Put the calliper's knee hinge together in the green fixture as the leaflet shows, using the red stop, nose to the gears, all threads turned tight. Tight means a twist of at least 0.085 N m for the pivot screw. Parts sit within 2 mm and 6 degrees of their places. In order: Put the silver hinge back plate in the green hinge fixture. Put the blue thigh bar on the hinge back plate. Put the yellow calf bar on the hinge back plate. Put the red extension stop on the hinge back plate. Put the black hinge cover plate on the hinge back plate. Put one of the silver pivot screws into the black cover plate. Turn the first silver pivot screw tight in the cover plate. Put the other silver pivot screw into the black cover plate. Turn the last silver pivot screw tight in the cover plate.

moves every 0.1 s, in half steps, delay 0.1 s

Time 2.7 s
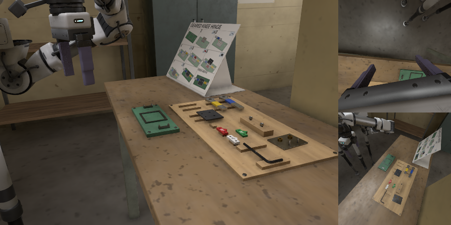C521 R449535386500600500440500580110e456509471

hold
B500498500
B500494500
B500487500
B500480500
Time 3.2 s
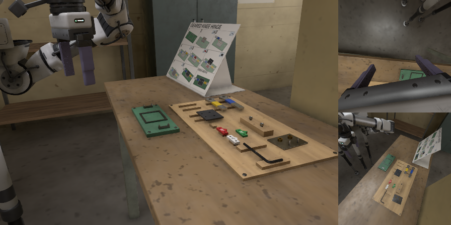C521 R450535385500600499440500580110e456509470

B500474500
B500469500
B500465500
B500461500
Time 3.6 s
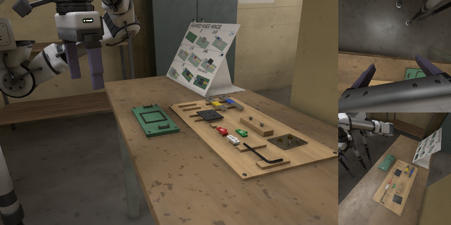C521 R457535376500600499440500580110e462509462

B500459499
B500458499
B500459500
B500460500
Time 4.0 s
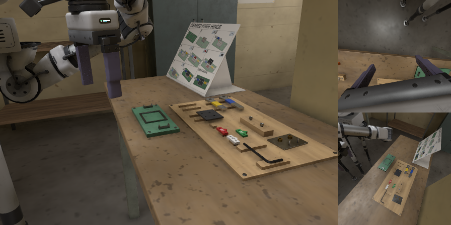C521 R468535362500600500440500580110e473509448

B500462500
B500465500
B500470500
B500475500
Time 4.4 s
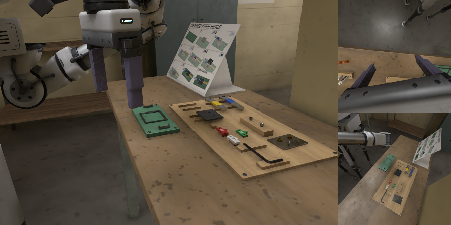C521 R477535349499600500440500580110e483509436

B500481500
B500487500
B500494500
hold
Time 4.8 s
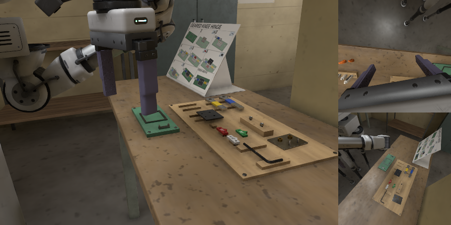C521 R482535343499600500440500580110e489509428

hold
R517506511500496500460
R536512522500492498460
R559518538500488500460
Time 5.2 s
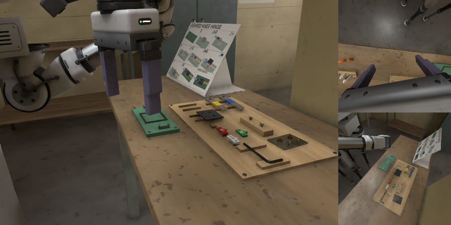C521 R484535345500600500438500579110e488509429

R573522547502482500500
R586528554502474500500e488502553
R588528556500470500500e482492553
R590526558500466498500e485500547
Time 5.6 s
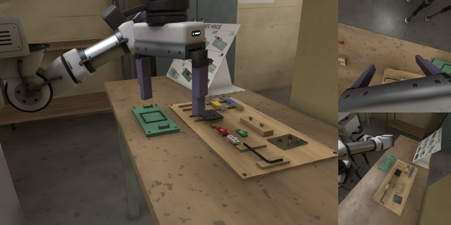C521 R500541355499600500427499568110e488512438

R590528556500464498500e490508537
R588530556500460500460e494512530
R588528556500458500471e496514524
R588528556500454498500
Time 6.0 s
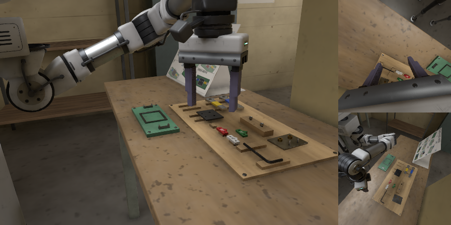C521 R522547369499600500409499542062e485514448

R588530556500452498500
R590530556500452498500
R588532556500450500500
R588536554500450500500
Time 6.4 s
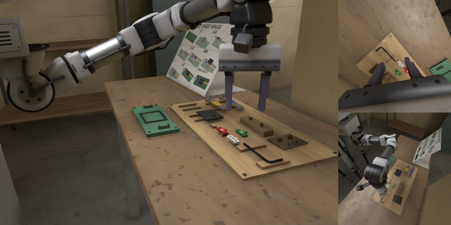C521 R538553379500600500401500512055e485516450

R586538554500450498500
R586542552502450498500
R582544551502452498500
R569550541500464498500
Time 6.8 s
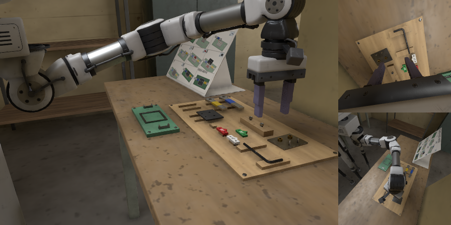C521 R557561391500600500403500475055e487520448

R554550534500478498500
R533540518
R515528507500498500500
R504514502
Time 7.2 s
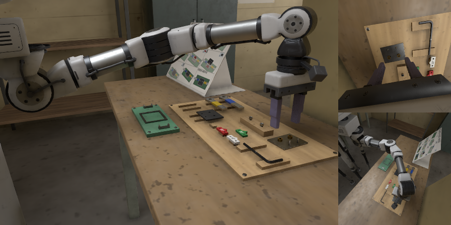C521 R567571397500600500408500461055e490525444

R502504500
hold
hold
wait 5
R500510496
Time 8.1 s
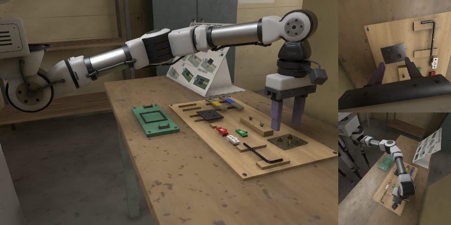C521 R567572397500600500408500461055e490526444

R499522492
R500532494
R500534498
R502526500
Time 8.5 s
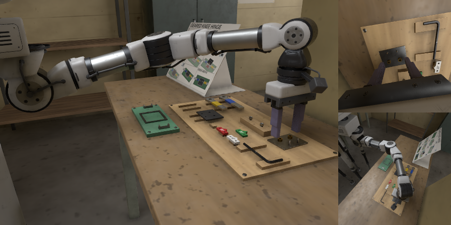C521 R567577396500600500408500461055e491528444

R500516500
R500506500
R500502500
hold
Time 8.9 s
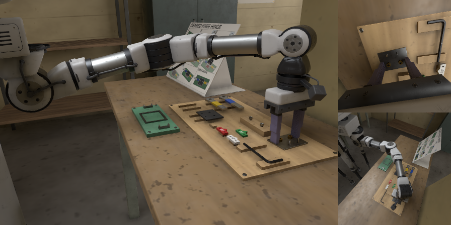C521 R567580396500600500408500461055e491530445

hold
R500500500500500500460
R500500500500500500460
R500500500500500500460
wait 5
R500500500500500500460
R500500500500500500490
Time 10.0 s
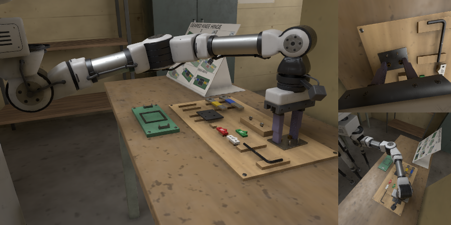C521 R567580396500600500408500461043e491530445

R500490500500500500490
R498472502500500500490
R483456509500510500500
R454452525500524500500
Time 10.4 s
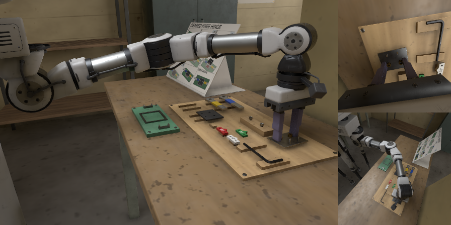C521 R567577396500600500408500461042e491529445

R431458541500538500500
R417470548500546500500
R409478550500550502500
R407484552500552502500
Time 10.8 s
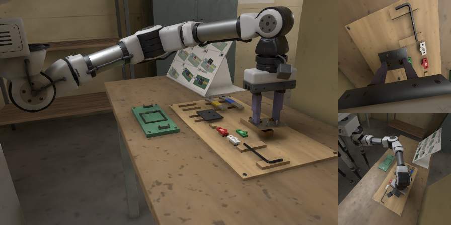C521 R554569403501600500401501485042e483524459

R407490552500554502500
R407494550500554502500
R407496550500552502500e435516573
R407496552500552502500e426500567
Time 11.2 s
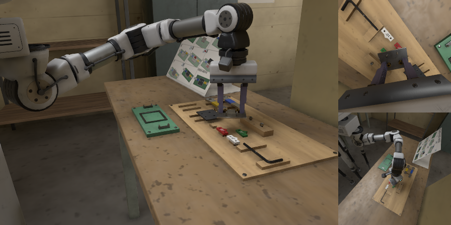C521 R535567414501600500403501523042e470523477

R408498554500552502500e416488564
R405500553500552502500e416496558
R407504552500554502500e414510556
R407508552500554502500e405498549
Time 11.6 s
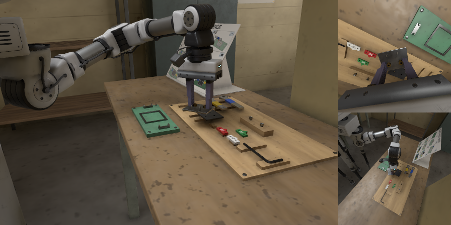C521 R515566425501600500418501557042e453523490

R407510550500554502500e401502545
R407514550500556502500e401516541
R417520548500552502500e402512533
R430526539500544502500e413510524
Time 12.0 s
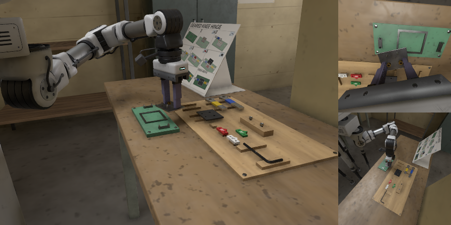C521 R496569436501600500447500585042e433525500

R452528525500532502500e441516516
R477526514
R492518505
hold
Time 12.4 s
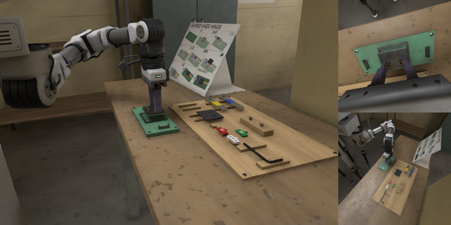C521 R485574442500600500468500595042e420528504

hold
hold
R498500502500502500500
R496502504
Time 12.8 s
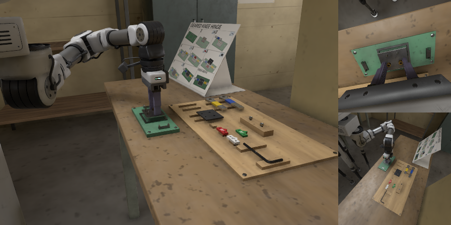C521 R485575442500600500468500595042e419528504

R498506504
R500510502
R500510500
R500506498
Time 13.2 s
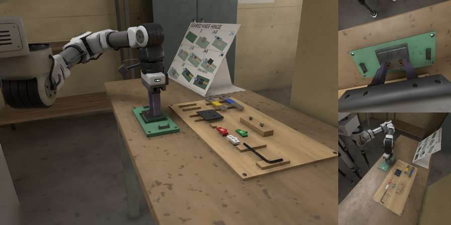C521 R485577443500600500469500595042e419529504

R500506500
R500506500
R500504500
R500502500
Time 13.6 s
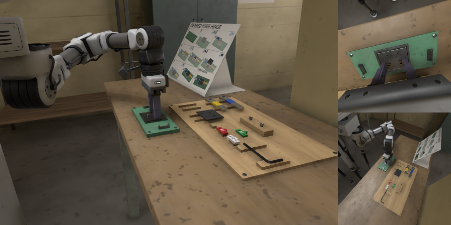C521 R485578443500600500469500595042e419530505

hold
hold
R500500500500500500512
hold
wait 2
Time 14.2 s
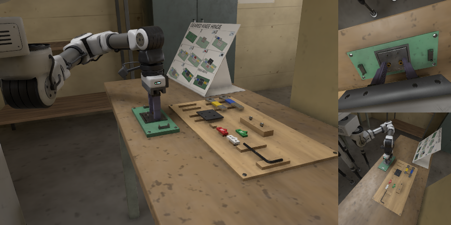C521 R485579443500600500469500595046e419531505

R500498500
R504482502
R513464507500494500500
R541456519500472500500
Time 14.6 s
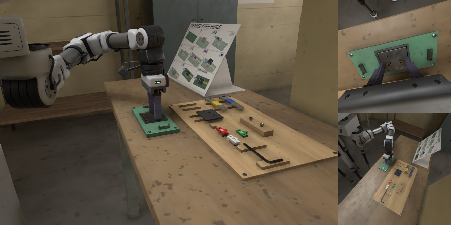C521 R485577443500600500469500595054e419530504

R572460531500450500500
R593470538500436500500
R601478541500432500500
R603486543500430500500
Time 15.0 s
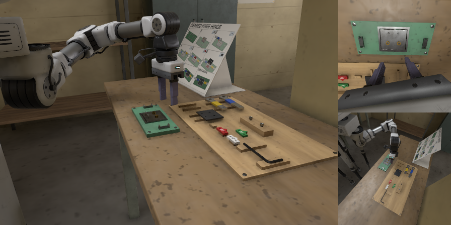C521 R498569449500600500441500581054e426523502

R603492543500428498500
R603496543502428498500
R605500545502428498500
R605504545502428498500
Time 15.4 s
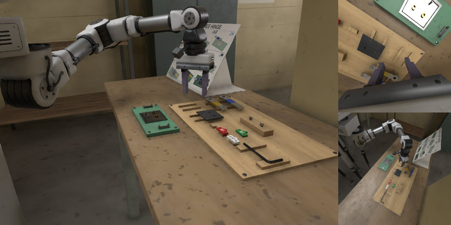C521 R520567458499600500409500541054e439519496

R603508543502428498500
R593512540500432498500
R578518533500440498500
R550522521502462498500
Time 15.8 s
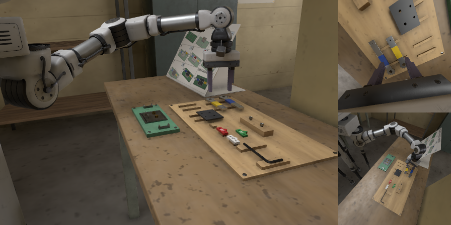C521 R543568467500600499401499484054e457519487

R523522508502484500500
R506514504
hold
R500502500500500498500
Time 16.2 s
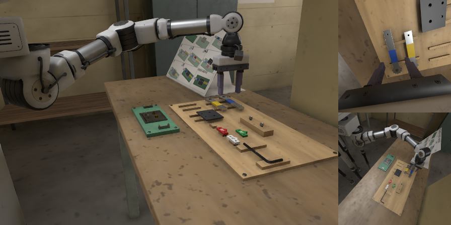C521 R548572469499600500404499473054e459521486

hold
hold
R502518500500500500481
R502534500
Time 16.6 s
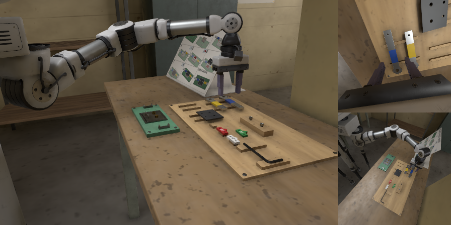C521 R548572469500600500404500472054e459521486

R502536500
R500524500
R500514500
hold
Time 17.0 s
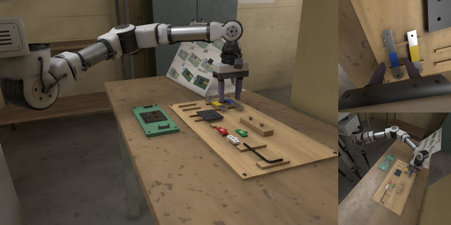C521 R549578469500600500404500472044e459524487

hold
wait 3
R500500500500500500465
hold
hold
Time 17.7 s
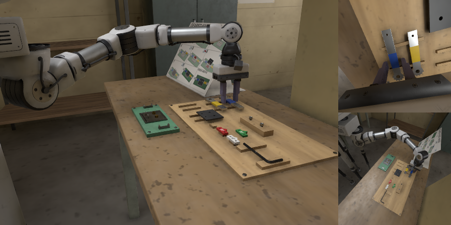C521 R549579469500600500404500472035e459524487

hold
hold
hold
R500490500
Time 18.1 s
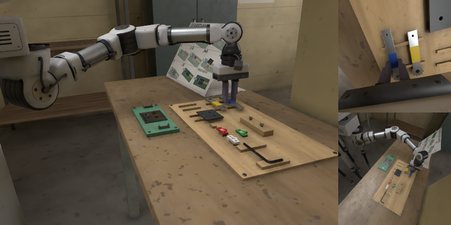C521 R549579469500600500404500472019e459524487

R498472500
R484456497500482500500
R459452493500450500500
R439458488500422500500
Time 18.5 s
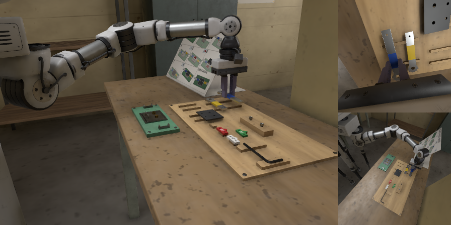C521 R546573469500600500407500463019e458522487

R429470487500408500500
R425480485500402500500e438476524
R423486485500400500500e440494528
R423490487500398500500e440504528
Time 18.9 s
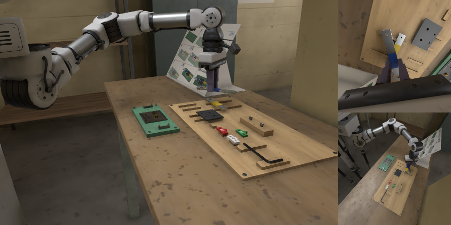C521 R531567466501600500450501413019e445514491

R425494485498398500500e439492522
R425498485498400500500e441502522
R425498485500400500500e439498518
R425502487500398502500e441508518
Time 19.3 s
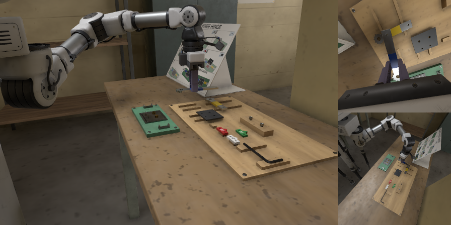C521 R515566463501600500522500402019e432513497

R425502485498398500500e439498512
R425506485500400500500e439506514
R425508487500400500500e440502508
R427512487500398500500e438504506
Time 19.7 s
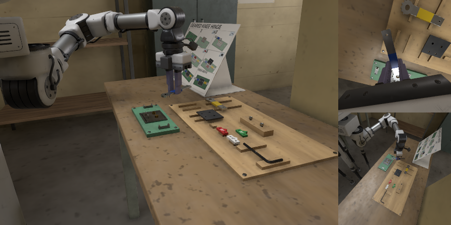C521 R499566460500600500582500442019e419514500

R429514487500398500500e440508506
R435524486498404500500e442502502
R443532490498414500500
R459534493500438502500
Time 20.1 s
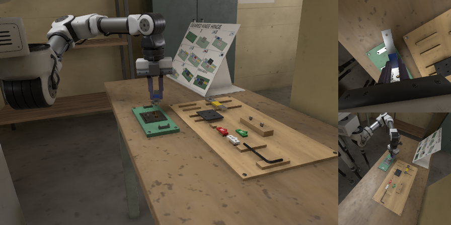C521 R484571458501600500599499511019e406515501

R480528495500470502500
R496518498
hold
hold
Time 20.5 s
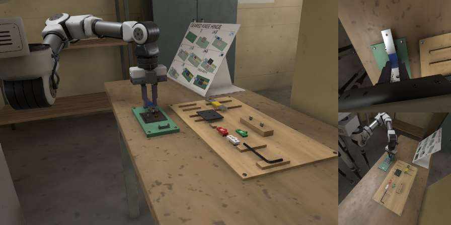C521 R480576457500600500595501531019e401513500

R500500500
hold
R500502500
R500506500
R500508500
R500506500
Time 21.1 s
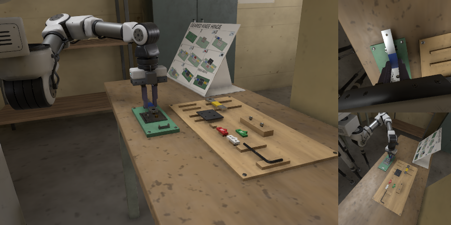C521 R480577457500600500595500530019e401513500

R500504500
R500502498
hold
R502500500
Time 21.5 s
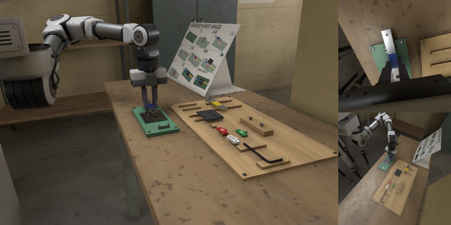C521 R480578457500600500595500530019e401514501

hold
R502500502
R500500502
hold
R498502502500500498500
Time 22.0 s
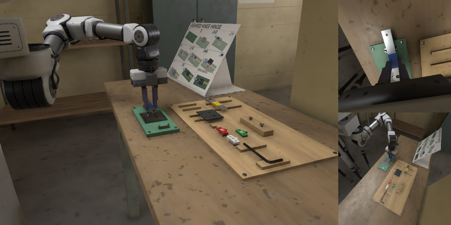C521 R480578457499600500595501531019e401514501

R500504500
R500506500
R500506500
R500504500
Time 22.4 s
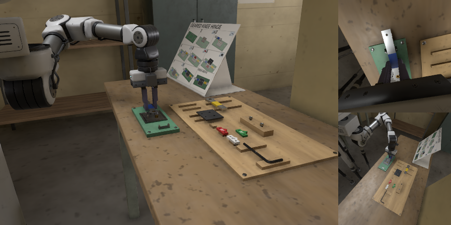C521 R480578457500600500595500531019e401514501

hold
hold
R500502500500500500517
hold
hold
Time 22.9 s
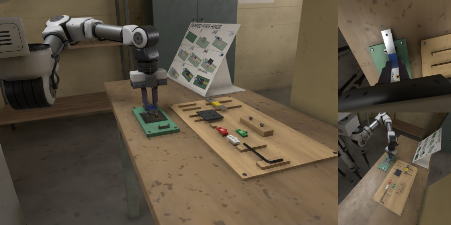C521 R480579457501600499595500531020e401514501

hold
hold
hold
R502490500
R506470500
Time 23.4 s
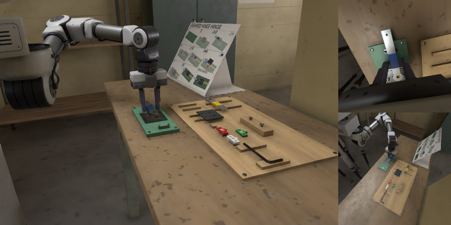C521 R480579457500600500595500531036e401514501

R526456502e522492498
R561452508e559516508
R589460512e589520506
R603474513e598506495
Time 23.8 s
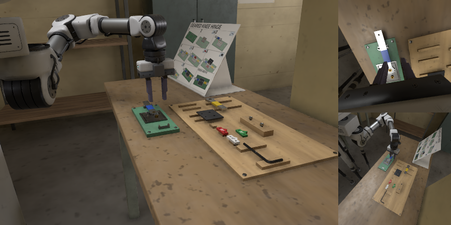C521 R489570458500600499595500531036e406514501

R607484513
R611490512502500500500
R613496514
R611502514
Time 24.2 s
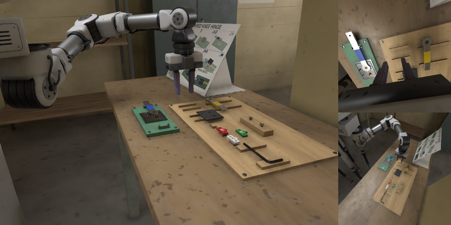C521 R512567461499600500595501531036e427515499

R603510513
R593518512
R569522509
R536522506
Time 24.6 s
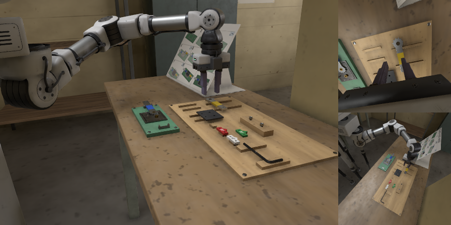C521 R533569463499600500595501531036e446517493

R512518503
hold
hold
R500500500
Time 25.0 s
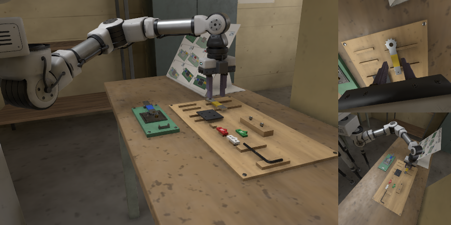C521 R536572463500600500595500531036e449519491

hold
R502510500
R502526500
R502534500
R500530502
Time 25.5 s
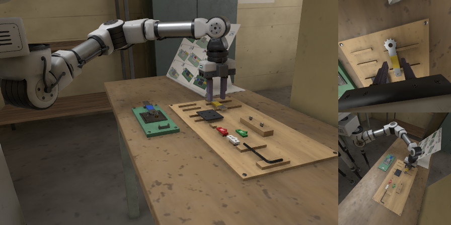C521 R536575463500600500595500531036e450520492

R500520500
hold
hold
hold
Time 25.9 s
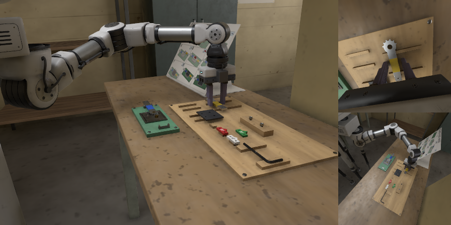C521 R536579463500600500595500531036e450522492

R500500500500500500464
hold
hold
hold
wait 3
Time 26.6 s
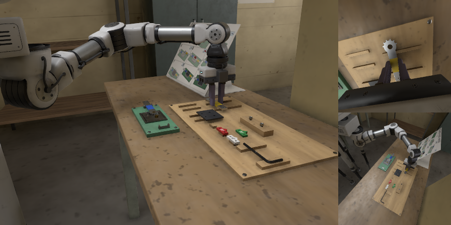C521 R536579463500600500595500531019e450522492

hold
R500490500
R498472500
R485456489e490484501
R464448472
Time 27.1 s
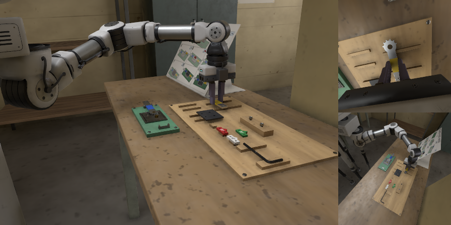C521 R536576463500600500595500531019e450521492

R441454454
R426466443
R420478439
R418488437
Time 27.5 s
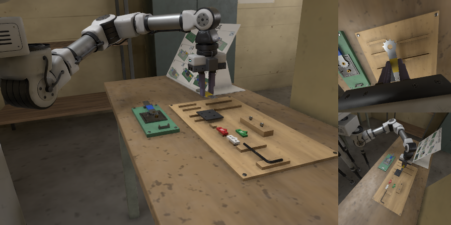C521 R525567455501600501595499531019e442515493

R417496435
R417502433e466492508
R417510433
R418518437
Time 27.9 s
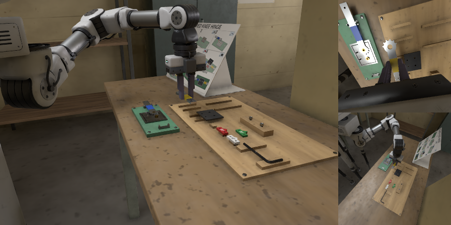C521 R507566441501600501595499531019e434511495

R426528443
R443538454
R462538471
R483530487
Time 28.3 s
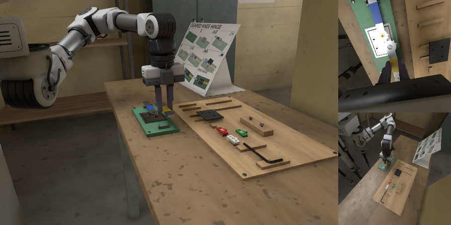C521 R492571430500600501595500531019e430510496

R496518496
R500508498
hold
hold
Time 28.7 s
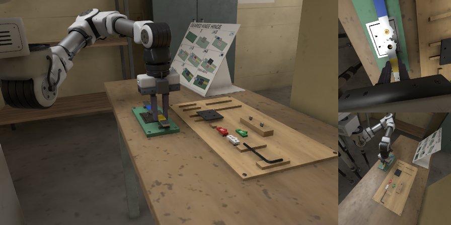C521 R490576428500600500595500531019e430511496

hold
R500504502
R500506502
R500508500
R502506500e504510504
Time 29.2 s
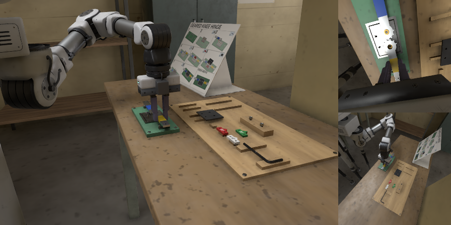C521 R490577428500600500595500531019e430511496

hold
R500500502
R498500502
R498500500
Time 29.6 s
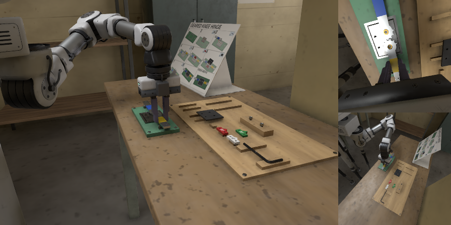C521 R490577428500600500595500531019e430512497

R498500498
R498500496
R500500498
R502500498
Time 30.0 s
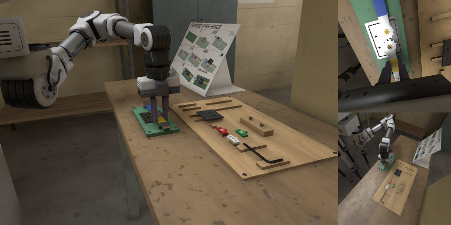C521 R489577428500600500595500531019e430512497

R502502500
R500506500
R500506502
R500506502
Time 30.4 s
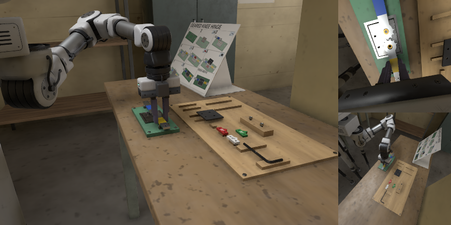C521 R490578428500600500595500531019e431512497

hold
hold
hold
R500500500500500500526
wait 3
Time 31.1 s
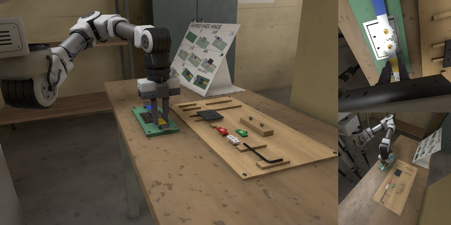C521 R490579428500600500595500531019e431513497

hold
hold
hold
hold
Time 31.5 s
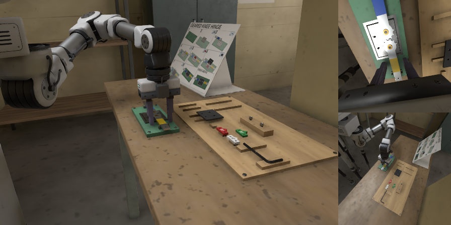C521 R490579428500600500595500531045e431513497

R500492498
R502476498
R517460491500516500500
R541452481500544500500
R564458470500568500500
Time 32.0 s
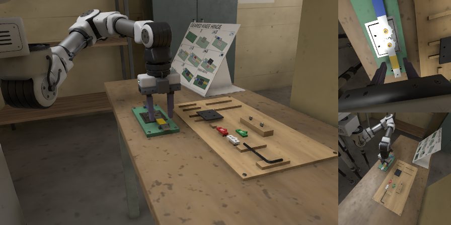C521 R491574427500600500596500527045e432511496

R579470460500584500500e590526472
R585482458500592500500
R587490458500596500500
R587496458500596500500
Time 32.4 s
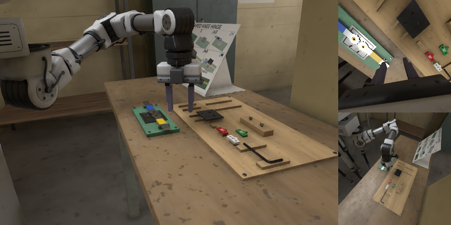C521 R506567420500600500595500470045e449515490

R587504458500596500500
R579512460500590500500
R566520467500578498500
R545522479500556498500
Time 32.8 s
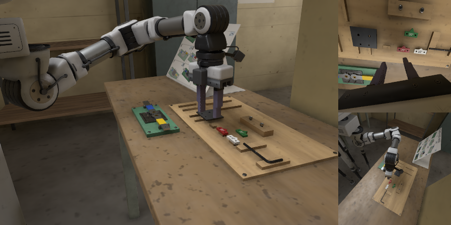C521 R524568411499600500554500416045e466521480

R521522491500528498500
R508514497
R502506500
hold
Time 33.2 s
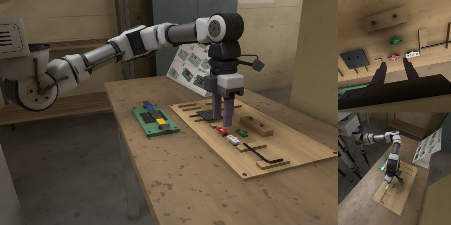C521 R530572408500600500531500405045e471525476

hold
R498518500
R498534500e502524506
R498534500
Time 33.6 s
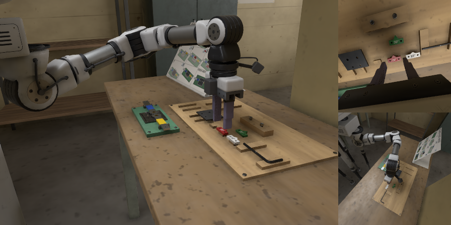C521 R530574408500600500531500405045e471525476

R500524500
R500512500
R500504500
hold
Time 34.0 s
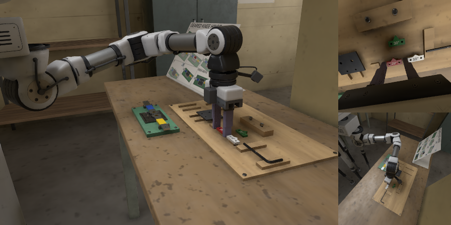C521 R530579408500600500531500405045e472529477

hold
R500500500500502500460
R500500500500502500460
R500500500500500500460
R500500500500500500460
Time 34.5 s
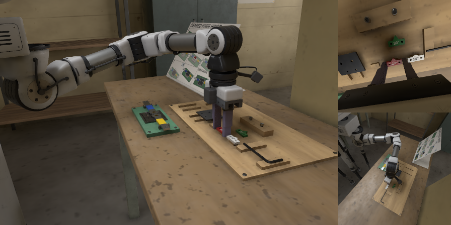C521 R530579408500600500530500405040e472529477

R500500500500500500490
R500500500500500500490
R498490500500500500490
R498472500
R483456511
R456450527
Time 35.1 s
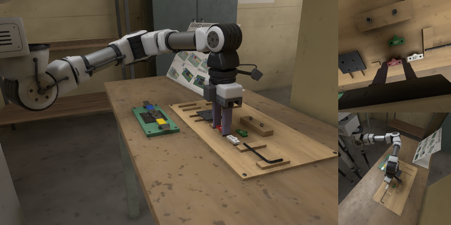C521 R530576408500600500530500405039e471528477

R433456543
R417468552
R412480556
R410488556e418504556
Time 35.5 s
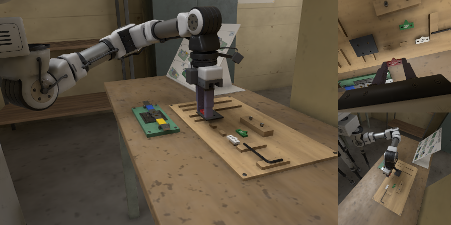C521 R517567416501600500530500405039e460523486

R408494556e405492551
R406502557e393480545
R408508558
R410512556
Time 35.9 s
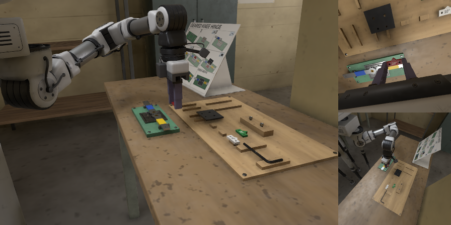C521 R498566428501600500530500405039e440521497

R415522552
R429530543
R452532529
R477528514
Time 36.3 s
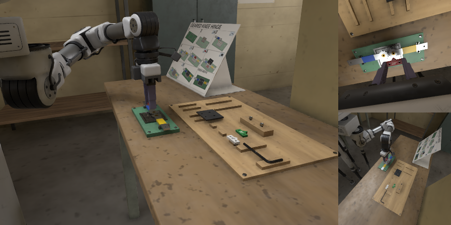C521 R481570439501600500530499405039e418526504

R494520504
hold
hold
hold
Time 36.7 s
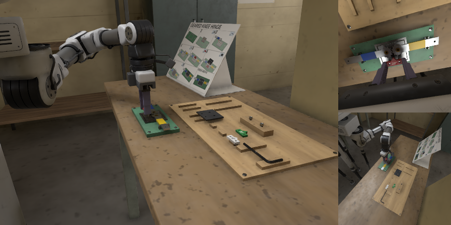C521 R478574441500600500530500405039e414529505

R500502500
R500504500
R500506500
R500506500
R500508500
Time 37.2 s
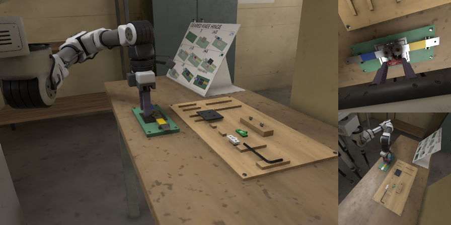C521 R478575441500600500530500405039e414529505

R500510500
R500510500
R500510500
R500510500
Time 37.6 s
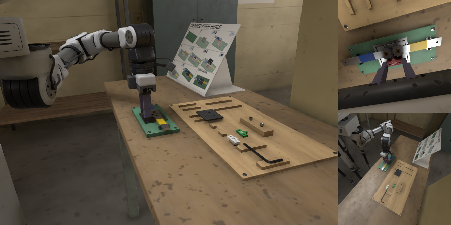C521 R478577441500600500530500405039e414530505

R500508500
R500506500
R500504500
hold
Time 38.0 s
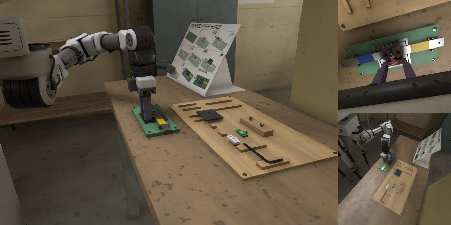C521 R478579441500600500530500405039e414531505

hold
R500500500500502500530
hold
hold
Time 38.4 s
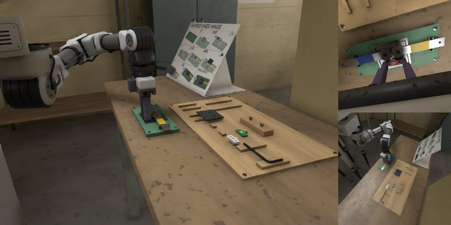C521 R478579441500600500529500404039e414531505

hold
hold
hold
R502498500
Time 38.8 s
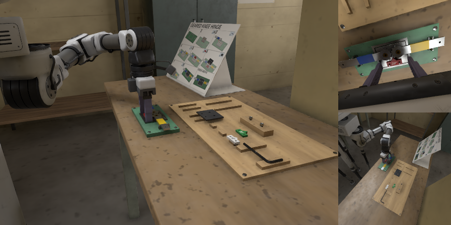C521 R478579441500600500529500404069e414531505

R502482500
R508466499500494500500
R534456500500470500500e529464488
R566456497500442500500e549450483
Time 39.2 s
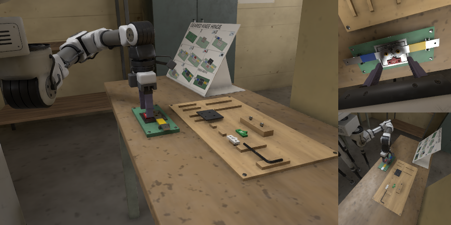C521 R479574441500600500533500406069e415529505

R588466496500420500500e564442474
R596476495500410500500e568444469
R600486497500406500500e570450465
R602494497502404498500e572466465
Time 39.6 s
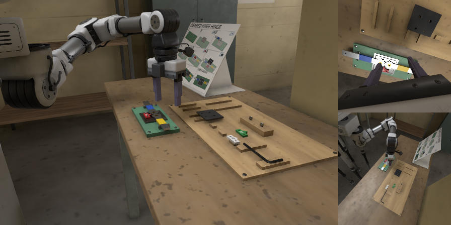C521 R498567440499600500580500440069e427518500

R604500497502404498500e578498471
R602506497500406498500e578506469
R588516498500414498500e562498470
R570522497502428498500
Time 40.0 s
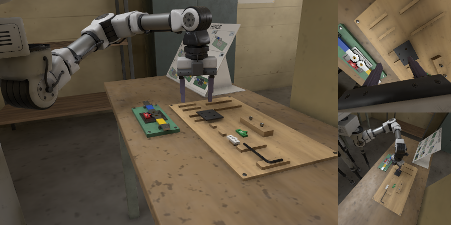C521 R519567439500600500600501505069e444515493

R542522499500456500500
R518520501
R502512500500498498500
hold
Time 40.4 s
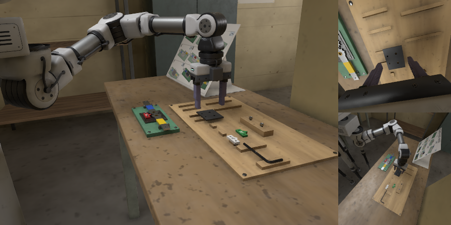C521 R527572439499600500595501532069e451514489

hold
hold
R500518500
R500534500500502500500
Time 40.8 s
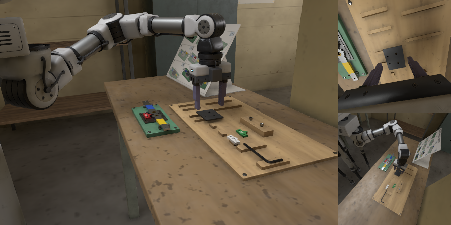C521 R527572439500600500595500532069e451514489

R500536500
R500526500
hold
R500504500
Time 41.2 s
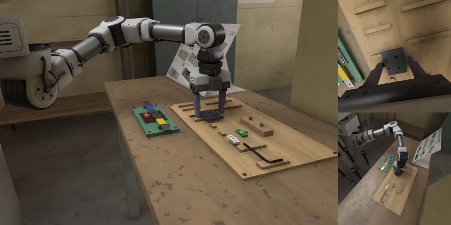C521 R527579438500600500595500531069e451517490

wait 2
R500502500500500500460
R500502500500500500460
R500502500500500500460
hold
R502500502500500500460
R502500502500500500490
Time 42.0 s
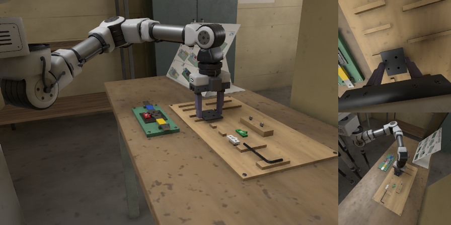C521 R527579438500600500595500531056e451517490

R500492500500500500490
R500474500502500500490
R486458501
R460446503
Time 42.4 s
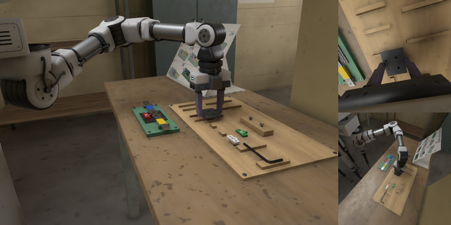C521 R527577439500600500595500531056e451516489

R434450507
R414464508e430484527
R404480507
R400492507
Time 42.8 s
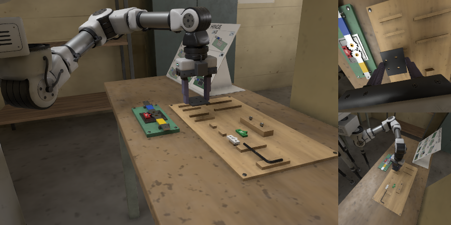C521 R514567440500600501595500531056e440511493

R400502507
R400512507
R412522508
R430532505
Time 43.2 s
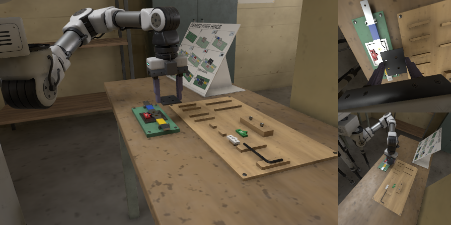C521 R493567441500600501595499531056e422510498

R456534503
R480528501
R494518500
R500508500e500512506
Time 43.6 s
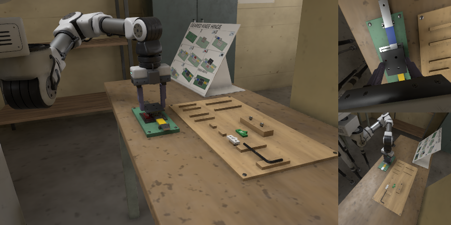C521 R483573442500600500595500531056e413513500

Re502510504
hold
hold
R500502500
R500506500
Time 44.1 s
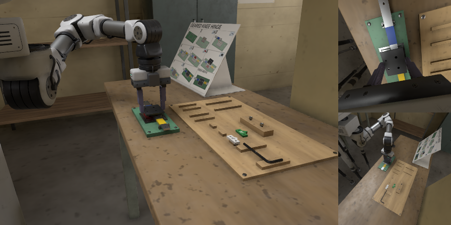C521 R483574442500600500595500531056e414514501

R500508500
R500506500
R500506500
R500506500
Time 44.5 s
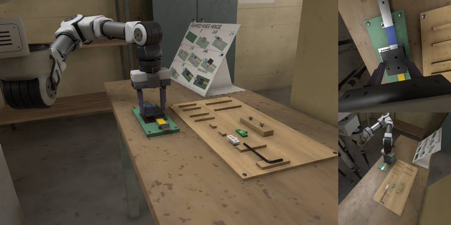C521 R483575442500600500595500531056e414515501

R500508500
R500508500
hold
R500502500
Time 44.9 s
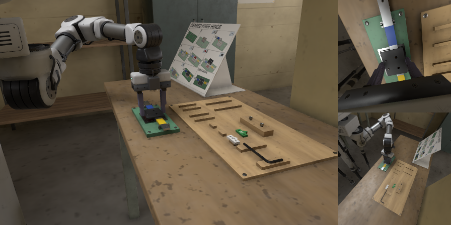C521 R483577442500600500595500531056e414515501

R500502500500502500500
hold
hold
R500502500500500500512
hold
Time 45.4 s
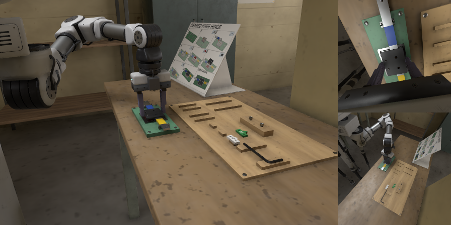C521 R483577442500600500595500530056e414515501

hold
hold
R500498500
R504482498
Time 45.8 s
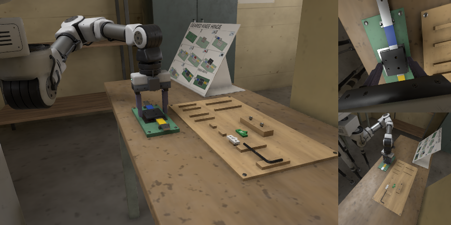C521 R483577442500600500595500530068e414515501

R512468497
R539462489500498500500
R569466481500496500500
R588474474500494500500
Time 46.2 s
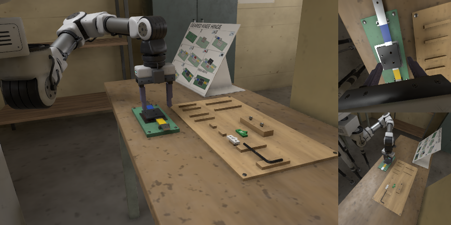C521 R489571441500600500595500531068e417513500

R596482473500494500500
R600488473500494500500e596496467
R600492471500494498500
R600496471500494498500
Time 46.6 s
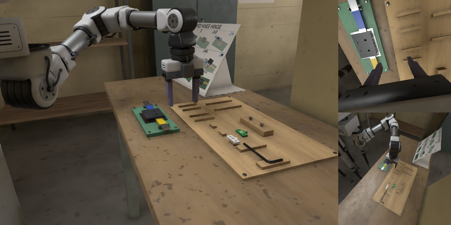C521 R509567435499600500594501535068e437509493

R600498471500494498500
R600500473500494498500
R600502473500494498500
R600506473500494498500
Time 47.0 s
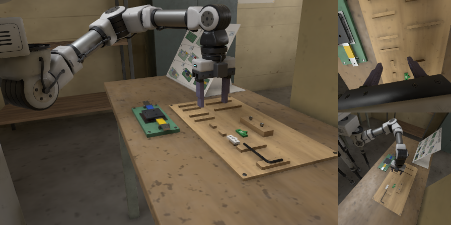C521 R530567429499600500592501539068e455510484

R598510473500494498500
R587514476
R569518481502496500500
R543520489
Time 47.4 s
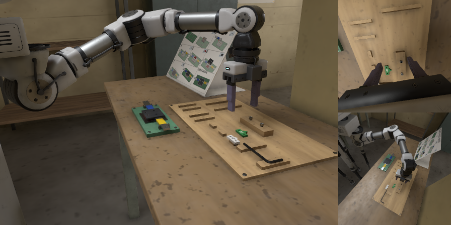C521 R549569423499600500591501542068e471513472

R520520497500498498500
hold
R500504502
hold
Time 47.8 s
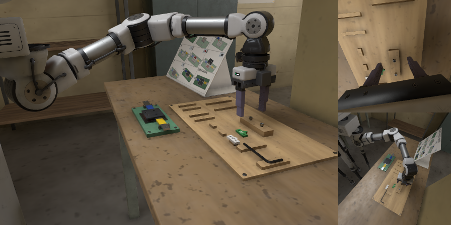C521 R553572422500600500590500543068e475516468

hold
R500512500500500500460
R500522498500500500460
R500522498500500500460
R500514500
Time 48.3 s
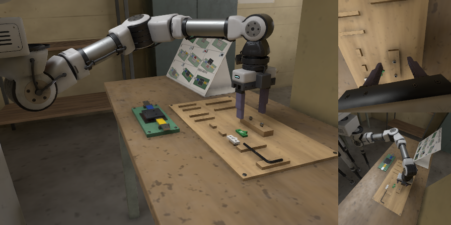C521 R553574422500600500590500544068e475517468

R500506500500500500460
R500502500500500500472
hold
hold
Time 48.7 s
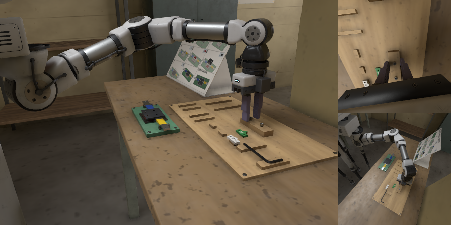C521 R553576422500600500590500544022e475518468

hold
hold
R500500500500500500478
hold
hold
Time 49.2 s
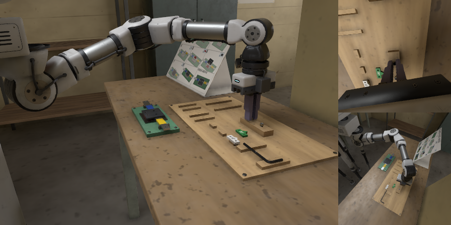C521 R553576422500600500590500544009e475518468

hold
R498490500
R496472500
R478460507
R447460520500498500500e460478537
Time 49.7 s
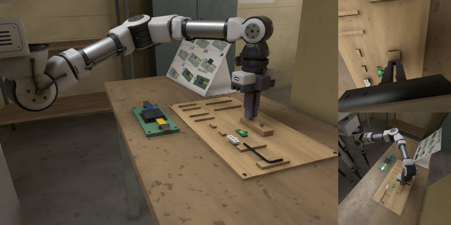C521 R553573422500600500590500544009e475516468

R420468530500496500500
R406476532500494500500
R400484533500494502500
R398490535500494502500e422500559
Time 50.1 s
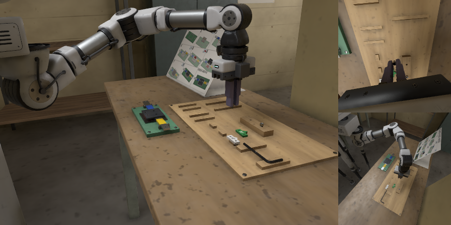C521 R538566427501600500589499546009e463511478

R398496535498494502500e422520561
R398500537498494502500e418516556
R398500537500494502500e409504548
R398502535500494502500e407502540
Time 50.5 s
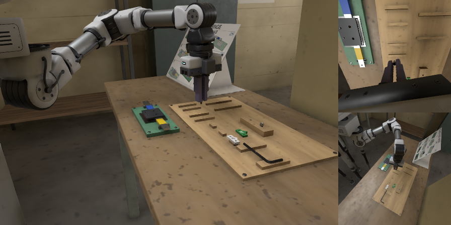C521 R517565435501600500587499549009e445512491

R398508535500494502500e402506537
R398512535500494502500
R406518532
R420524528498496502500
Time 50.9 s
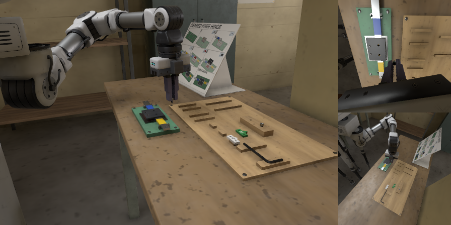C521 R496566442501600501585499553009e424512498

R443528520498496502500
R473524510
R492518503
hold
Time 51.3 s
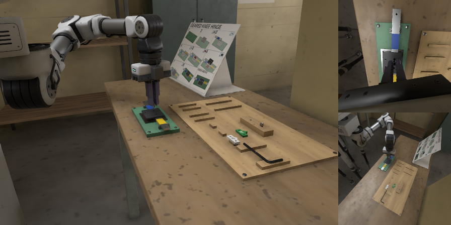C521 R484571447500600500583500555009e411515501

hold
hold
R500502500
R502506500
R502506500
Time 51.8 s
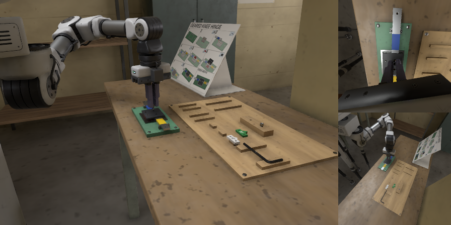C521 R483572447500600500583500555009e411516501

R500506500
R500506500
R500506500
R500504500
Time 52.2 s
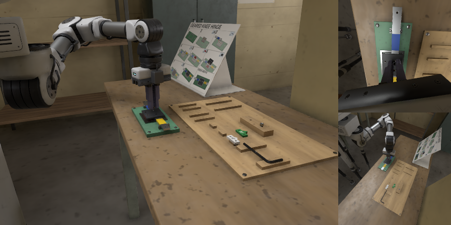C521 R484574447500600500583500555009e411516502

R500504500
R500506500
hold
hold
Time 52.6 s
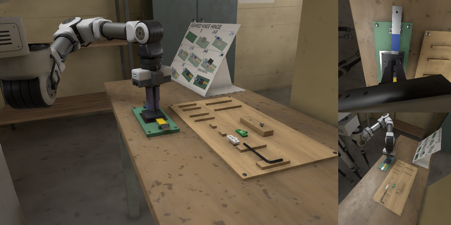C521 R484575447500600500583500555009e411517502

R500502500
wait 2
R500504500
R500508500
R500512500
R500516500
R500516500500500500500
hold
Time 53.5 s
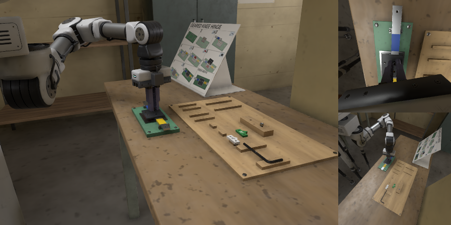C521 R484575447500600500583500555009e411517502

hold
R500506500500548500500e507530508
R500502500500598500500
R500502500500620502500
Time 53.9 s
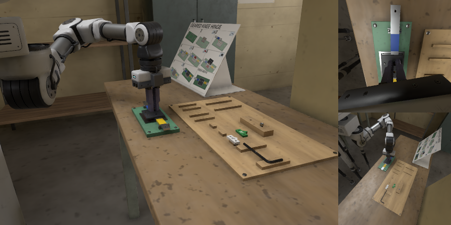C521 R484576447500600500590500544009e412519502

R500502500500622502500e517548511
R502502500500620500500
R502502498498620500500e508530505
R502502498500620500500e504512502
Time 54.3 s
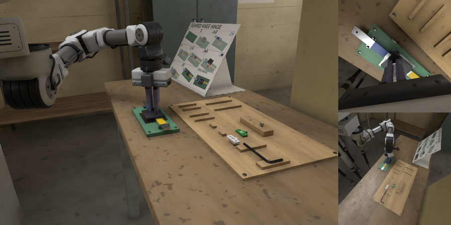C521 R484576447500600500591500459009e415529505

R500502500500620500500e502506500
R500502500500620500500e498500500
R500502498500620502500
R500502498500620502500e502498500
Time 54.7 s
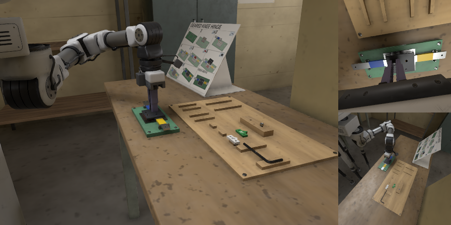C521 R484576447500600500527500404009e415530505

R500502498498620502500
R500502498498620500500e498496498
R500502498498620500500e496500500
R500502498498620500500e498502500
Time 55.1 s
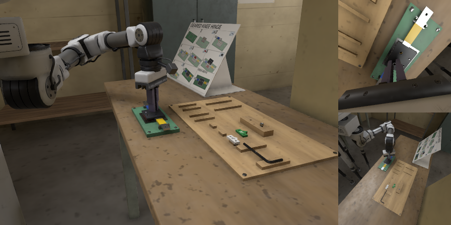C521 R484576447500600500443500418009e415531505

R500502498500622502500e502500500
R500502498500622502500e500496500
R498502498500620502500e498496500
R498502498498620502500e500508502
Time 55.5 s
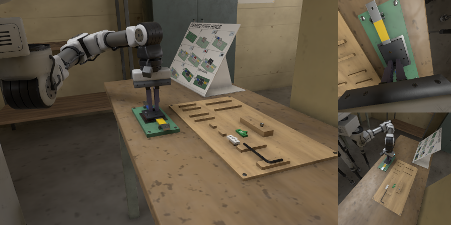C521 R484576447500600501400500492009e415531505

R498502498500620502500e500498500
R500502500500620502500
R500502500500620502500e500498500
R500502500500620502500e500498500
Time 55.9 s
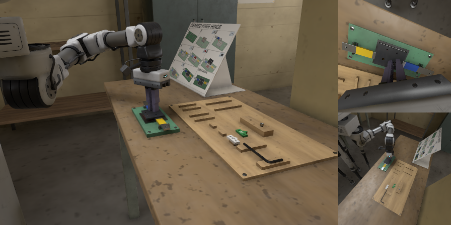C521 R483576447500600500438500579009e415531505

R500502500500620502500e498494500
R500502500500620502500e500498500
R500502500500612500500
R500502500500572500500
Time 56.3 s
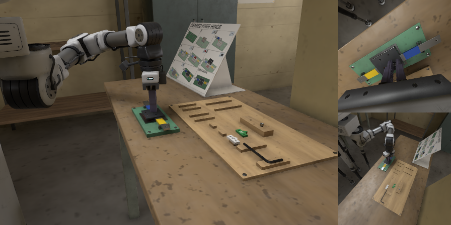C521 R483576447500600500510500599009e415531505

R500502500500528500500
hold
hold
R500502500500498500510
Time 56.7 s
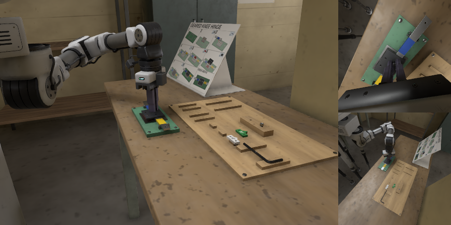C521 R483576447500600500541500591009e416533505

R500502500500498500508
hold
hold
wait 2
R500500500500492500500
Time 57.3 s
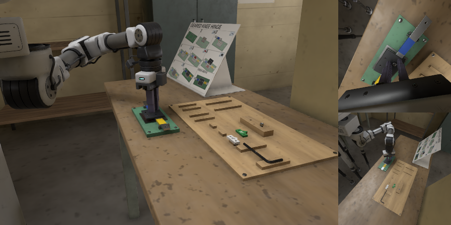C521 R484576447500600500541500591016e416533505

R500498500500454500500
R500494500500410500500
R500494500500388500500
R500498500500386500500e483448491
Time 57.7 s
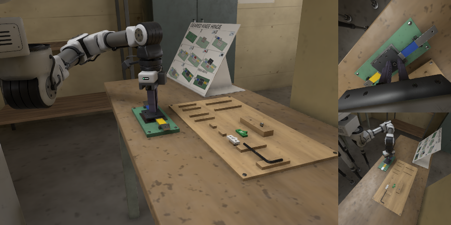C521 R484576447500600500510500600017e415530505

R500500500500386500500
R500500500500386498500
R500500500500386498500
R500500500500386500500e494480494
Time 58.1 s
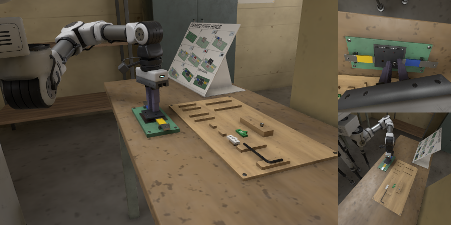C521 R483575447500600500425500566017e411517502

R500500500500386500500e496488496
R500500500500386498500e498504502
R498500500500384498500e498496498
R500500500500384500500e500502502
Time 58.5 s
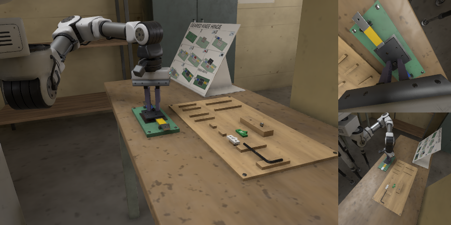C521 R484575447500600500400500499017e411516501

R500500500500386500500e500494498
R500500500500386498500e498506502
R500500500500386500500e498502502
R500500500500386500500e502506502
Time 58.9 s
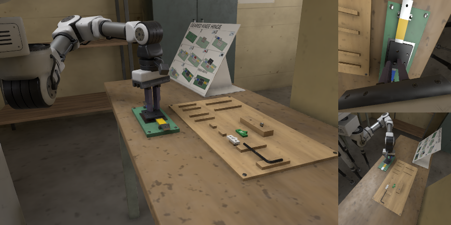C521 R483575447500600500434500425017e411516501

R500500500500386500500e500496498
R500500500500386498500e500502500
R500500500500384500500e500496498
R500500500500384500500e502502500
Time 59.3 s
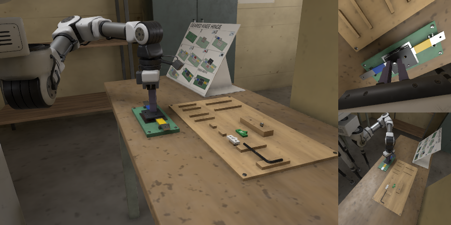C521 R483575447500600500511500401017e411516501

R500500500502386500500e500494498
R500500500502386498500e500500500
R500500500500386500500e498494498
R500500500500394500500e500504502
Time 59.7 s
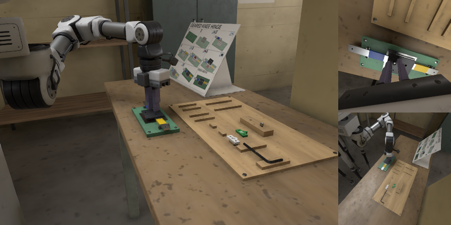C521 R483575447500600500582500442017e411515501

R500500500500432500500
R500500498500474500500
R500500500
hold
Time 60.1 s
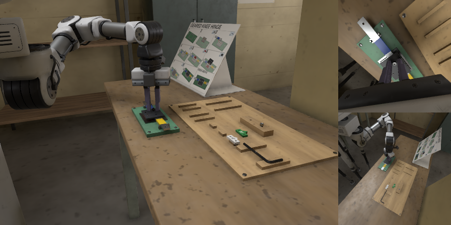C521 R483575447500600500599500490017e411515501

hold
hold
R500500500500500500483
hold
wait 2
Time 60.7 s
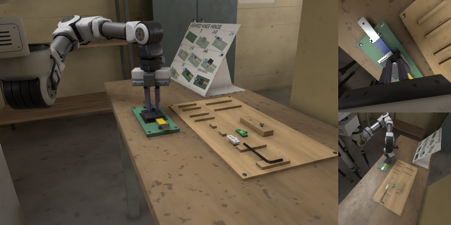C521 R483575447500600500599500490012e411515501

hold
hold
R500500500500524500500e504518506
R500500500500570500500
R500500500500602500500
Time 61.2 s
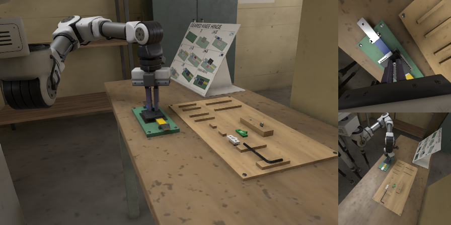C521 R483575447500600500599500484009e411516502

R500500500500612500500
R500500498500614500500
R500500498500616500500e517548509
R500500500500616500500e509536507
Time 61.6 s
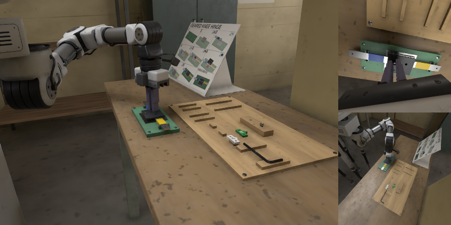C521 R483575447500600500558500419009e414526504

R500500500500614502500e504510502
R500500500500614502500e504510502
R500500500500614502500e500496500
R500500500498614500500
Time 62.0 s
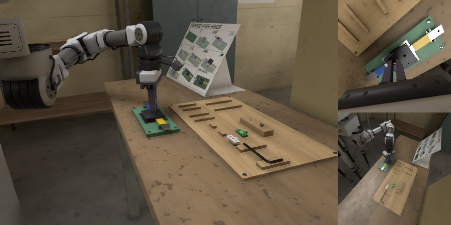C521 R483575447500600500478500402009e415531505

R500500500500614500500e498494498
R500500498500614502500e500494500
R500500498500614502500e502498500
R500500500498616502500e500500500
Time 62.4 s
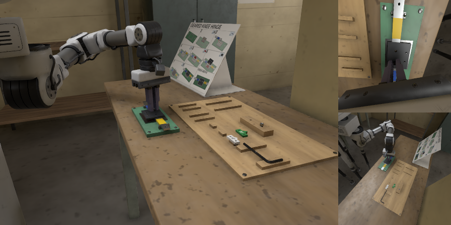C521 R483575447500600500413500451009e415530505

R500500500498616502500
R500500500500614500500e500496498
R500500498500614500500
R500500498500614500500e498492498
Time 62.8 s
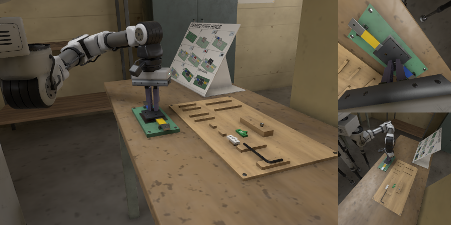C521 R483575447500600500405500532009e415531505

R500500500500616502500e500498500
R500500500500614502500e498488498
R500500500500614502500e502498500
R500500500500614500500
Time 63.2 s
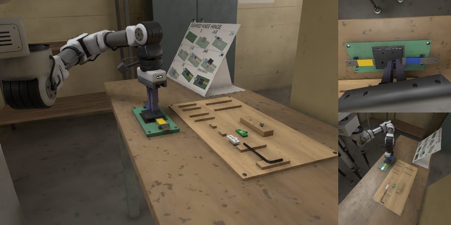C521 R483575447500600500461500592009e415530505

R500500498500616500500
R500500498500590500500
R500500500500544500500
R500500500500512500500
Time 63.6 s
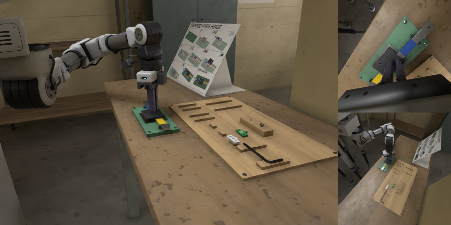C521 R483576447500600500536500593009e417536506

hold
hold
R500500500500500500510
R500500500500500500508
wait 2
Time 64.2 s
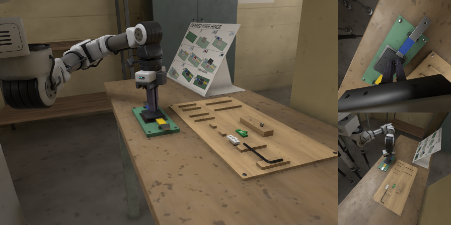C521 R483576447500600500541500591009e417537506

hold
hold
R500500500500474500500
R500500500500430500500
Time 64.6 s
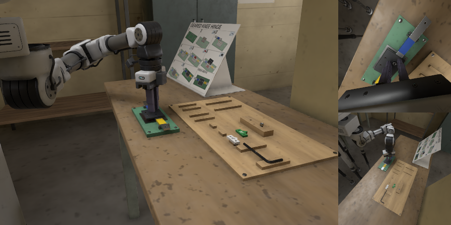C521 R483576447500600500540500592017e417537506

R500500500500398500500e486454495
R500498500500388500500
R500498500500386500500
R500500500500386498500
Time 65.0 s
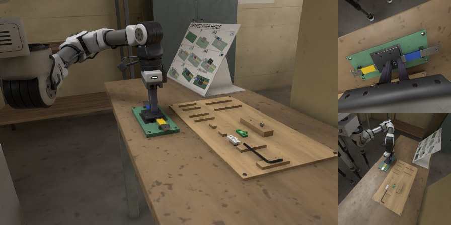C521 R484575447500600500469500595017e415529505

R498500500500386498500
R498500500500386500500
R500500500500384500500
R502500500500384498500e493476492
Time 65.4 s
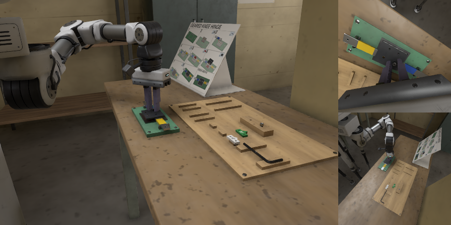C521 R483575447500600500408500540017e412519502

R500500500500386498500e496490496
R500500500500386500500e500508504
R500500500500386500500e498498500
R500500500500386498500e500502500
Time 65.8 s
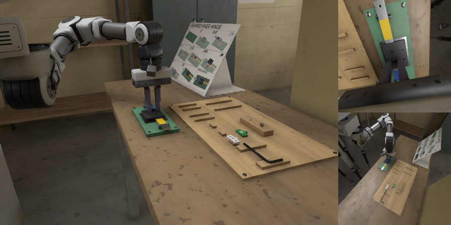C521 R484575447500600500409500458017e411516501

R498500500500386498500e496494498
R500500500500386498500e502504500
R500500500500384500500e500496498
R500500500500384500500e502504500
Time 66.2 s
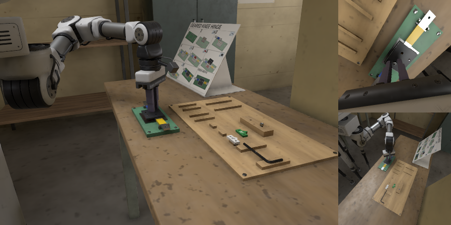C521 R483575447500600500470500405017e411515501

R500500500500386500500e498494498
R500500500500386498500e500502500
R500500500500386500500e502504502
R500500500500386500500e502506502
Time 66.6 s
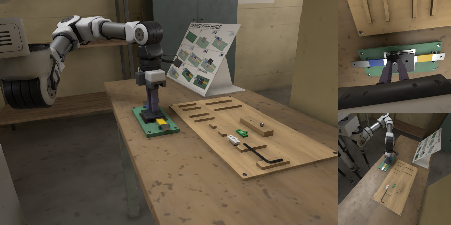C521 R483575447500600500551500414017e411515501

R500500500500386500500e504500498
R500500500502386500500e500498500
R500500500502410500500
R500500500500454500500
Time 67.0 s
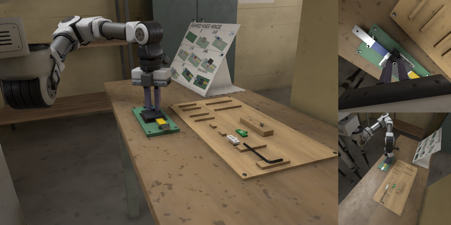C521 R483575447500600500598500479017e411516501

hold
R500500500
hold
R500500500500500500483
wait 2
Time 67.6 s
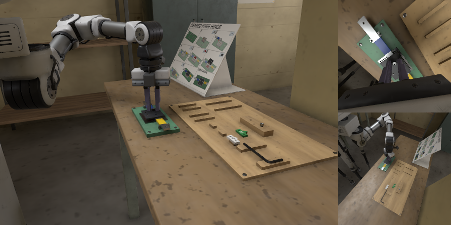C521 R483575447500600500600500490017e411514501

hold
hold
hold
R500500500500526500500
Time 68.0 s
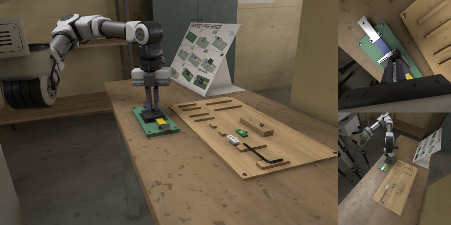C521 R483575447500600500600500490009e411514501

R500500500500570500500e509538513
R500500500500602500500
R500500498500612500500
R500500498500614500500
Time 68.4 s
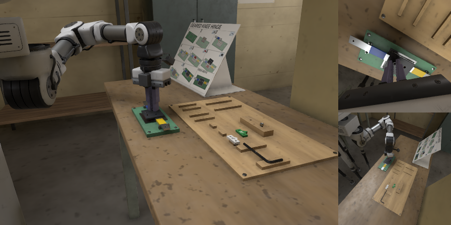C521 R483575447500600500581500441009e412520503

R500500500500616500500
R500500500500616500500e515552509
R500500498500614502500e508524505
R500500498500614502500e506504500
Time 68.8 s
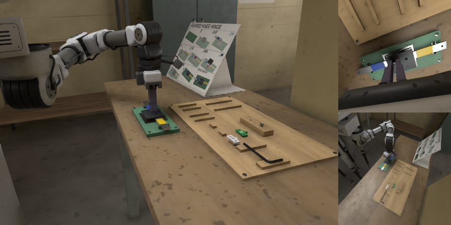C521 R483575447500600500509500400009e415530505

R500500498500614502500e500502502
R500500500498614500500e498498498
R500500498498614500500
R500500498500614502500e500494500
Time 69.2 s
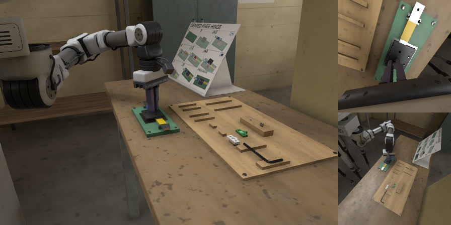C521 R483576447500600500433500426009e415531505

R500500498500616502500
R500500498500616502500e498492500
R500500498498614502500e498496500
R500500498498614500500e496500500
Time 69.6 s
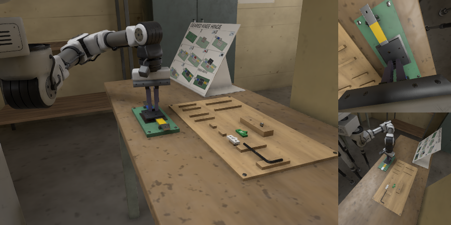C521 R483576447500600501400500501009e415531505

R500500498498614500500e498502500
R500500498500614502500e504508502
R500500498500616502500e502496500
R500500498500616502500e498498502
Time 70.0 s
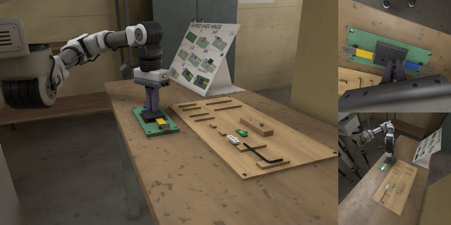C521 R483576447500600500442500582009e415531505

R500500498500614500500e496490498
R500500498500614500500e500502500
R500500498500614502500
R500500498500590502500
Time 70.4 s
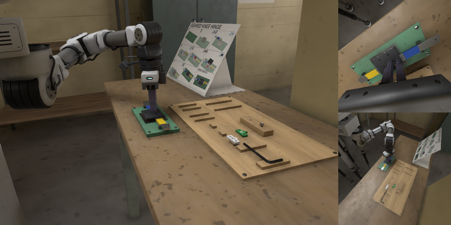C521 R483576447500600500512499599009e415530505

R500500498498546500500
hold
hold
R500500500500500500510
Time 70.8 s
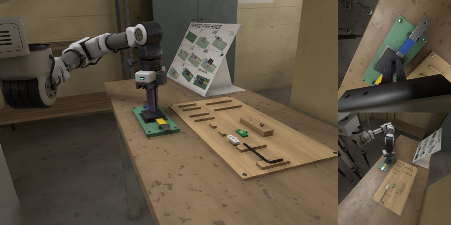C521 R483576447500600500542500591009e416534505

R500500500500500500508
hold
hold
R500500500500490500500
R500500500500452500500
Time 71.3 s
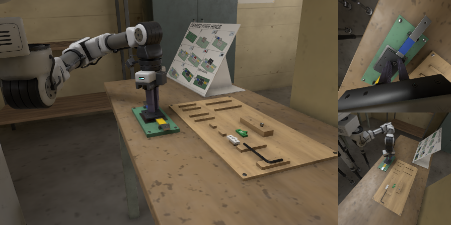C521 R483576447500600500542500591017e416535505

R500500500500412500500
R500500500500390500500
R500500500500386500500
R500500500500386498500
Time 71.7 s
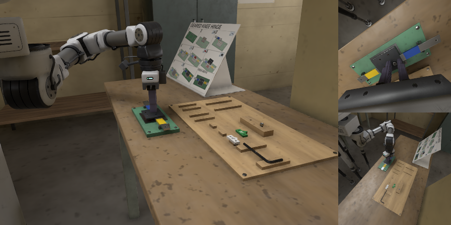C521 R483576447500600500479500598017e414527504

R498500500500386498500e481450489
R498500500500386500500
R500500500500384500500
R500500500500384498500e493480492
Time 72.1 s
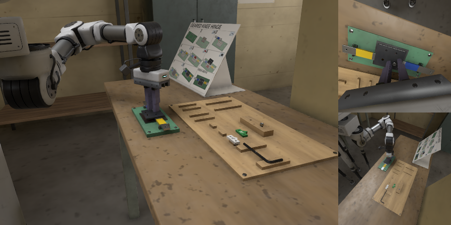C521 R483576446500600500413500550017e411516502

R500498502500386498500e494490496
R500500500500386498500e498504502
R500500500500386500500e498494498
R500500500500386500500e500504502
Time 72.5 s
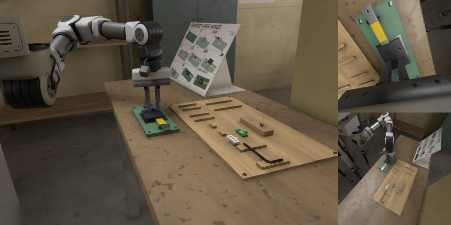C521 R483576447500600500402500478017e411515501

R500500500500386500500e500504502
R500500500500386498500e502508502
R500500500500384498500e496500500
R500500500500384498500e500502500
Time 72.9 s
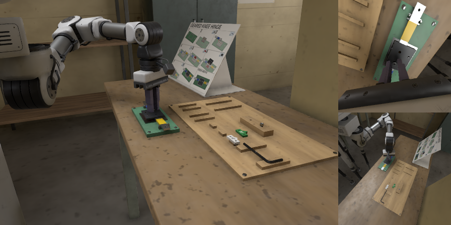C521 R483576447500600500451500413017e411516501

R500500500500386500500e500496498
R500500500500386500500e502500500
R500500500500386500500e500496498
R500500500500386500500e500500500
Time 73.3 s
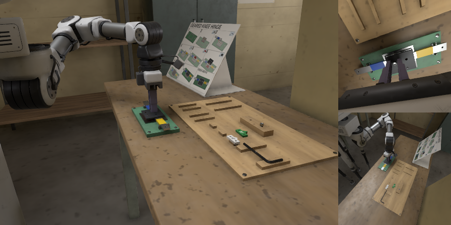C521 R483576447500600500532500405017e411516501

R500500500500386500500e500496498
R500500500500386498500e502500498
R500500500502392500500e500502502
R500500500500432500500
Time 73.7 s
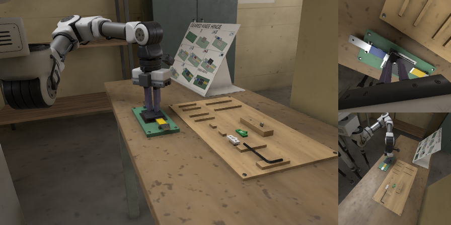C521 R483576447500600500592500460017e410515501

R500500500500474500500e502504502
hold
hold
R500500500500500500483
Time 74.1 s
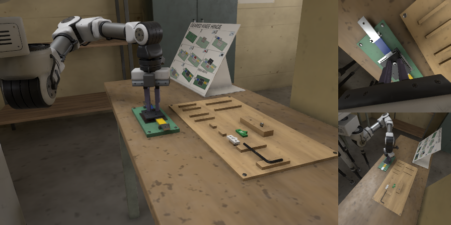C521 R483576447500600500600500490017e411516501

hold
hold
hold
hold
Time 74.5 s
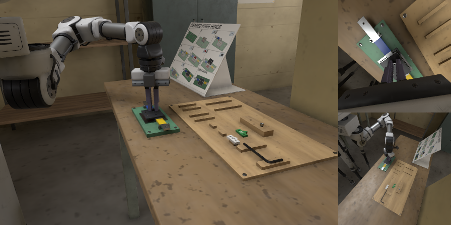C521 R483576447500600500600500490009e411516501

hold
R500500500500508500500
R500500500500548500500
R500500500500590500500
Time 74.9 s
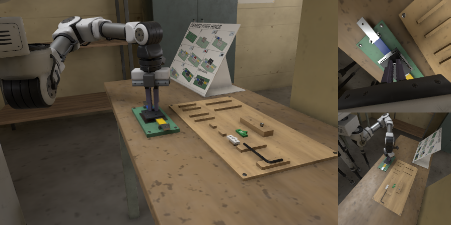C521 R483576447500600500599500484009e411516502

R500500500500610500500
R500500498500614500500e517552511
R500500498500614502500
R500500500500614502500
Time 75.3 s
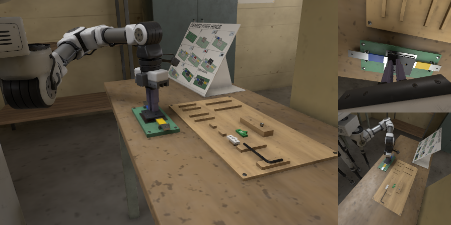C521 R483576447500600500558500418009e413525504

R500500500500614500500e506524504
R500502500500614500500e502506500
R500500500500614502500e502506502
R500500500500614502500e500496500
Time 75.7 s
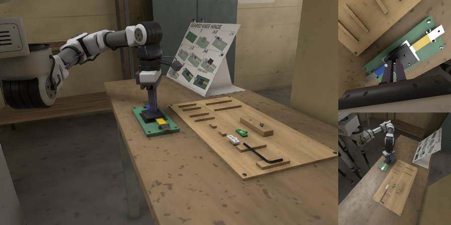C521 R483576447500600500478500402009e415530505

R500500500500616502500
R500500500500616500500e498494498
R500500498498614500500e496500500
R500500500498614502500e498498500
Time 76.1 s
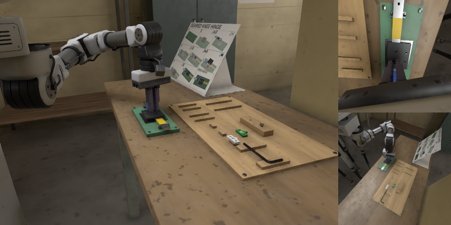C521 R483576447500600500413500451009e415531505

R500500500500614502500e502500500
R500500500500614500500e502504500
R500500500500616500500e498498500
R500500500500616500500
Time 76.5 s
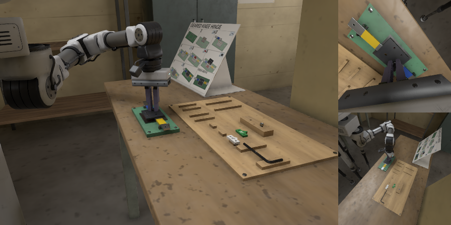C521 R483576447500600500405500532009e415531505

R500500500500614502500e500496500
R500500498500614502500e502496500
R500500498500614500500e498492498
R500500500500614500500e500496498
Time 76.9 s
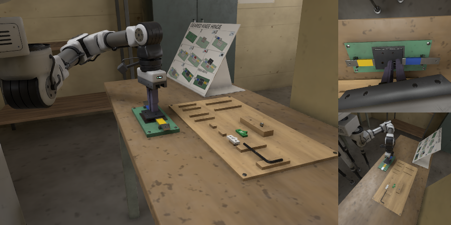C521 R483576447500600500461500592009e415531505

R500500500500614500500
R500500500500608502500
R500500500500568502500
R500500500500526500500
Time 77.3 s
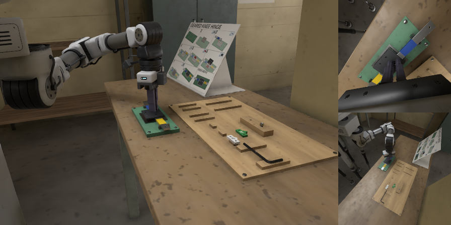C521 R483576447500600500537500593009e416534505

hold
hold
R500500500500500500510
R500500500500500500508
hold
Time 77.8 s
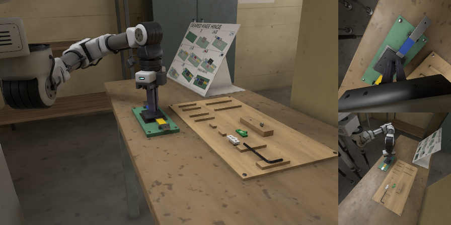C521 R483576447500600500542500591009e417535505

hold
R500500500500492500500
R500500500500452500500
R500502500500410500500
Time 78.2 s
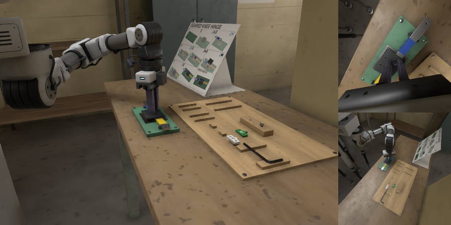C521 R483576447500600500536500593017e417535505

R500500498500390500500
R500500500500386500500
R500500500500386498500e483448489
R500500500500386498500
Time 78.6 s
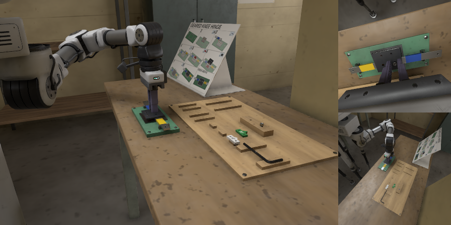C521 R484576446500600500449500586017e413525504

R500500500500386500500
R500500500500386500500
R500500500500386500500e491472493
R500500500500386498500e496488496
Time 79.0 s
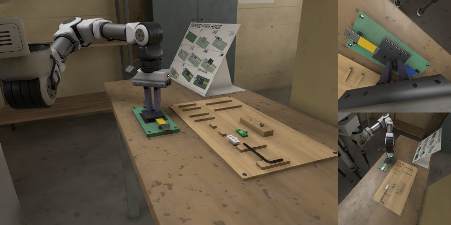C521 R484576446500600500405500530017e411517502

R500500500500386498500e498500500
R500500500500386500500e500500500
R500500500500384500500e502512504
R500500500500384500500e500500500
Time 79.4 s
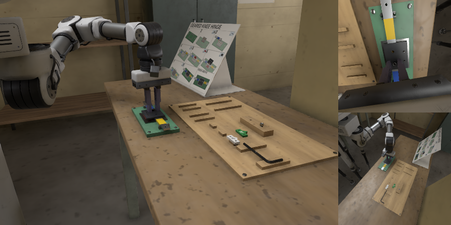C521 R484576447500600500414500449017e411515501

R500500500500386498500e498506502
R500500500500386498500e500494496
R500500500500386500500e500504502
R500500500500386500500e500494498
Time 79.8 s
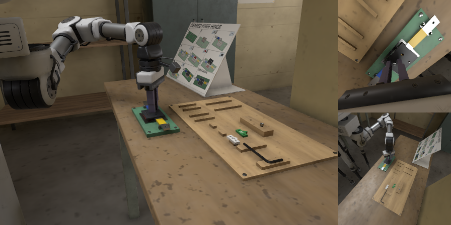C521 R484576447500600500480500402017e411516501

R500500500500386500500e500504502
R498500500500384500500e498492496
R500500500500384500500e502502500
R500500500502386500500e500494498
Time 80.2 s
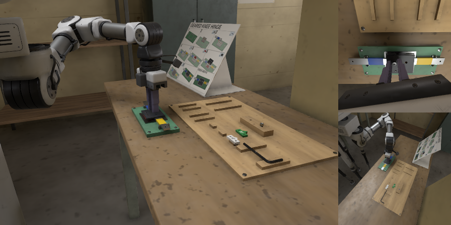C521 R483576447500600500560500420017e411516501

R500500500502386500500e502504502
R500500500500394500500e498494498
R502500500500432498500
R500500500
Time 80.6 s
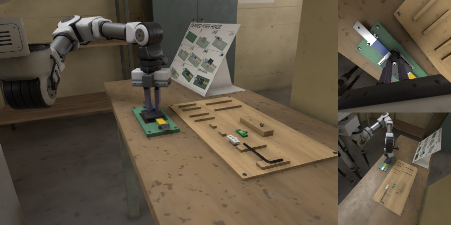C521 R484576447500600500599500485017e411515501

R498500500500496500500
R500500500
R500500500500500500483
hold
hold
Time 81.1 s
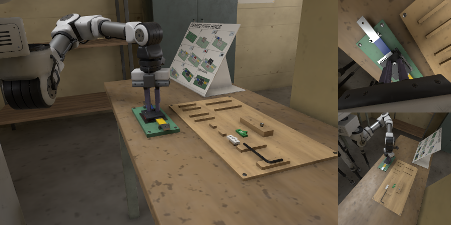C521 R483576447500600500600500490017e410514501

hold
hold
hold
R500500500500508500500
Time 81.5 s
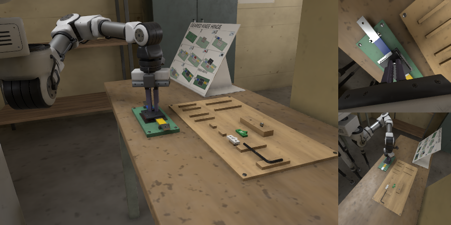C521 R483576447500600500600500490009e410514501

R500500500500546500500e507528510
R500500500500588502500
R500500500500608502500
R500500500500612500500
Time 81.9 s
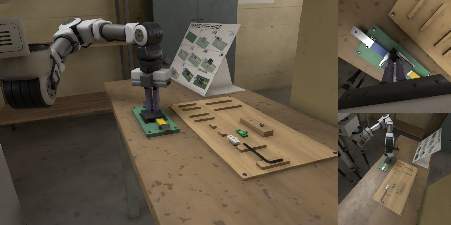C521 R483576447500600500591500459009e412519502

R500500498500614500500
R500500500500614500500e517552509
R502500500500614502500
R502500500500614502500e508512501
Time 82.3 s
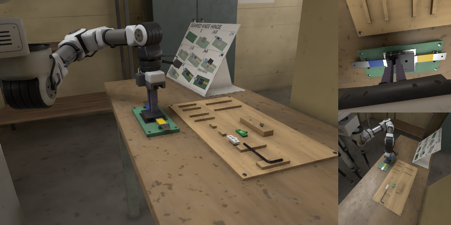C521 R483576447500600500531500405009e414528505

R500500498500614500500e500500500
R500500498498614500500e496498500
R500500498498614502500e500498500
R502500498500612502500e502502502
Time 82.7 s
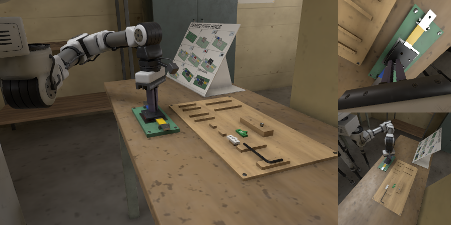C521 R483576447500600500450500413009e415531505

R502500498500614500500e500496500
R500500498498614500500
R500500498500614500500e498494498
R500500498500614500500e500496498
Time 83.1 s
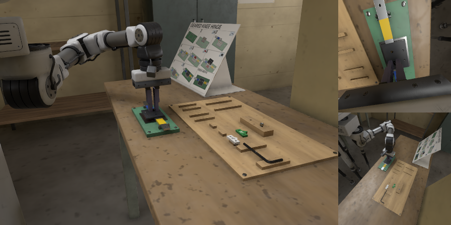C521 R483576447500600500402500478009e415532505

R500500498500614502500e500494500
R500500498500614502500e502498500
R500500498500614502500e502504502
R500500498500614502500e500494500
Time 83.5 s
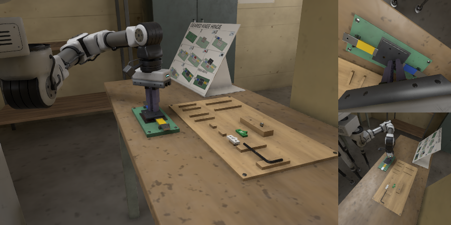C521 R484576447500600500418500557009e415531505

R500500498500614502500
R500500498500612500500e498492498
R500500498498602500500e496492498
R500500498500586500500
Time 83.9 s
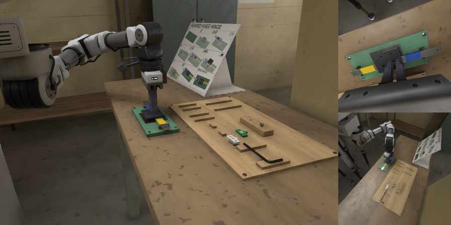C521 R484576447500600500486500599009e415531505

R500500498500568500500
R500500498500550500500
R500500498498528500500
hold
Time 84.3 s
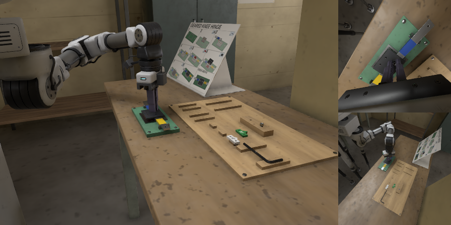C521 R483576447500600500537500593009e416533505

hold
R500500498500500500517
hold
hold
hold
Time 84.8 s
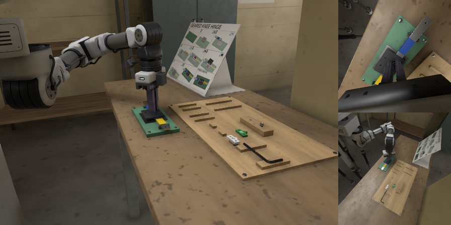C521 R483576447500600500542500591009e416534505

R500500500
hold
R500498500
R504484498
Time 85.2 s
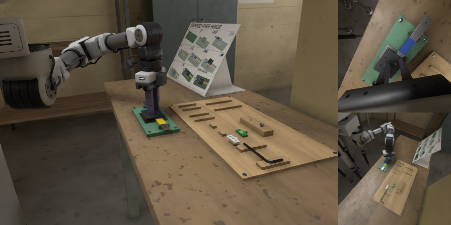C521 R483576446500600500541500591026e416534505

R514470495500492500500
R539466481500462500500
R566472467500430500500
R583480460500410500500
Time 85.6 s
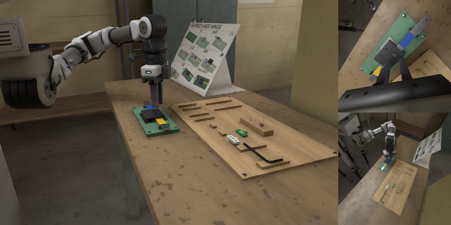C521 R489570444500600500524500597026e420529504

R589486458500404500500
R591490456500402500500
R591492456500400498500
R591494456502400498500e585480452
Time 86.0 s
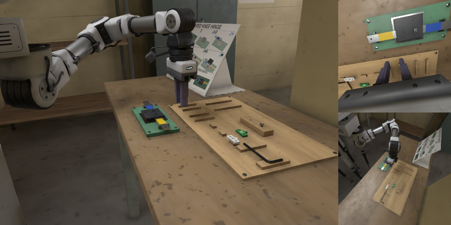C521 R508567434499600500456500590026e438517496

R591498456500402498500e585494450
R593502456500402498500e578488445
R591500456500402498500e578504445
R589500456500402498500e578514443
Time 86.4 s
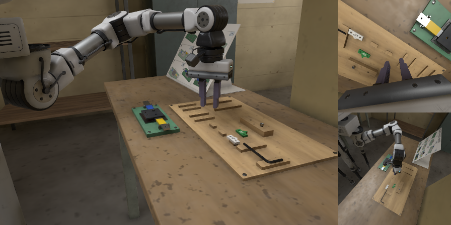C521 R527567425499600500407499537026e456513485

R589506458500402498500e570506437
R589508458502400498500e563496430
R585508458502402498500
R576512465500410498500
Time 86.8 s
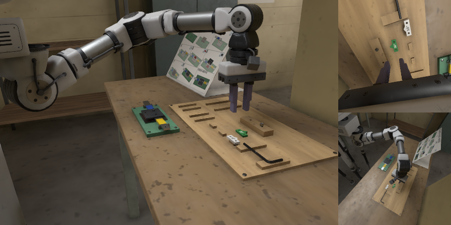C521 R546568415499600500406499467026e471514471

R562516472500422498500
R539518483500452498500
R518518493500482498500
R506512500500496498500
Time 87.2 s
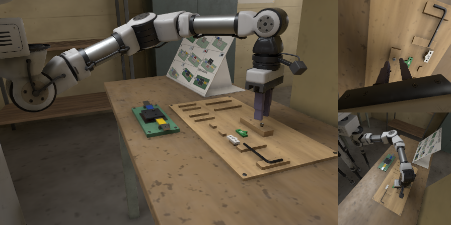C521 R557571410500600500431500428026e480516459

hold
hold
hold
R498512500500500500496
R498522500
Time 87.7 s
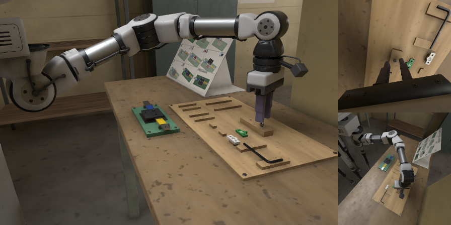C521 R557572410500600500431500428026e481516459

R498522500
R500514500
hold
hold
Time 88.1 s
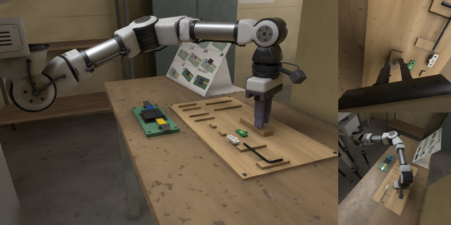C521 R557576410500600500431500427026e481518460

R500500500
hold
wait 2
R500500500500500500478
hold
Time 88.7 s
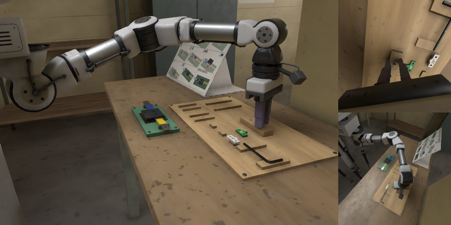C521 R557576410500600500431500428022e481518460

hold
hold
R500490500
R498472500
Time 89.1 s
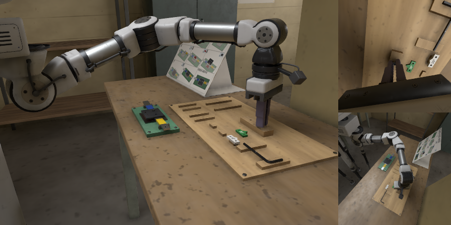C521 R557576410500600500431500428008e481518460

R480460507500482500500
R451460519500450500500e467480540
R426468529500422500500e452490563
R416478536500408500500e445496570
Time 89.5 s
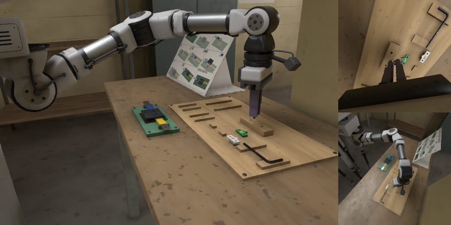C521 R550568412501600500450500413008e477514463

R412486536500402502500e440496566
R410490536500400502500e436498564
R408494536500400502500e434500561
R408496536500400500500e430504559
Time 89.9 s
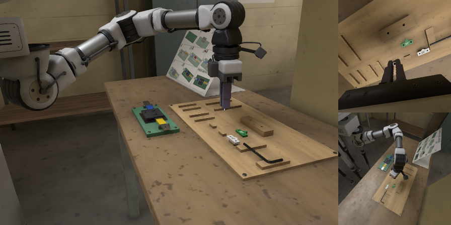C521 R532565420501600500519500402008e465513478

R408498536500400500500e425496553
R410500536498400500500e425506551
R410502536498400500500e421500544
R410508536500400502500e417498540
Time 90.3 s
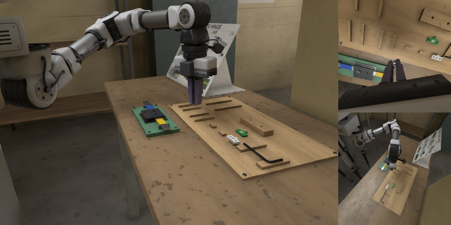C521 R513565428501600500580499439008e449513490

R412508534500400502500e418504536
R414512534500400502500e412498530
R420518532498404500500e407486520
R430522527500414500500e414478510
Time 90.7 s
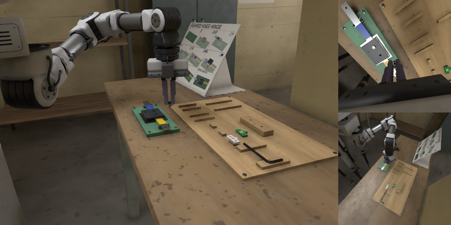C521 R494567436500600500600500508008e431513497

R451524519500438500500
R477524510500470502500
R492516503
R500508500
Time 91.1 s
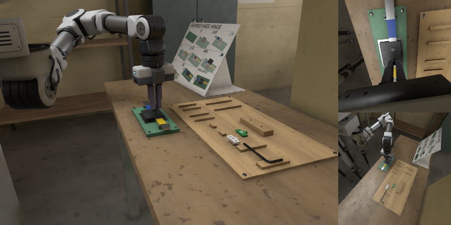C521 R486572439500600500590500544008e417510499

R500502500500500500500
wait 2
R500502500
R500504502
R500506502
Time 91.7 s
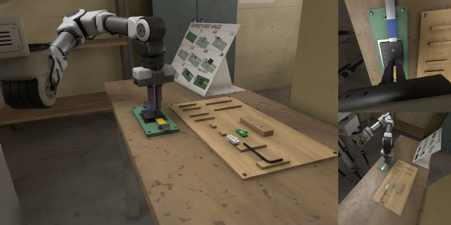C521 R486572439500600500590500544008e418511499

R500506500
R500506498
R502506500
R502506500
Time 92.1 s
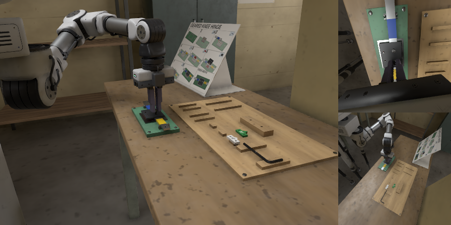C521 R486574439500600500590500544008e418511499

R500506500
hold
R500504500
hold
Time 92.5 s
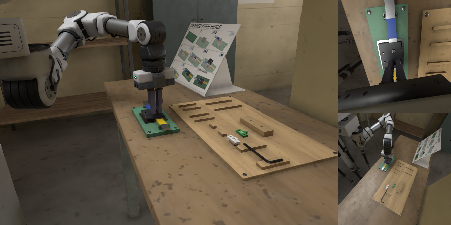C521 R486575439500600500590500544008e418511499

hold
R500500500500548500500
R500500500500596500500
R500500498500618500500e515558519
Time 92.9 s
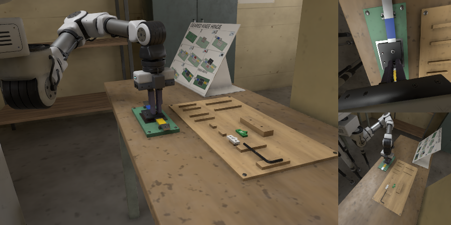C521 R486575439500600500595500532008e418513500

R500500498500618500500
R500500500500618502500
R500500500500618502500
R500500500498620502500e519552507
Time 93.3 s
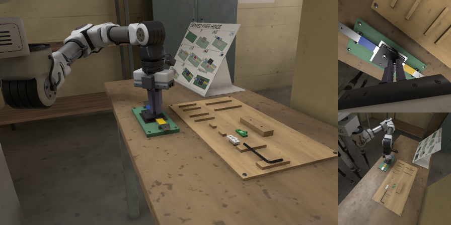C521 R486575439500600501586500449008e422524503

R500500498498620500500e504522504
R500500498500618500500
R500500498500618500500e500500500
R500500500500620502500e498500502
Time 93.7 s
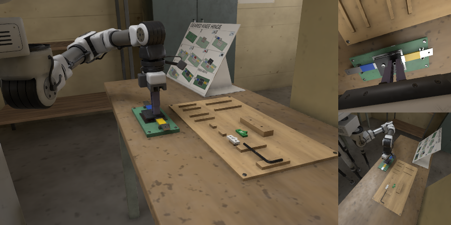C521 R486575439500600500516500401008e423530504

R500500500500620502500e504504500
R500500500500618500500e500502500
R500500498500618500500e498498500
R500500498500618502500e498492500
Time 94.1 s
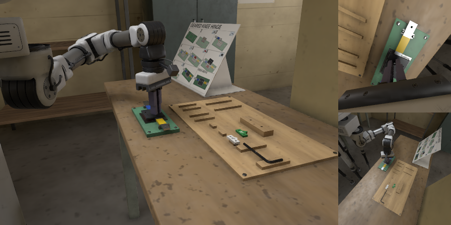C521 R486575439500600500427500432008e423530504

R500500498500620502500e502506502
R500500500498620502500e496494500
R500500500498618502500
R500500500500618502500e500498500
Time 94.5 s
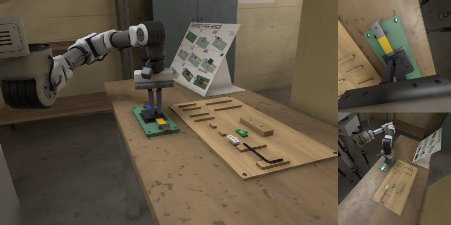C521 R486575439500600500400500501008e423530504

R500500498500620500500e504500498
R500500500500620500500e498492498
R500500500500618502500e500502502
R500500500500618502500e502500500
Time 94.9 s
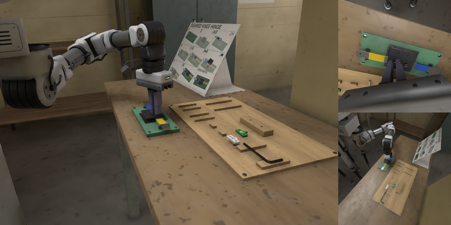C521 R486575439500600500437500577008e423530504

R500500500500620500500e498498500
R500500500500620500500
R500500500500610500500
R500500500500570502500
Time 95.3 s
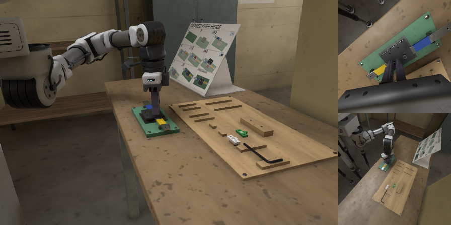C521 R486575439500600500518500598008e424531504

hold
R500500500500504500500
hold
R500500500500500500510
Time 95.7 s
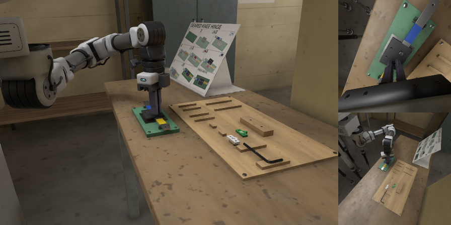C521 R486575439500600500547500588008e425535504

R500500500500500500509
hold
hold
R500500500500492500500
R500500500500454500500
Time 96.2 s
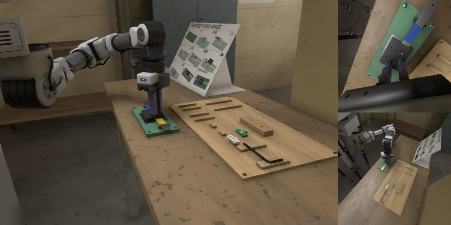C521 R486575439500600500547500588017e425535504

R500498500500412500500
R500498500500390498500
R500500500500386498500e480448493
R498500500500384500500
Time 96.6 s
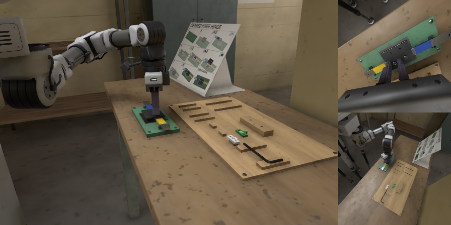C521 R486575439500600500486500599017e423529504

R498500500500384500500
R500500500500386500500
R500500500500386500500
R502498500500384498500e494482494
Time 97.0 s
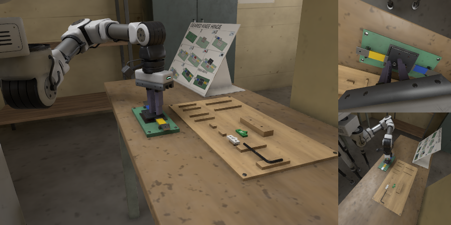C521 R486575439500600500417500555017e420518501

R500500500500384498500e498500500
R500502500500386500500e500506504
R500500500500386500500e500498500
R500500500500386498500e500502500
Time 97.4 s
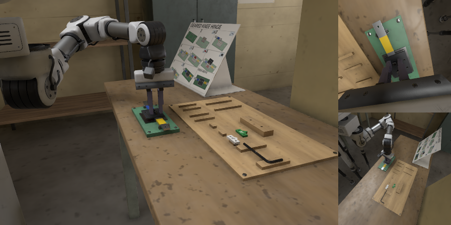C521 R486575439500600500403500474017e419516501

R500500500500384498500e496494498
R500500500500384500500e500500500
R500500500500386500500e502506502
R500500500500386498500e498504502
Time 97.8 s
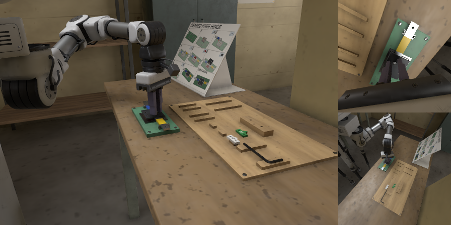C521 R486575439500600500455500411017e419515500

R500500500500386498500e500502500
R500500500500384500500e500496498
R500500500500384500500e502500500
R500500500500386500500e500496498
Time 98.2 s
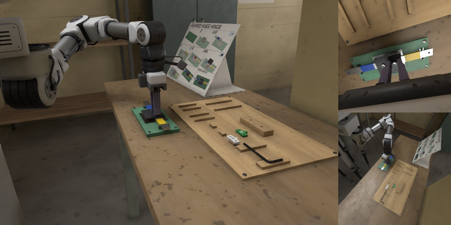C521 R486575439500600500537500407017e419516501

R500500500500386500500e502506502
R500500500500384500500e500496498
R500500500500392498500e500506502
R498500500502432500500e506514504
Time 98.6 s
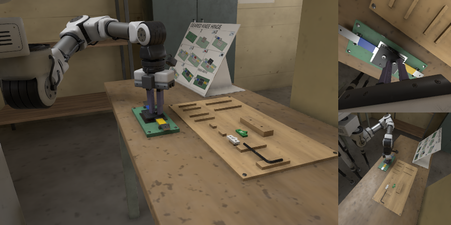C521 R486575439500600500594500465017e419515500

R500500500500474500500
R502500500500496500500
hold
R500500500500502500483
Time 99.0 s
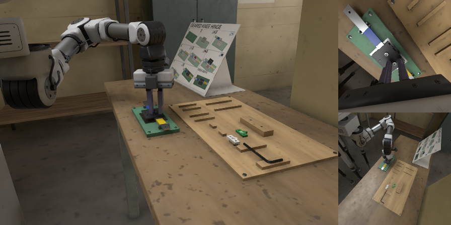C521 R486575439500600500599500485017e419517501

hold
hold
hold
hold
hold
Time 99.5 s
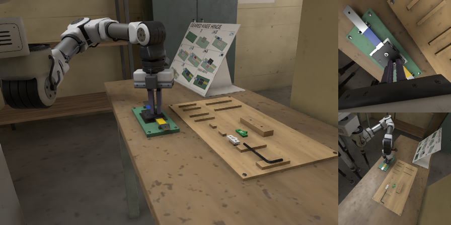C521 R486575439500600500599500484009e419517501

R500500500500508500500
R500500500500546500500
R500500500500588500500
R500500500500610500500
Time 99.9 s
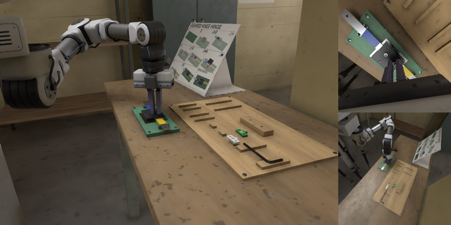C521 R486575439500600500596500471009e420519502

R500500500500614500500e515554511
R500500500500614502500
R500500500500614502500e510524503
R500500498500616500500e502502500
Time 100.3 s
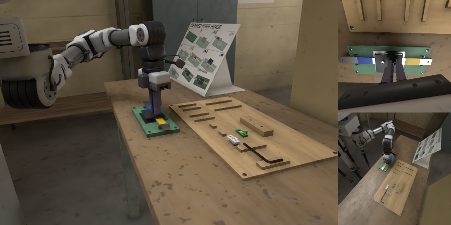C521 R486575439500600500544500410009e423529504

R500500500500616500500e502504500
R500500500500616500500e500496498
R500500500500614500500
R500500500500614502500e500496500
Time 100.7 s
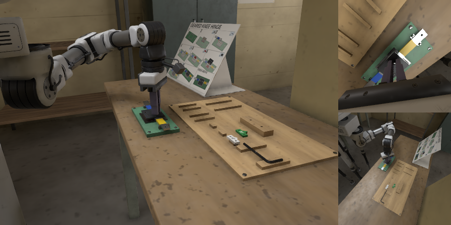C521 R486575439500600500462500407009e423530504

R500500500500616502500
R500500500500616500500e496496500
R500500500500614500500e496496500
R500500500500614502500e500496500
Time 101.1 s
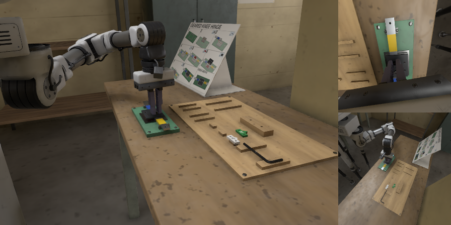C521 R486575439500600500406500467009e423530504

R500500500500616502500e502500500
R500500500500616502500e502506502
R500500500500614500500e500496498
R500500500500614502500
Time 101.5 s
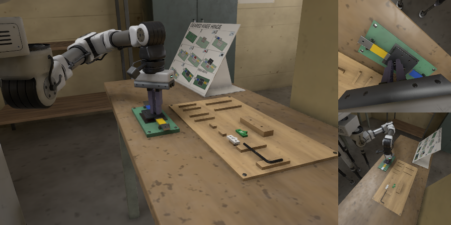C521 R486575439500600500412500548009e423531504

R500500500500614502500e502494498
R500500500500616500500e498500500
R500500500500616500500e496494500
R500500500500614500500e498498500
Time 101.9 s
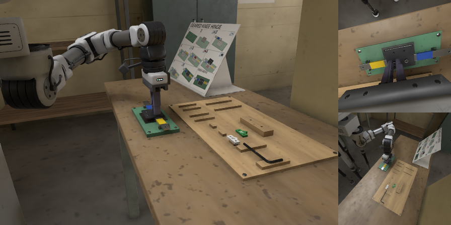C521 R486575439500600500477500597009e423530504

R500500500500606502500
R500500500500568500500
R500500500500526500500
hold
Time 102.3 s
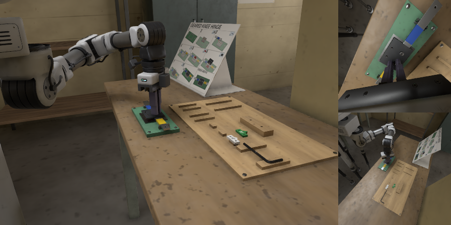C521 R486575439500600500546500589009e424532504

hold
R500500500500500500510
R500500500500500500508
hold
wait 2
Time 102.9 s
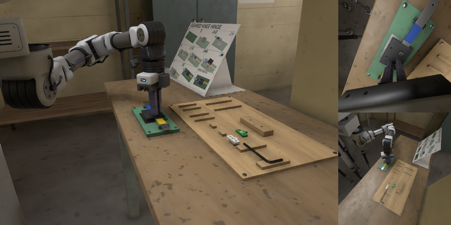C521 R486575439500600500547500588016e424533504

hold
R500500500500492500500
R500500500500454500500
R500500500500412500500
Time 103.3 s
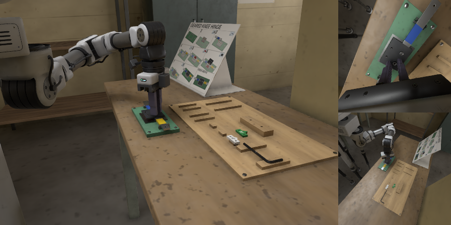C521 R486575439500600500535500594017e424531504

R500500500500390500500
R500500500500386500500e483448491
R500500500500384498500
R500498500500384498500
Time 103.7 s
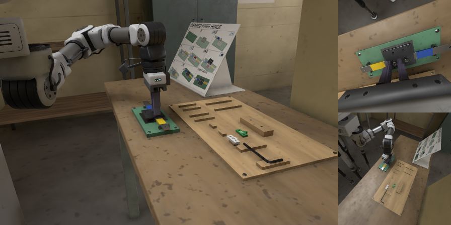C521 R486575439500600500465500594017e422524503

R498500500500386500500
R500500500500386500500e496480494
R500500500500386500500e500494498
R500500500500384498500e500506502
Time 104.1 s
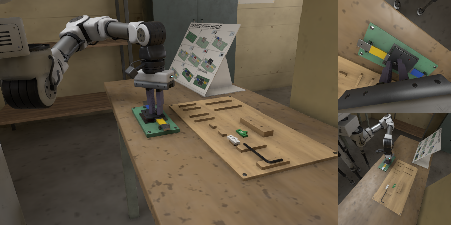C521 R486575439500600500407500536017e419515500

R500500500500384498500e498496498
R500500500500386498500e500504502
R500500500500386500500e498496500
R500500500500386500500e502502500
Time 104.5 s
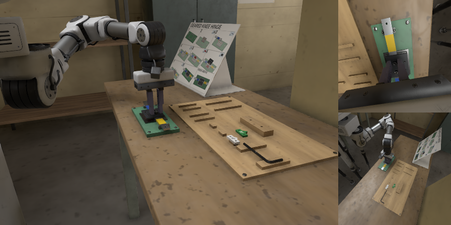C521 R486575439500600500411500455017e419516501

R500500500500384500500e500506502
R500500500500384498500e498504502
R500500500500386498500e498500500
R500500500500386500500e500498500
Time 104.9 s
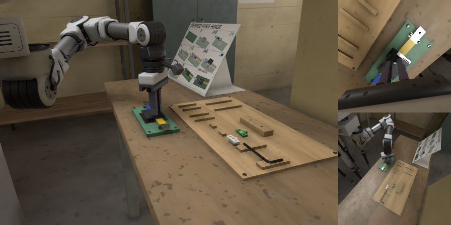C521 R486575439500600500475500403017e419516501

R500500500500384500500e500498500
R500500500500384500500e500498500
R500500500500386500500e502508502
R500500500500386500500e500500500
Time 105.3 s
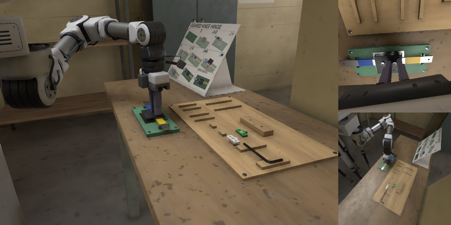C521 R486575439500600500555500417017e419516501

R500500500502386498500e500502500
R500500500502392500500e500496500
R500500500500432500500
R500500500500474500500
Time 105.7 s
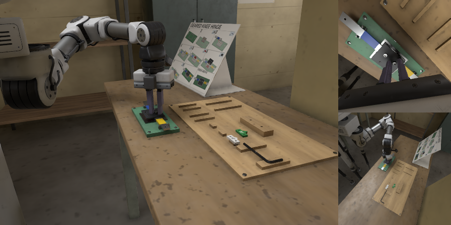C521 R486575439500600500598500480017e419516501

hold
hold
R500500500500500500483
hold
hold
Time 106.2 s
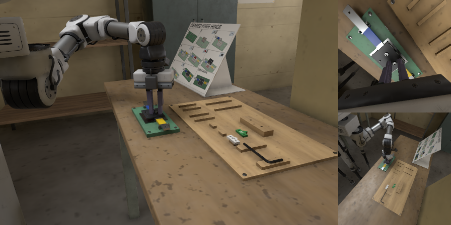C521 R486575439500600500599500485017e419515500

hold
R500500500500508500500
R500500500500548500500
R500500500500590500500
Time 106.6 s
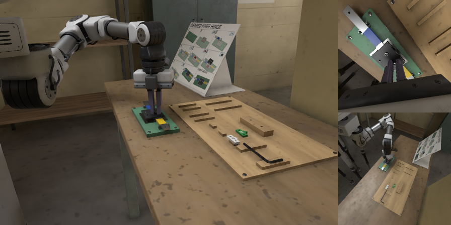C521 R486575439500600500598500483009e419515500

R500500500500610500500e515554513
R500500500500614500500
R500500500500614502500
R500500500500614502500
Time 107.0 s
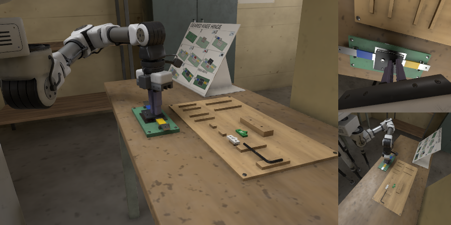C521 R486575439500600500562500421009e421525503

R502500500500614502500e508520503
R500500500498616500500e504512500
R500500498498616500500e500504500
R500500500500614500500e498498500
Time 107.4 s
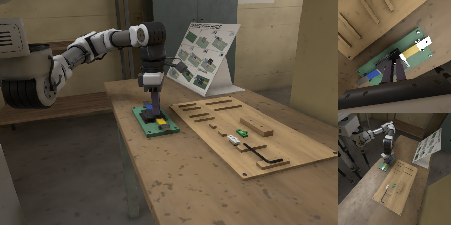C521 R486575439500600500483500402009e423530504

R500500500500614500500e502506500
R500500500500616502500e500496500
R500500500500616502500
R500500500500614500500e496496500
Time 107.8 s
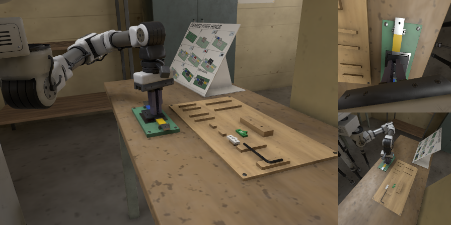C521 R486576439500600500415500448009e423530504

R500500500500614500500e500496498
R500500500500614502500e500496500
R500500500500616502500e502500500
R500500500500616500500e500502500
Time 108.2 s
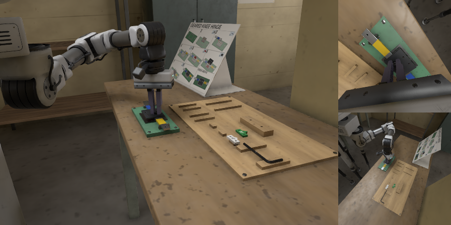C521 R486576439500600500408500538009e423530504

R500500500500616500500e498498500
R500500500500614502500e502506502
R500500500500614502500e500496500
R500500500500616500500e502498498
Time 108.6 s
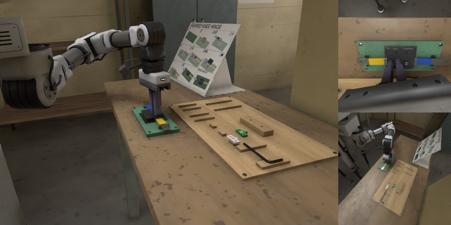C521 R486576439500600500457500590009e423531504

R500500500500616500500
R500500500500606500500
R500500500500568500500
R500500500500526500500
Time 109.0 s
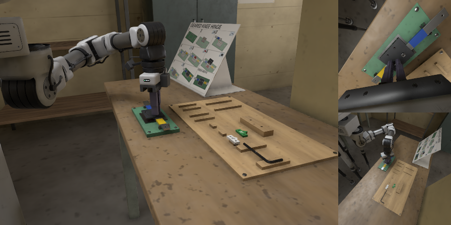C521 R486576439500600500537500593009e425534504

hold
hold
R500500500500500500510
R500500500500500500508
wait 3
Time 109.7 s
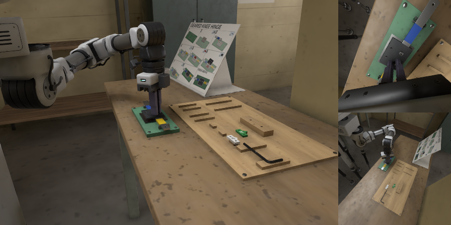C521 R486576439500600500548500588009e425535504

hold
R500500500500492500500
R500500500500454500500
R500500500500410500500
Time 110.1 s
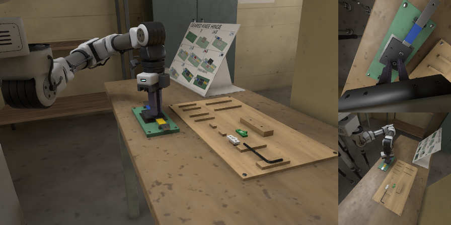C521 R486576439500600500546500589017e425535504

R500500500500390500500
R500500500500386500500
R500500500500384498500
R500500500500384498500
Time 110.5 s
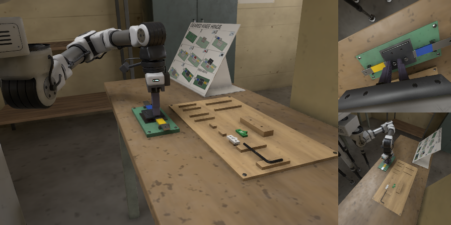C521 R486576439500600500475500597017e423528503

R500500500500386500500
R500500500500386500500e485444485
R500500500500386498500e487462489
R500500500500386498500e494486496
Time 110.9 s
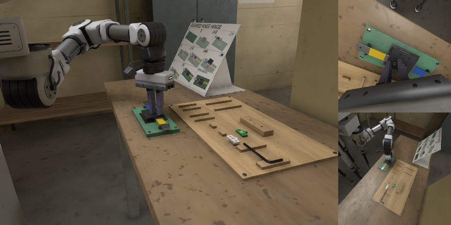C521 R486576439500600500411500546017e420517501

R500500500498384500500e500510504
R500500500500384500500e500502502
R500500500500386500500e500504502
R500500500500386498500e496494498
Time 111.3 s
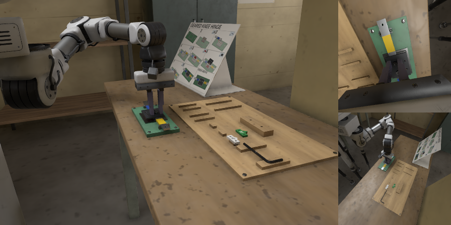C521 R486576439500600500407500464017e419516501

R500500500500384498500e500502500
R498500500500384500500e500498498
R500500500500386500500e502502500
R500500500500386500500e500496498
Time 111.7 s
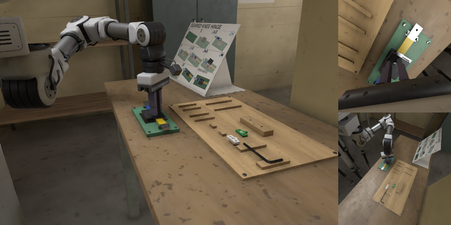C521 R486576439500600500465500406017e419516501

R500500498500386498500e500506502
R500500500502384500500e502496498
R500500500500384500500e502504500
R500500500500386500500e498494498
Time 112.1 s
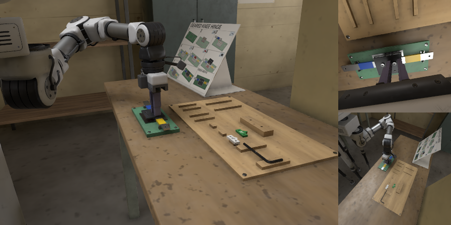C521 R486576439500600500546500411017e419516501

R500500500500386498500e500502500
R500500500502392500500e500494500
R500500500500432500500
R500500500500474500500
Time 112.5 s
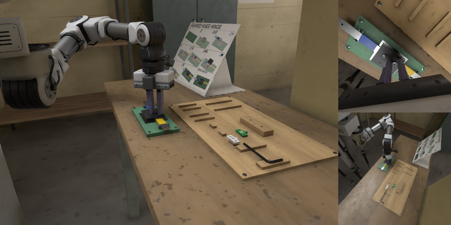C521 R486576439500600500596500473017e419515500

hold
hold
R500500500500500500483
hold
hold
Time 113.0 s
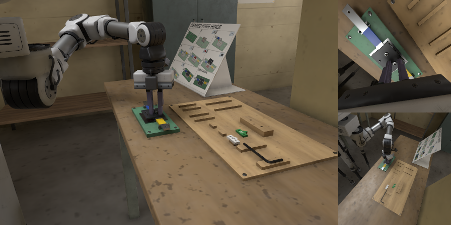C521 R486576439500600500599500485017e419514500

hold
hold
hold
R500500500500508500500
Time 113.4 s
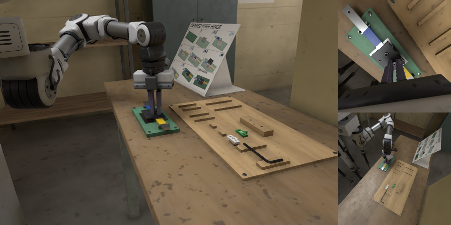C521 R486576439500600500599500485009e419514500

R500500500500548500500
R500500500500590500500
R500500500500610500500
R500500500500614500500e517554511
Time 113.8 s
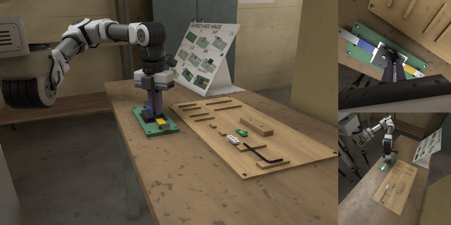C521 R486576439500600500583500444009e420518501

R500500500500614502500
R502500500500614502500
R500500500500616500500
R500500500500616500500e502510502
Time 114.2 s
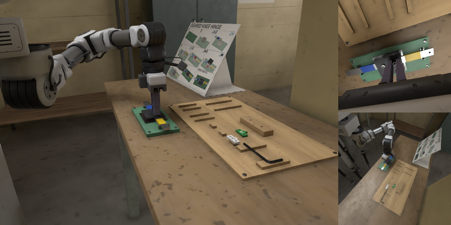C521 R486576439500600500514500401009e423528503

R500500500500614500500
R500500500500614502500e498494500
R500500500500616502500e500498500
R500500500500616502500e498494500
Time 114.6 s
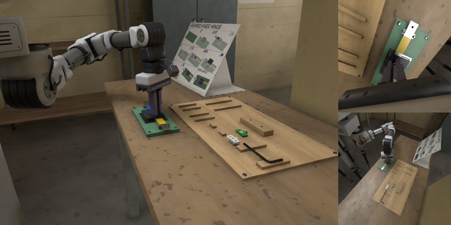C521 R486576439500600500436500424009e423531504

R500500500500614502500e500498500
R500500500500614502500e502502500
R500500500500616500500e500496498
R500500500500616500500
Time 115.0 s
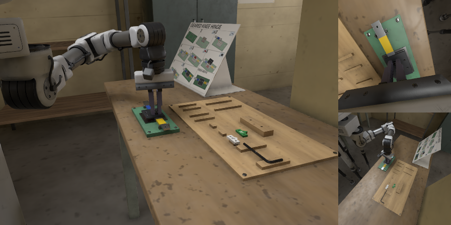C521 R486576439500600500400500497009e423530504

R500500500500614502500e500496500
R500500500500614502500e502502500
R500500500500614502500e500504502
R500500500500616502500e502500500
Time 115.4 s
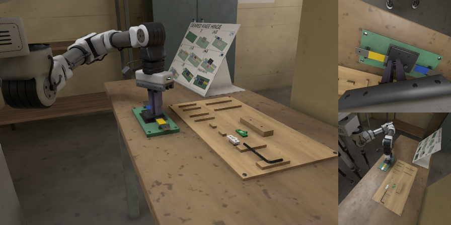C521 R486576439500600500431500573009e423531504

R500500500500616502500e502500500
R500500500500614500500e498492498
R500500500500614500500
R500500500500608500500
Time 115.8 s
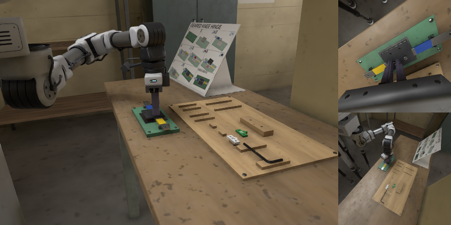C521 R486576439500600500519500598009e424531504

R500500500500570500500
hold
hold
hold
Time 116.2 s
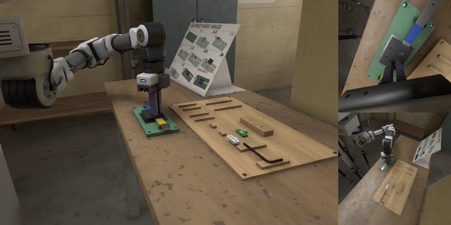C521 R486576439500600500548500588009e425535504

R500500500500500500510
R500500500500500500508
hold
hold
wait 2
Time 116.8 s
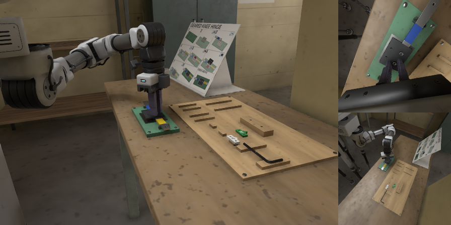C521 R486576439500600500548500588017e425535504

R500498500500474500500
R500498500500430500500e490466497
R500500500500398500500
R500500500500388500500
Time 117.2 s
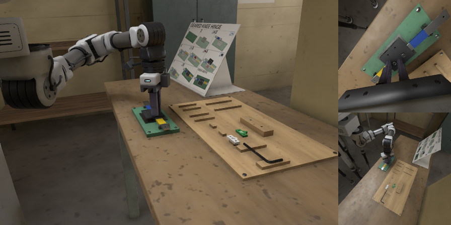C521 R486576439500600500516500599017e424532504

R500500500500386500500
R500500500500384500500
R498500500500384498500
R500500500500386498500
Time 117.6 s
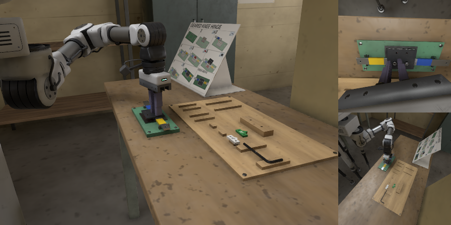C521 R486576439500600500437500578017e421522502

R500500500500386500500e494476494
R500500500500386500500e496484496
R500500500500386498500e500502500
R500500500500384498500e496496498
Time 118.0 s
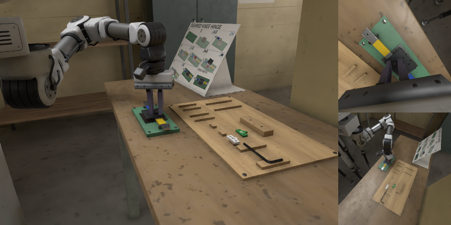C521 R486576439500600500400500506017e419516501

R500500500500384500500e500504502
R500500500500386500500e500494498
R500500500500386498500e500502500
R500500500500384498500e496494498
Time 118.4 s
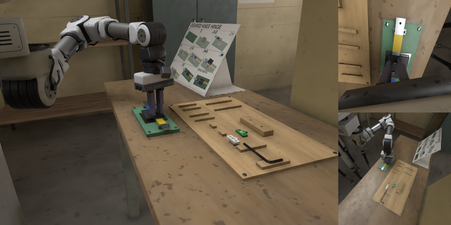C521 R486576439500600500429500429017e419516501

R500500500500384500500e500504502
R500500500500386500500e500498500
R500500500500386498500e502508502
R500500500500384498500e498496498
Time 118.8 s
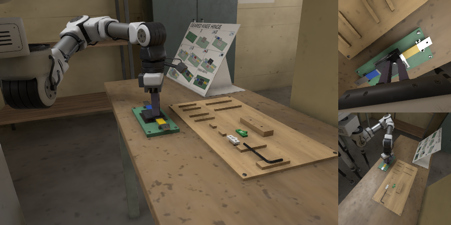C521 R486576439500600500506500400017e419516501

R500500500500384500500e502504500
R500500500500386500500e500494498
R500500500500386500500e502504502
R500500500500386500500e498494498
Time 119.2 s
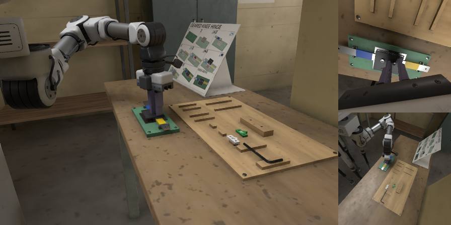C521 R486576439500600500578500438017e419516501

R500500500500410500500e500498498
R500500500500454500500
hold
hold
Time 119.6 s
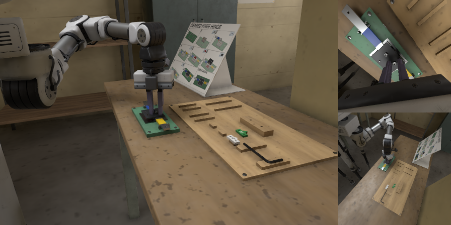C521 R486576439500600500599500485017e419515500

hold
R500500500502500500483
hold
R500500500500500500500
hold
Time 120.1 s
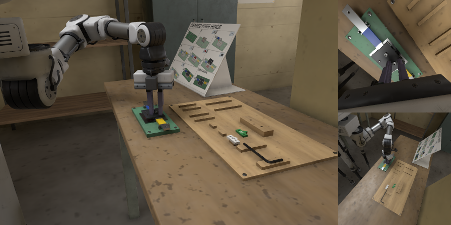C521 R486576439500600500599500485017e419515500

hold
hold
R500500500500526500500
R500500500500570500500
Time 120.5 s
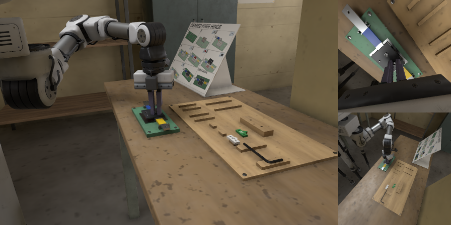C521 R486576439500600500599500483009e419515500

R500500500500602500500e513548513
R500500500500612500500
R500500498500614500500
R500500500500614502500
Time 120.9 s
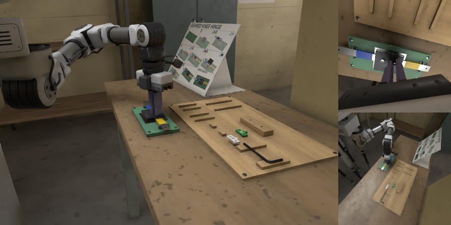C521 R486576439500600500562500422009e421523503

R500500500500614502500e517548507
R500500500500614500500e508522501
R500500500500614500500e500508502
R500500500500612502500e502500500
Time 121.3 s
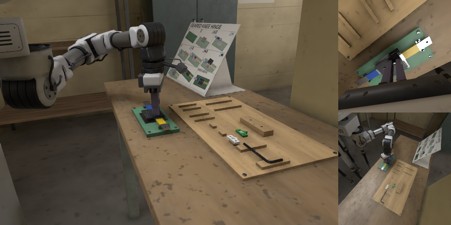C521 R486576439500600500483500401009e424531504

R500500500500614502500e500496500
R500500500500614502500
R500500500500614500500e496496500
R500500500498614500500
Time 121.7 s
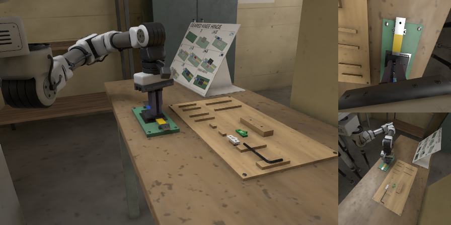C521 R486576439500600500416500446009e424532504

R500500500500614502500e496492500
R500500500500614502500e502494498
R500500500500614502500e500496500
R500500500500614500500e498498500
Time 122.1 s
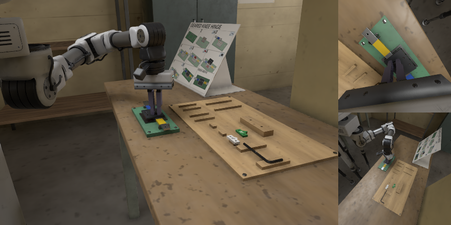C521 R486576439500600500403500526009e423531504

R500500500500614500500
R500500500500614500500e500496498
R500500500500614502500
R500500500500614502500e498492500
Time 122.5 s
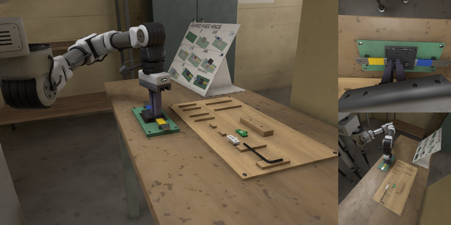C521 R486576439500600500454500589009e423531504

R500500500500606500500e498492498
R500500500500594500500
R500500500500578500500
R500500500500560500500
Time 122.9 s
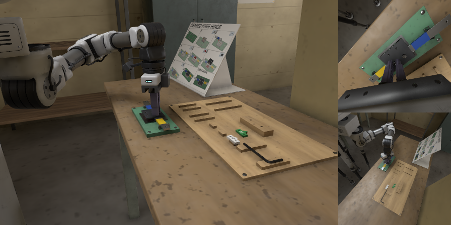C521 R486576439500600500526500597009e424532504

R500500500500538500500
R500500500500518500500
hold
hold
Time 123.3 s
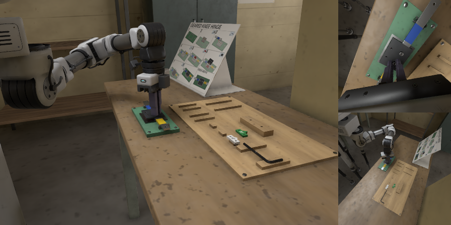C521 R486576439500600500547500588009e425535504

R500500500500500500510
R500500500500500500508
hold
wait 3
R500496500
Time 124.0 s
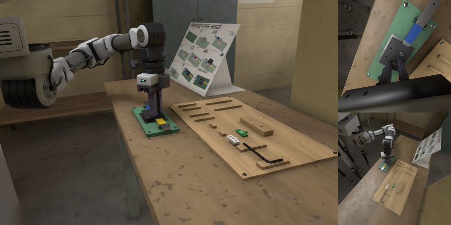C521 R486576439500600500548500588017e425535504

R502480498
R507464491502496500500
R526458470502472494500
R546460447501446488500
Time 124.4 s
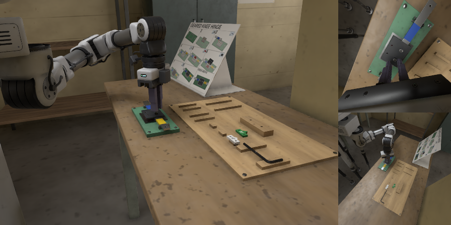C521 R487571438501600501545499590017e426532504

R559470430501428484500
R567478421499420480500
R569486419497416478500
R569490419495416478500e584464444
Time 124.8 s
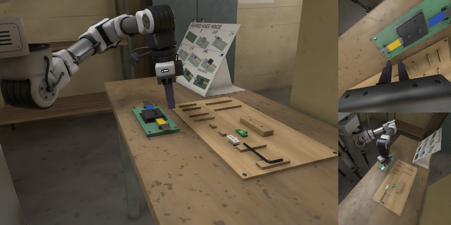C521 R500565423512599504493497600017e440519496

R569494419490418477500e586482442
R571496419486418475500e588502442
R571498419484418473500e584500434
R571504419482418473500e582510432
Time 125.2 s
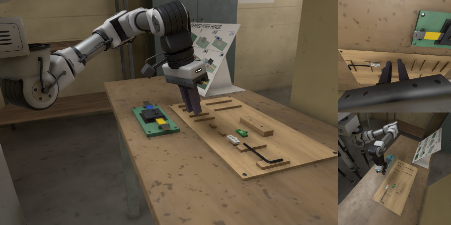C521 R514563405524597508437510577017e458513484

R571506419480418471500e579518428
R569510419476418472500e571512425
R569514419474420470500e561502422
R567518421472422470500e555504420
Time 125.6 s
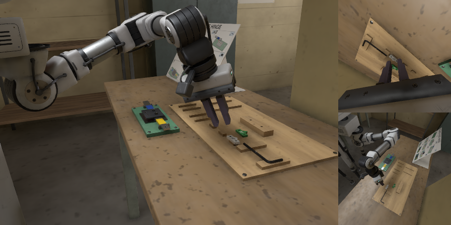C521 R529565388537592512409533526017e474515468

R559524432472430472500e546514433
R548530447474442476500
R530530468485464483500
R513524487
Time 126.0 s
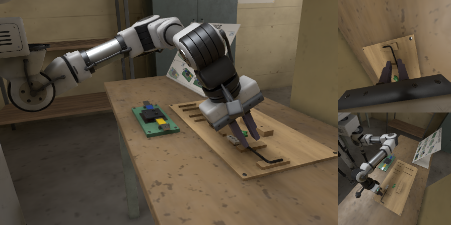C521 R541571374547587516417550474017e485518451

hold
R500504500
hold
hold
R510516505498500500496
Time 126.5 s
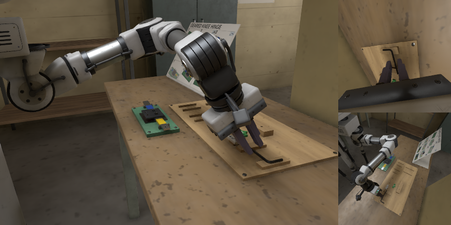C521 R541573373548586516418550474017e486519451

R519530509
R521532509
R514522505
R506512502
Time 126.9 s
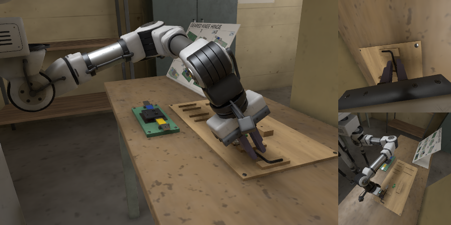C521 R544577375548587515418550473013e486522452

R502504502
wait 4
R502502500500500500487
hold
hold
R502500500
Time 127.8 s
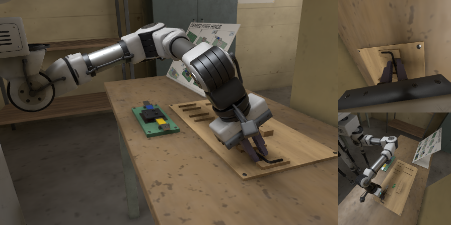C521 R545579375548587515418550473013e487522452

R500484502
R494464504
R477444522488494505500
R459436539473488510500
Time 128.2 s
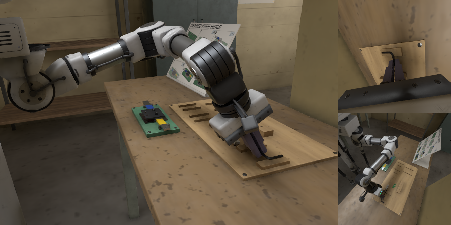C521 R545575375548587515418550473005e486521452

R442444556459480513500
R430458565453476517500
R425470571449474522500
R423478573450474525500e419568606
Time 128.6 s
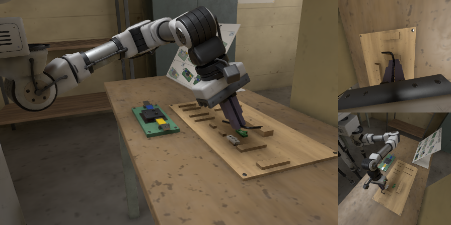C521 R531563388537593494419529448004e471525477

R423484573450474527500
R423488573452474529500
R423490573454476533500
R423492571454476535500
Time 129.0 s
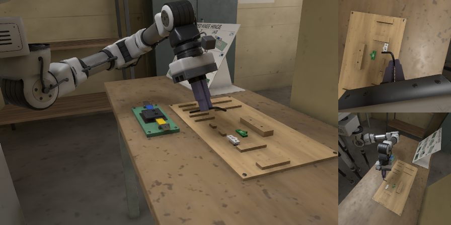C521 R517560402525592469427497431004e456537491

R423496571454476537500
R421500572457476539500
R423502571459478541500e403584523
R425506571459480543500e403584513
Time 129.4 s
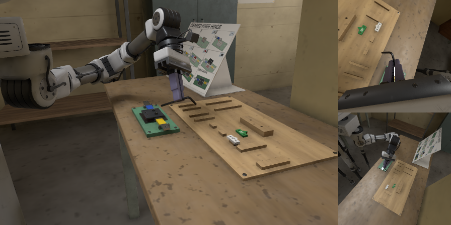C521 R501558417510582444446457428004e435553502

R425510569459482545500
R426512567461484547500
R436518561465486544500
R447522552471490540500
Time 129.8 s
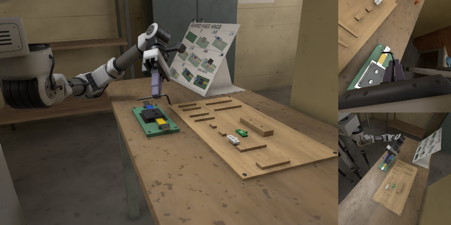C521 R486560432496563423475424440004e414569503

R466524532482496525500
R485522513
R496514502500500502500
hold
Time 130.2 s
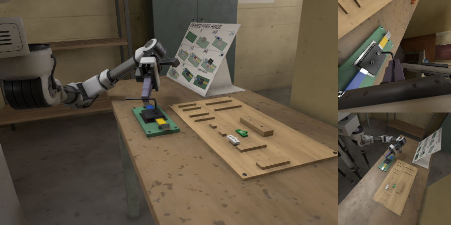C521 R478565439489550414493413451004e405577501

hold
hold
Re490482507
Re479452515
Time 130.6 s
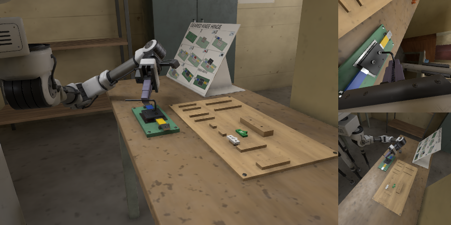C521 R478565439489550414493414450004e404577501

Re469428520
Re471422518
Re475420514
Re481418509
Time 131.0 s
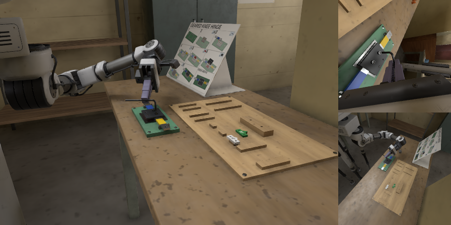C521 R478565439489550414493414450004e399564504

Re480414507
R498500500e484412503
Re490412497
Re492412495
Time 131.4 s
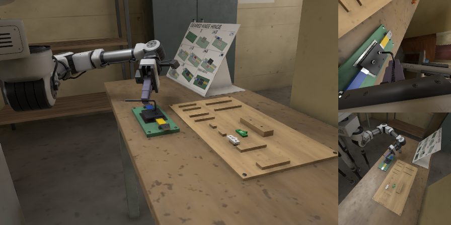C521 R478565440489550414493414450004e395541506

Re499416490
Re503410486
Re507420483
Re505446488
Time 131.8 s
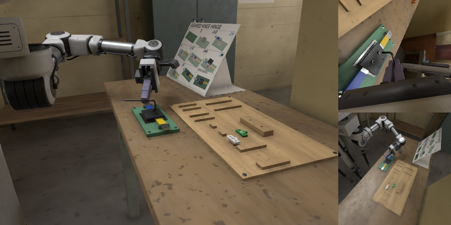C521 R478565440489550414493414450004e395528504

hold
hold
R502502502
R502504504
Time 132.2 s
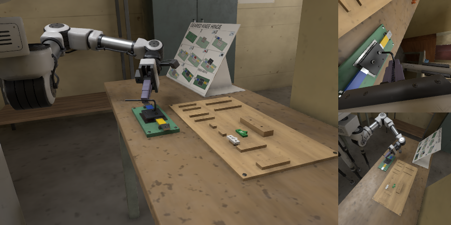C521 R478565440489550414493414450004e395521502

R502506502
R502506500500500502500
R500506498500498502500
R500504500500496500500
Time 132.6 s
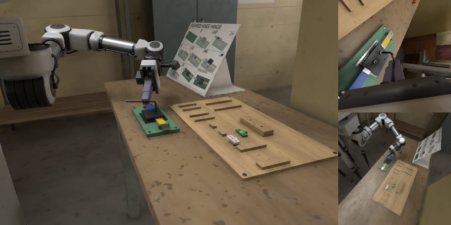C521 R478566440489550414494414450004e396521503

hold
R500500502500504500500
R500500502500508500500
R500502500500508500500
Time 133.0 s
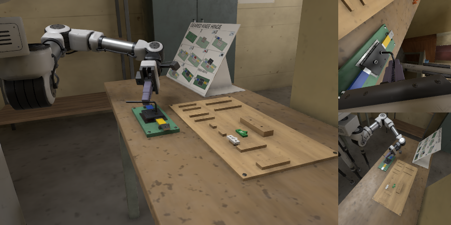C521 R478567440488550414493414450004e396522503

R500502498500502500500
R500502498500496500500
R500502500
R500504500
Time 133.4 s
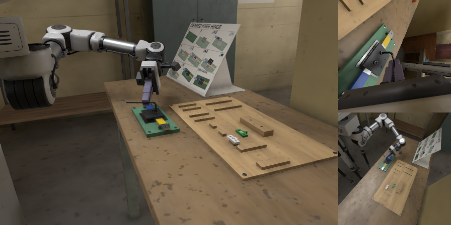C521 R478567440488550414493414450004e397522503

hold
hold
hold
R500500504502512500500
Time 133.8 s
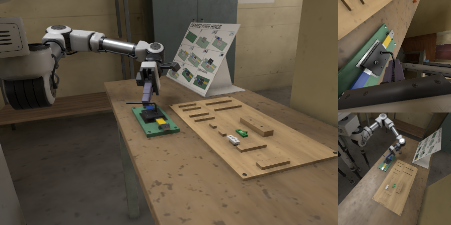C521 R478567440488550414493414450004e396522503

R501500508500524500500
R503500510500530500500
R503500510500528500500e550504503
R503500508500526500500e546502501
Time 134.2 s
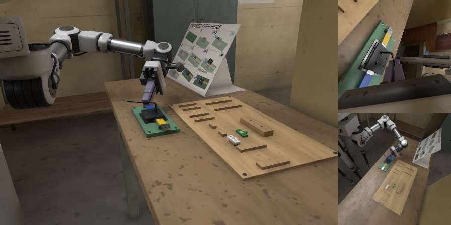C521 R479567441474551418485414452004e404524504

R503500508500526500500e544500499
R502500506500522500500e536504500
R502500506500516498500
R502500504500510498500
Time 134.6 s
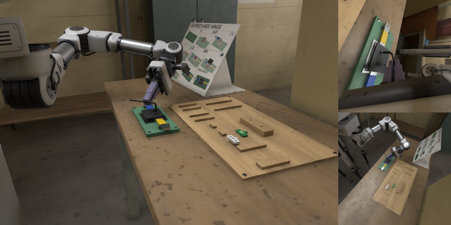C521 R479567442461550423478414455005e413524504

hold
hold
R500500498500494500500
R500500496500486500500
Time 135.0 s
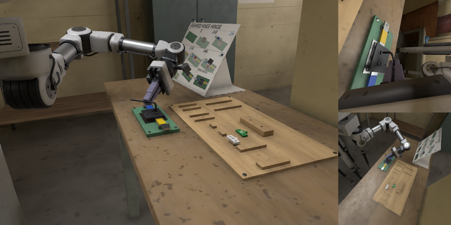C521 R479567443459550424476414456005e415525504

R498500496500486500500
R498500498500490500500
R500498498500494500500
R500498500500496500500
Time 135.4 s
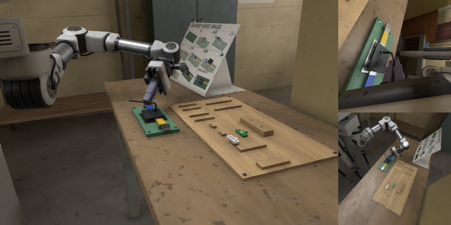C521 R479567442466550421480414454004e410524504

R500498500500502500500
R500498502500506500500
R500496502500504500500
R500496500500498500500
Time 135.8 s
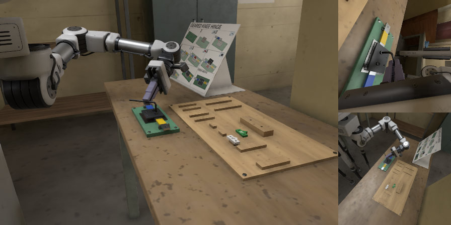C521 R479567442464550421480414454004e411524504

hold
hold
hold
R500498500
R500494500500498500500
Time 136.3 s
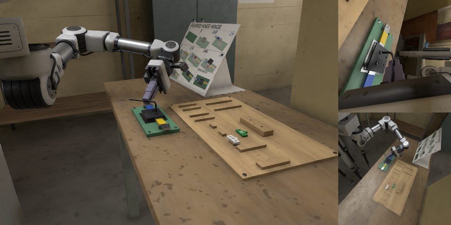C521 R479566442465550421480414454004e410524504

R500486500502492500500
R498482500504486500500
R496486502506476500500e451470491
R494492504508466499500
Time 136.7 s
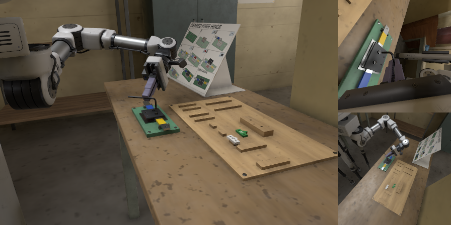C521 R478563442474553419485415449004e404520503

R494496504506460500500
R494500502504458500500e421500489
R494502502500458500500e419520491
R494500504498460500500
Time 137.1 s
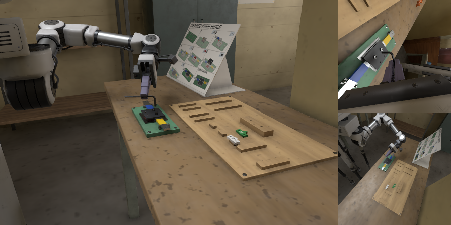C521 R477563443496556417499417444004e392518501

R494502504494460500500
R496504504492462501500
R496508502492470501500
R498510502496482500500
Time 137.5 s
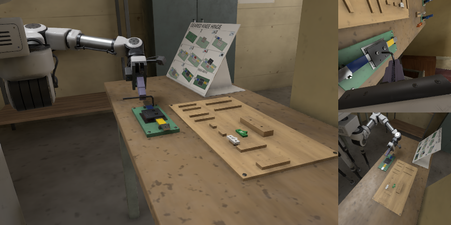C521 R476564444519552417515415450004e377520497

R500506500498492500500
R500502500
hold
hold
R502504502502500498500
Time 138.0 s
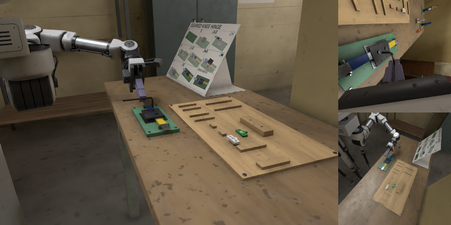C521 R476565444524551417518414452004e372521496

R502506502504500496500
R502506502504500498500
R500506500
R500506500500496500500
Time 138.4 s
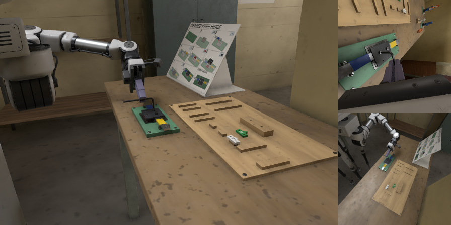C521 R476566444525552418516414451004e372521496

R502504500500494500500
R500502500500498500500
R498500502500504500500
R498500502500508500500
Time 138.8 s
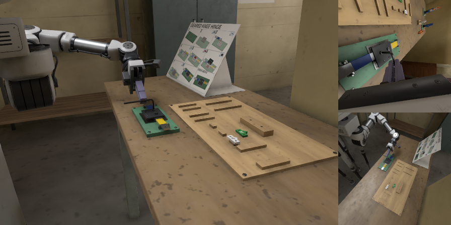C521 R476567444527552419517415451004e371521496

R500500500500508500500
R502502500500502500500
R500502500500496500500
R500504500
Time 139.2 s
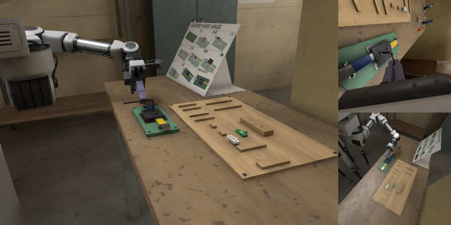C521 R476567444523552418515415450004e373522497

hold
R500502500
hold
hold
R498500502500512500500
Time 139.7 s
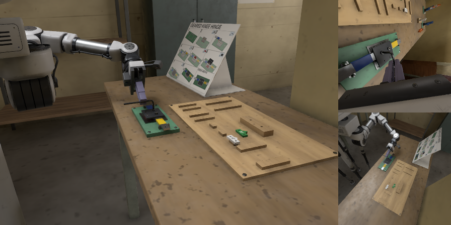C521 R476567444525552418516415451004e372522496

R498500506500524500500
R499500508500530500500
R499500508500530500500
R499500508500528500500
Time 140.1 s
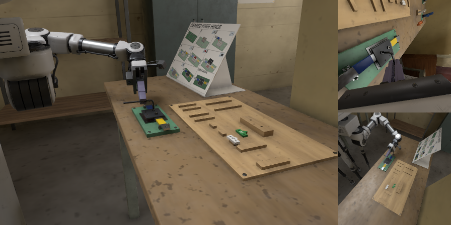C521 R476567445513552415509414449005e378524499

R499500508500526500500
R500500506502522500500
R500500506502516500500
R500500504500510498500
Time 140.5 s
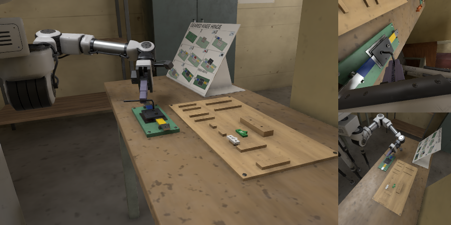C521 R476567447497552415500415448005e387526502

hold
hold
R500500498500494500500
R500500496500488500500
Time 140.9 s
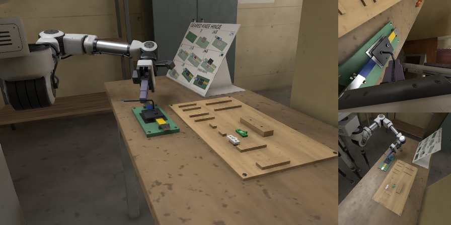C521 R476567447494552415497414448005e389526503

R500500496500486500500
R502500498500490500500
R500500498500492500500
R500498498
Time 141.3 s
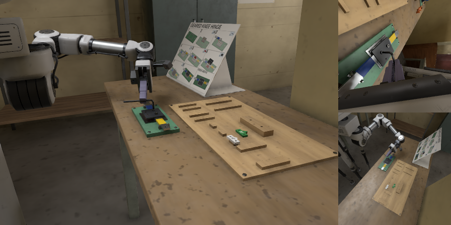C521 R476567446501552414502414448004e385526502

R500498500500502500500e504492500
R500498502500506500500
R500498502
R500498500500498500500
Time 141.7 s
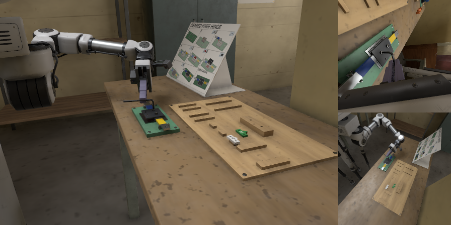C521 R476567446501552414501414448004e385525501

hold
R500498500
hold
hold
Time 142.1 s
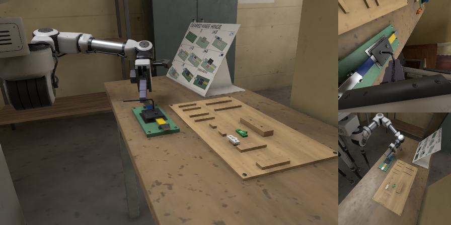C521 R476567446501552415502414448004e385524501

R500498500
R502492498
R506478494
R513464487504502496500
R536464463517506481500
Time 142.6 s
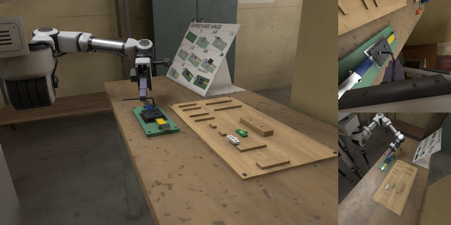C521 R476565446501552414502414448004e385523501

R558470440532512466500
R573480425539518457500e566458497
R579488422543520455500e580468499
R579494420545522457500e596482499
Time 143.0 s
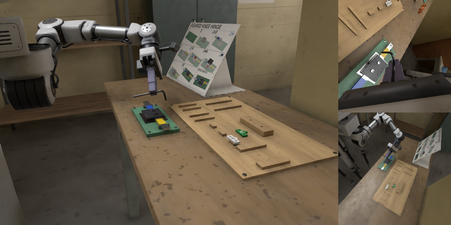C521 R487558435507567426480428433004e395516501

R581496420545522459500e612490496
R581500418546524463500e628494489
R581502420548526465500e637492477
R581506420550528467500e644490460
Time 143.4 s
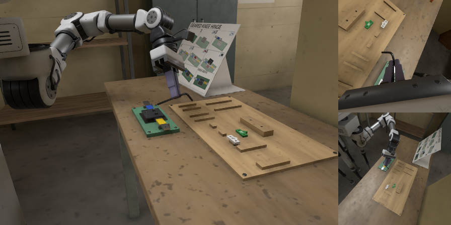C521 R504557417518584449451463421004e418512499

R581508420550528469500e649496444
R581512420550528471500e656514429
R581516420552528474500e657530415
R581522422555528478500e641516398
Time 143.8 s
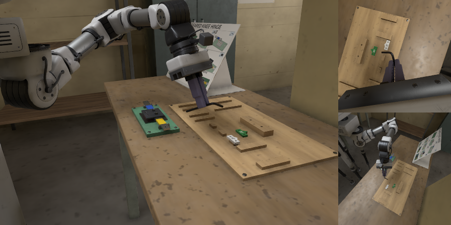C521 R520559400530592476431504428004e450512488

R579528422557530480500e624510383
R577536425557530482500e606502374
R571548431555526486500e592518375
R556560446545520489500e569528399
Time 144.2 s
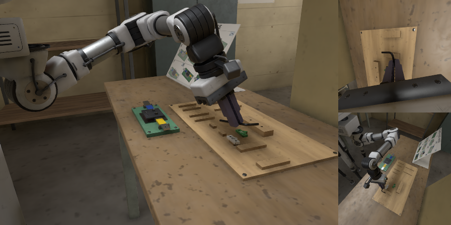C521 R536565383542591504420539454004e477515465

R538568463532514494500
R519554485516508497500
R506536498
R500518502
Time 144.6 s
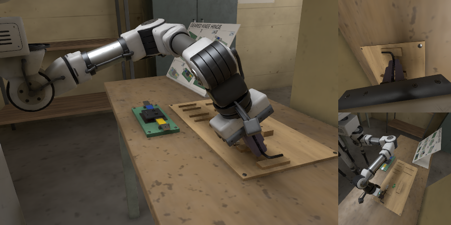C521 R545577375548585521419552474004e487520448

hold
hold
R500502500502500500510
R498498500
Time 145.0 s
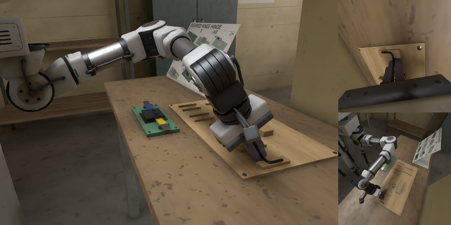C521 R545579375548585520419552474004e488521449

R494484498
R490466495498500504500
R488442495493500517500
R490424495486500531500
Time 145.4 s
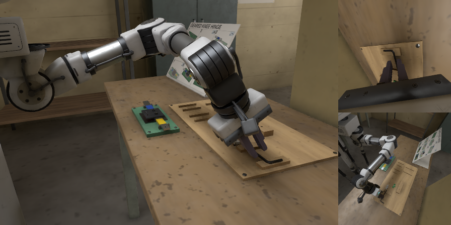C521 R543574374546586520418550474014e487519448

R492412497481500541500
R496410498479500548500
R498426498479500550500
R498450498479500546500
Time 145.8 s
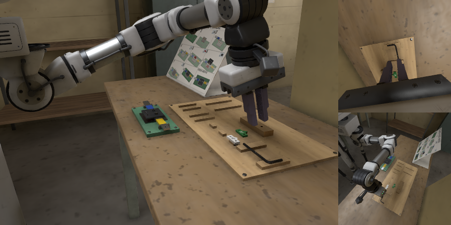C521 R542555374517598507407519469014e486516447

R500476500488500529500
hold
hold
hold
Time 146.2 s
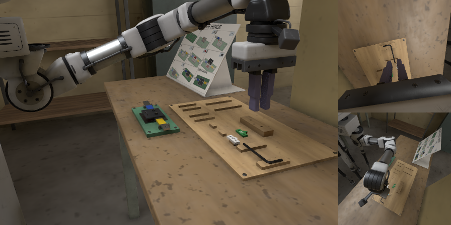C521 R542551373500600500405500468014e488517443

hold
hold
hold
hold
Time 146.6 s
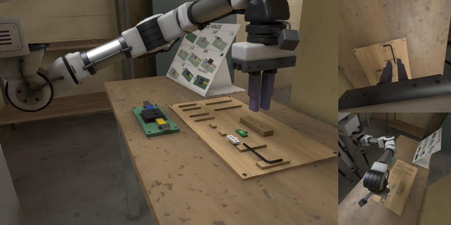C521 R542551373500600500405500468014e488517443

hold
hold
hold
hold
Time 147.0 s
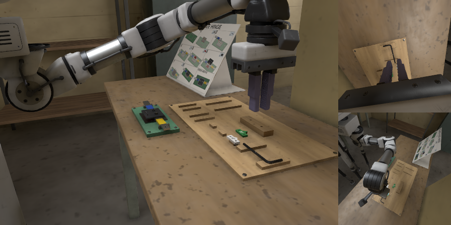C521 R542551373500600500405500468014e488517443

done
